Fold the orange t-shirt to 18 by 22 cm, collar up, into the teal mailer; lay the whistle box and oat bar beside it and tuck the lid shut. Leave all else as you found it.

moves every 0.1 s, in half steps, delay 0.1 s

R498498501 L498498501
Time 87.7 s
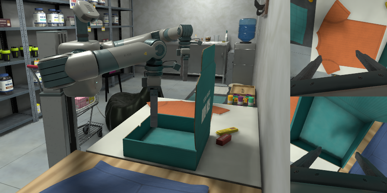C516 R508588477500600500496500400128e431533444 L556576609500600500496500400128e523520687

B501502495
B504508482
B509516464
R498496505 B513524449
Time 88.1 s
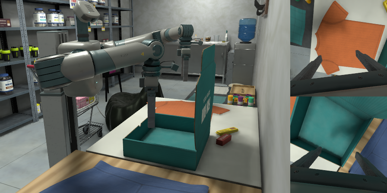C516 R502588475500600500491500400128e424533445 L557575604500600500491500400128e529520684

B516529438
B517531433
L497498504 B517530433
B515527439
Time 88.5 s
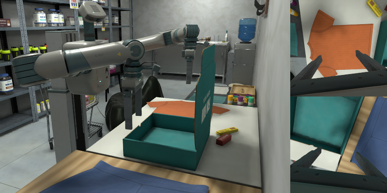C516 R484588471500600500473500404128e401533456 L562576587500600500473500404128e548520670

B513522449
R498498501 B509515465
B504507483
hold
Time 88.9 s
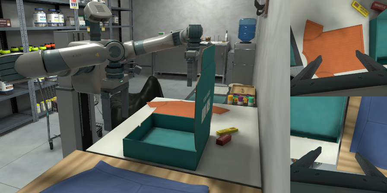C516 R472588469500600500462500407128e389534463 L563576576500600500462500407128e557520661

hold
hold
hold
hold
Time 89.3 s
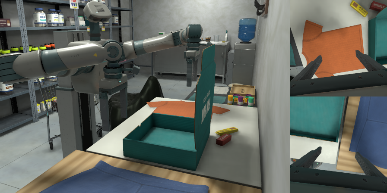C516 R472588468500600500462500407128e388533463 L562576576500600500462500407128e558520660

R499494503 L499496503
R498484501e502486499 L496484502e500488496
R498468501e502470499 L496468502e500472496
R499450503e504450500 L497448504e500454496
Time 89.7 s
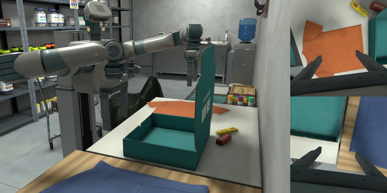C516 R472586468500600500462500407128e388532463 L562574576500600500462500407128e558518660

R499434503e504440500 L499434503e497444495
R500432504e504442500 L500434504e497444495
R499440503e504448500 L499442503e499450494
R499446503e504448500 L499446503e500450496
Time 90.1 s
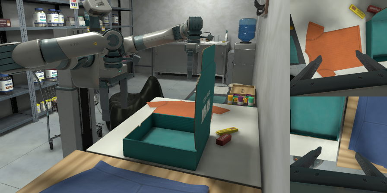C516 R472576469500600500462500407128e388523463 L562564576500600500462500407128e558509660

R499446503e504446498 L499446503e500448496
R499442503e504442498 L499442503e500446496
R497446504e502442499 L497448504e500448496
R497458504e502450499 L497460504e503458496
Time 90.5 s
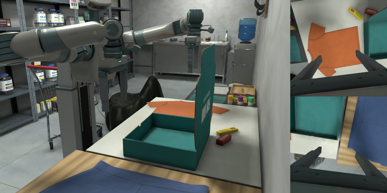C516 R472568469500600500462500407128e388515463 L562555576500600500462500407128e558501660

hold
R499490503
hold
hold
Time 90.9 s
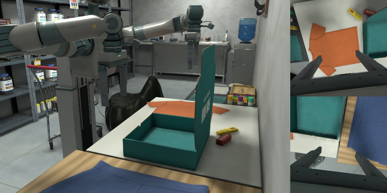C516 R472566469500600500462500407128e388511463 L562553576500600500462500407128e558498660

hold
hold
R525496541498488501495 L516506515500512500495
R550498580499478503490 L533516526500522500490
R574500611497468504500e600438496 L547526537500530500500
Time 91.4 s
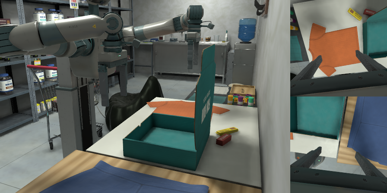C516 R473565469500600500463500407123e389511463 L563553576500600500461500408126e558498661

R583502620498466505494 L553530541500534500494
R583504620500464504500 L552530539500536500500
R580506615500464504495 L549530536499536498495
R578508611500464504500 L546532535499536498500
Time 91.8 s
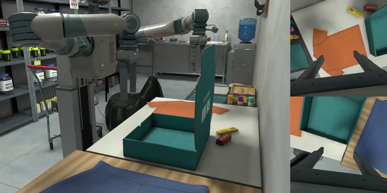C516 R487566489497600498483498402107e411499463 L572558582500600500444500417107e560503666

R578510606499464503495e634452524 L545532534499534498495
R581510603499464503500e635458530 L547534533500534500500
R579514599499464503494e634464537 L547536533500534500494
R579514595500464504500e631474541 L544538532500536500500
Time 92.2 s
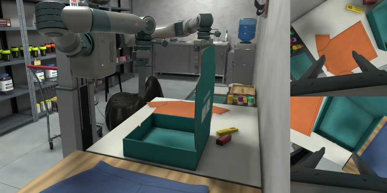C516 R498568503495600497500497400102e426493466 L578563587500600500430500428102e561506670

R577516589500464504495e626482545 L543538530500536500495
R576516583499464503500e621490548 L542540526500536500500
R576518579499464503495e615496549 L541540525499536498495
R575520572499464503500e609500551 L540542523499536498500
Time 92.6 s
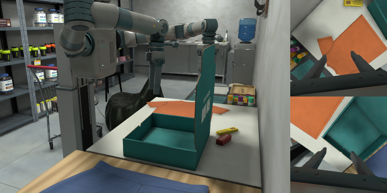C516 R512571519493600495522496403086e451489474 L587570591499600500416500445086e562511673

R575522568499464503495 L537542522499536498495
R573522563499464503500 L536544520500534500500
R572524556499464503494 L536544518500534500494
R568524549499464503500 L535546517500534500500
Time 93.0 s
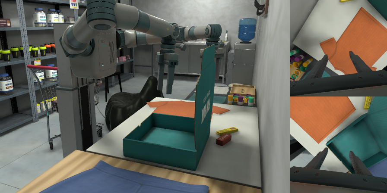C516 R523574528492599493539496408081e463489481 L592577594500600500408500461081e562515674

R567526543499464503495 L534546515499536498495
R565526537499464503500 L530544512499536498500e500522496
R563528534499464503496 L529546510499536498496
R562532528499468503500 L529546508499532498500
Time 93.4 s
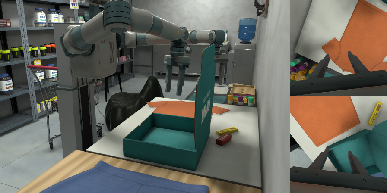C516 R535579536491599490559497419066e478493490 L598585597500600500402500482066e562520674

R564536522498472501495 L528548507500530500495
R565544520500476500500e555534544 L528550507500528500500
R567552519499478498496 L527554505500526500496
R565562515499480498500 L525554506499526498500
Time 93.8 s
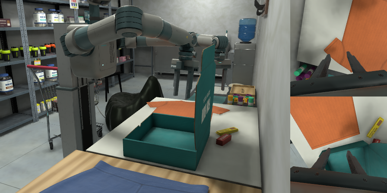C516 R544584539491599488570498428061e485497496 L603592598499600500400499497061e562523673

R566568512499480498496 L524556504499526498496
R566576508499480498500 L524558504501526497500
R567582505501478497495 L523560502501526497495
R567588501501478497500e545570547 L521562501500526500500
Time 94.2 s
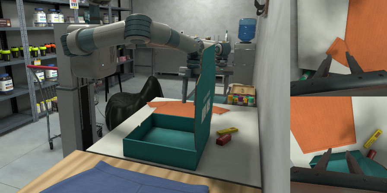C516 R555594541492599488577498436053e493504502 L607601598500600500401500511053e562528671

R565590497501478497496e543574548 L520562499500526500496
R565592493499480498500e541574553 L519562498500526500500
R561588488499480498500e535574550 L517560498499524498500
R544566490 L511544499499518498500
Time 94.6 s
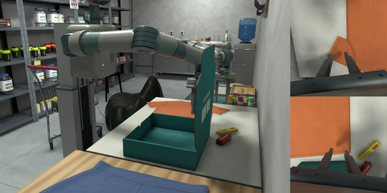C516 R566609541494599487584498446044e500515509 L611612598499600500403499525044e561534667

hold
hold
R499500498 L498498501
hold
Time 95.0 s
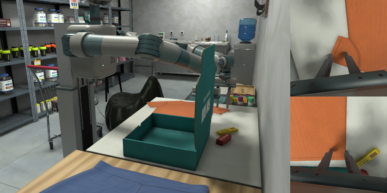C516 R572617540495599487587498451044e503521514 L612617598500600500406500533044e561537665

hold
hold
hold
R496496500 L496494500
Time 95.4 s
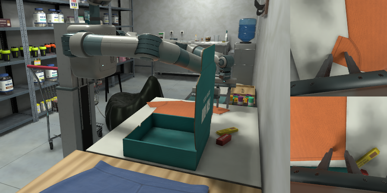C516 R572617540495599487587497451044e502521514 L613618598500600500406500533044e561537665

hold
R496496500 L496494500
hold
hold
R497508499 L496508500
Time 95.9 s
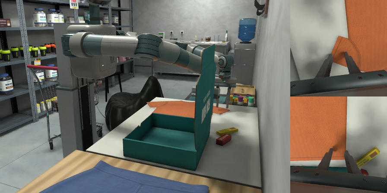C516 R572617540495599487587497451044e502521513 L612617598500600500406500533044e561537665

R497516499 L496518500
R496522500 L496524500
R498520501 L498524501e496512482
R498516501 L498518501
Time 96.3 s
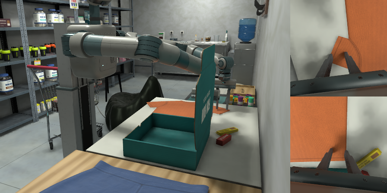C516 R572620539495599487587498451044e502523513 L612620598500600500406500533044e560538665

R498512501 L498512501
R497508499 L496508502
R497508499
L498506501
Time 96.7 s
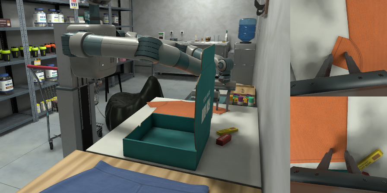C516 R572621540495599487587498451044e503524514 L612622598500600499406500533044e560539664

hold
hold
hold
R496506500500500500494 L496504500500500500494
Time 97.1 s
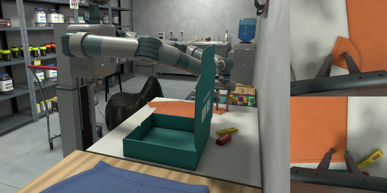C516 R572621540495599487587498451044e503524514 L612622598500600499406500533044e560539664

R495502503499500498490 L494502501500500500490
R492502502 L492502502
R492502502499500498496 L491502504500500500496
R490502503 L489502505
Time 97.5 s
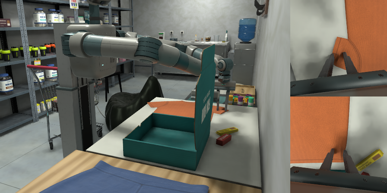C516 R571621540496599487587498451030e502524514 L612622598500600499406501533030e560539665

R491502504500500500496 L489502505501500502495
R491502504 L490502503
R491502504498500501495 L490502503501500502496
L490502503
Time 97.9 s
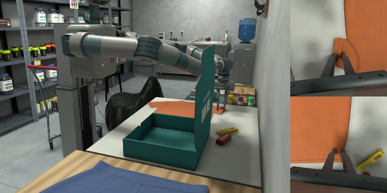C516 R570621540495599487587498451021e502524513 L611622598500600500405500533021e560539666

R491502504500500500497 L488502503500500500496
R491502504 L488502503
R491502504500500500495 L490502503500500500495
R491502504 L490502503
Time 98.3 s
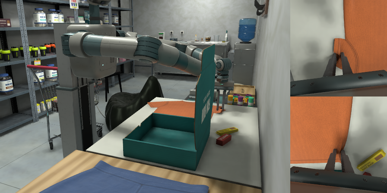C516 R569621541495599487587498451013e502524513 L610622599500600499405500533012e560539667

R490502503500500500494 L491502504500500500494
R488502503500500500494 L489502505500500500494
R488502503 L487502506
hold
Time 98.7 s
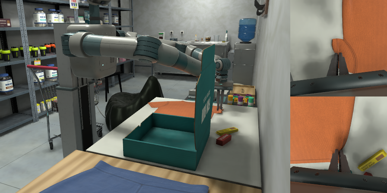C516 R568621541496599487587497451005e501523512 L609622599501600499405501533004e561539669

R493502503
hold
hold
hold
R496494500497498495500 L494484501501500497500
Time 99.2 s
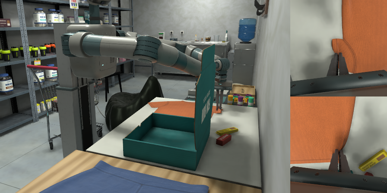C516 R568621542496599487587497451005e501523512 L608622599501600499405501533004e561539670

R496488500497496490500 L492466502498500492500
R496484500497496486500 L488450503497500488500
R494480501497496484500 L483444506496500487500
R493480503497496484500 L478448509496500487500e506468539
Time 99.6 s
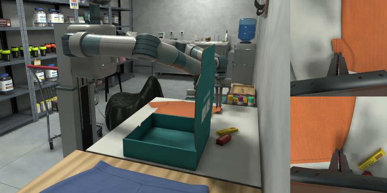C516 R568620542501599485588492453005e500521510 L607617600505600498406505533004e561537673

R493482503497494484500e488476484 L475452508497500488500
R492484502497494484500 L471456509495500489500
R490486503497494484500 L466458512495500489500
R488486503497496484500 L460460513494500487500
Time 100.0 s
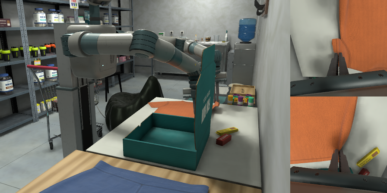C516 R566617542511598483588482456005e497516506 L603609601512599495406513532004e562531683

R488486503497496484500 L456462515496500487500
R487486504497496484500 L452464515496500487500
R487488504495494485500 L450468516497500488500
R486488503495494485500 L449474518497500488500
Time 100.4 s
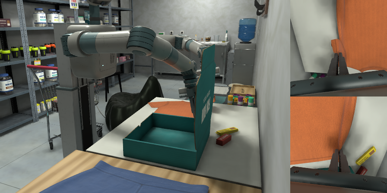C516 R565615543520596481587474459005e495514503 L596603603520598493408521532004e562528690

R486490503497494486500 L446478517497500488500
R485490505497496486500 L445482520497500488500
R485492505497496484500 L443486519495500489500
R485494505497496484500 L441492520494500487500
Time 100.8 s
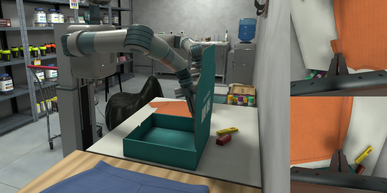C516 R563614543529594480586466462005e493513500 L588601606527596491409528531004e561527697

R484496503497496484500 L441496520496500487500
R484496503497494484500 L443502519496500487500e494506525
R485498505497494486500 L446504517497500488500e495506518
R488498503497496490500 L460504513e497502512
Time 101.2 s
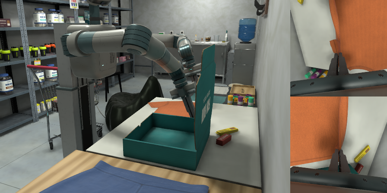C516 R561613544537590479583457465005e491513498 L579600609534593488412536530004e560528702

hold
L490500503
R500498500499500498500
hold
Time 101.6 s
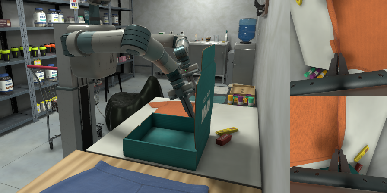C516 R560614544540589479583455466005e490513497 L576601610535593488412537530004e559528703

hold
hold
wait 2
R494500501500498496500 L483504506497500495500
R490500503497498490500 L468510511497500490500
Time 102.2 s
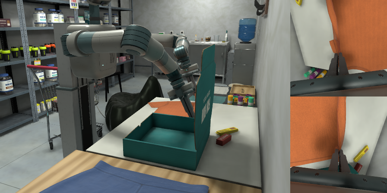C516 R560614544540589479583455466005e490513497 L576601610535593488412537530004e559528703

R486502503497496486500e495508494 L454518516497500488500
R487502504497496484500e494510492 L452522515496500487500
R487504502497494484500 L456526515496500487500
R488506503495494485500 L460530513496500487500
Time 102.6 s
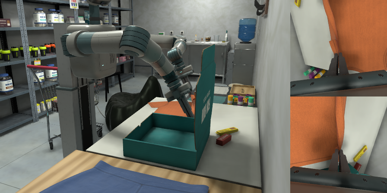C516 R559614545547586478580449468005e489514496 L570604612541590486415543529004e559530704

R492506502495494485495 L466534512497500488500
R492506502497496484500 L469536510497500488500
R492508502497496484500 L473540509497500488500
R492510502497496484500 L477540507496500487500
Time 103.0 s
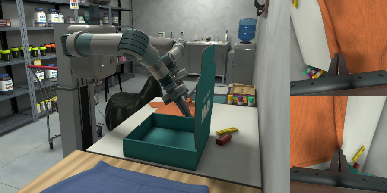C516 R557616545555580478575441472003e488518494 L564610614548586484418550528004e558538705

R494510501497496484500 L482544504496500487500
R496510502497494484500 L487542504496500487500
R496506502497496488500 L492530502496500491500
R498502501
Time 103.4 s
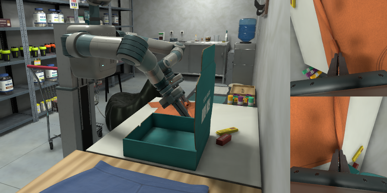C516 R557617545562575478571434475003e487523493 L562617615553583482422556527004e557545705

hold
hold
hold
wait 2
R502496499500500500517 L502496499500500500516
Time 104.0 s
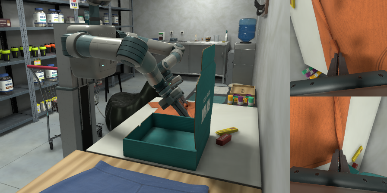C516 R557618545563574478570433476003e487524493 L562618615554582481422557527004e557546705

R504494498 L504494498
R505490497 L507492497
R504490498 L505492497
R494492501 L495494503
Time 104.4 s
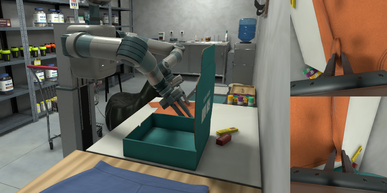C516 R558617545563575478570433476020e487523493 L563617615554582481422557527020e557545705

R479494508 L479494508
R464494513 L464494513e499500498
R452492516 L452492516
R448486516e498494496 L446486517
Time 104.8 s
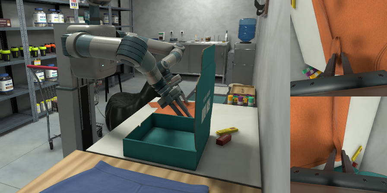C516 R554616546563574478570433476020e486523492 L559617616554582481422557527020e557545705

R446478517 L446478517
R451464517 L450464516
R456452515 L456454515
R461442512 L463446511
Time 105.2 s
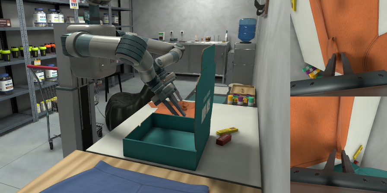C516 R546611549563574478570433476020e486521492 L551612619554582481422557526020e557545704

R467442509 L473454509
R477456507 L484468503
hold
hold
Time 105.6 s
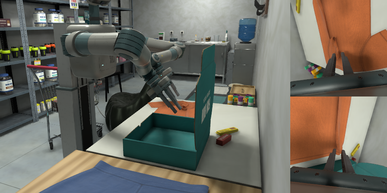C516 R542604550563574478570433476020e485516491 L548606620554582481422557527020e558542703

hold
L498498501
R496498502
hold
R498500501e504498503 L498500501e500494500
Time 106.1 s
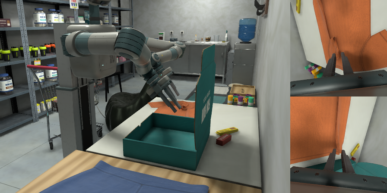C516 R542604550563574478570433476020e485516491 L548606620554582481422557527020e558542703

Re504496503 Le497492499
Re506494504 Le496488500
Re506494504 Le494486501
Re506492504 Le492484502
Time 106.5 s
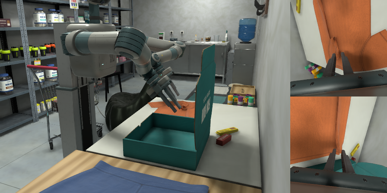C516 R542604550563574478570433476020e485515492 L548606620554582481422557527020e557541703

Re504492505 Le492482502
Re504492505 Le490482503
Re504490505 Le490480503
Re503490505 Le490480503
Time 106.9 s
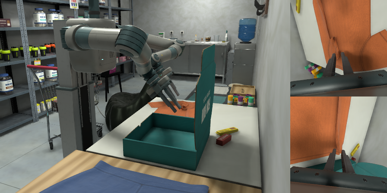C516 R542604550563574478570433476020e486513492 L548606620554582481422557527020e556538703

R496498500e503490505 Le492482502
Re502492504 L498496501e494486501
L498496501e496490500
hold
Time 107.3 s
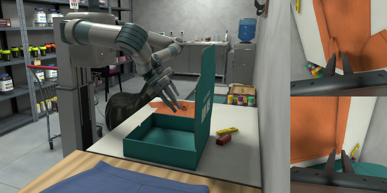C516 R542604550563574478570433476020e487512493 L548606620554582481422557527020e555536703

hold
hold
hold
R518502487505500515496 L526502490505500511496
R541508474510500531492 L553506481510500524492
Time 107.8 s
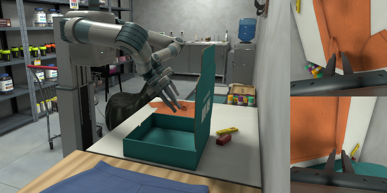C516 R542604550563574478570433476020e487512493 L548606620554582481422557527020e555535704

R558510463516500541500 L575508475513500536500
R558512463518500547497 L578510473513500540497
R553512468519500549500 L572508474514500542500
R546512471519500549500 L564510476514500542500
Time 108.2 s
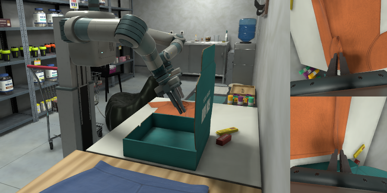C516 R550607545544588483583453472008e486501493 L559609616538592488413540530008e557526703

R540512476519500549500 L552510479514500542500
R532514482519500549492 L542512482511500541492
R521514488519500549500 L529512486511500541500
R511516495518500547500 L520514490512500539500
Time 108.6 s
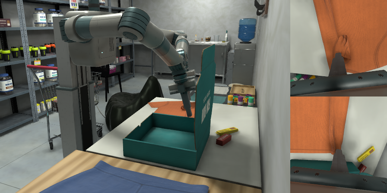C516 R556609541522597491592476469000e489498496 L567610613518598495407519532000e559523699

R504520500514500533500 L511520495509500529500e506504462
R501524502510500520500 L506522495e503508470
R498518501 L502518499
hold
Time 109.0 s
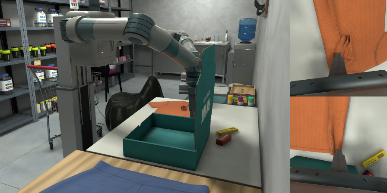C516 R558613540501600500594499467000e494504501 L571614612500600500406500533000e560523693

hold
R498500501
hold
hold
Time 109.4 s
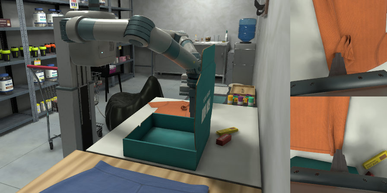C516 R558614540500600500594500467000e494505501 L571615612500600500406500533000e560524693

R500512500 L500512500
R499524498 L502524499
R499532498e511522514 L502530499
R499528498e511516514 L500526500
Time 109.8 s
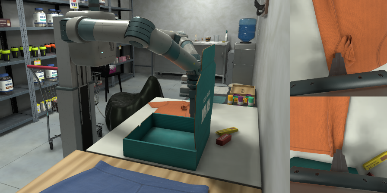C516 R558616540500600500594500467000e494506501 L571617612500600500406500533000e559525693

R498518501497500499500e508510512 L495518503
R493510503 L487508504
R483506506 L473502509
R475504508500500500500 L461498512
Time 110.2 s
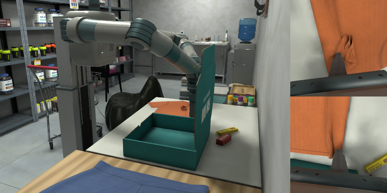C516 R558620540500600499595499467000e495508502 L570620612500600500406500533000e559527693

R469502510 L450498516
R468500511 L446498517498500501500
R467500514 L442498517
R465500515 L442500517
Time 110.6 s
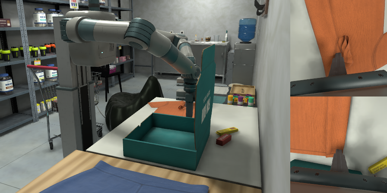C516 R554620541500600500594499467000e494507501 L563620614500600500406500533000e559527695

R465500515 L443500516e497502512
R465500515 L447500515
R465500515 L447498515
R463500516e496494495 L447498515e498502505
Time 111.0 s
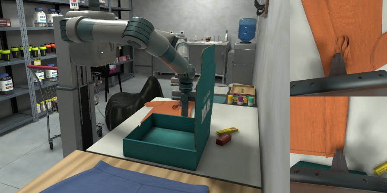C516 R548620544500600500594499467000e492506499 L554621617500600499406500533000e558528699

R461498517e496492495 L447498515e497506508
R460498517e495492494 L450498516
R459500516e497494495 L449498514
R459498516500500500510e494498492 L449496514500498500510
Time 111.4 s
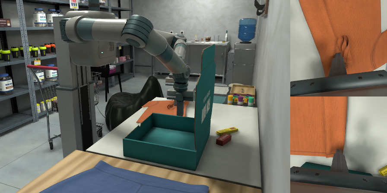C516 R542620547501600500594499467000e491505498 L546621620500600499406500533000e557529701

R457492516500500500507e495494494 L449492514500492500507
R455484517500500500503e492490493 L451484513500484500500e498502505
R453472518e491480491 L452472515500478500506e498500510
R449462518500500500508e487476486 L452462515500476500510
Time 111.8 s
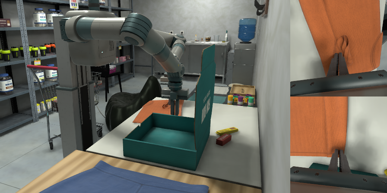C516 R535619549501600499594499467009e490502496 L538619622500600499404501527010e557529702

R447452519e488466488 L453450514500476500500
R449446518 L455446513501476502500
R462458514 L467458509
R477476507
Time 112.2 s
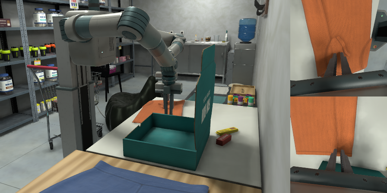C516 R528611552501600499594499467014e488496494 L531611624500600499401500514014e557527703

hold
hold
hold
R512504510501498502500 L530504501502502499500
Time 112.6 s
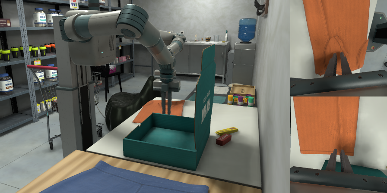C516 R527610552501600500594499467014e487496494 L531610624500600500401500513014e557527703

R527510518501494502500 L560508500502506499500
R538514524501492502500 L585514501500508500500
R541516525500492500500 L591516500500508500500
R538516524500492500500 L583518502499508498500
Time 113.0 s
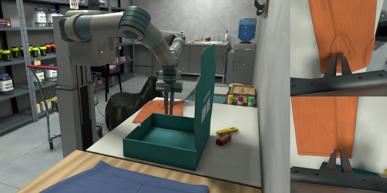C516 R532612555499600500596501470014e491498498 L542612624499600500401499516014e557526705

R529518519500492500500 L569516500499510498500
R520518515500490500500 L554516501499510498500
R513518509 L538516500499510498500
R507518505502494499500 L521518501
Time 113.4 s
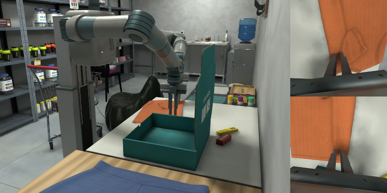C516 R536615558499600500597501474014e494501501 L551615624500600500402500521014e557526706

R504518503 L509518500
R500518500 L500518500
R498518501 L497518499502500499500
R497518499 L497520499
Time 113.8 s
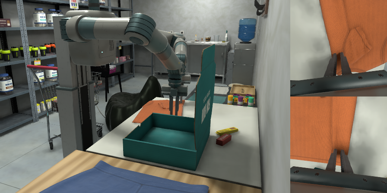C516 R537619558499600501597501476014e495504502 L553618624500600500403500523014e556527706

R498518501e505508506 L497518499
R497514499e506506508 L498512501
Re506502508 L498506501
hold
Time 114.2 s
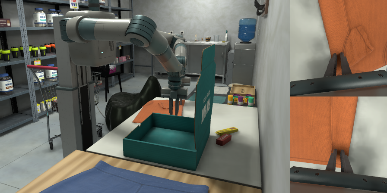C516 R537621558499600501597501476014e495505503 L553621624500600501403500523014e556529705

hold
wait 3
R504500498 L507500497500502500500
R511500495500502500500 L516500492e505492491
R514500493500504500500 L526498490500504500500
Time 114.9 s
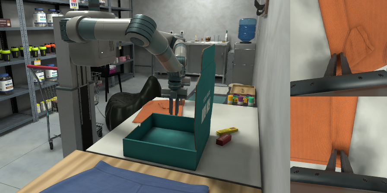C516 R537621558499600501597501476014e495504503 L553621624500600500403500523014e556529705

R518500491 L528498489500504500500
R519502493499504498500 L530498488500506500500
R519500493499504498500 L528500489
R519500493500506500500 L528500489499506498500
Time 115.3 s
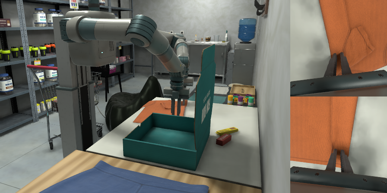C516 R540621557499600500597501474014e496505503 L558621622500600500403500526014e557528703

R519500493500506500500 L529500491
R519502493 L531498490499504498500
R518502491500504500500 L531498490500504500500
R518502491500504500500 L530498488500504500500
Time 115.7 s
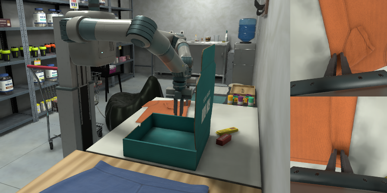C516 R543621556499600500596501472014e496506504 L563621621500600500404500528014e557527701

R518500491500506500500 L526500490500506500500
L518500491
hold
L504498498
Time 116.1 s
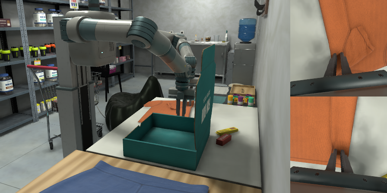C516 R546621555499600501595501469014e496506504 L567621619500600500405500530014e558527700

hold
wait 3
R505502497 L507500497
R511502495499502498500 L517500494500502500500
R516502492499504498500 L524500490500504500500
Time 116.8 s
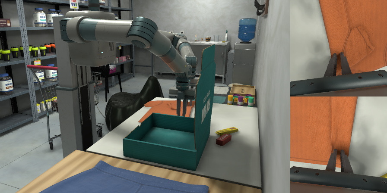C516 R547621555499600500595501469014e497507505 L568621619500600500405500531014e558527699

R519500493 L528500489
R519500493500504500500 L528498489500504500500
R519500493500506500500 L528498489500504500500
R518502491 L528498489500506500500
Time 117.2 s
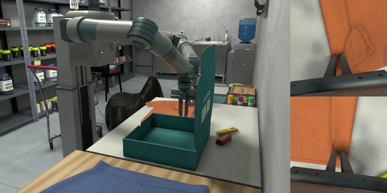C516 R549621554500600500594500467014e497507505 L572621618500600500405500532014e558527697

R518502491500506500500 L531498490
R518502491 L531498490499506498500
R518502491500504500500 L531498490
R518502491500504500500 L528500489499504498500e505494478
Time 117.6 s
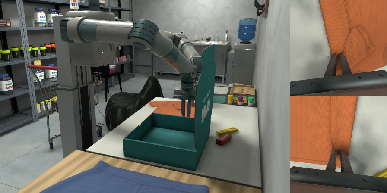C516 R553621553499600500593501464014e498508506 L577621616500600500406500535014e559527694

R516502492500506500500 L526500490500504500500e504498476
R513502494 L519500493
hold
L504500498
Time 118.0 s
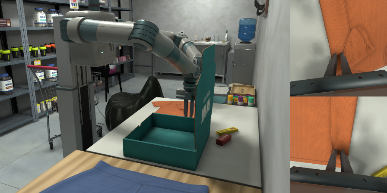C516 R556621551499600500592501462014e498509507 L581621614500600500407500537014e559527692

hold
hold
hold
R498488501 L497484499
R498474501 L498472501
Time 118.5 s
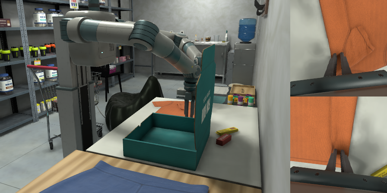C516 R556621551499600500592501462014e498509507 L582621614500600500407500537014e559526692

R498464501 L498462501
R496462500499500498503e502474499 L496462502502500499503
R487464502 L484466503500494500500
R478470504 L469470509500486500505
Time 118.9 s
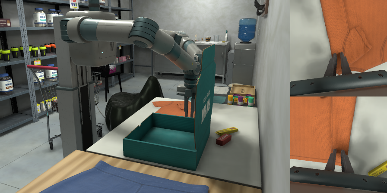C516 R556616551500600500592500462017e498505506 L581615614500600500407500537017e560524693

R458474509 L444474518500480500500
R440476514501500502504 L421476525500478500500e495488536
R424478517 L400480533500476500500e493490541
R414480520501500502503 L385482538500476500505
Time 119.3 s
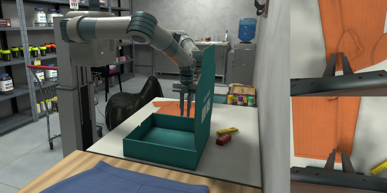C516 R548612553500600500592500462021e495500503 L571612617500600500403500526019e559522699

R411486519 L381486540500476500500
R414490520 L384490536500476500500
R420494519e485488483 L392494534501478502500
R426498516500500500500e486490485 L399500531501480502500
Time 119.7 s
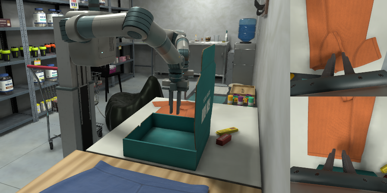C516 R536610556500600500592500462024e492498500 L555610623501600500401501515024e558522705

R427502515e491494491 L407502532501480502500
R429506514500500500504 L408506531501480502504
R432508515 L408510531501480502500
R432514515 L410514530501480502500
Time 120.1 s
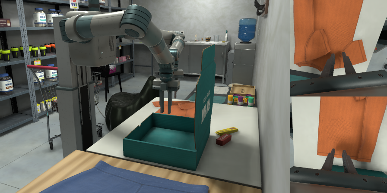C516 R524611559500600500592500462028e490496497 L539611628500600500400500502028e556526709

R432518515 L412518529500480500500e490530507
R432520515e492532488 L412520529500480500500e491530504
R434524514e493536490 L412524529500480500500
R438526514501500502503e492536488 L416526528501482502503
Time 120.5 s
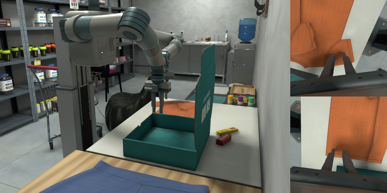C516 R513614561500600500592500462028e489500495 L525614633501600500400501491028e554531711

R454520511e495530494 L439520521
Re500516500 L465512510500492500500
R488502503 L487502504500496500500
hold
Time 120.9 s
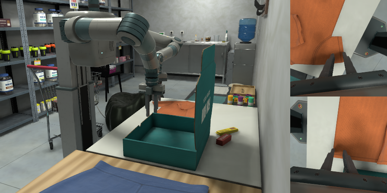C516 R508617562499600500592501461031e488503494 L518617636500600500401501485031e553535711

hold
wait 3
R500508500 L500508500
R499516498 L500516500
R499522498 L500522500
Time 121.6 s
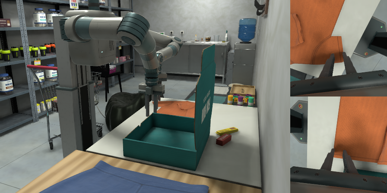C516 R508617563499600500592501461031e488504494 L518618636500600500401500485031e552535711

R499522498 L500522500
R500518500e497528499 L500518500
R498514501e494532496 L498514501
R498510501e492530493 L498510501
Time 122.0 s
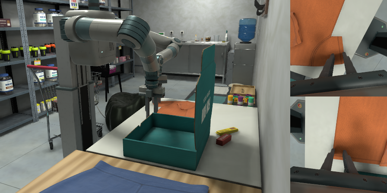C516 R508621562499600500592501462031e488506495 L518621636500600500401500485031e552537711

R497506499499500498500e488530490
R497504499499500498497 L498504501500500500497
hold
hold
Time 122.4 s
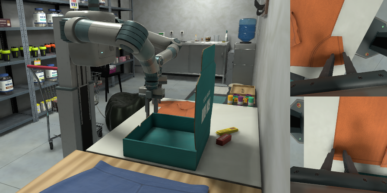C516 R508622562500600500592500462028e487511493 L518622636500600500401500485028e552537711

hold
hold
hold
R499502498501500502503 L500502500500500500503
R502502499501500502497 L503502501500500500497
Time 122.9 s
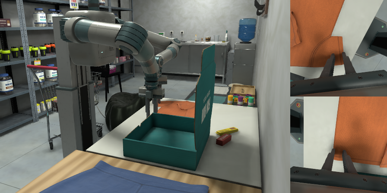C516 R508622562500600500592500462031e486511493 L518622636500600500401500485028e552537711

R504502498 L504502500
R504502498500500500495 L505502502500500500495
R504502498 L505502502
R503502496500500500497 L505502502500500500497
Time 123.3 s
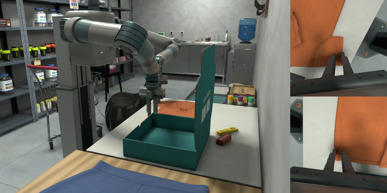C516 R509622562500600500592500462020e486511493 L519622636500600500401500485020e552537712

R505502496 L505502502
R505502496500500500495 L507502501501500497495
R507502497 L508502503
R509502496 L510502502
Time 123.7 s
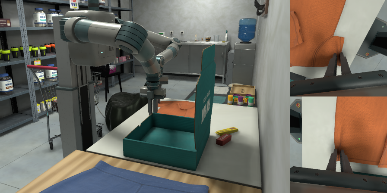C516 R510622562500600500592500462012e486511493 L520622636500600500401500485012e552537712

L507502501500500500500
hold
hold
R499502498500500500494 L500502500500500500494
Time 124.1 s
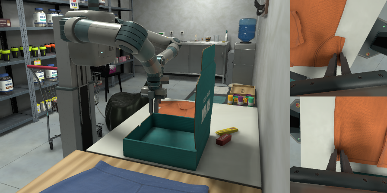C516 R511622561500600500592500461012e486511493 L521622636500600500401500485012e552536713

R499502498500500500494 L500502500500500500494
R499502498500500500495
hold
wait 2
R497502499500498500490
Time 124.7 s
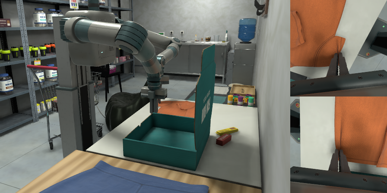C516 R511622561500600500592500461004e486511493 L521622636500600500401500485005e552536713

hold
hold
hold
hold
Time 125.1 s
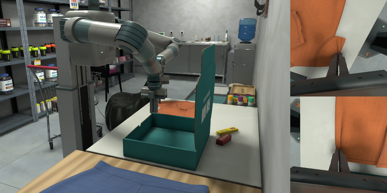C516 R511622561500600500593500462004e486511493 L521622636500600500401500485005e552536713

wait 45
R498494501502500504500 L500484500502506504500
R500486500501500506500 L502468499503514505500
R502482499503500510500 L507454497504520509500
R504478498504500509500 L511448495504524509500
R504480498504500509500 L516448492505524511500
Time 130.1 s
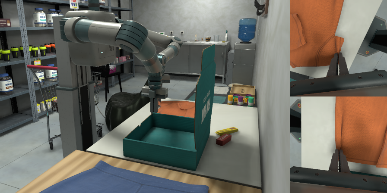C516 R511620561496600501593504462003e487509493 L522617636497600502400497492005e553532712

R505480496504500509500 L522450490505524511500
R506482495503500512500 L525452488505524511500
R510482493503500512500 L531456487505524511500
R513484494503500512500 L537458484505524511500
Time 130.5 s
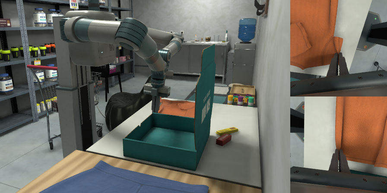C516 R513617560491600504592510462003e486507493 L525610634491599505401491505005e556525710

R513484496504500509500 L540460483505524511500
R515484495504502509500 L544464481503522512500
R515484495504502509500 L546468480503522512500
R516486492504500509500 L549472478503524510500
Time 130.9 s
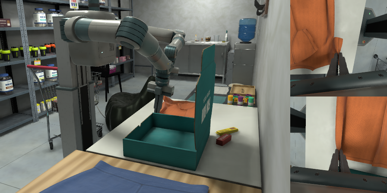C516 R515615560486599506591516462003e487506493 L532604632486599509403485518004e557520707

R516488492504500509500 L554476478504524509500
R516490492504500509500 L556480477504524509500
R517492494505500511500 L556484477504524509500e512484456
R519494493505500511500e510504511 L556488477504524509500e511488455
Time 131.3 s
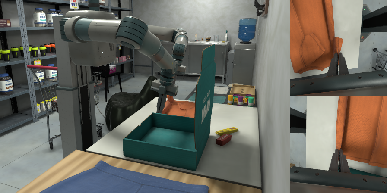C516 R518613558481598508590521463003e487506493 L541600628482597513407478530004e559518701

R517496494505500511500 L556494477504524509500e510492453
R519496493504500509500 L556498477504524509500e509500449
R518500491503500510500 L556504477504524509500e508504447
R516500492503500510500 L553508476504522509500e507508441
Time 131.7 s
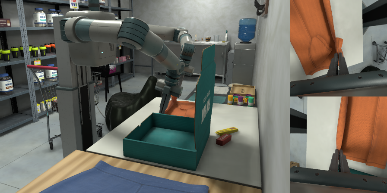C516 R521613557475596511589527463003e488507495 L550600625478596518413472541004e561516694

R516502492503500510500 L552514479504522509500e506510439
R515504495504500509500 L549518481504524509500
R513506494504500509500 L545522483503524510500
R513508494504500509500 L541526484503524510500
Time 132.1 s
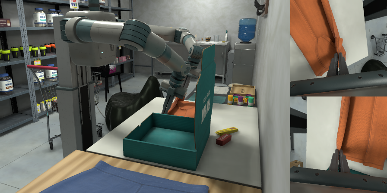C516 R524613556470594512587533464003e490510496 L559602621475594524421466551004e561518686

R513508494504500509500 L539530483504524509500
R511510495504500509500 L535534485504524509500
R507512497504500509500 L530536488504524509500
R505514497503500510500 L524540490504524509500
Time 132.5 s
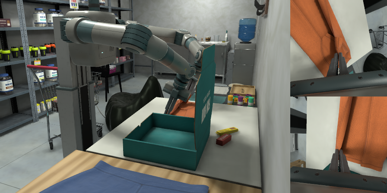C516 R526615555465592515585538465003e491513498 L565607618473592529431460560004e561522677

R505514497503500510500 L519542493504524509500
R504514498503500510500 L513544496504524509500
R502514499504500509500 L507542497504522509500
R500510500503500507500 L504532498503516507500
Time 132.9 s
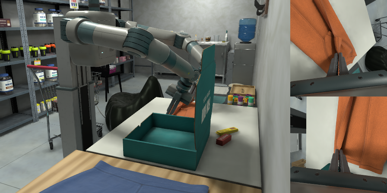C516 R527617555460590516583543465003e493516500 L568613617472590534440456567004e560525671

hold
hold
hold
hold
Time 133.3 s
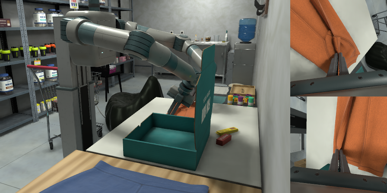C516 R528619555458589518582546466003e493518501 L569617617472588538446453570004e559528667

hold
R495498503500500500513 L497498504500500500511
R491498504 L495498504
R488498503 L494498505
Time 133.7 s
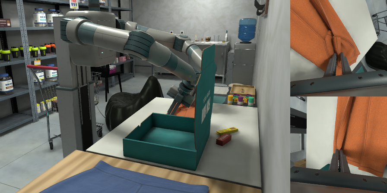C516 R527619555458589518582546466016e493518501 L569617617472588538446453570015e559528667

R492498502499500498500 L495498503497500499500
R502500499496500491500 L501498497493500495500
R509500496494500483500 L505500491486500489500
R519500493490500476500 L511500486481500485500e505488529
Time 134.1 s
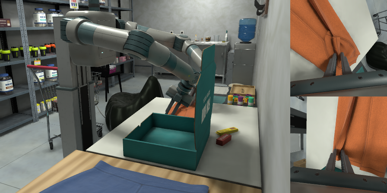C516 R527619555460590517583544466016e493518501 L569617617473589536446455571015e559528668

R524498490490500474500 L515500480479500484500
R530498488489500472500e500470496 L518498473476500483500
R531498487489500472500 L520498473476500483500
R530498488489500472500 L518498473476500483500
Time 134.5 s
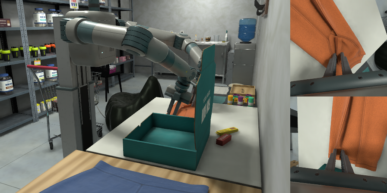C516 R532619553474596510589528463016e491512498 L572618613482595524442470576015e560526675

R529494491490500474500 L515496477479500484503
R521486492493500481500 L512488483483500488500
R514476493495500489504 L507478488490500494504
R509462496497500495500 L505464491
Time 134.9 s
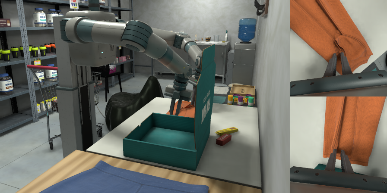C516 R536617551486599506591515462018e491508497 L574616610489598515440482578015e560525679

R505448497499500498504 L504452494499500498506
R504436498 L502440495
R503430496e496460495 L499434498
R500446500 L499448498
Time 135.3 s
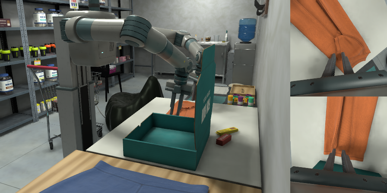C516 R537610551487599505591514462022e490505496 L575610609490598514440483578021e561522680

hold
R498486501
hold
hold
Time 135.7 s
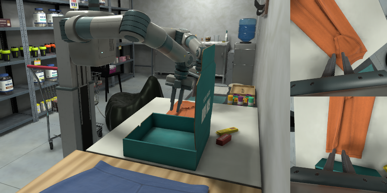C516 R537605551487599505591515462022e489500496 L575605609490598514440483578021e561519680

hold
R490498503498514496500 L501494497500484500500
R482500504497530495497 L505494496501470497500
R478502504497542493500 L510492493503456496500e500496491
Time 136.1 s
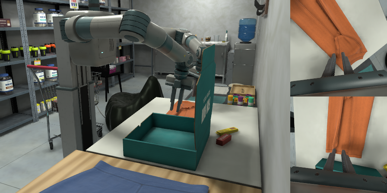C516 R536605551488599505589513457019e489500495 L575604609489598514435483574021e561519680

R476502505497546493500 L509492491502452495503
R475504503496546491500e488490488 L510492488502450495500
R476504505496548491500 L507492488502450495500
R478506504496548491500 L507494488503450496500
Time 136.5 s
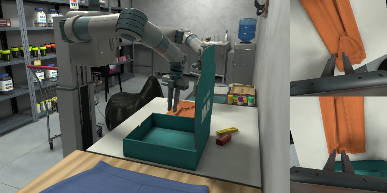C516 R533606551494600505576508435019e486498492 L577604607488599512418484554024e562518679

R479506503498548492497 L507494488505450496500
R481508502497548493500 L506496486505452496500
R481508502497548493500 L506496484504450494500
R482508504496548491500 L503496483502450495500
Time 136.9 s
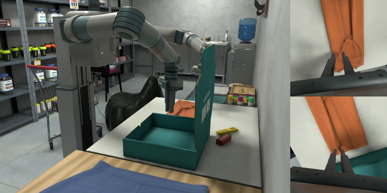C516 R530607552500600504556504418016e484498491 L579603605488599511406485530024e561518677

R482510504496548491500e497504499 L503496483502450495500e499500480
R482510504496548491500 L502496481502452495500e500498478
R484512503496548491500 L502496481502452495503
R483512502496548491497 L501496479502450495500
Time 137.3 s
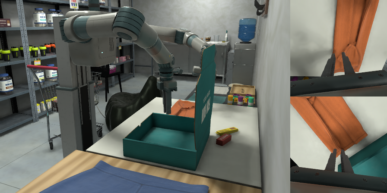C516 R528609552506600501533499406016e484498490 L579603602488599509401487503027e561518675

R484514503496548491500 L501496479502450495500
R486514503496548491500 L500498478503450496500
R487514504497548490500 L498498477503450496500
R488518503499546489500 L498498477503450496500
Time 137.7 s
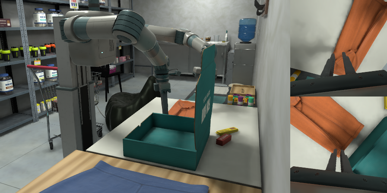C516 R526611553510599497510496401013e484501490 L580603599488599507403490479027e561518674

R488522503502546490500e500530500 L497496475502450495500
R488528503504546489500e497540499 L497496475502450495500e499498476
R491530504503546488500 L496498473502450495503
R491530504503546488500 L495498476504452494500
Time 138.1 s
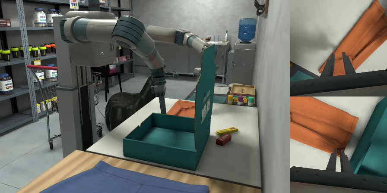C516 R524616553515599494481497402013e483507490 L579602594489599505414493450030e561519671

R495524503503544488500 L493498472502452495500
R502514499502532490500 L491498469503456496500
R511506495 L489500463503462496500
R524502490 L484502454504466498500
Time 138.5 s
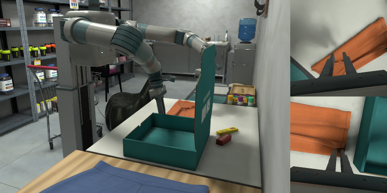C516 R524619553519598492463500407013e482513489 L578602589490599504429496430030e561519667

R537502484 L480504445504468498503
R545500483e512488510 L476506436502468499500
R545498483e511486508 L473508431502470499504
R540498485e512488510 L470508428502470499500
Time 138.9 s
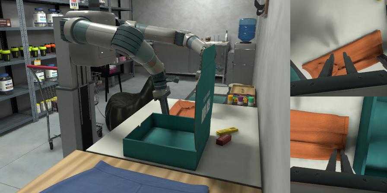C516 R529619551520598492462500408013e483513489 L576603581490599504441497420034e560520660

R530496488500500500503e504498503 L469510426504470498500
R516488492e504492503 L470510428504468498500
R504478498500500500504e499488498 L469512431503470496500e476506427
R496468502 L471512436501478497500
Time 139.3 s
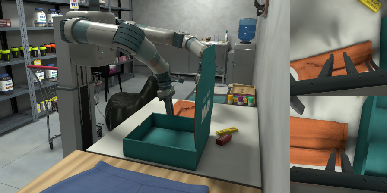C516 R534618549519598492462500408020e484511490 L571606568490599504457500410034e556522646

R491466504500500500504 L471510441
R484474508 L473512444
R478486510500500500504 L472514447
R469498515 L471516450
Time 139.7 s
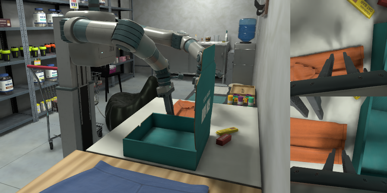C516 R532614549520598492462500408028e483508489 L566608558490599504462500408034e552523637

R464502517500500500504 L471516450
R459504520 L470516452
R459504520500500500504 L468518453
R464504517 L467520454
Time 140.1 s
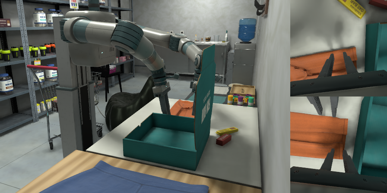C516 R527615551520598492462500408036e482509489 L563610551490599504462500408034e549525630

R473506513 L467522456
L468522458
R492506506 L469520459
L475514472
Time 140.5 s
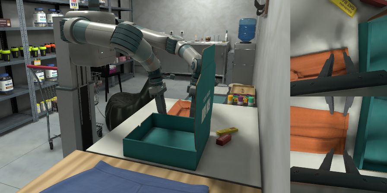C516 R523616553520598492462500408036e482511488 L558614544490599504462500408034e544528623

hold
hold
hold
L499498503
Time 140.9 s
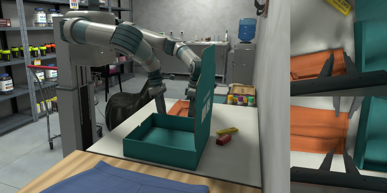C516 R523616553520598492462500408036e482512489 L555616541490599504462500408034e541530619

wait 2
L499498503
R500498504 L500498504
Re508492507
hold
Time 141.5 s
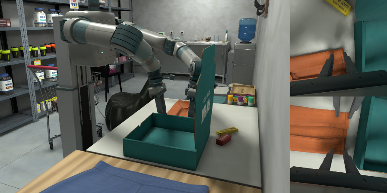C516 R523616553519598492462500408036e482512489 L556616541490599504462500408034e541530619

hold
hold
hold
R500506500 L497506504
R504512500 L497514504e491504491
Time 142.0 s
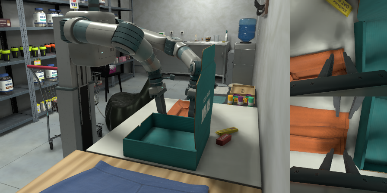C516 R524616554520598492462500408036e483511489 L556616541490599504462500408034e541530619

R504518500 L498520505
R504518500 L499518503
R502516499 L497516504
R500512500 L497512504
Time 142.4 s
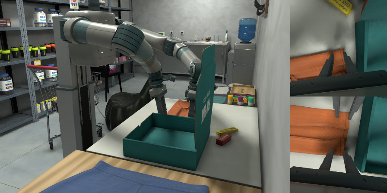C516 R524619553519598492462500408036e483513490 L556619541490599504462500408034e540531618

R501510502 L497510504
R499508503 L499506503
L499504503
hold
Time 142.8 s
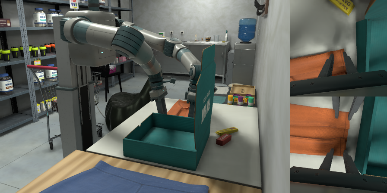C516 R525621553520598492462500408036e483514490 L556621541490599504462500408034e539532618

hold
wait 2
R500500504 L498500505
R501500506500500500495 L499500507500500500496
R502500508
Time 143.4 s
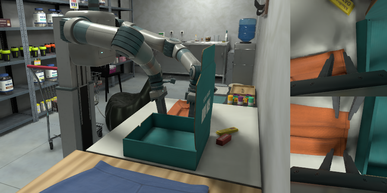C516 R525621553520598492462500408036e483514490 L556621541490599504462500408033e539532618

R500502509500500500496 L500500509500500500496
R500500509 L501500511
R500500509500500500496 L503500510500500500496
R502500508 L503500510
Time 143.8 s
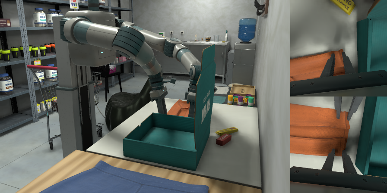C516 R525621554520598492462500408023e484514491 L556621542490599504462500408023e540532619

R502500508500500500496 L503500510500500500496
R502500508 L503500510
R502500508500500500496 L501500511500500500495
R501500511 L502500513
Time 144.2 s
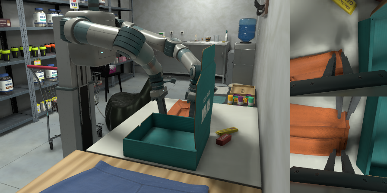C516 R525621555520598492462500408015e484515491 L556621543490599504462500408014e541532620

R503500510 L502500513
R503500510
R501500506 L502500508
hold
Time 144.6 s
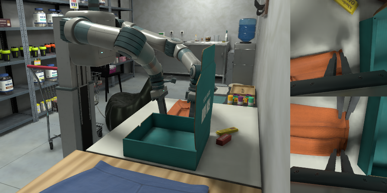C516 R526621556519598492462500408015e485515492 L557621544490599504462499408014e542532621

R499500503500500500492 L501500506500498500493
R499500503500500500492 L500500504500498500493
R499500503498500501495
hold
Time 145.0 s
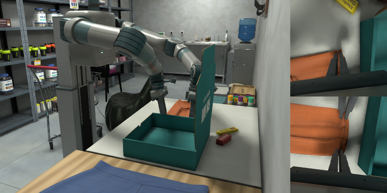C516 R526621556519598492462500408005e485515492 L557621544490599503462499407007e542532621

hold
hold
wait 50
R499484503 L500486504
R499470503498500501500 L499472507498500501500
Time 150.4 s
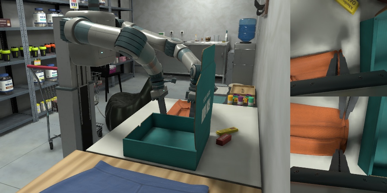C516 R526621556519598492462500407002e486515493 L557621544490599504462500407007e542532621

R501458506496500502500 L502458508496500502500
R503452510495500503500 L502452513495500503500
R504452513494500501500 L503450514495500503500
R503452516494500501500 L504452518495500503500
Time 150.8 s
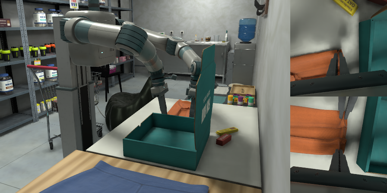C516 R526616557519598491462498407002e487512493 L557616544489599502462498407007e544529624

R505454520495500503500 L505452520495500503500
R507454523495500503500e525464528 L505454524495502503500e525474532
R509456527495500503500 L509454527495500503500
R509456529495500503500 L509456529495500503500
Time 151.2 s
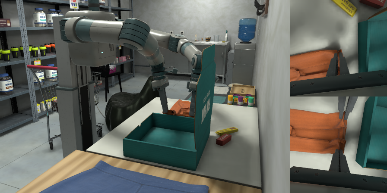C516 R527608560517598487462495408002e491505497 L558608547488599499462494408007e550524632

R509456531495500503500 L509458533495500503500
R509458533495500503500 L510458535
R511460537495500503500 L511458537495500503500
R511462537495500503500 L511462537
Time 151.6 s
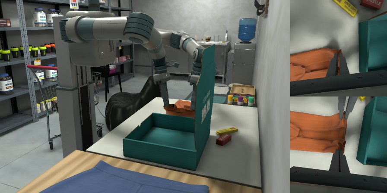C516 R529602564516597485462492408002e494501501 L560602552487599496462492408007e553522637

R509472529 L508472530496500502500
hold
hold
hold
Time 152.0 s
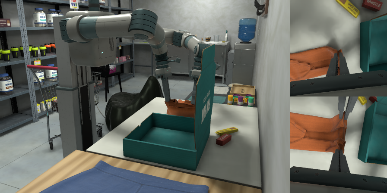C516 R531597569515597483462489408002e497498506 L562597556486599494462490408007e555520643

hold
hold
R503488516497500499500 L504488513498500501500
R508478530496500500500 L509478529496500502500
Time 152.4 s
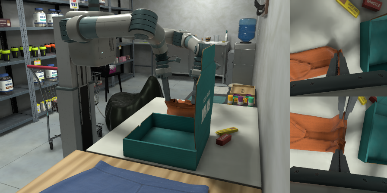C516 R531597569515597483462490408002e498498506 L562597556486599494462490408007e556519644

R514470542e528480549 L516470541
R516470548495500503500 L517468549495500503500e517484554
R518470551495500503500 L516468552495500503500e516486557
R518470551495500503500 L518470551495500503500
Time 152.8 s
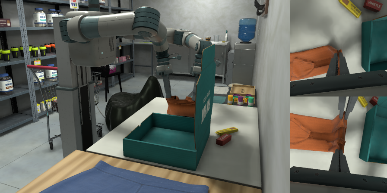C516 R533593575515597480462487408002e502494514 L564593562485599492462487408007e558517652

R517474554495500503500 L516474552495500503500
R516476552 L516476550
R512482539 L512482539
L506488522498500501500
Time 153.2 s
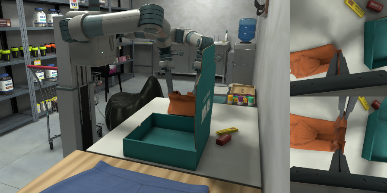C516 R536589583513597478463484409002e506492523 L567589570484598489462484409006e560516662

hold
L498498501
hold
hold
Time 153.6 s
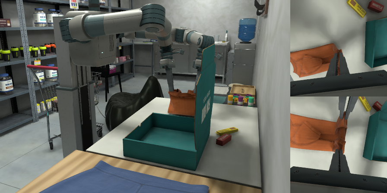C516 R537588585513597478463484409002e507492524 L568588572484598489463483409006e561516663

hold
hold
R497500499
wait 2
R497498499
B500504500
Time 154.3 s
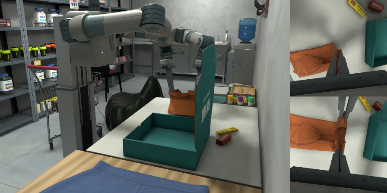C516 R537589585513597478463484409002e507492524 L568589572484598489463483409006e561516663

B500516500
R498498501497500499500 B500532499
B500546499
B500553499
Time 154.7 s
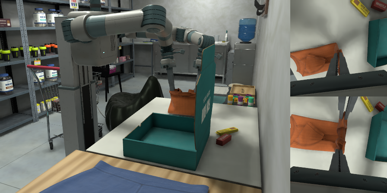C516 R540589594514597478462484409002e511492534 L572588581484598490462484409006e565516673

B500553500
B500544500
B500529500
R493498490
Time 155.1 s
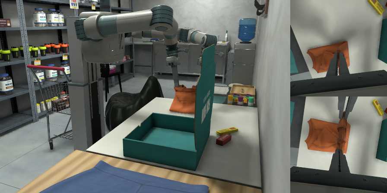C516 R549589613513596476462482409002e518492552 L580589601483598488462483409006e572516690

hold
hold
hold
hold
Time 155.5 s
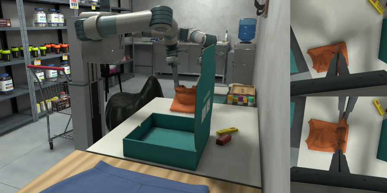C516 R547589611514596477462484409002e518492551 L578588598484598489462484409006e572516690

hold
hold
hold
hold
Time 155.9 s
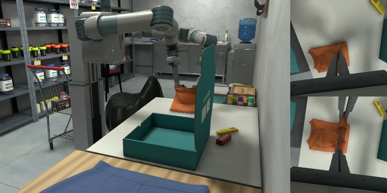C516 R548589613514596477463483409002e518492552 L579589600484598489462483409006e572516691

hold
hold
hold
hold
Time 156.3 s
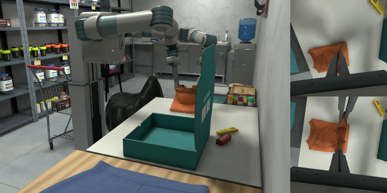C516 R548589612514596477462483409002e518492552 L579589600484598489462483409006e572516690

hold
R503498516495500503500 L503498516495500503500
R508500534487500506500 L507500532488500503500
R513500549482500509500 L512500548483500506500
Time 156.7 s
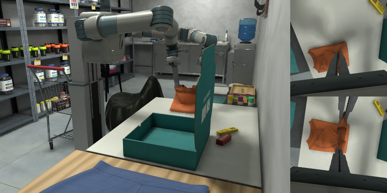C516 R548589613513596476463482409002e518492552 L579588600483598488462482409006e572516691

R515502555479500508500 L515502555481498507500
R515506555485500505500 L516506552483498506500
R516514550490500503500 L515512548
R513520545495500503500 L513520545493500503500
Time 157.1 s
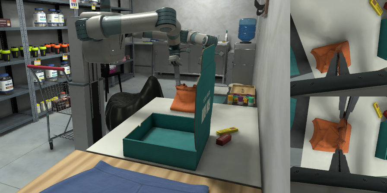C516 R552590622509594466463471411002e525494569 L583590610480595478464472411006e573520706

R514524542495500503500 L514522542495500503500
R514524542 L514526542495500503500
R514526542494500501500 L514528542495500503500
R512530539 L512530539
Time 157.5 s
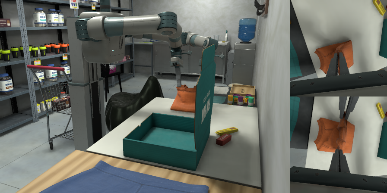C516 R554594629507593464464468412002e527499579 L585594617478594475464468412006e572524714

R510532535494498501500e507528552 L512530534496500502500
R510532531e506526548 L510532531496500502500
R509532527496500502500e506526548 L509532529496500500500e494516525
R505524520 L505524520496500500500
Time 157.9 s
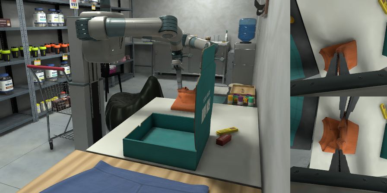C516 R556599635507592461464466413002e528503587 L587599622477594473465466413006e571527719

R503512510498500501500
hold
hold
L497498499
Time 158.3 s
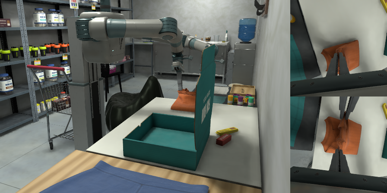C516 R557601636506592460465465413002e528504589 L588601623477593471464465413006e571527721

hold
hold
hold
hold
R498512501498500501500 L496512502498500501500
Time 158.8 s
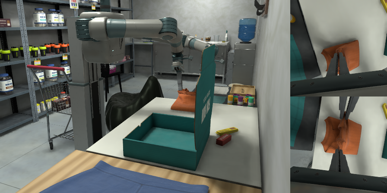C516 R557601636506592460465465413002e528504589 L588601624477593471464465413006e571527721

R500526504495500503500 L498526505496500502500
R501538506492500502500e500552527 L499538507495500503500
R501540506492500502500e498562523 L501540506493500503500
R500538504e497560517 L500538504
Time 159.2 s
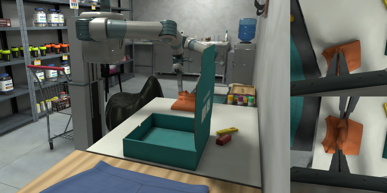C516 R557606637505590457465462415002e528510593 L588606625476592469465462414006e570531722

R501536502 L499536503496500500500
R498534501498500501500 L498532501497500499500
R498532501 L496532502497500499500
R498528501 L498528501
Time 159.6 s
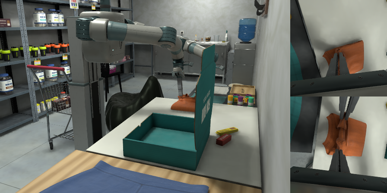C516 R558611637504590456465460415002e528515594 L588611625475591468465460415006e569533722

R500526500497500499500 L498526501498500501500
hold
L497508499
R497500499500500500500
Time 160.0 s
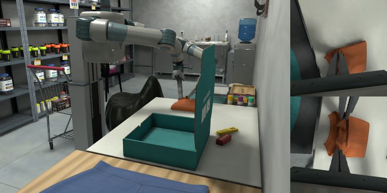C516 R558615638504589455465459416002e527519596 L588615625475591467465459415006e568536722

hold
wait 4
L498498496
hold
hold
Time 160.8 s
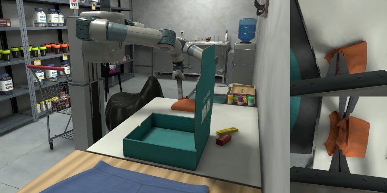C516 R558615638504589455465459416002e527519596 L588616625475591467465459415006e568536722

hold
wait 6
R497498499500500500518 L497498499500500500513
R496498497 L496498497
R496500495 L496498495
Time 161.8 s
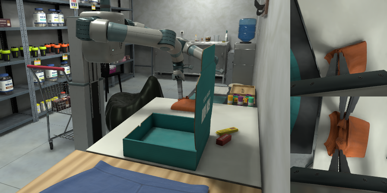C516 R558615638504589455465459415020e527519596 L588616625475591467465459415019e568536722

hold
R497502495 L496502495
R498504501505500497500 L496504502505500497500
R501504506513500494500 L499504507513500494500
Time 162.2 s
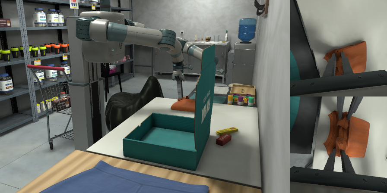C516 R558616637504589455465459416020e527519595 L588616624475591467465459415019e568536721

R503504514518500491500 L503502514518500491500
R504502518521500492500 L506502517521500492500
R509502522517500494500 L509502522517500494500
R509500527515500495500 L509502527515500495500
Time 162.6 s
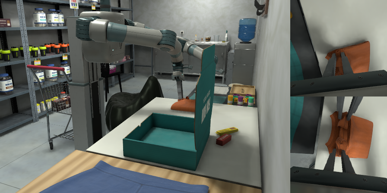C516 R558617639507592462464467413020e527519591 L589617626478594474464467413019e569535719

R511500532511500495500 L512500534513500494500
R513500536511500495500 L514500538511500495500
R514500538511500495500e501504515 L514500538511500495500
R513500536511500495500 L513500536511500495500
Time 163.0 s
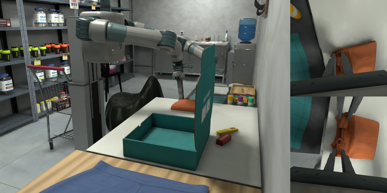C516 R561617644510595470463475410020e527520591 L591617632481596481463476410019e569533720

R511498532511500495500 L511500532511500495500e504488503
R509496527511500495500 L507496528509500496500
R504490518 L505490520507500497500
R501480511505500497503 L501478511504500498503
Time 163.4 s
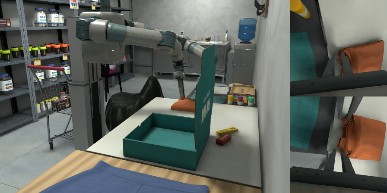C516 R563617649512596475463481409020e527520592 L593617637484598487463481409019e570531721

R501462506502500499500 L500462504
R499446503 L499446503500500500503
R499432503 L499430503
R498426501e505454496 L498424501
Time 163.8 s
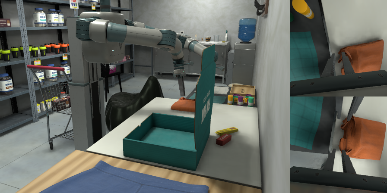C516 R563612651513596476462483409023e528516591 L594612638484598488463482409024e570527723

R497442499 L497440499
hold
R497486499
hold
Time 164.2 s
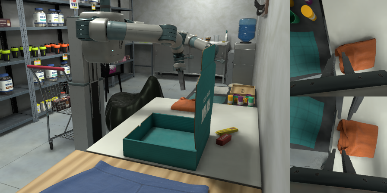C516 R563603651513596476463483409023e528511591 L594603638484598487463482409024e571524724

hold
hold
L496496500
hold
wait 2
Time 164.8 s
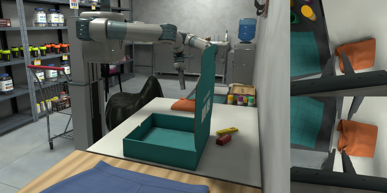C516 R563603651513596476462482409023e528511591 L594603638484598487463482409024e571523724

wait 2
R484498463505500497504 L483498466505500497503
R471498427509500496507 L469500431511500495506e510496424
R461500397513500496500 L456500404514500493500e512494392
R459500389515500495503 L453500394515500490503e509492385
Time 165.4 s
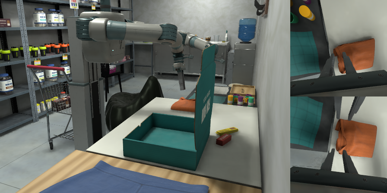C516 R561603645514597479462485409030e527511579 L591603633485598490462485408030e572523715

R459502393515500495500 L455500397515500490500
R460502404515500495504e461498370 L457502407514500491504
R462502412515500495500e457502379 L461502415514500491500
R466502416515500495500e452502383 L462502421514500491503
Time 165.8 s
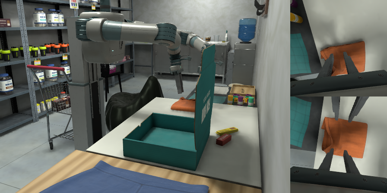C516 R555604628517598487462495408037e521510558 L585604617490599499462495408037e572522697

R467504423515500495500e449506391 L466504425513500489500
R470506428515500495506e448510401 L469504431513500489503
R473506435515500495500e447512408 L472506438514500491500
R477506442515500495503e446514415 L474506446514500491503
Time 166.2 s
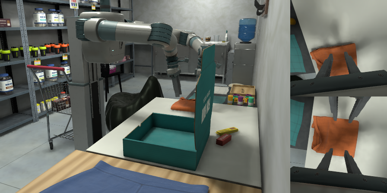C516 R551605616520598495462504407043e513511541 L580605605495600506462504408043e570521682

R479508452514500493500e447516423 L478506455514500491500
R483508461513500494500e452514434 L482506462514500491500
R484510468509500496500 L484510468510500493500
R486514471 L486514471
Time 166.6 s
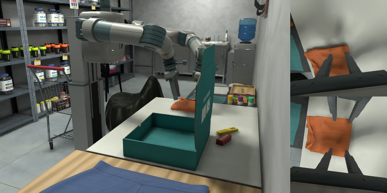C516 R548606609523597502463511408046e507512532 L577606598499599513462511408046e567521672

R488518475 L488518475
R490524478 L489524481
R492528484 L490528485
R492530488 L493530490
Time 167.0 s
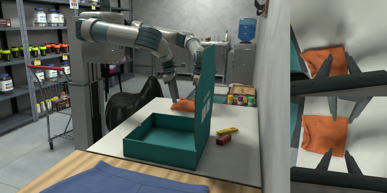C516 R546609604524597505463514408046e503515527 L575609594500599516462514408046e564523666

R495522494500500500500 L495522494
L496512497
hold
R498500501
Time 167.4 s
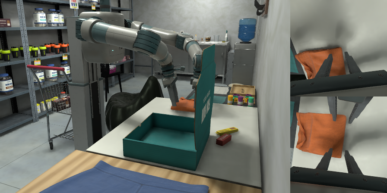C516 R545613603524597505463514408046e501518525 L574613592500599515462514408046e563526664

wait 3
R499498503
R502498504 L500498504
hold
hold
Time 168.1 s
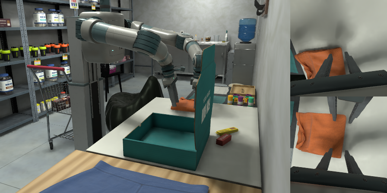C516 R545613603524597505463514408046e501518526 L574613592500599515462514408046e563526664

hold
hold
R496506502 L497508504
R496516502 L497516504
R496524502 L499524503
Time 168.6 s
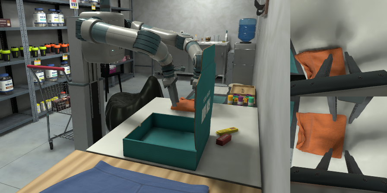C516 R545614603524597505463514408046e501518526 L574614592500599515462514408046e563526664

R499524503 L498524501
R501522502 L498522501
R499518503e502510504 L498520501
R498516501e502508504 L499516503
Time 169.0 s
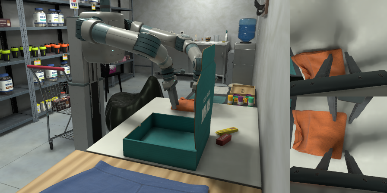C516 R545618603524597505463514408046e501521526 L574618592500599515462514408046e562529663

R498512501 L499514503
R498510501 L499510503
R499508503 L498508501
hold
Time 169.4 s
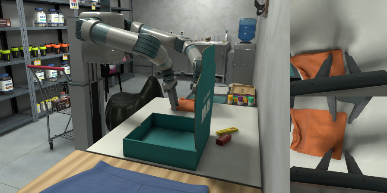C516 R545620603524597505463514408046e501522527 L574620592500599515463514408046e561530663

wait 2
R498500501
hold
L499500503
R499500503 L500500504
R501500506500500500495 L499500507500500500495
R502500508 L500498509
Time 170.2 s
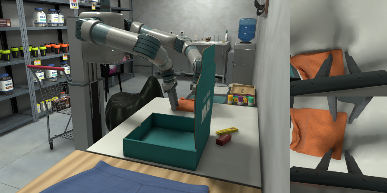C516 R546620603524597505463514408046e501522527 L574621592500599515463514408046e561531663

R502500508500500500495 L500498509500500500496
R502500508 L502500508
R502500508500500500496 L502500508500500500493
R502500508 L503500510
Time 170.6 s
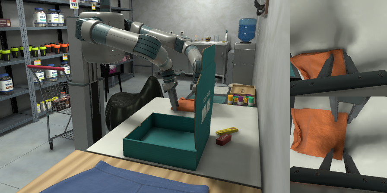C516 R546620604524597505463514408032e502523527 L574621593501599516462515408030e562531664

R502500508500500500493 L503500510500500500496
R502500508 L503500510
R502500508498500501496 L503500510498500501494
R502500508 L503500510
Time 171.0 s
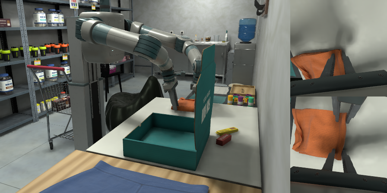C516 R546620605524597506463515408022e503523528 L575621594501599516462515409021e562530665

R502500508498500501494 L503500510500500500495
R502500508 L502500508500500500500
R502502508 L502502508e501496497
L501502506
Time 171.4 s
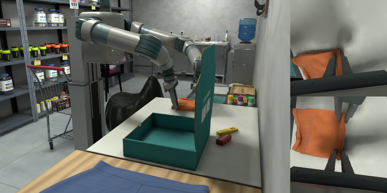C516 R547620606524597505463514408017e504523529 L575620595500599516462515408017e563530666

hold
hold
R497500504500500500492 L500502504500500500492
R497500504500500500492 L499502503500500500492
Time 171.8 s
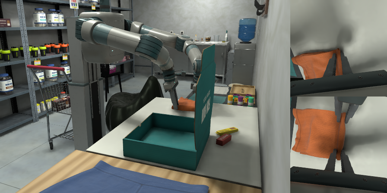C516 R547620606524597505462514408017e504523530 L575620596500599515462514408017e563529666

R497502504500500500495 L499502503500500500493
R498502501500500500495 L499504503500500500495
hold
hold
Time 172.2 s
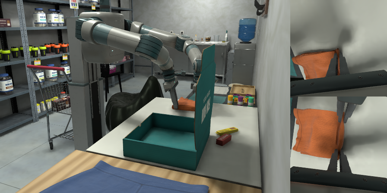C516 R547620607524597505463514408008e504523530 L576620596500599516463515408007e563529666

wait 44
L498502501
R498494501 L498494501
R497486504 L499484503
R497478504 L499476503
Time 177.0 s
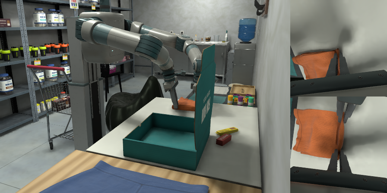C516 R547619607524597505463514408008e504523529 L575620596500599516462515408007e563529667

R498472505 L502470504
R500468504e504476500 L500466504
R500464504e504474498 L500462504
R500462504e504472500 L500460504
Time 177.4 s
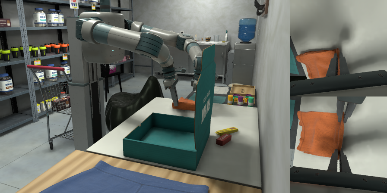C516 R547615607524597505462514408007e504521529 L576616596500599516462515408007e564527667

R498462505e504472500 L500460504
R500460504498500501500 L500460504498500501500
R501458506496500500500 L500458504496500500500
R501454506494500501500 L503454505494500501500
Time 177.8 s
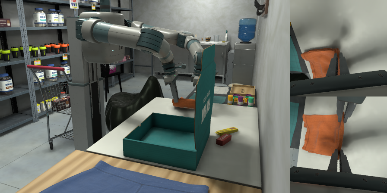C516 R547609607524597504462513408007e505515530 L576609597500599515463514408007e566523670

R502450508494500501500 L502450508494500501500
R500450509494500501500 L502448508494500501500
R500448509494500501500 L502446508494502501500
R500446509494500501500 L503446510494500501500
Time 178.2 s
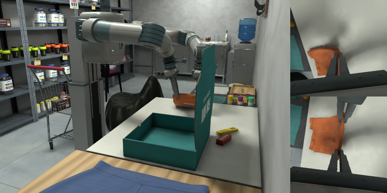C516 R548601609524597501462510408007e507509532 L577601598500599511462510408007e568519674

R503444510494500501500e513456518 L503444510494500501500e509486514
R503442510494500501500e513454518 L503444510494500501500e510470520
R503442510494500501500e511452517 L503442510494500501500e509468522
R500442509494500501500 L502442508494500501500e509464522
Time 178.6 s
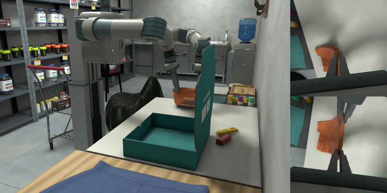C516 R549592610523597497462507408007e509502534 L577592599499600508462507408007e570514678

R500444509494500501500 L499442507494500501500e507472519
R499444507494500501500 L501444506494500501500e506474517
R501446506492500502500 L501446506494502501500e505476520
R499448503 L498450505494502501500e505478520
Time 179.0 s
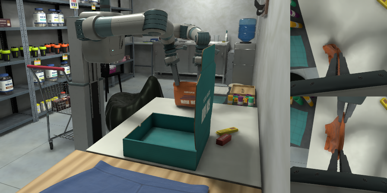C516 R549584611523597494462503407007e511495537 L578584600499600504462504407007e571509682

R499450503494500501500 L499450503494500501500e504476513
R496454502496500500500 L498452501496500500500
R497456499 L496454497497500499500
R495458498496500497500 L496458497496500497500
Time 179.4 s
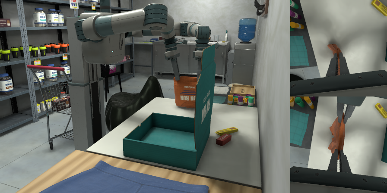C516 R549576611523597491462501407007e511489539 L578576600499600501462501408007e572505684

R496460495 L496462497498500496500
R496462495498500496500 L496464495498500496500
R496464495498500496500 L496462495498500496500
R495464494498500496500 L495462494498500496500
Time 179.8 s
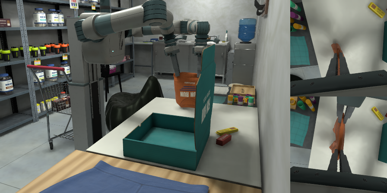C516 R549571611524597490462500407007e510486538 L577571600500600501462501407007e572503684

R495462494498500496500 L494462492498500496500
R495460494498500496500 L494460492498500496500
R495458494498500496500 L495458494498500496500
R495456494e489466496 L497456493
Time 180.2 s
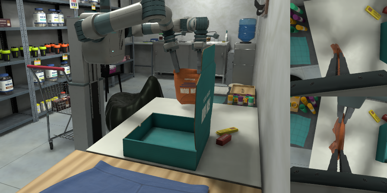C516 R548565609526596490462500407007e508483537 L577565598502600500462500407007e571500684

R495452494e488466493 L495454494
R495450494 L495450494
R495448494 L495446494
R495444494 L497444493
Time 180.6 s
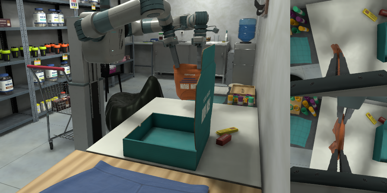C516 R548557608527596489462500407007e506476536 L576557597503600499462500407007e571494683

R495442494 L497442493
R495440494 L495440494
R495440494 L495440494
R496456495 L496456495
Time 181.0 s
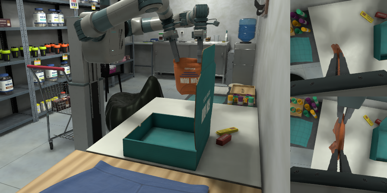C516 R547549607527596489462500407007e504472535 L576549596503600499462500407007e570491681

hold
hold
hold
hold
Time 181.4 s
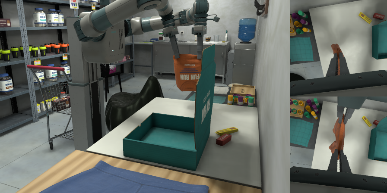C516 R547545606527596489462500407007e502469535 L576545595503600499462501407007e569488680

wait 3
R496498502
hold
B500498500
B500491500
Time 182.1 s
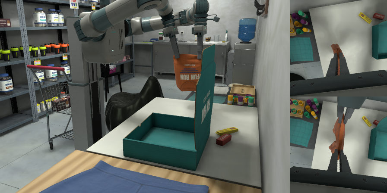C516 R547545606527596489462500407007e502469535 L576545596503600499462501407007e569488680

B500482500
B500472499
B500463499
B500455499
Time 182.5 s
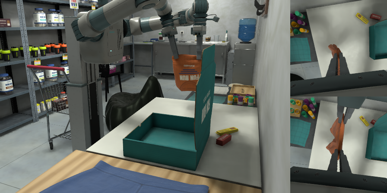C516 R543545597527596489462500408007e497469524 L572545586503600499462500407007e565488670

B500448499
B500442498
B500437498
B500434498
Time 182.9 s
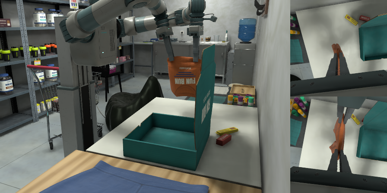C516 R535545577527596489462500408007e491469509 L564545566503600499462500408007e559488654

B500431499
B500428498
B500427498
B500429498
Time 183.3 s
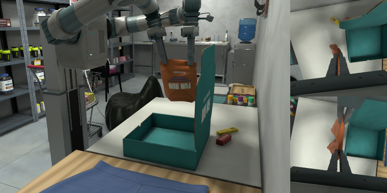C516 R522545546527596489461500408007e476469474 L550545534503600499461500408007e545488619

B500431499
B499434498
B500438498
B500444498
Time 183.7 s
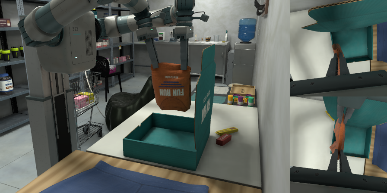C516 R512545522527596489461500408007e467469454 L540545511503600500461501408007e536488599

B500450499
B500458499
B500466499
B500475499
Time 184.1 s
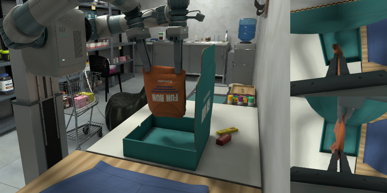C516 R503545501527596489460501408007e456469431 L531545490503600500460501408007e527488576

B500483500
hold
hold
hold
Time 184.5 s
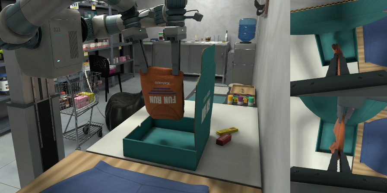C516 R501545497527596489460500408007e455469427 L529545486503600500460501408007e525488572

hold
hold
hold
hold
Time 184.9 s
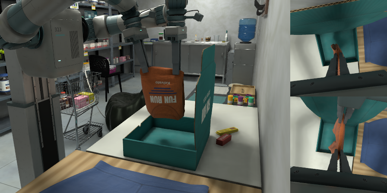C516 R501545498527596489460500408007e455469427 L530545487503600499460501408007e525488572

hold
hold
hold
hold
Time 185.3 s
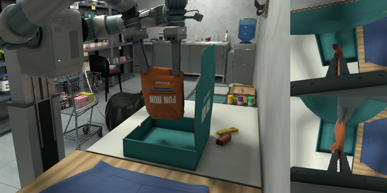C516 R501545498527596489460500408007e455469427 L530545487503600499460501408007e525488571

hold
hold
hold
hold
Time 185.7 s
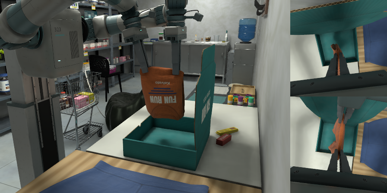C516 R501545498527596489460500408007e455469427 L530545487503600499460501408007e525488572

hold
hold
hold
hold
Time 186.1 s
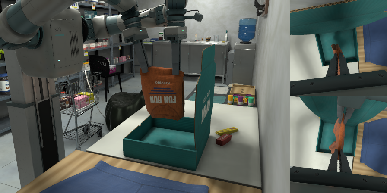C516 R501545498527596489460500408007e455469427 L530545487503600499460501408007e525488572

hold
R495498462496500500500 L495498462496500500500
R490498425492500502500 L492498424492500502500
R488498393490500503500 L488500393489500501500
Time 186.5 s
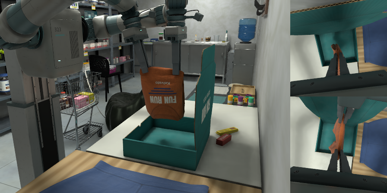C516 R501545494527596487460498408007e453469424 L530545483502600498461499408007e524488568

R484500381488498503500 L486500380487498502500
R485500383488498503500 L487500382487498500500
R486500389486498503500e442504444 L490498387485498501500e462508412
R488498397486500503500 L491500395485500501500e460506417
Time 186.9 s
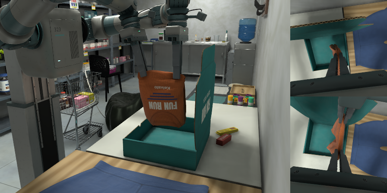C516 R499545477525595483461493408007e445471416 L528545466501600493461494408007e520490557

R489498403486500503500 L492500402485500501500
R489500408486500503500 L492500406485500501500
R489502412486500503500 L493500412485498501500
R489502418486498503500 L494502419485498501500
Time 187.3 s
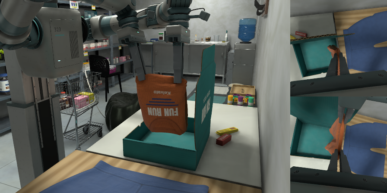C516 R498546460524594475462485409007e435471407 L526546448500599485462486409007e512491542

R491502427487498504500 L493502426485498501500
R491500435487498504500 L495500434485498501500
R493502444486500503500 L494500443485498501500
R493502453486500503500 L496502451485498501500
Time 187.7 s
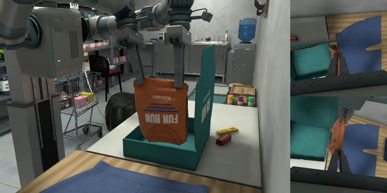C516 R497546448522592469463478410007e430472403 L526546436499597477463479410007e507493534

R494504461486500503500 L496504460485500501500
R495502471487500504500e501496502 L496504469485500501500
R494506478487500504500 L496504478485500501500
R495512489488500503500 L497510488487498502500
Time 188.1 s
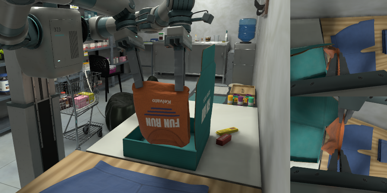C516 R496547442521590463464472411007e429472403 L525547430498595470463472411007e506495532

R496522495 L497522495
R496538500492500502500 L498540496492500502500e509526509
R496554500 L497556499494500501500e509536505
R496568502495500503500 L498568501494500501500e512544510
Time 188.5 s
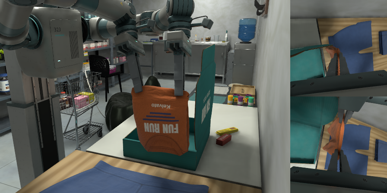C516 R495553440520589459464467413007e431474403 L525553428497594466464468413007e508499534

R497576504495500503500 L499574503495500503500
R497576504 L499576503495500503500
R497572504495498503500 L498572501494500501500
R497560504 L498558501494500501500
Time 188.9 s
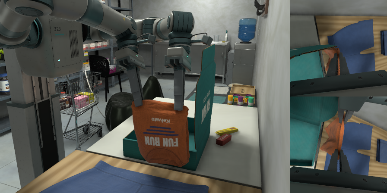C516 R495565440519588456464465413007e435481403 L525565428496593464464465413007e509506536

R497544504495500503500 L498542501
R496526506 L499524503
R496512506
hold
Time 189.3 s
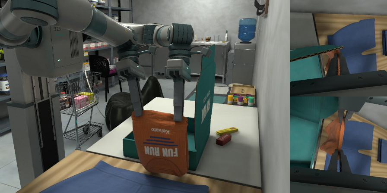C516 R495570440518587455465463414007e437485404 L524571428495593462464463414007e510511537

hold
R498498505
hold
hold
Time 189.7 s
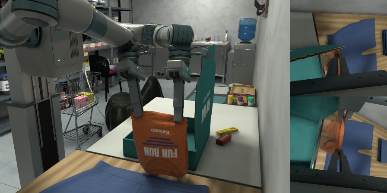C516 R495571439518587455465463414007e437485404 L524571428495593462464463414007e510511537

hold
hold
hold
hold
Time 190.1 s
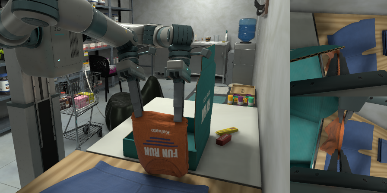C516 R495571439518587455465463414007e437485404 L524571428495593462464463414007e510511537

hold
hold
hold
hold
hold
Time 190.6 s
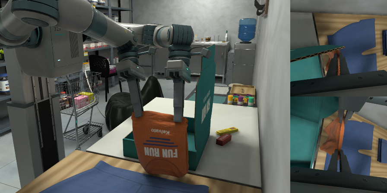C516 R495571439518587455465463414007e437485404 L524571428495593462464463414007e510511537

hold
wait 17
R502498513 L503498510
R504498522 L505498520
R511500537 L513500536
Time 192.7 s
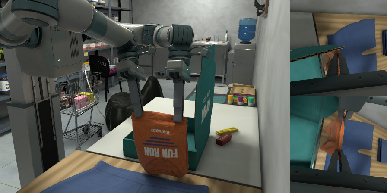C516 R495571440518587455465463414007e438485405 L524571428496593462464463414007e510511538

R516500552e541498534 L517498549
R522500565 L523498562e534506557
R526498572 L527498569498500501500e538502564
R527498574 L528498571
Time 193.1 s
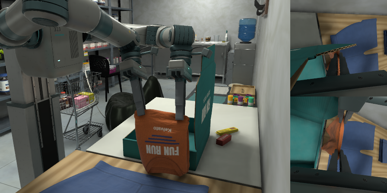C516 R498571447518587455465463414007e445484411 L527571435496592462464463414007e516512546

R525500575 L528498571
R523502571 L525500566
R522504567498500501500 L524502564498500501500
R521508566 L523506562
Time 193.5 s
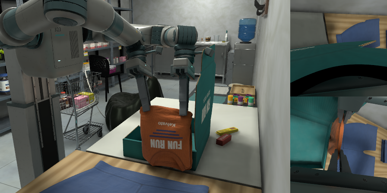C516 R502571456518587454465462414007e451485417 L531571444495592462464463414007e520512555

R520510564496500502500 L523510560496500502500
R522514563 L523512560
R522514563 L522514558496500502500e518512560
R521518561497498499500 L522514558e515514559
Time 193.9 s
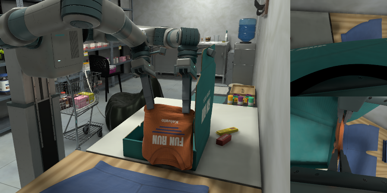C516 R506573466517587453465461415007e461487427 L535574455495592460465461415007e524515567

R518520560496498500500 L520518555496500500500e515516553
R518522556 L519520553
R517526554496500502500 L519526549496500502500
R516532550e535526554 L518532547496500502500
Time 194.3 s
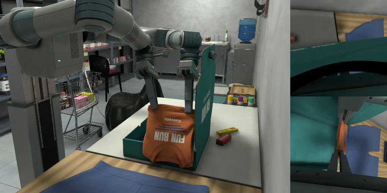C516 R510577475517586451466459416007e467491435 L539577463494591459465460416007e527517576

R514536547498500501500e532528551 L516534541
R509528536e523522538 L511524532
Re513516523 L504514518
R499504512500500500500
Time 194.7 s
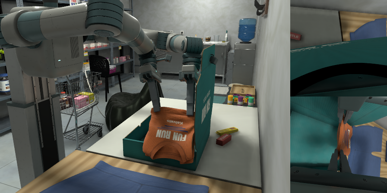C516 R512582481517585450466458416007e470494442 L541582469493590458465458416007e527521581

hold
hold
hold
hold
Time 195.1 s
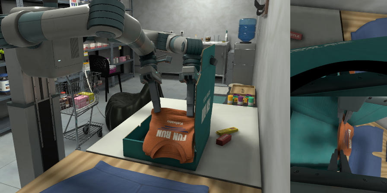C516 R512582481517585450466458416007e471494442 L542582470493590458465458416007e527521582

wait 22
R502514517 L503512512497498499500
R506530530498500501500 L508526525
R511542541 L513540536496500502500
R513546545496500502500 L515546540496500502500
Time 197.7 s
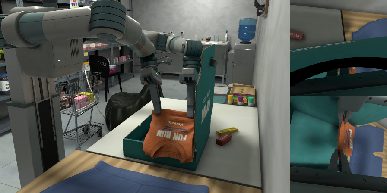C516 R514586484516585450466457416007e472497445 L543586472494590457466458416007e527523585

R513550545 L516548541
R512552543 L514548538
R512554543 L514550538
R512554543e517540549 L514552538
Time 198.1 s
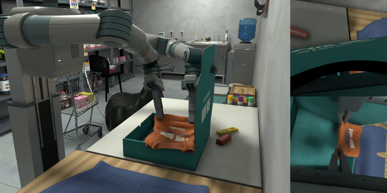C516 R516594490516584449466456417007e476503453 L545594479493590456466456417007e527528590

R511552541 L514552538
R511550541 L513550536
R509546538 L511544532
R509542536504500498500 L510540531502500499500
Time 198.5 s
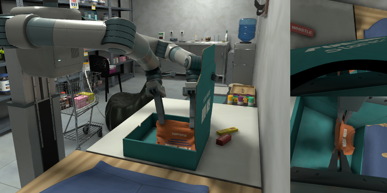C516 R519602496516584449466456417007e478509460 L548602485493590456466456417007e526533595

R508536534 L511534528
R507534532504500498500 L509534527e498510510
R506532530504500498500 L508532525503500496500e498510510
R507528528 L507528523e499508507
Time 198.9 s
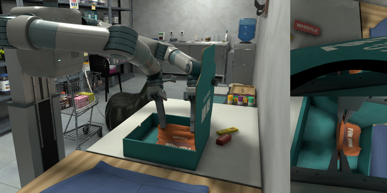C516 R520608500516585450466457416007e479514464 L550608489493590457466457416007e526535598

R502520523 L505518515
hold
hold
hold
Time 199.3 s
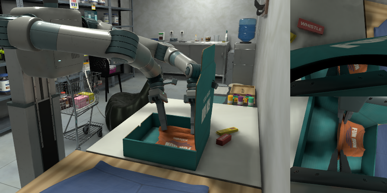C516 R521610503517585450465458416007e479516466 L550611491494590458465458416007e526535599

hold
R500504509 L503502505
R503510516 L506508513
R506514522 L510512515
R506516522 L511514517498500501500
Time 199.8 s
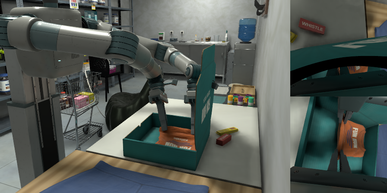C516 R522612504516585450465458416007e479518468 L551612493494590458465459416007e525536600

R505516520 L507514514
R504514518 L506514513
R503514516 L503514512
R501514515 L503512510
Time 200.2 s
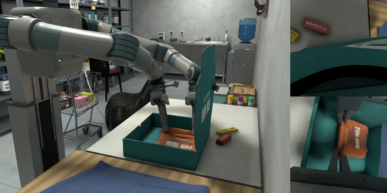C516 R523614506516585450465458416007e480519470 L553614495493590457465458416007e525537601

R500514513 L503512510
R500512513 L503510507
hold
R497504508
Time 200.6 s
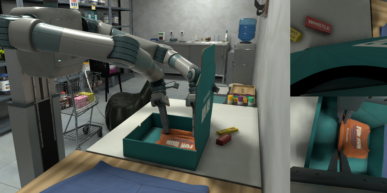C516 R524616508516585450465458416007e480522473 L553616497493590457465458416007e524539602

hold
R495500504500500500500 L497500499
hold
hold
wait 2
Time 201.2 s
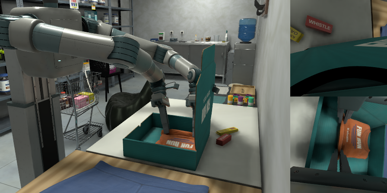C516 R524617508516585450465457416007e480522473 L553617497493590457465458416007e524539602

R495498504500500500515 L497496499500500500515
R495496504502500499500
R497496504504500498500 L497494499504500498500
R499494503507500497500 L497494499507498497500
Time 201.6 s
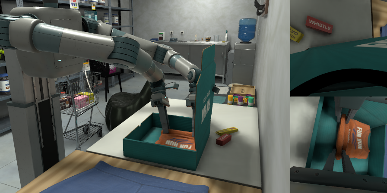C516 R524617509517585450465458416022e480522473 L554617497493590457465458416022e524539602

R500494504511500495500e498492481 L498494501511500495500
R501496506514500493500 L501496506514500493500
R502496513517500494500 L502498513516500492500
R504498518517500494500 L504498518516500492500
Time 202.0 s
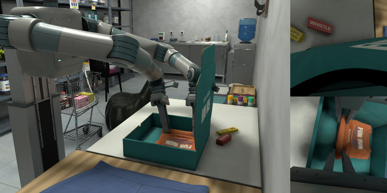C516 R524616509519587455464463414022e479521470 L554616497496593463465464414022e525537600

R506498522517500494500 L506498522517500494500
R507498523516500492500 L509496522517500494500
R506498522516500492500 L506496522517500494500
R503496516516500492500 L503494516516500492500
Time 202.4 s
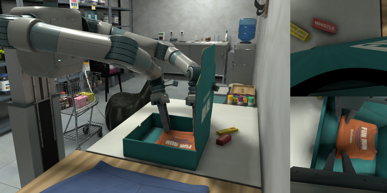C516 R526616513522591464463474411022e478521466 L556616501500596472463474411022e526534598

R503490510513500496500 L501490511513500494500
R501482506509500496500 L501482506509500496503
R502468504507500497500 L499470503507500497500
R499456503505500497503 L499456503507500497500
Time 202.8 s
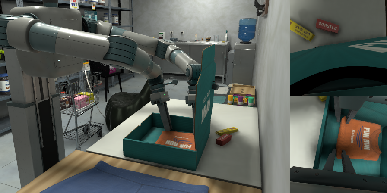C516 R527615515525592470463480409022e478521464 L556615503502597478463480409025e526532597

R498442501505500497500e499466480 L496442502
R498434501505500497500e499456480 L496432502505500497500
R498424501507500497500e498452479 L498424501506500499500
R498424501e497452475 L498424501506500499500
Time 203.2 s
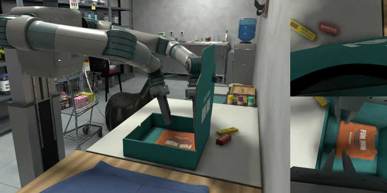C516 R527606515526593472462483409025e478516461 L556606503504598481462483409025e528527596

R498442501 L498442501e507464488
R497466499503500501500 L497466499504500498500
L498484501
hold
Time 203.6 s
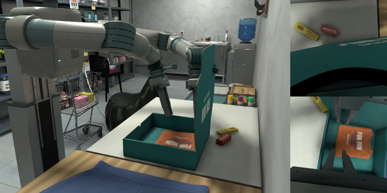C516 R527598515526593475462486408025e477509458 L556598503504598483462486408025e529520596

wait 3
R496498497 L496498497
R494498496 L496498495
hold
hold
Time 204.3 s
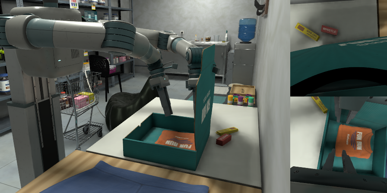C516 R526598515526593475462486408025e477509457 L556598503504598483462486408025e529520595

R497498499
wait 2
R487492486503500501500 L490488516504512500503
R473486473504500505500 L483476533509524500506
R466480461507500505500 L478468546513534500500
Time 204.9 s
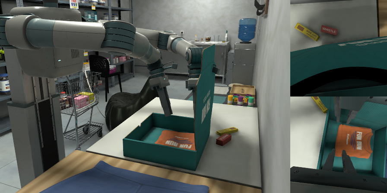C516 R526597514526593475462486408025e477509455 L556597504504599484460487409031e529519596

R461478457508500507500 L477466553516538501500
R459478457508500507500 L481470556516540501500
R460478459508502507500 L485472556516540501504
R460478459509502509500 L492480557516540501500
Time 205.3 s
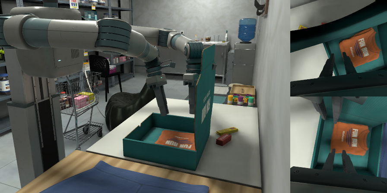C516 R520594508523595479463489408025e473507445 L553592512501600491442494419035e530515600

R462478458509502509500 L498484556516540501500
R461478457507500510500 L507490552509542500500
R459478457506500508500 L512494548502542499505
R459478457506500508500e468486444 L516496548493542499500
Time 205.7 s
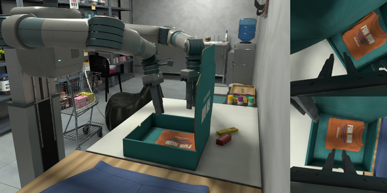C516 R514591501518597483463491408025e468505436 L553590521500600498425499434040e530513605

R459478457508500507500e465486446 L517498549490542498500
R462476458509502509500e465486446 L518498551488542499500e494502561
R460478459509502509500e465490446 L518500551488544499505e492500562
R461476457509502509500 L521498552488544499500e489504561
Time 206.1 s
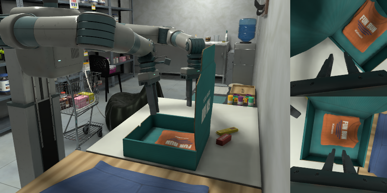C516 R509588495514598487463493407025e464503429 L556590527500600494413497450040e529514612

R459478457506500508500 L520500555488544499500e488504562
R459478457506500508500 L521500557488542497500e487510560
R460478459506500508500 L522500558486542498504
R460478459509500509500 L522500558487542500500
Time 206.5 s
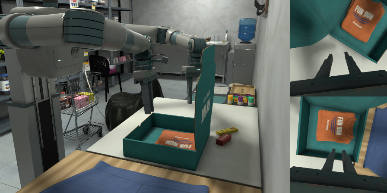C516 R503585489510599491463495407025e458501421 L559590536498599487404495473045e527514623

R461476457509502509500 L523502562488542499503
R461478457509502509500 L522504565488544499500
R461476457508502507500 L522506565488544497500
R459478457508500507500 L523506566488544497500
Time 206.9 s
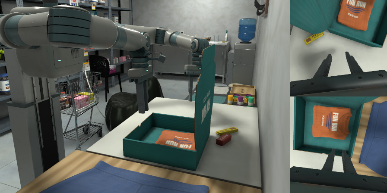C516 R497581481505600496462498407025e448500411 L564591547494598481400494500052e524516634

R461478461506500508500 L523508566488540499500
R471484472505500506500 L516504548493530499500
R483490484 L509500527496516500503
R492496493
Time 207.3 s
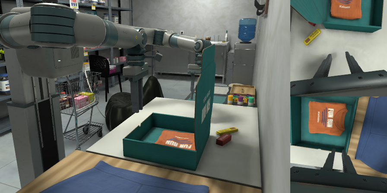C516 R491578476501600500462500407025e442499406 L567592556490597476402495520052e521518639

hold
L498498501
hold
hold
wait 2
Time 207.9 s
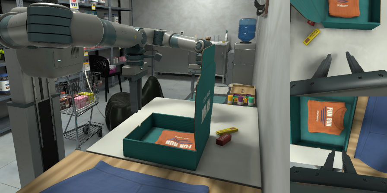C516 R491578475500600500462500407025e442499406 L568592557490597476402495522055e521518640

L496498502 B500500499
L498498505 B500500498
L497498508 B500501496
L497498512500498500500 B500502495
L494498516500496500500 B499502493
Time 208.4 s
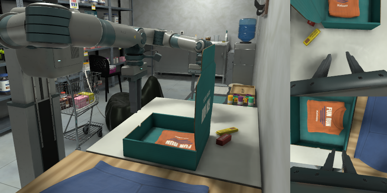C516 R490578474500600500461501408025e441499406 L568593557490597476403495522055e522518640

L494498521e496494511 B499502492
L493496523499496498500 B499502491
L495496527499494498500 B499503490
L495498531500494500500 B499503488
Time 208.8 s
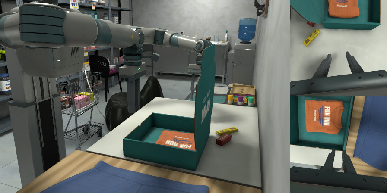C516 R488578473500600500459501409025e437499405 L568592557490597476403495522055e523517641

L495498536500492500500 B499503486
L494498538500492500500 B499503485
L496498542500492500500 B499504484
L493496546500492500500 B499505483
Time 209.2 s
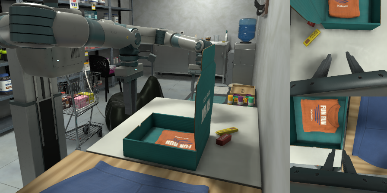C516 R485578470500600500455501411025e431499405 L568593556490596476403495522055e525517641

L495496549500490500500 B499505482
L494498552500490500500 B499505481
L493498554500490500500 B499505480
L491498555500490500500 B498505479
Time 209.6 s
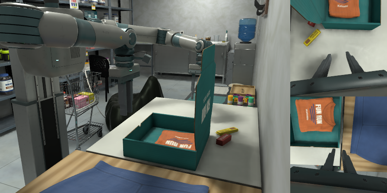C516 R481578466500600500450500413025e423499404 L568593556490596476403495523055e527516643

L491498560502488499500 B498505478
L489496561502488499500 B498506477
L490496562500488500500 B499506477
L491498564500488500500 B499506476
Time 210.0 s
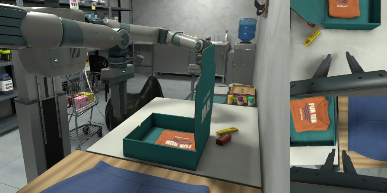C516 R476578463501600500445501416025e416499404 L568592556490597476403496523055e529516644

L492498566500486500500 B499506476
L492498566500486500500 B498506475
L491496569500486500500 B498506475
L491496569500486500500 B498506475
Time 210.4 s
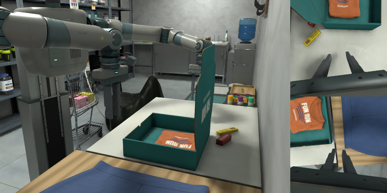C516 R470578459500600500439500420025e406499405 L568593556490597476403496523055e531515645

L489496570500488500500 B498507475
L492498571500488500500 B498507474
L492498571501488502500 B498507474
L492498571501486502500 B498506474
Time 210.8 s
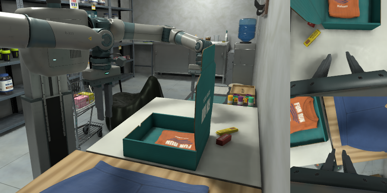C516 R462578455501600500433500426025e393499407 L568593556490597476403496523055e535513646

L489498570500486500500 B498506475
L489498570500486500500 B499506475
L491496569500486500500 B499506475
L493498568500488500500 B498506476
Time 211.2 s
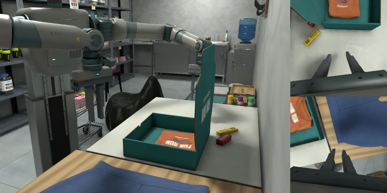C516 R455578452501600500428501431025e382499409 L568593556490597476403495523055e537511647

L492498566500488500500 B498506477
L489498565500488500500 B498506477
L491496564500488500500 B499506477
L493496559500488500500 B499506478
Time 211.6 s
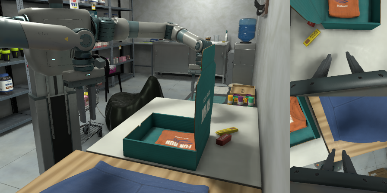C516 R450578451501600500424501436025e375499411 L568593556490596476403495523055e538509648

L494496556500488500500 B499505479
L494498556502490499500 B498505480
L491498555502490499500 B498505481
L491498551500490500500 B499504483
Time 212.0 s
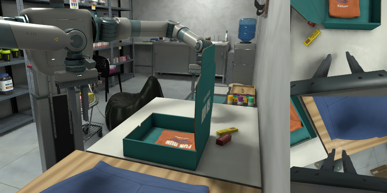C516 R443578449501600500419501441025e365499415 L568592556490597476403496523055e540505648

L494498547500490500500 B499504484
L494498543500492500500e481494529 B499504485
L494496538500492500500e483496528 B499504485
L494496538e484498528 B499503487
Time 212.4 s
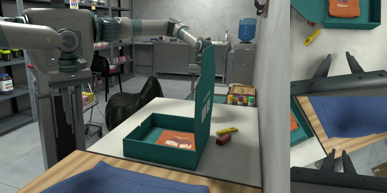C516 R439578448501600500417500445025e359500418 L568593557490597476403496522055e541504648

L494496534500494500500 B499503488
L493498532500494500500 B499502490
L495498527500494500500 B500502491
L495498522 B500502493
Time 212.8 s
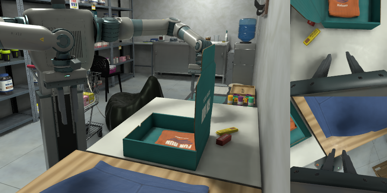C516 R435578447501600500415501447025e355500420 L568593557490597476403496522055e541503648

L496498520500496500500 B500502494
L497498517 B499501495
hold
L496496506 B500500498
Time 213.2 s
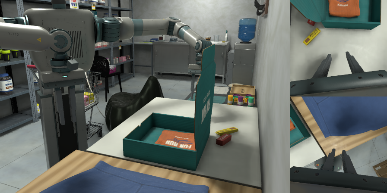C516 R434578447500600500414500448025e354500420 L568593558490597476402495522055e542502649

hold
L498498501
hold
hold
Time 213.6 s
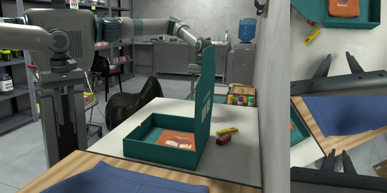C516 R434578447501600500414500449025e353500421 L568593558490597476403495522055e542502649

hold
hold
hold
L525498488496508502500
L552498475492516502500
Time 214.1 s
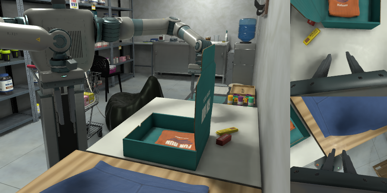C516 R434578447501600500414500449025e353500421 L568592558490597476403495522055e542502648

L573500462488524503500
L577502458487526504500
L575504457487528504500
L573504458486526503500
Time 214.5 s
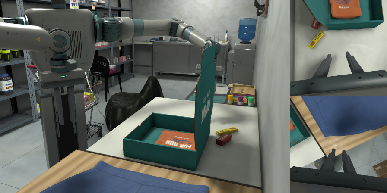C516 R434578447501600500414500449025e353500421 L579593552484595472406494534055e547505640

L567504459486526503500
L560506460486526503500
L554506460486526503500
L550508460487526502500
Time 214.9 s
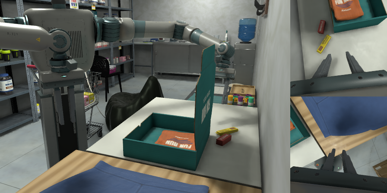C516 R434578447501600500414500449025e353500421 L590594546477592467412495548055e552509629

L544508463487526502500
L538510464487526502500
L528510466486526503500
L522510467486526503500
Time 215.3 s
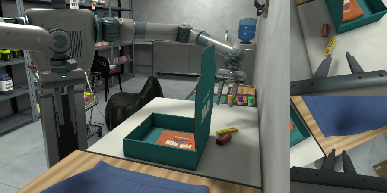C516 R434578447501600500414500449025e353499421 L597596540471589465420498560055e556513617

L515512466488518503500
L510514462491510504500
L504516454494504505500
L499516447e511520435
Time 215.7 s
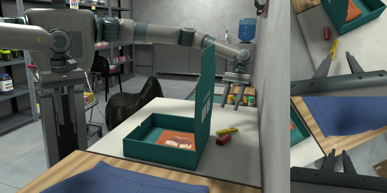C516 R434578447501600500414500449025e353499421 L600599534465586462427500568055e558517608

L493518439495500504500e508520434
L489520432495500503500
L484522426493500503500
L479526421493500503500
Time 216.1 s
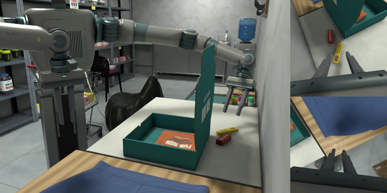C516 R434578447501600500414500449025e353499421 L600602524462584460427500568055e559520598

L473526417494500505500
L470526419
L476518441497500504500
hold
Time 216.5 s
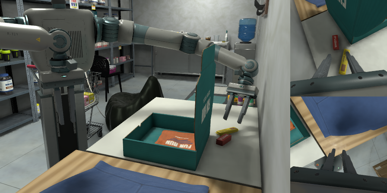C516 R434578447501600500414500449025e353499421 L596607511460581458427500569055e559525589

hold
hold
hold
hold
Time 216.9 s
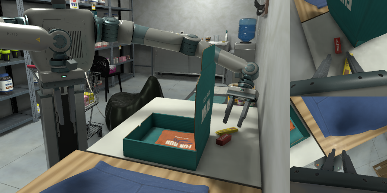C516 R434578447501600500414500449025e353499421 L595607508459581457427500569055e559525588

L484502485
L472508474
L463514465
L461516466e499504485
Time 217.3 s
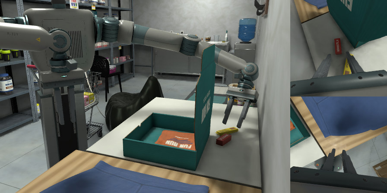C516 R434578447501600500414500449025e353499421 L593608506459581457427500569055e559526588

L466518467
L471520472
L475522476
L478524482
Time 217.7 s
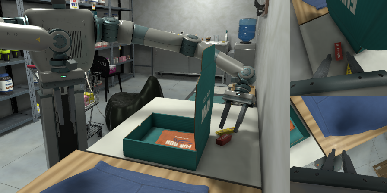C516 R434578447501600500414500449025e353499421 L588612501459581457427500569055e559527586

L482524486
L483526488
L487528491
L489528492
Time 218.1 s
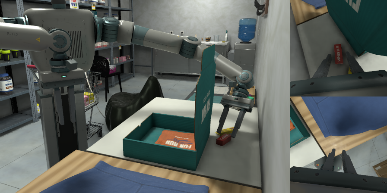C516 R434578447501600500414500449025e353499421 L585616498459581457427500569055e558529584

L494522496
hold
hold
hold
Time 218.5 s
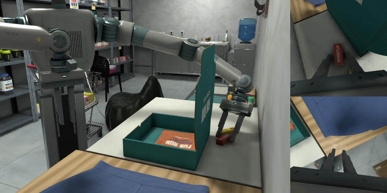C516 R434578447501600500414500449025e353499421 L585620498459581457427500569055e558531583

hold
L496496500499500498497
L496496500500500500496
hold
L498496501500500500497
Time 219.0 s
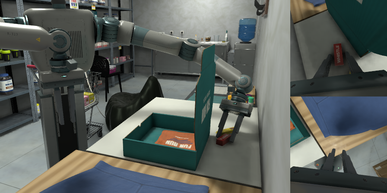C516 R434578447501600500414500449025e353499421 L585620497460581457427500569051e558531583

hold
L498496501499500498497
hold
L496496502500500500497
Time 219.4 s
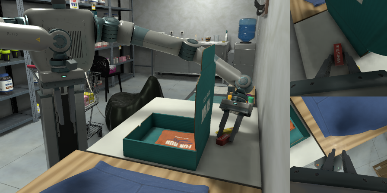C516 R434578447501600500414500449025e353499421 L585620497460581457427500569045e558531583

hold
L496498502500500500497
hold
L496498502500500500497
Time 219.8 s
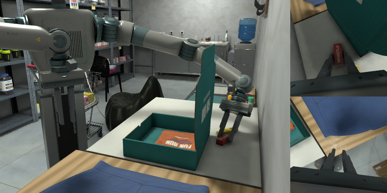C516 R434578447501600500414500449025e353499421 L585620497460581457427500569039e558531583

L498496501
L498496501500500500497
hold
L496496500500500500497
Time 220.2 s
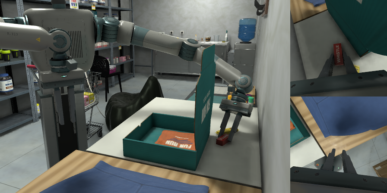C516 R434578447501600500414500449025e353499421 L585620498460581457427500569033e558531583

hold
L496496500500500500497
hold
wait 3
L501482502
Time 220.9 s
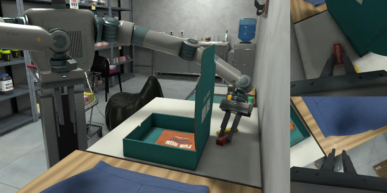C516 R434578447501600500414500449025e353499421 L585620497459581457427500569029e557531583

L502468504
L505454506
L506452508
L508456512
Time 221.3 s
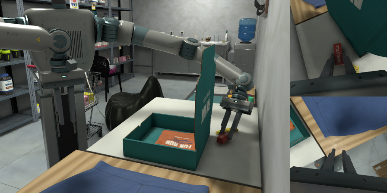C516 R434578447501600500414500449025e353499421 L585616498459581457427500569029e558528585

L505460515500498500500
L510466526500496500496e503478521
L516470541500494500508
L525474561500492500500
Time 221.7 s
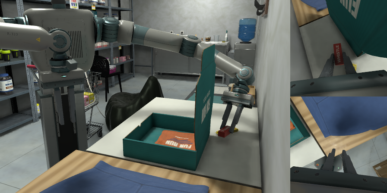C516 R434578447501600500414500449025e353499421 L587610501460581457426500568029e559525589

L532476580500492500500
L537478595500490500500
L540478601500490500500
L537478595500490500500
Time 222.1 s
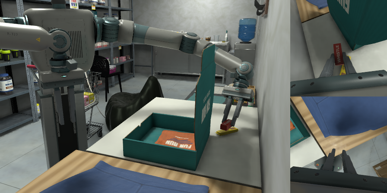C516 R434578447501600500414500449025e353499421 L593607513462581455423500564029e559522600

L533478586500492500500
L520478577500492500500
L505476571500492500500
L485474570500490500500
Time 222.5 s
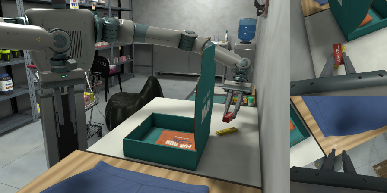C516 R434578447501600500414500449025e353499421 L598604526465581453420500560029e558519609

L465470570500490500500
L448470572500490500500
L435470572500492500500
L427474564500492500500
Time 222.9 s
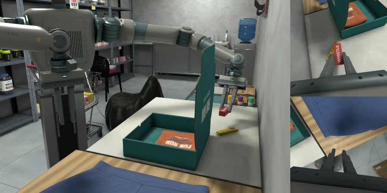C516 R434578447501600500414500449025e353499421 L594600536467581451417500556029e555515621

L420474555498492501500
L413478540499490503500
L406478526499490503500
L395480509501490502500e466468563
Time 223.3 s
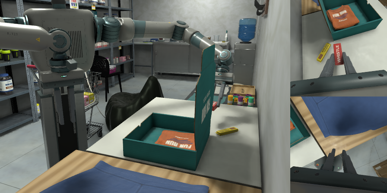C516 R434578447501600500414500449025e353500421 L581596546470581449414500551029e548505639

L384480494500490500500
L374480479500490500500
L367480469498490501500
L366482458499490503500
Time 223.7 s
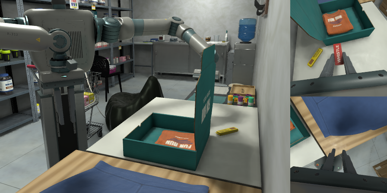C516 R434578447501600500414500449025e353500421 L563594545474581448411500546029e543500647

L369484450499490503500
L377486444498490501500
L385490438498490501500
L395492431
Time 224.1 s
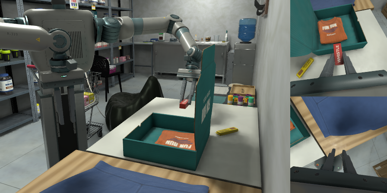C516 R434578447501600500414500449025e353500421 L543592537476581447409500541029e542499647

L401496424
L404498413
L405502404
L404504393e552570397
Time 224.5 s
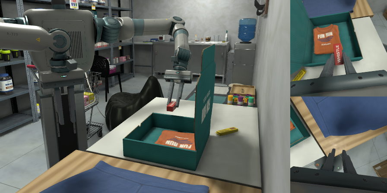C516 R434578447501600500414500449025e353500421 L528592525477581446408500539029e548505638

L404504389
L407506385
L413508389
L420510394
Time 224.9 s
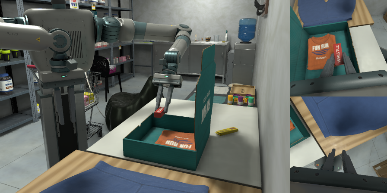C516 R434578447501600500414500449025e353500421 L513593507477581446408500539029e555517619

L429510403
L440512418
L452514434
L465520450
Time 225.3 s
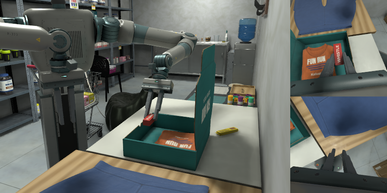C516 R434578447501600500414500449025e353499421 L503595492477581446408500538029e558527601

L475528461
L482540471
L484552477
L488562484
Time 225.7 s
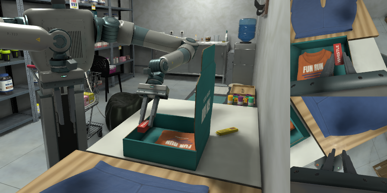C516 R434578447501600500414500449025e353499421 L499599486477581446408500538029e557531595

L490564489
L495546494
L495526498
hold
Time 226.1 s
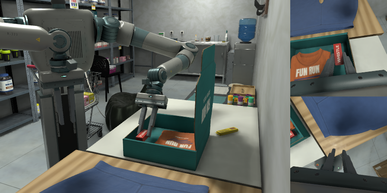C516 R434578447501600500414500449025e353499421 L497609483477581446408500539029e556537591

hold
L498498501
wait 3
L500496500
hold
hold
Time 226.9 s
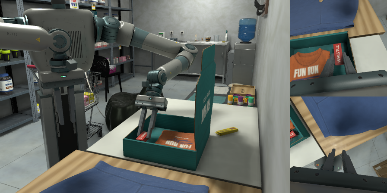C516 R434578447501600500414500449025e353499421 L497610483477581446408500538029e556538591

hold
hold
L498512501
L498524501e497506490
L498532501
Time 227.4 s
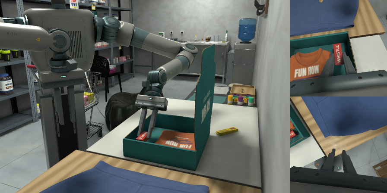C516 R434578447501600500414500449025e353499421 L498610483477581446408500538029e556538591

L496532502
L496528502
L496524502
L498520501
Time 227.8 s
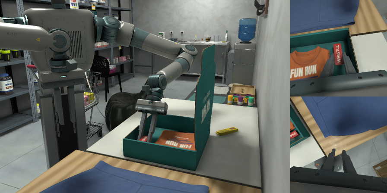C516 R434578447501600500414500449025e353499421 L498616483477581446408500538029e555540591

L498514501
L498508501
hold
L498500501
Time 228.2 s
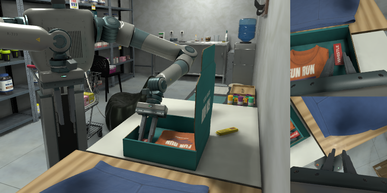C516 R434578447501600500414500449025e353499421 L498619483477581446408500538029e554541590

hold
hold
L498498501502500499510
hold
hold
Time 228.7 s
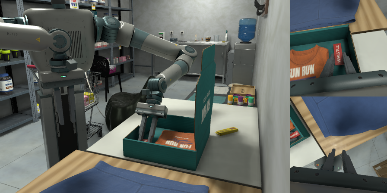C516 R434578447501600500414500449025e353499421 L498619483477581446408500538029e554541590

hold
hold
hold
hold
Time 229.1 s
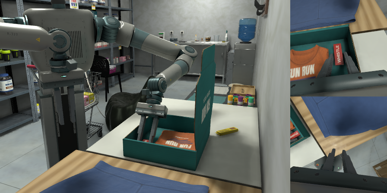C516 R434578447501600500414500449025e353499421 L498619483477581446408500538039e554541590

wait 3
L499490503
L500478504
L501462506
L501454511
L501446515
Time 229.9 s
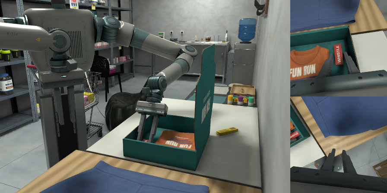C516 R434578447501600500414500449025e353499421 L498615484477581446408500538039e555539591

L504444518
L507438523
L510436531
L513432540500500500503
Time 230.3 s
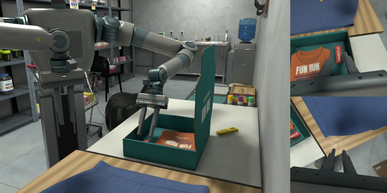C516 R434578447501600500414500449025e353499421 L499607486477581446408500538039e557533595

L517430549
L516438548
hold
L503480516
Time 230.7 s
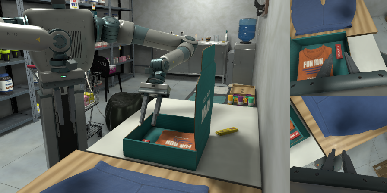C516 R434578447501600500414500449025e353499421 L502596494478581446407500538042e557526604

L498494505500500500500
hold
hold
hold
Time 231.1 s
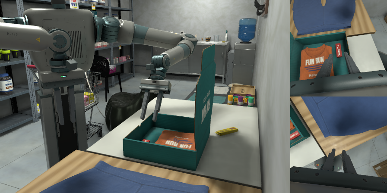C516 R434578447501600500414500449025e353499421 L502595495478581446408500538042e557525605

hold
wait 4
L517496534503502496500
L537494567506504495503
L555492591507506492500
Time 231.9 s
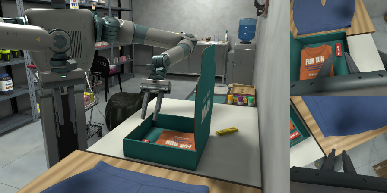C516 R434578447501600500414501449025e353499421 L504595497478582447408500538042e557525605

L561490599509508491500
L566492595509508491500
L568492589511508490500
L571494583511508490500
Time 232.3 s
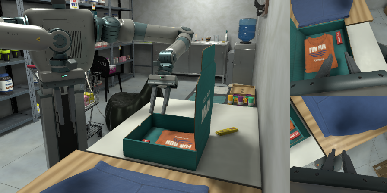C516 R434578447501600500414500449025e353499421 L515594514480585452410503543045e554514624

L572494580511508490503
L575496577509508491500
L575498572510508493500
L575498568512508492500
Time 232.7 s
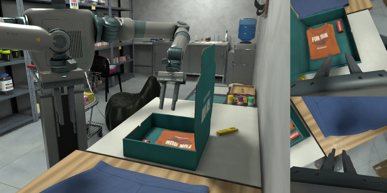C516 R434578447501600500414501449025e353500421 L527594526482589457412505547048e550507635

L577498563511508490500
L576498556511508490500
L577500554511508490500
L577500549512514492500
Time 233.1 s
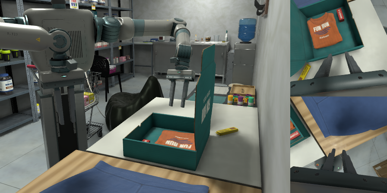C516 R434578447501600500414500449025e353500421 L540594535485592463414506551048e547503640

L583504547513520494503
L590506543513524496500
L596508538514526497500
L602512535516528497500
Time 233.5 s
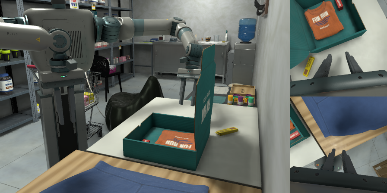C516 R434578447501600500414500449025e353500421 L552595541484594471420505560051e547503640

L603514530516528497500
L603516524515528495500
L602516517515528495500
L595516507515528495500
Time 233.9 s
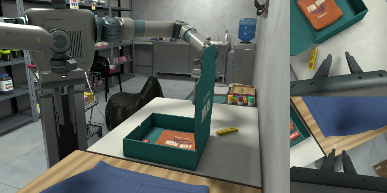C516 R434578447501600500414500449025e353500421 L571598546481597483432499573051e551507633

L585516497513528496500e530536425
L576518483511524495500e526532425
L570518470505522493500e525528423
L561518457503520492500
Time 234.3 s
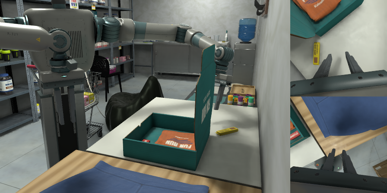C516 R434578447501600500414500449025e353499421 L584601545481598491443496582051e555513622

L557518448500520491500
L549520441498518492500
L543520437498518492500
L534522437498518492500
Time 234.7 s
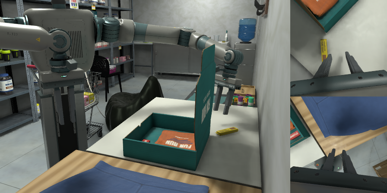C516 R434578447501600500414500449025e353499421 L592604537483598493450498587051e557516613

L525522441499518494500
L516524446499512494500
L508524452
L500526453
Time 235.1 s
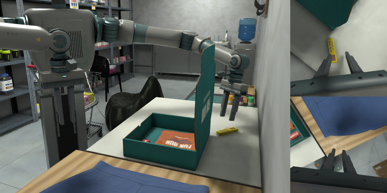C516 R434578447501600500414500449025e353499421 L597609527485599494458499591051e559521599

L495526458
L494520470
hold
hold
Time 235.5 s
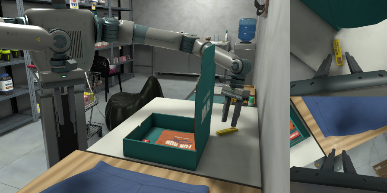C516 R434578447501600500414500449025e353499421 L596612521486599494458500591051e559524594

hold
hold
hold
L498508501
L498520501
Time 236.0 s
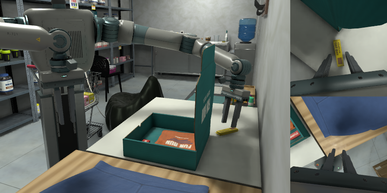C516 R434578447501600500414500449025e353499421 L596613521486599494458500591051e559524594

L496530502
L496532502
L498532501
L498530501
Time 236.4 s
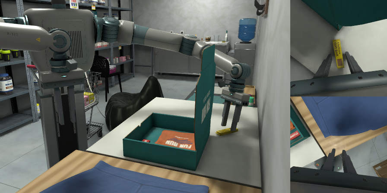C516 R434578447501600500414500449025e353499421 L596617521486599494458500591051e559526593

L498522501
hold
L497502499
hold
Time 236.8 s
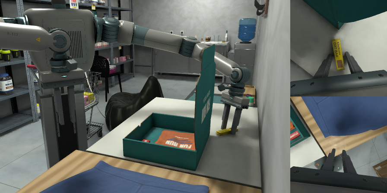C516 R434578447501600500414500449025e353499421 L596621521486599494458500591051e558528592

hold
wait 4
L496494500500500500497
L496494502500500500496
hold
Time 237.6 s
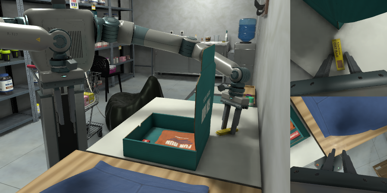C516 R434578447501600500414500449025e353499421 L596621521486599494458500591047e558528592

L498496501500500500497
hold
L497498499500500500497
hold
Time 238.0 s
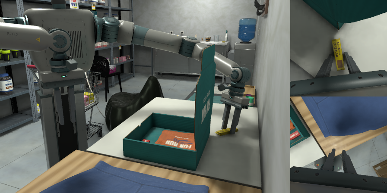C516 R434578447501600500414500449025e353499421 L596621521486599494458500591041e558528592

L498498501500500500497
hold
L498496501500500500497
hold
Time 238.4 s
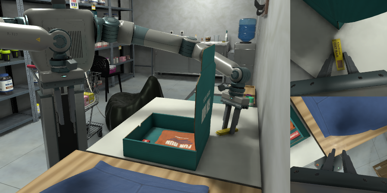C516 R434578447501600500414500449025e353499421 L596621521486599494458500591035e558528591

L496496502500500500497
hold
L496496502499500498497
hold
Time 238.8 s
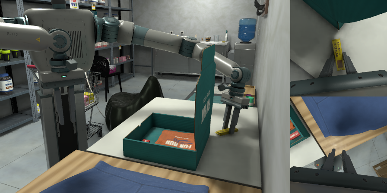C516 R434578447501600500414500449025e353499421 L596621521485599494458500591030e558528591

L498498501500500500497
hold
hold
L497498499500500500496
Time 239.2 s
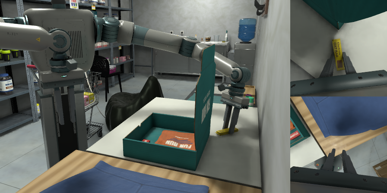C516 R434578447501600500414500449025e353499421 L596621521485599494458500591029e558528591

L497498499499500498509
hold
hold
hold
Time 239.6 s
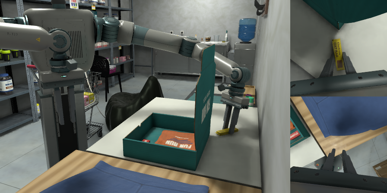C516 R434578447501600500414500449025e353499421 L596621521486599493458500591029e558528592

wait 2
L496484502e504490494
L496470502
L498456501
L496454502
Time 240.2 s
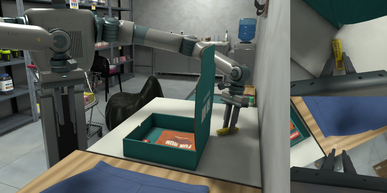C516 R434578447501600500414500449025e353499421 L596619521486599493458500591029e558527592

L498454501
L497456504
L500458509
L502460517
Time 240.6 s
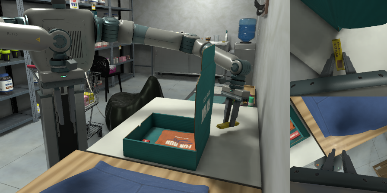C516 R434578447501600500414500449025e353499421 L596611521486599493458500591029e559523595

L502462532
L505462547
L506464557501500502500
L504464563
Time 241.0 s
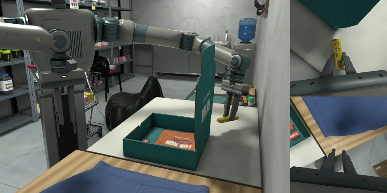C516 R434578447501600500414500449025e353499421 L597606527486599493458500591029e559520600

L501468562
L495470558
L483474553500494500500
L473476549500488500500
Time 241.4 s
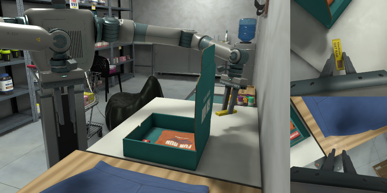C516 R434578447501600500414500449025e353499421 L597601536486599494458500591029e558517609

L457478550500482500500
L445478551500478500500
L432478553500478500500
L423480553498478501500
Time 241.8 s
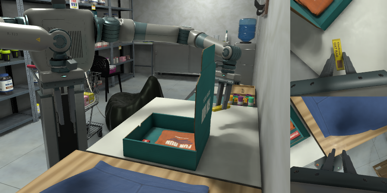C516 R434578447501600500414500449025e353499421 L591599543487599492450500586029e556514618

L418482551499478503500
L415484546499478503500
L410486535501476502500
L406488521501474502500
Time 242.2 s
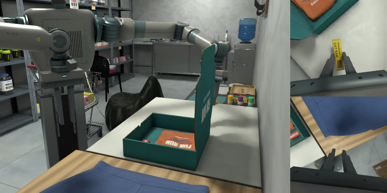C516 R434578447501600500414500449025e353499421 L579596551488599490439500580029e552508631

L396488506501470502500
L387490492501470502500
L378490477500470500500
L374490465500470500500
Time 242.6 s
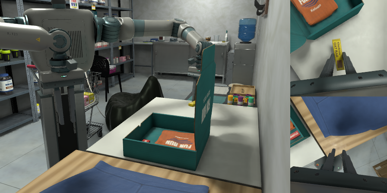C516 R434578447501600500414500449025e353500421 L563595552490599489428500569029e548504638

L374490456498470501500
L378492450499470503500
L388492448499470503500
L398494445499470503500
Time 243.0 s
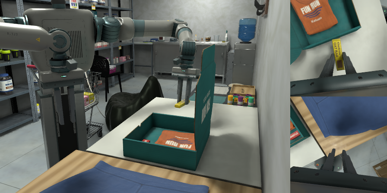C516 R434578447501600500414500449025e353500421 L542594544492599487416500554029e550506635

L409496442500476500500
L418498440500484500500e530538425
L421500434500490500500e531540414
L424502430500492500500e531540403
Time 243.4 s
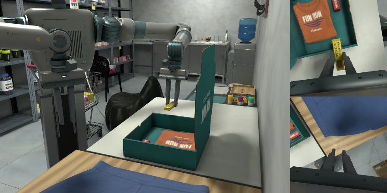C516 R434578447501600500414500449025e353499421 L530594536493599486411500545029e553510628

L427504427
L429506428500494500500
L436508431498494501500
L443510437498494501500
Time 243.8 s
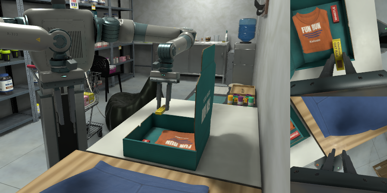C516 R434578447500600500414500449025e353500421 L517595523494599486409500542029e558519608

L452510448498494501500
L464512458500494500500
L474518468
L481528478
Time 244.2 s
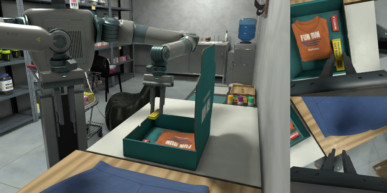C516 R434578447501600500414500449025e353499421 L512597516494599486408500539029e559523599

L487540486
L490550489
L492560493
L493564495
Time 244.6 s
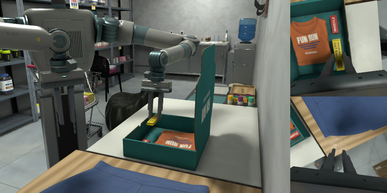C516 R434578447501600500414500449025e353499421 L510604513494599486408500538029e558527595

L496548497
L497528499
hold
hold
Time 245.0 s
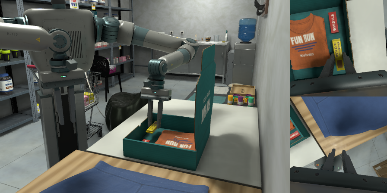C516 R434578447501600500414500449025e353499421 L509611512494599486408500538029e557531593

hold
hold
L498510501
L498522501e499506494
L496532502e498508492
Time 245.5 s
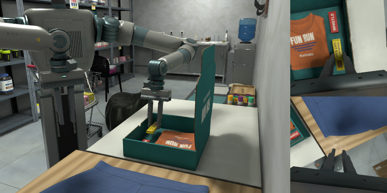C516 R434578447501600500414500449025e353500421 L509613512494599486408500538029e557532593

L498532501
L498528501
L498524501
L498518501
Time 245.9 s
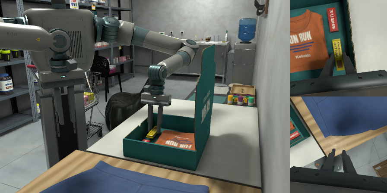C516 R434578447501600500414500449025e353499421 L509618512494599486408500538029e557533593

L498514501
hold
hold
hold
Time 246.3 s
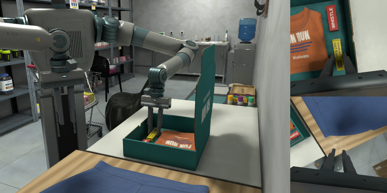C516 R434578447501600500414500449025e353499421 L509620512494599486408500538029e557534592

L496498502
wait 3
L498498501500498500510
hold
hold
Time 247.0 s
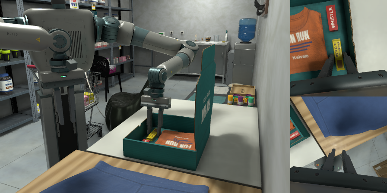C516 R434578447501600500414500449025e353499421 L509620512494599486408500538039e557534593

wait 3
L498494501
L498474501
L499450503
L500430504
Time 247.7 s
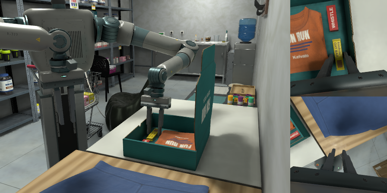C516 R434578447501600500414500449025e353499421 L509619512494599486407500538039e557533593

L500422509
L501420511
L502420513
L506420517504502498500
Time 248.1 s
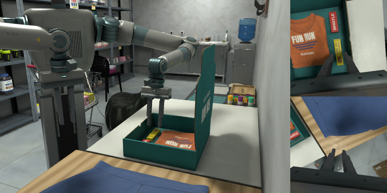C516 R434578447501600500414500449025e353499421 L510607513494599485407500538039e558527595

L508422525509502496500
L515422535513500494500
L521424548513500494500
L528422558513500496500
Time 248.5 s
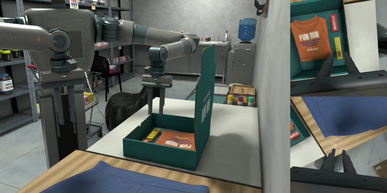C516 R434578447501600500414500449025e353499421 L512594517496599490408500538039e559521597

L532424567513500496500
L538424575515500495500
L539428576513500494500
L528446558511500495500
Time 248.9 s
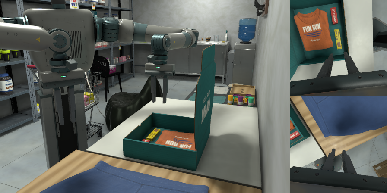C516 R434578447501600500414500449025e353499421 L517583528499600497407500538039e559514606

L514468533
hold
hold
hold
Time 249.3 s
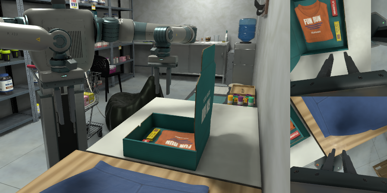C516 R434578447501600500414500449025e353500421 L520577533500600500407500538039e558512609

hold
B500499503
B500497512
B500493525
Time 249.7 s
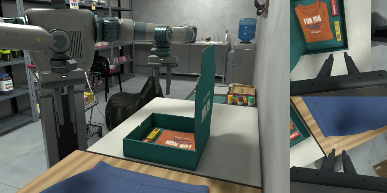C516 R434578447501600500415500448025e355500420 L520577534500600500407500537039e557512611

B500489538
B500485550
B500482560
B500480568
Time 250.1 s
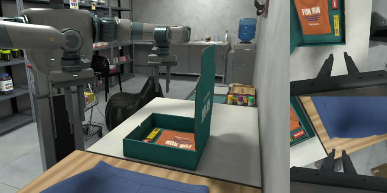C516 R445578450501600500421501438025e371500413 L520578547500600500403500526039e546512630

B501478574
B501477578
B501477579
B500478577
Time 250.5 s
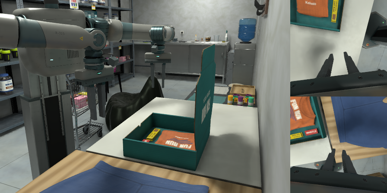C516 R463578459500600500437500422025e399500407 L515577570500600500400500504039e521512657

B501479573
B501481567
B500483559
B500486548
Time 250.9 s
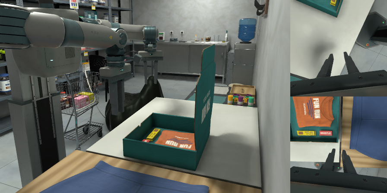C516 R476578470500600500452500412025e420499407 L506577589500600500401500486039e501512673

B500489536
B500493523
B499497510
hold
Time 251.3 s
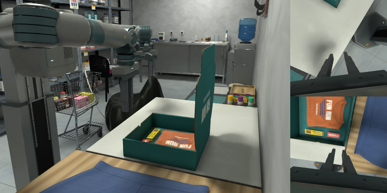C516 R483578478500600500463500407025e435499408 L500577599500600500403500474039e484512683

hold
hold
hold
hold
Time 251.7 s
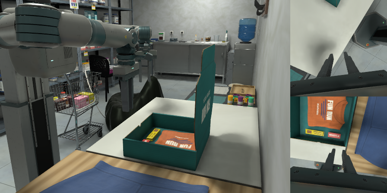C516 R483578478500600500463500407025e434499408 L500578599500600500403500474039e484512682

R501472484500486500503 L515470466500506500500
R507444468500472500500 L533444435500510500500
R514422455500460500500 L547422408500514500500
R518418449500454500500 L553418399500516500500
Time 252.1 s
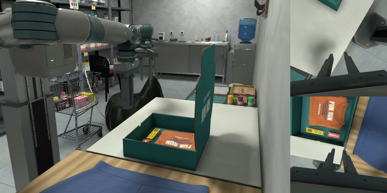C516 R484571474500600500473500404028e432496407 L504571592500600500402500478039e492512675

R518418449500454500500 L554418400500518500500
R519418453500454500503 L553420403500518500500
R520422455500454500500 L552422406500518500500e571470394
R524424453499454498500 L553424408499516498500e563450401
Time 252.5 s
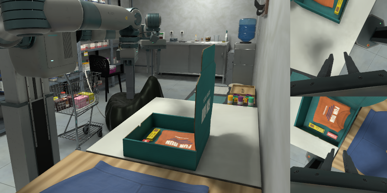C516 R488559467500600501499501400031e428490405 L513559576499600500401499488039e505510659

R526430454499454498500e492484497 L555428411499516498500e552438406
R529434455499452498500e495472503 L554432414499516498500e542428413
R530438457500452500500 L556436417499518498500e537436411
R531440458500454500504 L555440420499518498500e532444411
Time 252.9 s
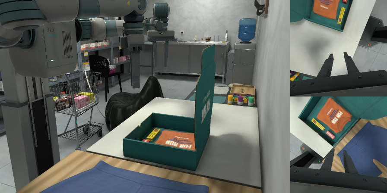C516 R492549460500600501521501402031e427488404 L520549564499600500400499496039e511502648

R532444460500454500500 L555444425499518498500e526442416
R534448461499454498500 L555448426499516498500e522446421
R537452462499454498500 L557452430499516498500e518452422
R538456464497454499500 L557456434499516498500
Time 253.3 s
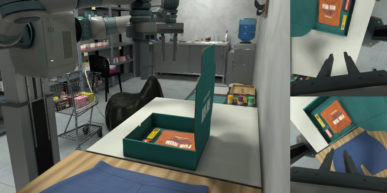C516 R497541454500600501545501411035e427483405 L530541552499600500400499506039e515492635

R541462465497454499500 L560462440499516498500
R542466468499454498503 L559468443499518498500e512474428
R543472470499452498500 L561472446499518498500e510476429
R544478472500452500505 L561476451499518498500e508478429
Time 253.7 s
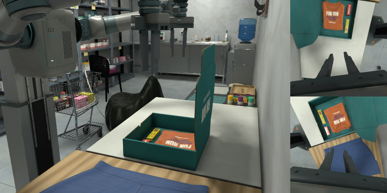C516 R504535448500600501566500425038e429482408 L539535542499600500401499515039e518487623

R547484473500454500500 L560482455499516498500
R549490476499456498500 L562488459499516498500
R551494477499466498500 L562492463499514498500
R551496477497476499500 L564496467499512498500
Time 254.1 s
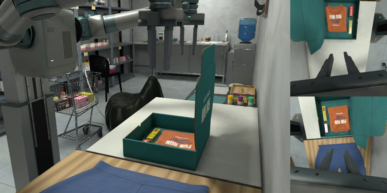C516 R513533443500600501584501446040e435482412 L551532534499600500403499525039e519484610

R553496476497484499500 L562498468499512498500
R556498477499488498500 L563500469499510498500
R559500476499490498500 L561500470501510497500
R562500477499490498500 L559500471501510497500
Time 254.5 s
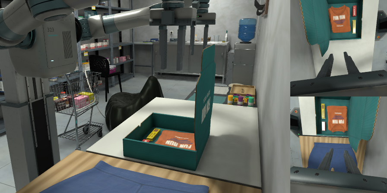C516 R522532440500600501588501453040e441482418 L561532529499600500405499531039e519484600

R564502476499490498500 L558500472501510497500
R566502477499490498500 L558502472499510498500
R567504478499490498500 L558504474499510498500
R566504479499490498500 L555504476499510498500
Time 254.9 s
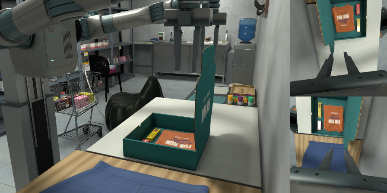C516 R532533436500600501591501458040e447483424 L570533524499600500406499535039e519484592

R546504484 L539504483
hold
R505498497
hold
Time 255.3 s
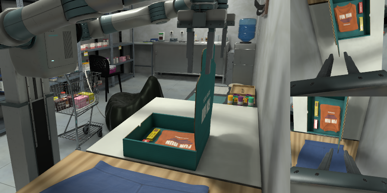C516 R539534433500600501592500461040e455483434 L576534522500600500408500539039e517484581

hold
hold
L498498501
hold
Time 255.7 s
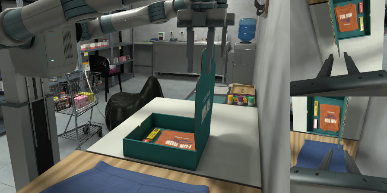C516 R539534433500600500592500461040e455483434 L576534522500600500408500539039e517484581

R495500504
hold
R495498504
hold
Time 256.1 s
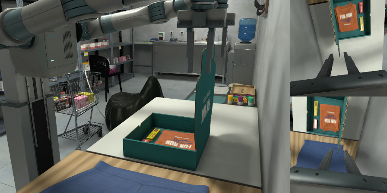C516 R539534434500600500592500461040e455483434 L576533521500600500408500539039e517484581

hold
R497518504500500500497e506510508 L496520502500500500497
R496538502498500501496e506520504 L495540504
R495552503498500501497e506526499 L495554504500500500497
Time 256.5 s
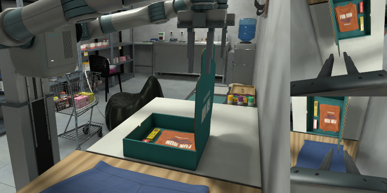C516 R539536434500600500592500461036e455484434 L576536522500600500408500539036e518485582

R495554503 L495554504e506526504
R495548503500500500497 L495548504500500500497
R495540503 L495540504
R494532501500500500497 L495532503500500500497
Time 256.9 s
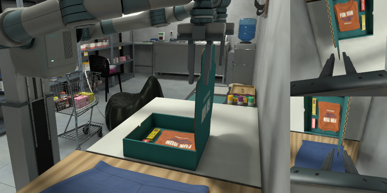C516 R539544434500600500592500461032e454488432 L576544522500600500408500539030e519489585

R496526502 L496526502
R496522502500500500497 L496520502500500500497
R498516501 L496516502
R496508502500500500497 L496510502500500500497
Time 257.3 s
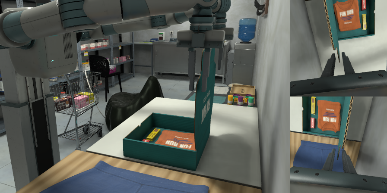C516 R539548434500600500592500461026e454490431 L576548522500600500408500539024e519491585

hold
R496500502500500500497 L496500502500500500497
hold
R496498500500500500497 L496498502500500500497
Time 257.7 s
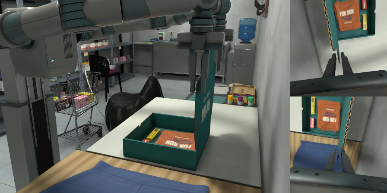C516 R539549434500600500592500461020e454491431 L576549522500600500408500539018e519492585

hold
R496498500500500500497 L496498500500500500497
R496498502
R496498502500500500497 L496498500500500500497
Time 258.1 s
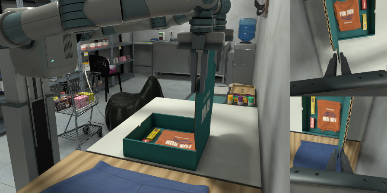C516 R539549434499600500592500461014e454491431 L576549522500600500408500539012e519492585

hold
R493498503500508500497 L495498503500492500500
R491498504500516500500 L491498504500484500500
R487498506499526498504 L487496504500474500500
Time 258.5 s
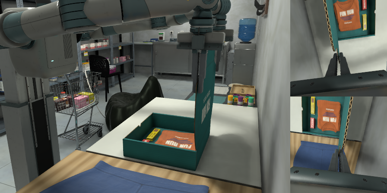C516 R539549434499600500591501458005e454491431 L576549522500600501407499536009e519492586

R486498507499532498500 L485496505499468498500
R482498509500540500500 L482496504499460498500
R481498511500544500500 L480498505500456500500
R482498513500548500500e496496495 L478498504500452500500
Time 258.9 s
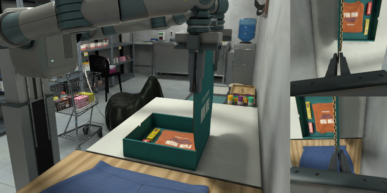C516 R537549435500600499581500441009e452491428 L574549523500600500401500517009e520492589

R483498515500548500500 L477498502500450500500
R483498515500550500500 L476498501500450500497
R485498519501550502500 L477498498498450501508e502500499
R487498520503550501500 L476498496499452503500e500500496
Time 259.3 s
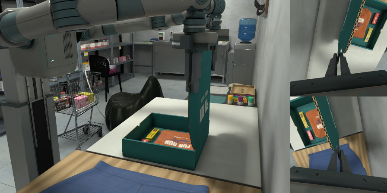C516 R535549437500600499562499422010e450490426 L571549523501600500401501490008e520493591

R487498520503550501500 L478498495498450501500e502498495
R488498521502550499500 L476498492498450501500e500498496
R492498524502550499500 L477498489498450501500e499500494
R494498525502550499500 L476498487498450501500
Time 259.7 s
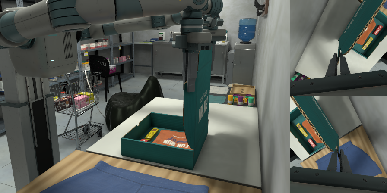C516 R533549439500600499539499408009e449489424 L568549523500600500407500463009e520492593

R494498525500550500500 L479498488500452500500
R494496525500550500500 L480498485500452500508
R496496524500548500500 L480498485498452501500
R499496525502548499500 L481498483498450501500
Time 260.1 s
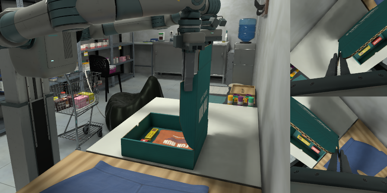C516 R532549442500600499513499401009e449489424 L566549521500600501420501440008e520492593

R499498525502548499500 L481498483498450501490
R500498527502550499500 L482498482500450500500
R500498522500550500500 L486498485500450500507
R502498523500550500500e514494520 L485498483500450500500
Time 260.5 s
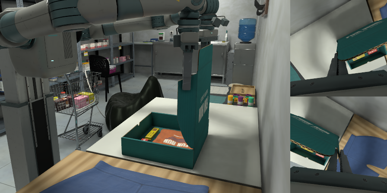C516 R532549445500600499486499401009e450489425 L563549519500600501439500421009e520492592

R504498522500548500500e514496520 L487498482499452498500
R505498520502542499500 L488498484499458498500
R503498516502534499500 L490498485497466499500
R502498513502522499500
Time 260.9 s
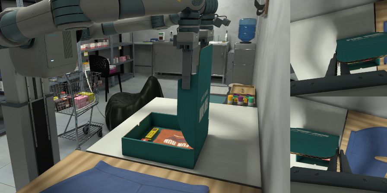C516 R533549448499600499465499406009e450488426 L562549517500600501458501409009e520492591

L494498492498490501500
hold
hold
hold
R500496504
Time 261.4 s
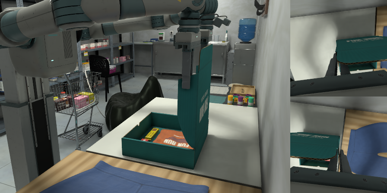C516 R533549449499600500458500409008e451489427 L562549516500600500465500406009e520492590

R503496507
R504496509 L495498498
R504496509
L496498500
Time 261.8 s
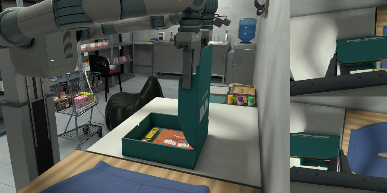C516 R534549449499600500458500409008e451489427 L562549516500600500465500406009e520492590

R501496506
hold
R498496505502498499497 L496498497500500500497
R498496505
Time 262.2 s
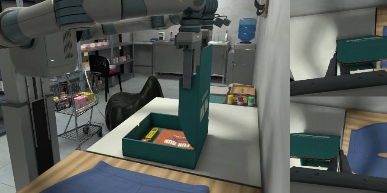C516 R534549449499600500458500409003e452489428 L562549517500600500465500406003e520492591

R498496505502498499497 L496498497500500500497
hold
hold
R499496507499498498506 L496498497500502500506
hold
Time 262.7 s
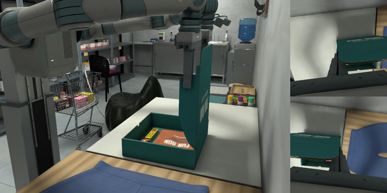C516 R534549449499600500458500409002e452489428 L562549517500600500465500406002e520492590

hold
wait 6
R495496507 L490498498499502498500
R491498509499498494500 L485498501497502495500
R482500513497498488500 L478500504496502491500e501496526
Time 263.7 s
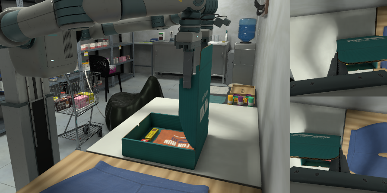C516 R534549449500600500458500409003e451489427 L562549517500600500465500406002e520492592

R473502518495498485500 L469502509494502487500e503502543
R465504519493498481500 L461506512492502484500e503504556
R459506522492498479500 L455508513490502480500e502506564
R454510524490498476500 L450512516490502478500
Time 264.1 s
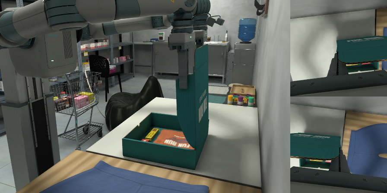C516 R530550451508600496458500409003e445488420 L558550518508600497465500406002e520492601

R450514526490498474500 L446516517490502474500
R446518526489498472500e450504453 L443520519489502472500
R444520527489498472500e456506459 L443524519489502472500
R446522526489498472500e461508466 L443526519487502473500
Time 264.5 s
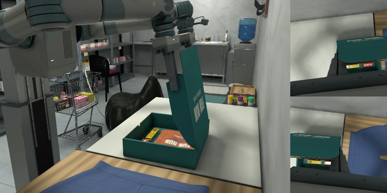C516 R524552454521597491458501409003e438489413 L551552521521597492465500406002e520493610

R450522526490498474500e469510473 L446526517488502475500
R463516520493498481500 L460520513491502482500
R478508515
R491502509498498496500 L487504500498502496500
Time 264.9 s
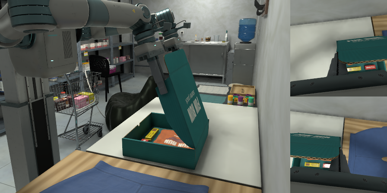C516 R515556457535592485458501409003e431490407 L543556525535592485465499406002e519496620

hold
hold
L496500497
R493502508497498495500 L489506501497502495500
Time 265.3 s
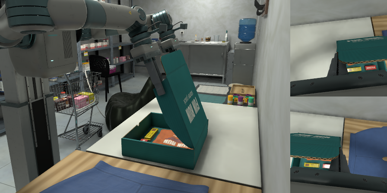C516 R515557458536592485458502409003e431490407 L542556525536592485465499406002e519496620

R480512514493498486500 L476516505493502486500
R467522518490498478500 L463526511491502478500
R461526521489498477500 L458530514490502476500
R461528521490498476500 L458532514490502476500
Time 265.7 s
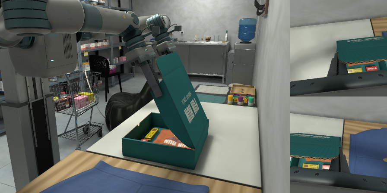C516 R512559459543588482458502409003e430491406 L539559526543589482465498406002e519497622

R465530519491498478500 L461532512491502478500
R467532518491498478500 L463534511491502478500
R467532518490498478500 L462534509491502478500
R467534518490498478500e504536500 L463536511491502478500e498540501
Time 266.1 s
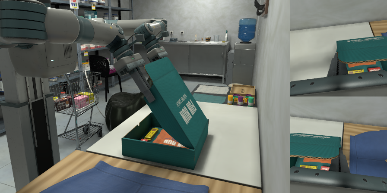C516 R506564461554581477458503409003e428497404 L534564528554581478465498406002e519503625

R468534518490498478500 L465538510491502478500e499546498
R470536517490498478500 L467540509491502478500e499550498
R472536516490498478500 L469540509491502478500e498558496
R475538517490498478500 L469542509491502478500e497560495
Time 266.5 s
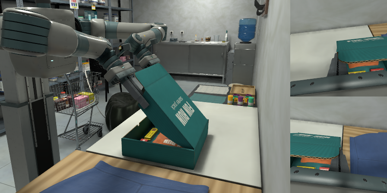C516 R501571463565571473459503409003e429505404 L529570531565571473464498407002e518512626

R475538517490498478500 L470542508491502478500e496562491
R476540514491498478500 L470544508490502478500e492564488
R476540514491500478500 L472544507490502478500
R481534511493500481500 L476538505491502482500
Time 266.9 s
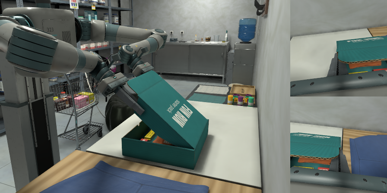C516 R497578465574560469459503409003e430516406 L525577532574560470464497407002e517522624

R487522511494498487500
hold
hold
hold
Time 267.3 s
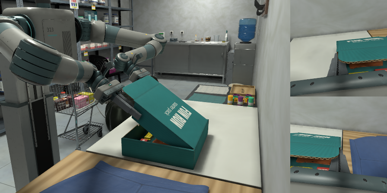C516 R495581466577556468459503409003e431521407 L523580533577555468464497407002e517527624

hold
R495512507497498493500 L491516500499502494500
R490526507493498486500 L486530503496502487500
R486538509490498480500e505558520 L481542502493502481500
R485542510490500478500 L479546503492502479500
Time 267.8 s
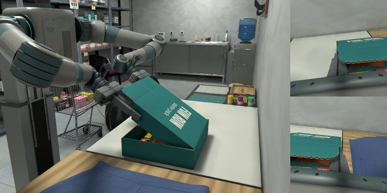C516 R494583466579552467460503409003e431526408 L522582533579551467464497407002e515532623

R486544511490500478500 L481548502491502478500e485560487
R487544511489500477500e491580522 L482548504491502478500e482562486
R489544510489498477500e477590518 L483548502491502478500e472572493
R489544510490498478500e465592515 L485546501492500479500e470578506
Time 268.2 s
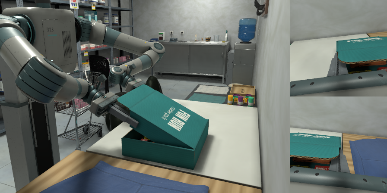C516 R492590467585540464460504408003e430538412 L520590534585539465463496407002e512542622

R490532507492498484500e472570511 L487534500495502485500e471562509
hold
R498504505 L495508498
hold
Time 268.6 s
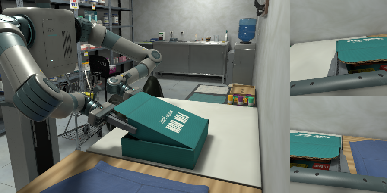C516 R491595467588531463460504408003e426547413 L519595535588531463463496407002e509550624

L496502497
hold
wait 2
L496502497503500501512
hold
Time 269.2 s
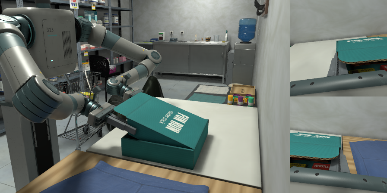C516 R491595467588531463460504408003e426547413 L519595535588530463463496407005e509550623

hold
hold
L488494503
L471490509e486522518
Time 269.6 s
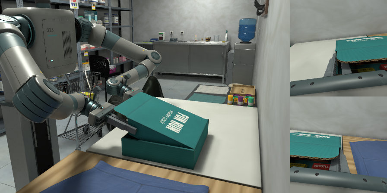C516 R491595468588531464461503408003e426547413 L519595534588531464463497407014e509550623

L457484516e475538526
L450482520e465550533
L451480522499502498500e462550536
L453482523500506496500e460546542
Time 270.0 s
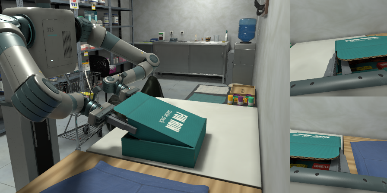C516 R491595468588531465462504407003e426546412 L513593537588531464463497407014e506555626

L459484525500510491500e459538553
L466484526500514487500e458528565
R499498498499504498506 L476486529502516481500e462510574
L484488530503520479500
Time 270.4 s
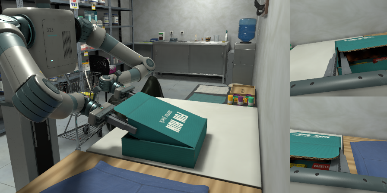C516 R491595468588531464461503408003e426547413 L507591541587527458457500410014e498562636

L492490533505526473503
L495492536506530471500
L498492537507534468503
L498492532506536466500
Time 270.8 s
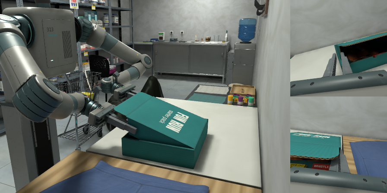C516 R491595468588531464461503408003e426547413 L506590546583515446445509417020e495556650

L499492525506536466500e488436577
L498492519506536466500e486442567
L498490514506536466506e483448562
L497488512506536466500e478452560
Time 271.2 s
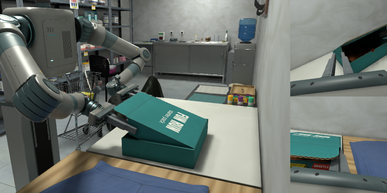C516 R491595468588531464461503408003e426547413 L506589550574504433434522428026e493549660

L496488511508536465503e477456553
L497486508508536465500
L498486505508536465503
L499486503507536468500e483464535
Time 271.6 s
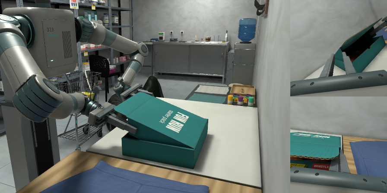C516 R491595468588531464461503408003e426547413 L506587551559494420427537443032e489541669

L499486503507536468500e484470530
L499488503506534466500e492470524
L499490503508534465503
L500490500508534465500
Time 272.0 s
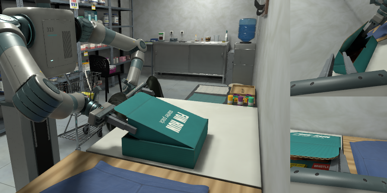C516 R491595468588531464461503408003e426547413 L506585552541487410425553459035e487536674

L499488498506536466500
L497490495506536466500
L496490495506536466500
L495490494508536465500
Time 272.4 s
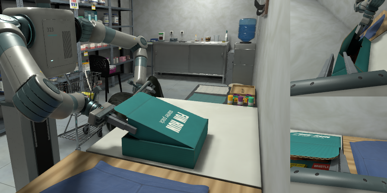C516 R491595468588531464461503408003e426547413 L506583551517485403432569477035e489530674

L496490491508536467503
L495492489507534468500
L495492489507534468500
L495492489506534466500
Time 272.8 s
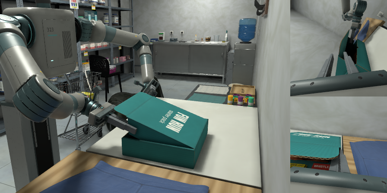C516 R491595468588531464461503408003e426547413 L506582550495487401442581492038e494526670

L494492487508536465500
L493490486508536465500
L492492484508536465500
L491492482506536466500
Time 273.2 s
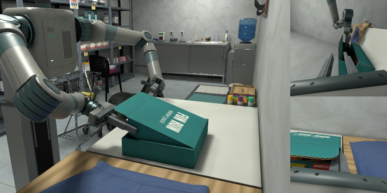C516 R491595468588531464461503408003e427547413 L505581548477493403456590504038e497523667

L495494485504530471500
hold
L496496495
hold
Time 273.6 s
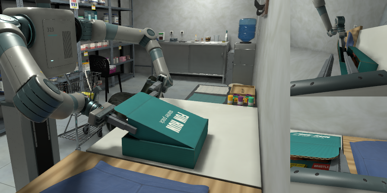C516 R491595468588531464461503408003e427547413 L505581546462499408471595511038e503519660

hold
hold
L488496493502500499497
L476494487
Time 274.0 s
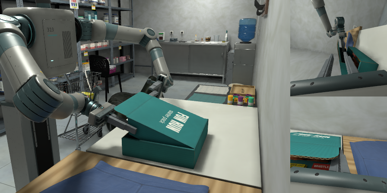C516 R491595468588531464461503408003e427547413 L504580546462500408471595512035e503518660

L471492481500500500497
L471492476
L475494472500500500497
L478496468
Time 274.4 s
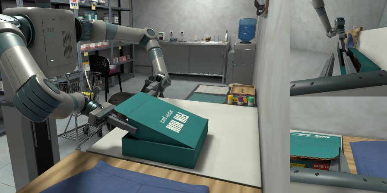C516 R491595468588531464461503408003e427547413 L500580543462500408471595512029e503519660

L481498465500500500497
L482500467
L486500476500500500497
hold
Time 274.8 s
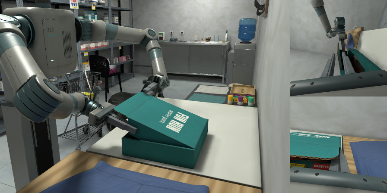C516 R491595468588531464461503408003e427547413 L498580538461500408471595512023e504520657

L495498494501500497497
hold
L497498499500500500497
L499498498500500500500
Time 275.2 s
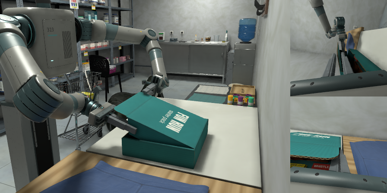C516 R491595468588531464461503408003e427547413 L498580537461500408472595512017e505520657

L499498498500500500497
hold
L497498499500500500497
hold
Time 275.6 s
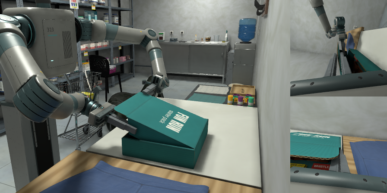C516 R491595468588531464461503408003e427547413 L498580537461500408472595512011e505520657

L498498501500500500497
hold
L498498501500500500497
hold
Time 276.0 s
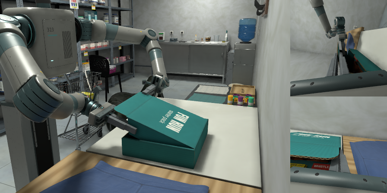C516 R491595468588531464461503408003e427547413 L498580537461500408471595512002e505520657

hold
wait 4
R497498499501500497511
hold
R497500499500500500500 L497498499
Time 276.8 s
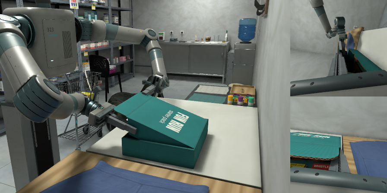C516 R491595468588531464461503408014e426547413 L498580537461500408472595512002e505520657

R498500501500500500500
R489496505e493510499
R474490510e479526499
R459484516499500498500e466542499
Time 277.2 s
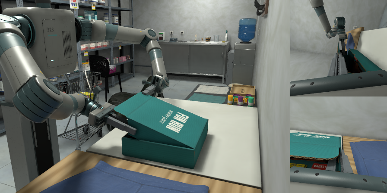C516 R491595468588531464461503408014e426547413 L498580537461500408471595512002e505520657

R452482516498500496500e458552500
R452482515e453552500
R457484512497496495500e446548495
R459486507495492494500e443534488
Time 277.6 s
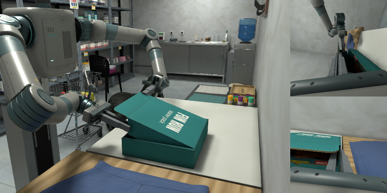C516 R484593471588530464461503408014e419556413 L498580537461500408471595512002e505520657

R461488501493486495500e439518476
R467492496492478497500e432494460
R475498494493468503500e422466440
R482504491495460507500e422434427 L497500499498500496500
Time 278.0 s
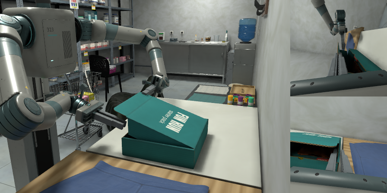C516 R479591471592527470469501405014e408557408 L498580537461500408471595512002e505520657

R486508489494456512500 L496502500496500491500
R485510487495454513503 L496506500493500481500
R483510488494454516500 L494512501488500470500
R478508486493454517503e406402439 L494514501484500463500
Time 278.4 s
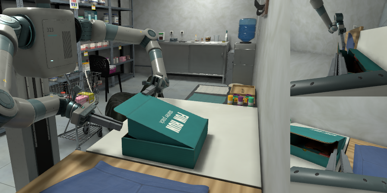C516 R477593470594532491492496400017e396543396 L497580537461500408477597510002e504521657

R476502487490456516500e396414446 L496518500482500458500
R475494485486456513500e397418457 L496518500480500454500
R476488487484456512500e407420465 L497518499479500452500
R477478489483454511504e415418472 L498518501479500452500
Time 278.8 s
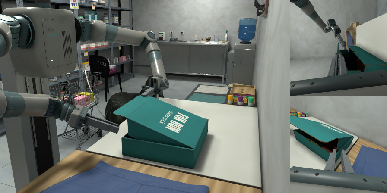C516 R474593468592539509513491401018e384533389 L497583537461500408496600502002e503524658

R479472493484454508500e421424478 L500518500479500452500
R482460495484456503504e432428484 L502518499479500452500
R487452500482456500500e444432489 L502518499479500452500e499520494
R494442505483458497505e461436492 L504518498479500452500e502516490
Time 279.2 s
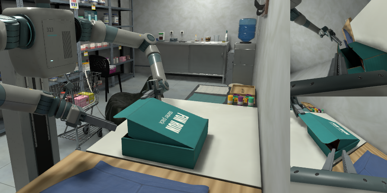C516 R470589466585545529540482410026e368518385 L497587537461500408524597490002e502528658

R499436512484458494500e475438494 L505518497479500452500e505512487
R507428519485462492504e494440496 L507516497479500452500e503516488
R515424526486464489500 L507516497479500452500e503516488
R520422532486466489504 L507514497479500452500e503516488
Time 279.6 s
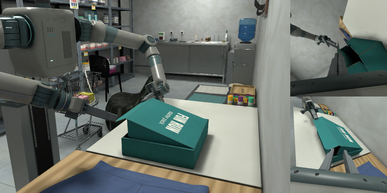C516 R471579468578546542558473423035e366509384 L498590537461500408547586480002e503530656

R526424541487470491500 L507514497479500452500e505514487
R532430547486474494504 L508514498479500452500e507510483
R537438553488478497500 L510512497479500452500e510506480
R540452559487482500504 L512512497479500452500e510506480
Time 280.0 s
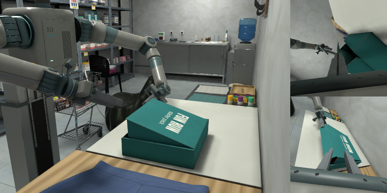C516 R475567474572546551568465436043e375497385 L500592536461501408567569472002e504532654

R541466562485488505500 L512510497479500452500e506512484
R540482565482494509505 L511510495479500452500e504514485
R538500564479498512500e640428550 L511508495479500452500e506512481
R534518561476502514504e642442558 L511506495480500454500e508508480
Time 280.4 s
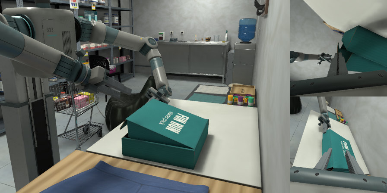C516 R482562483567552552573462444052e395483390 L502594535461501408582546466002e504533652

R530534557472506516500e643458566 L511506495481500460500
R524546549468510518500e646466576 L509504496483500466500
R518556542464512517500e645480583 L507502497487500473500
R515560535461514517500e638492588 L504500498490500480500e505502487
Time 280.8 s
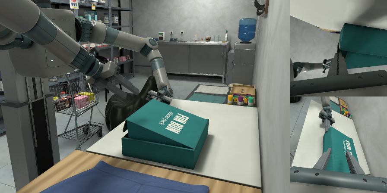C516 R487568492564565541575460447056e418477401 L504595534461501408589525463002e505534650

R509562527460514513500e631506592 L502498499
R505558520459514511500e621516590
R504552513458512509500e610524589
R503544512457512508500e604522590
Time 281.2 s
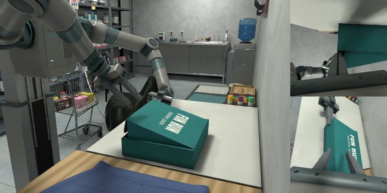C516 R489578496561577521574455451056e438479415 L505596534461501408591519462002e506533650

R504538509459510507500e595512600
R507530510461508506500
R507524510463506507500
R510516511468506507500
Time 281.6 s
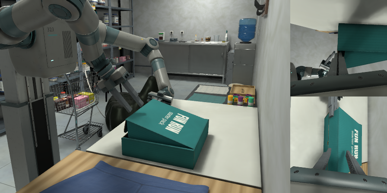C516 R491584498558581500574447458056e452480431 L505596534461501408591519462002e506533650

R511512513470504508500
R511508513474504510500
R508504516477502511500
R507500514481502511500
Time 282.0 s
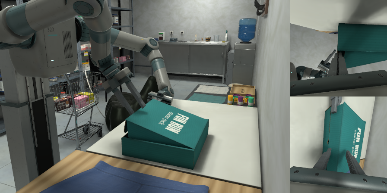C516 R493586500555583487575444464056e458478442 L505596534461501408591519462002e506533650

hold
hold
hold
hold
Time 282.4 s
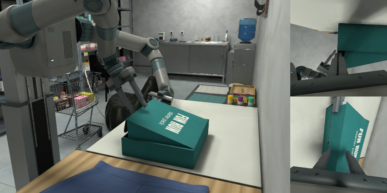C516 R494586502550584479578445468056e462475451 L505596534461501408591519462002e506533650

hold
hold
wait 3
R502506495
R505514493
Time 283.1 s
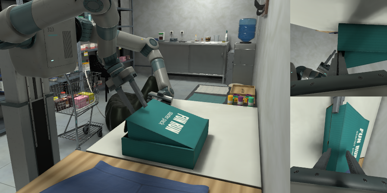C516 R494586502550584479578446468056e462475451 L505596534461501408591519462002e506533650

R509518491
R510518493500500500497
R508514494e503510501
R505510496500500500497 L496498500496500497510
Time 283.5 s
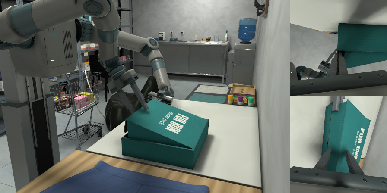C516 R496590500550584479578446468053e462478450 L505596534461501408591519462002e506533650

R501506497 L494496501
L492496502
hold
L495498503500500500500
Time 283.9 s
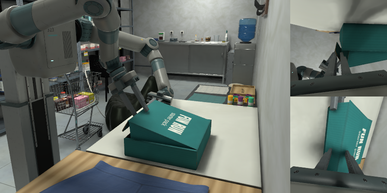C516 R496590500550584479578446468050e462478450 L504595535461500408591517462012e505533650

L501498511500500500497
L504498522
L512496534
L516496546
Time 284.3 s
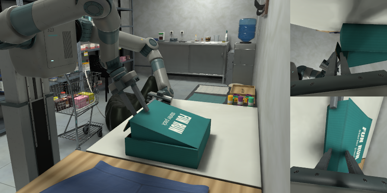C516 R496590500550584479578446468050e462478450 L505596537461500408591518462011e505533651

L518496551
R499498498499500498500 L518498551
R501500497497500495500 L517498545
R501500497496500491497 L514498538
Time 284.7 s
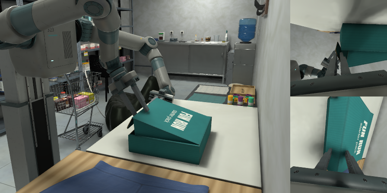C516 R496590500550584479578446468050e462478450 L508595544462500408591518462010e504532654

R500500496496500487500 L509496527
R502500495495500485500
L500498509
hold
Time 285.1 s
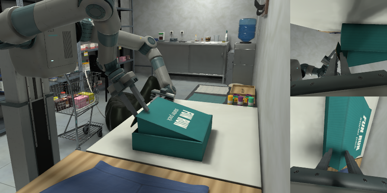C516 R497591500556579477573439470047e464481452 L510595548462500408591518462010e503531656

hold
R499498498499500498497
R497498499499500498497
hold
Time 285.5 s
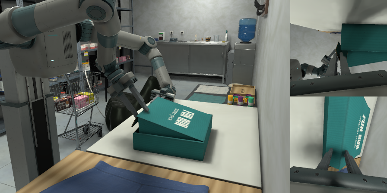C516 R497591500557579477573438470044e464481452 L510596549462500408591518462010e503531656

hold
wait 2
R494494501500500500504
R488488503500500500506
R487484504
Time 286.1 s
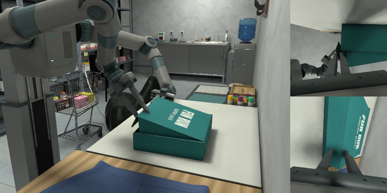C516 R497590500557579477573438470050e464481453 L510596549462500408591518462010e503531656

R488484503499500503508 L496496497
R495490507503500512500 L495496494
R503494514509500522507 L494496487
R512496525513500531500e486466489 L490498478
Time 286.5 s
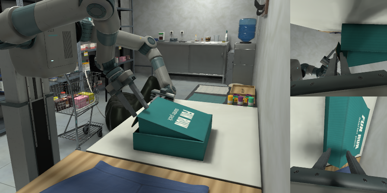C516 R496588501555580477574441470065e463478452 L509595548462500408591518462010e503531656

R522496536516500537508 L485498469
R531496545517500539500 L483498464
R532496553518500538507 L481498460
R529496550517500536500 L481496460
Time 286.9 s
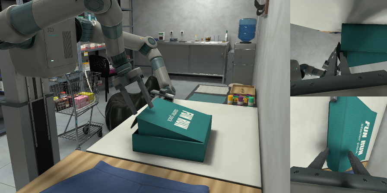C516 R499588505540590482583456466073e462474452 L508596545462500408591518462010e503532655

R523498547517500534500 L481496460
R514500538512500525500 L483496464
R510504531 L485498469
R504508522e511512517 L490498478
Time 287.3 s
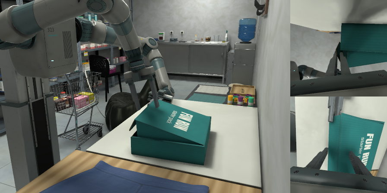C516 R503588514521597491590477463080e463476454 L505595538462500408591518462011e505533652

R503510516 L491498486499500498510
R501508511 L490496494
L488496499499500498514
L489496501
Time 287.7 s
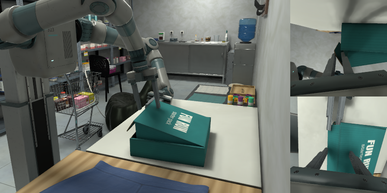C516 R504590516519598492590479463080e464477457 L504595536462500408591517462030e505533651

L488496503500500500510
L487496504
L487496504
L488498503
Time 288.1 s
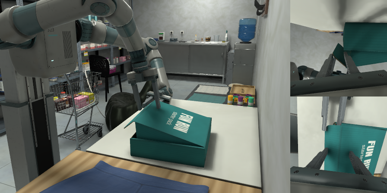C516 R504590517520598492590479463080e464477457 L502595537462500408591517462040e504533652

hold
hold
hold
hold
L503498514
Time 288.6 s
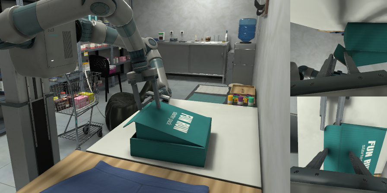C516 R504590517520598492590479463080e464477457 L502595537462500408591517462040e504533653

L507498528
L510498539499500498500
L513496540499500498504
L517498536499498494500
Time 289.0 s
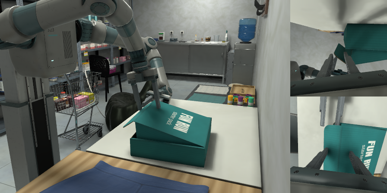C516 R504590517520598492590479463080e464477457 L503595542462500408591517462044e503532655

L522498532498498492504
L528500522497496490500
L535500512496496491504
L539502499496496491500
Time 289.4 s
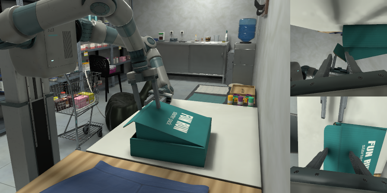C516 R504590517520598492590479463080e464477457 L507595546463500407592513463052e502531657

L545504487495496489504
L551506477497494488500
L556508473497494488504
L558510474497494490500
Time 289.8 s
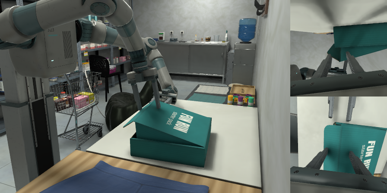C516 R504590517520598492590479463080e464477457 L515596544465500406593507465060e503533654

L554510474497496490500e522514449
L546510471497496493500e523510447
L535510467e521508447
L525512468498498496500
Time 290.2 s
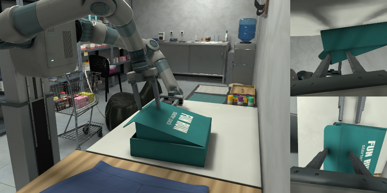C516 R504590517520598492590479463080e464477457 L524598540467500406594502467060e507535646

L518512469500498496500
R497498499 L511512477
L506510484
L503508492
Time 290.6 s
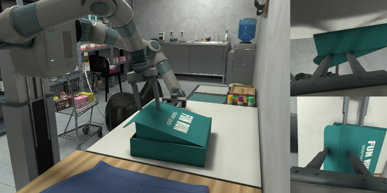C516 R504590517520598492590479463080e464477457 L527600536468500405595500468060e508537641

L501508493
hold
hold
hold
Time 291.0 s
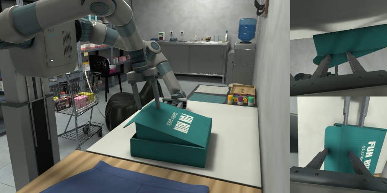C516 R504590517520598492590479463080e464477457 L527600535468499405595500468060e508538640

hold
hold
R505500497503492505505 L499506498
R513502496504486509504 L499504498
R513502496503486505500
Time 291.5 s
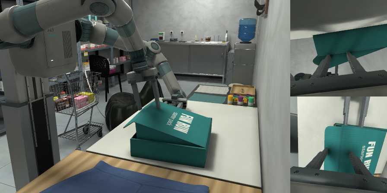C516 R505590517519598492591480464084e464478456 L527600535468499405595500468060e509538640

R509502496501490497500
R504502498497496490500
R503500496496498487497 L497504499
R504498498495500485500
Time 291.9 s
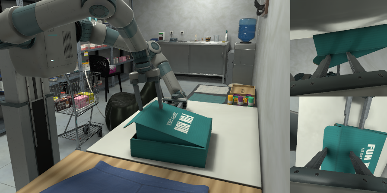C516 R507591516520598494593479469081e464478455 L527600535468499405595500468060e509538640

R505496497495500485497
R507496497495500485500
R507494497495500485497
R508494494496500487500e502490513
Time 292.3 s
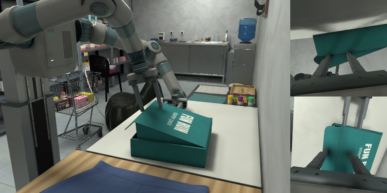C516 R507591516526596491591472470079e464477457 L527600535468499405595500468060e509538640

R506494495496500487497
R509492496497500488500
R507494497497500488500
hold
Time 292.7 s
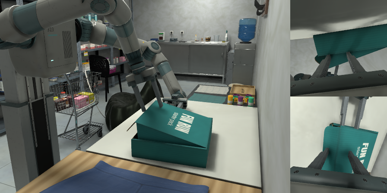C516 R508590516533594489589465471073e465476458 L527600535468499405595500468060e509538640

hold
R503498496
R503498496499500498497
hold
hold
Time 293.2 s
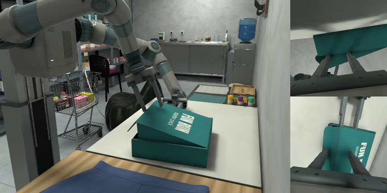C516 R509589515535593488588463471073e465475459 L527600535468499405595500468060e509538640

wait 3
R501498497
hold
hold
R493490499500500500509
R486482498500500500527
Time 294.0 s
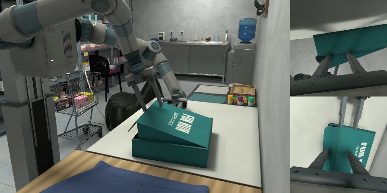C516 R509589515535593488588463471071e465475459 L527600535468499405595500468060e509538640

R479482502
R477488502501500502518
R476500505
R478512506501500502508
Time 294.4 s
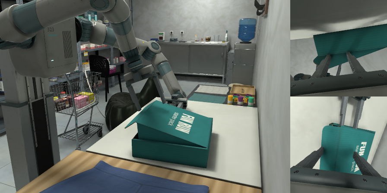C516 R506587516535593488588463471116e464473459 L527600535468499405595500468060e509538640

R478522506
R484530503
R496530500
R506526495 L496506500
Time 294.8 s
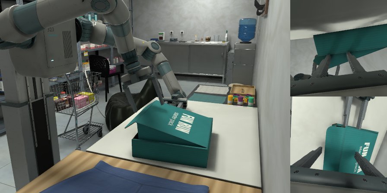C516 R504590517535593489589464471124e465475459 L527600535468499405595500468060e509538640

R518518491
R524508490
R524502490e501502502
R519498493
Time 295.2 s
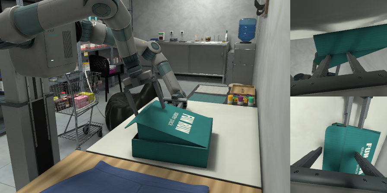C516 R507594516534593488589464471124e466479459 L527600535468499405595500468060e508538640

R515494495
R515490495
R517492494
R519494493
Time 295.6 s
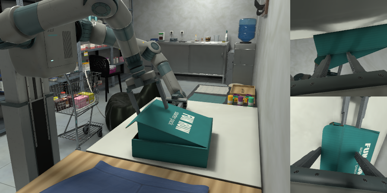C516 R509593515534593489589464471124e465478459 L527600535468499405595500468060e508538640

R521498492
R521500492
R516500492
hold
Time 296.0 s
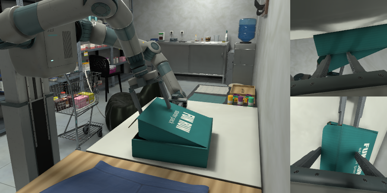C516 R512593514534593489589464471124e465478459 L527600535468499405595500468060e508538640

R505498497
hold
hold
R509502496
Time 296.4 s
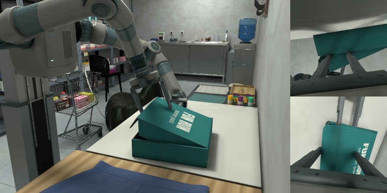C516 R513594514534593489589464471124e465479459 L527600535468499405595500468060e508538640

R517504494
R526508490
R528508489
R530506488
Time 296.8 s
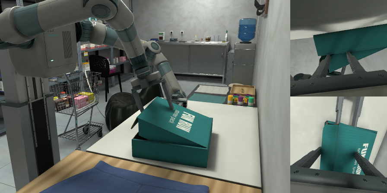C516 R515595513534593489589464471124e466480458 L527600535468499405595500468060e509538640

R526504490
R522502491
R517500494
R511498495
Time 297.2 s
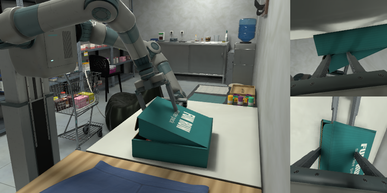C516 R519596512534593489589464471124e466482458 L528600535468499405595500468060e509538640

hold
hold
hold
R500500500501500502497
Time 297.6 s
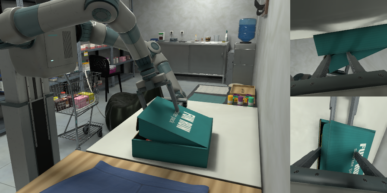C516 R520596511534593489589464471124e466482458 L528600535468499405595500468060e509538640

R500502500503500505500
R497504499503500507497
R497508499504500509500
R496512500505500511497
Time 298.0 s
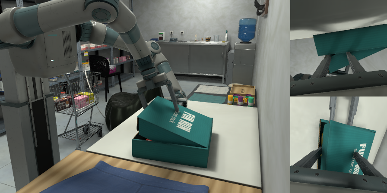C516 R520595511533594489589466471120e466482458 L528600535469499405595500469060e509538640

R496514500505500515500
R494514501506500517497
R496514500506500517500e504520498
R494514501506500517497e503520496
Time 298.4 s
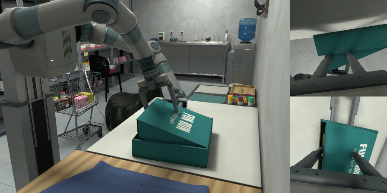C516 R520597511527596491591471471116e466484457 L528600535469499405595500469060e509538640

R496512500506500517500e503520496
R494510501506500517497
R494510501506500517500
R494510501506500517500
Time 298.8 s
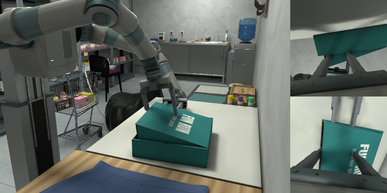C516 R519598511521598493593478470112e466485457 L528600535469499405595500469060e509538640

R492512502506500517504
R492510502506500517500
R492508502505500515500
hold
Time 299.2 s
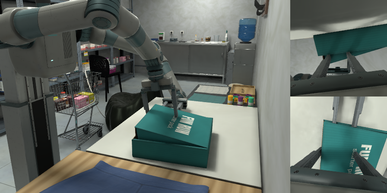C516 R519599512514599495594485470117e467487456 L528600535469499405595500469060e509538640

R494506501504500509500
hold
hold
hold
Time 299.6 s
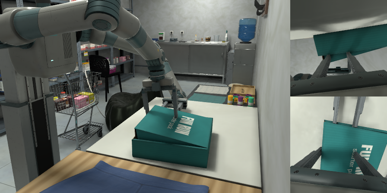C516 R518599512512599496594488469117e467489456 L528600535469499405595500469060e508538640

hold
hold
R494496501502500504500 L495502503
R487488502502500504497 L495496504
R472478507 L498492514
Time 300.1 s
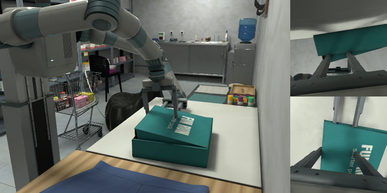C516 R518599512512599496594488469117e467489456 L528600535469499405595500469060e508538640

R457470512501500502497 L502490523
R442468517500500500497e492464497 L507484532
R432472520499500498497e493460503 L508482534500500500505
R432480520499500498497 L508478540
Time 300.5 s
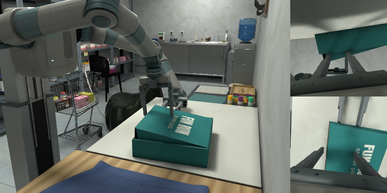C516 R512595514511599497595489469109e465483455 L528599538468500405595500468062e508536643

R440488518499500498497 L512476543500500500505
R453500514500500500497 L513472545
R469508509500500500497 L515470548500500500505
R479516503500500500497 L515464553
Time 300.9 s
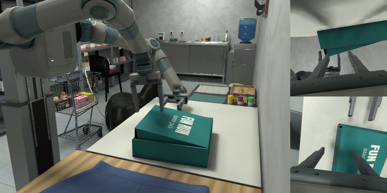C516 R503594517512599496594487470103e465480455 L531596545468500405595500468075e507532648

R487520502500500500497 L515460555500500500505
R491522500500500500497 L518454560
R494524501500500500497 L515456559
R494528501500500500497 L510466544
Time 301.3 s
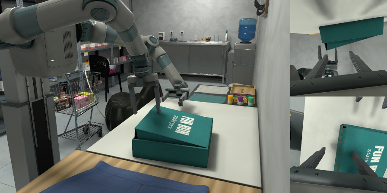C516 R502596517512599496594487469099e465481456 L533590553468500405595500468080e506529652

R494528501500500500497 L505480524
R494526501501500502497
R496524500501500502497
R496522500501500502497
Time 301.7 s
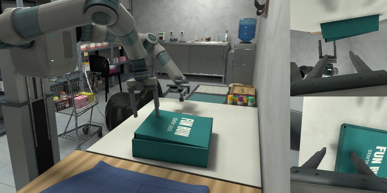C516 R501601517512599496594487469092e466485456 L535587559468500405595500468080e504526655

R497520499500500500497
R497516499500500500497
R497514499500500500497e504510503
R496510500500500500497e503506507
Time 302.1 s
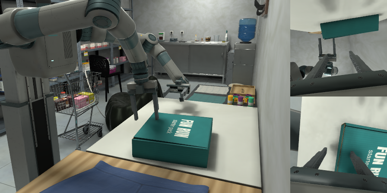C516 R501604517512599496594487470086e467487457 L535587559468500405595500468080e504526655

R496508500500500500497
R496506500500500500497
R497502499501500502497
R497500499501500502497
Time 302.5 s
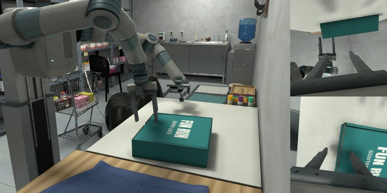C516 R501605518512599496594487469082e467487457 L535587559468500405595500468080e504526655

R497500499501500502497
R496500497500500500497
R496500497500500500497
R496500497500500500497
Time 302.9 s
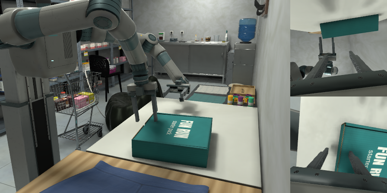C516 R501605518512599496594487469077e467487457 L535587559468500405595500468080e504526655

R497498499501500502497
R497498499501500502496
hold
hold
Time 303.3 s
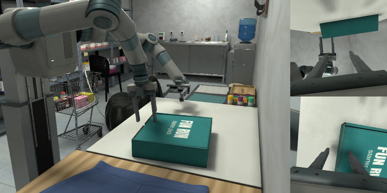C516 R501605517512599496594488470070e467488457 L535587559468500405595500468080e504526655

R497486499
R497472499
R497458499
R496450500502500499505
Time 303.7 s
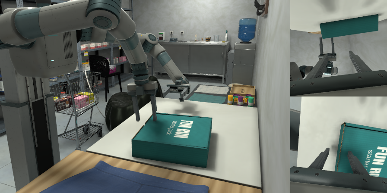C516 R501603517511599496594488469070e466485457 L535587559468500405595500468080e504526655

R493444499
R489440496500500500505
R482434495e485452492
R475430494500500500505e482448491
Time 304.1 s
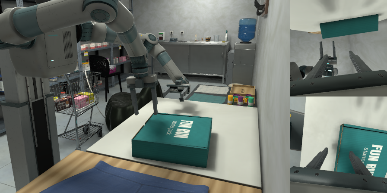C516 R501596517512599497594488469080e465481455 L535587559468500405595500468080e504526655

R466424494e476438487
R459418493500500500505e472438484
R450412493
R449414491
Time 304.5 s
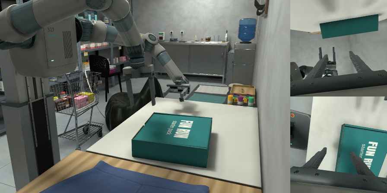C516 R496583517512599496594488469090e460469452 L535587559468500405595500468080e504526655

R460436495
hold
R488486499
hold
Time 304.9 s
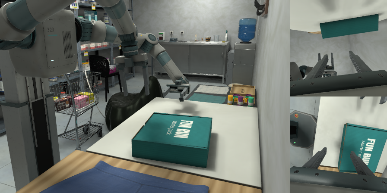C516 R490573516512599496594488469090e456463450 L535587559468500405595500468080e504526655

hold
hold
hold
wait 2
R499498498
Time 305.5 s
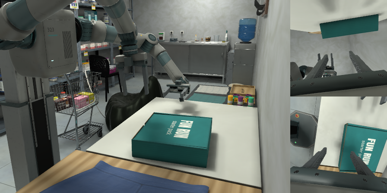C516 R490573516512599496594488469090e456463450 L535587559468500405595500468080e504526655

hold
hold
hold
hold
hold
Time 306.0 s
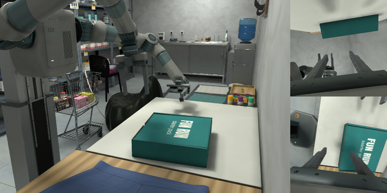C516 R490573516511599496594488469090e456463450 L535587559468500405595500468080e504526655

hold
hold
hold
hold
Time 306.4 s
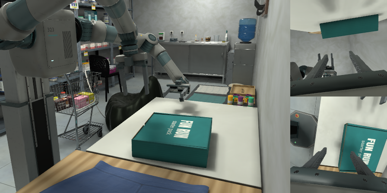C516 R490573516511599496594488469090e456463450 L535587559468500405595500468080e504526655

hold
hold
hold
hold
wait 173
done
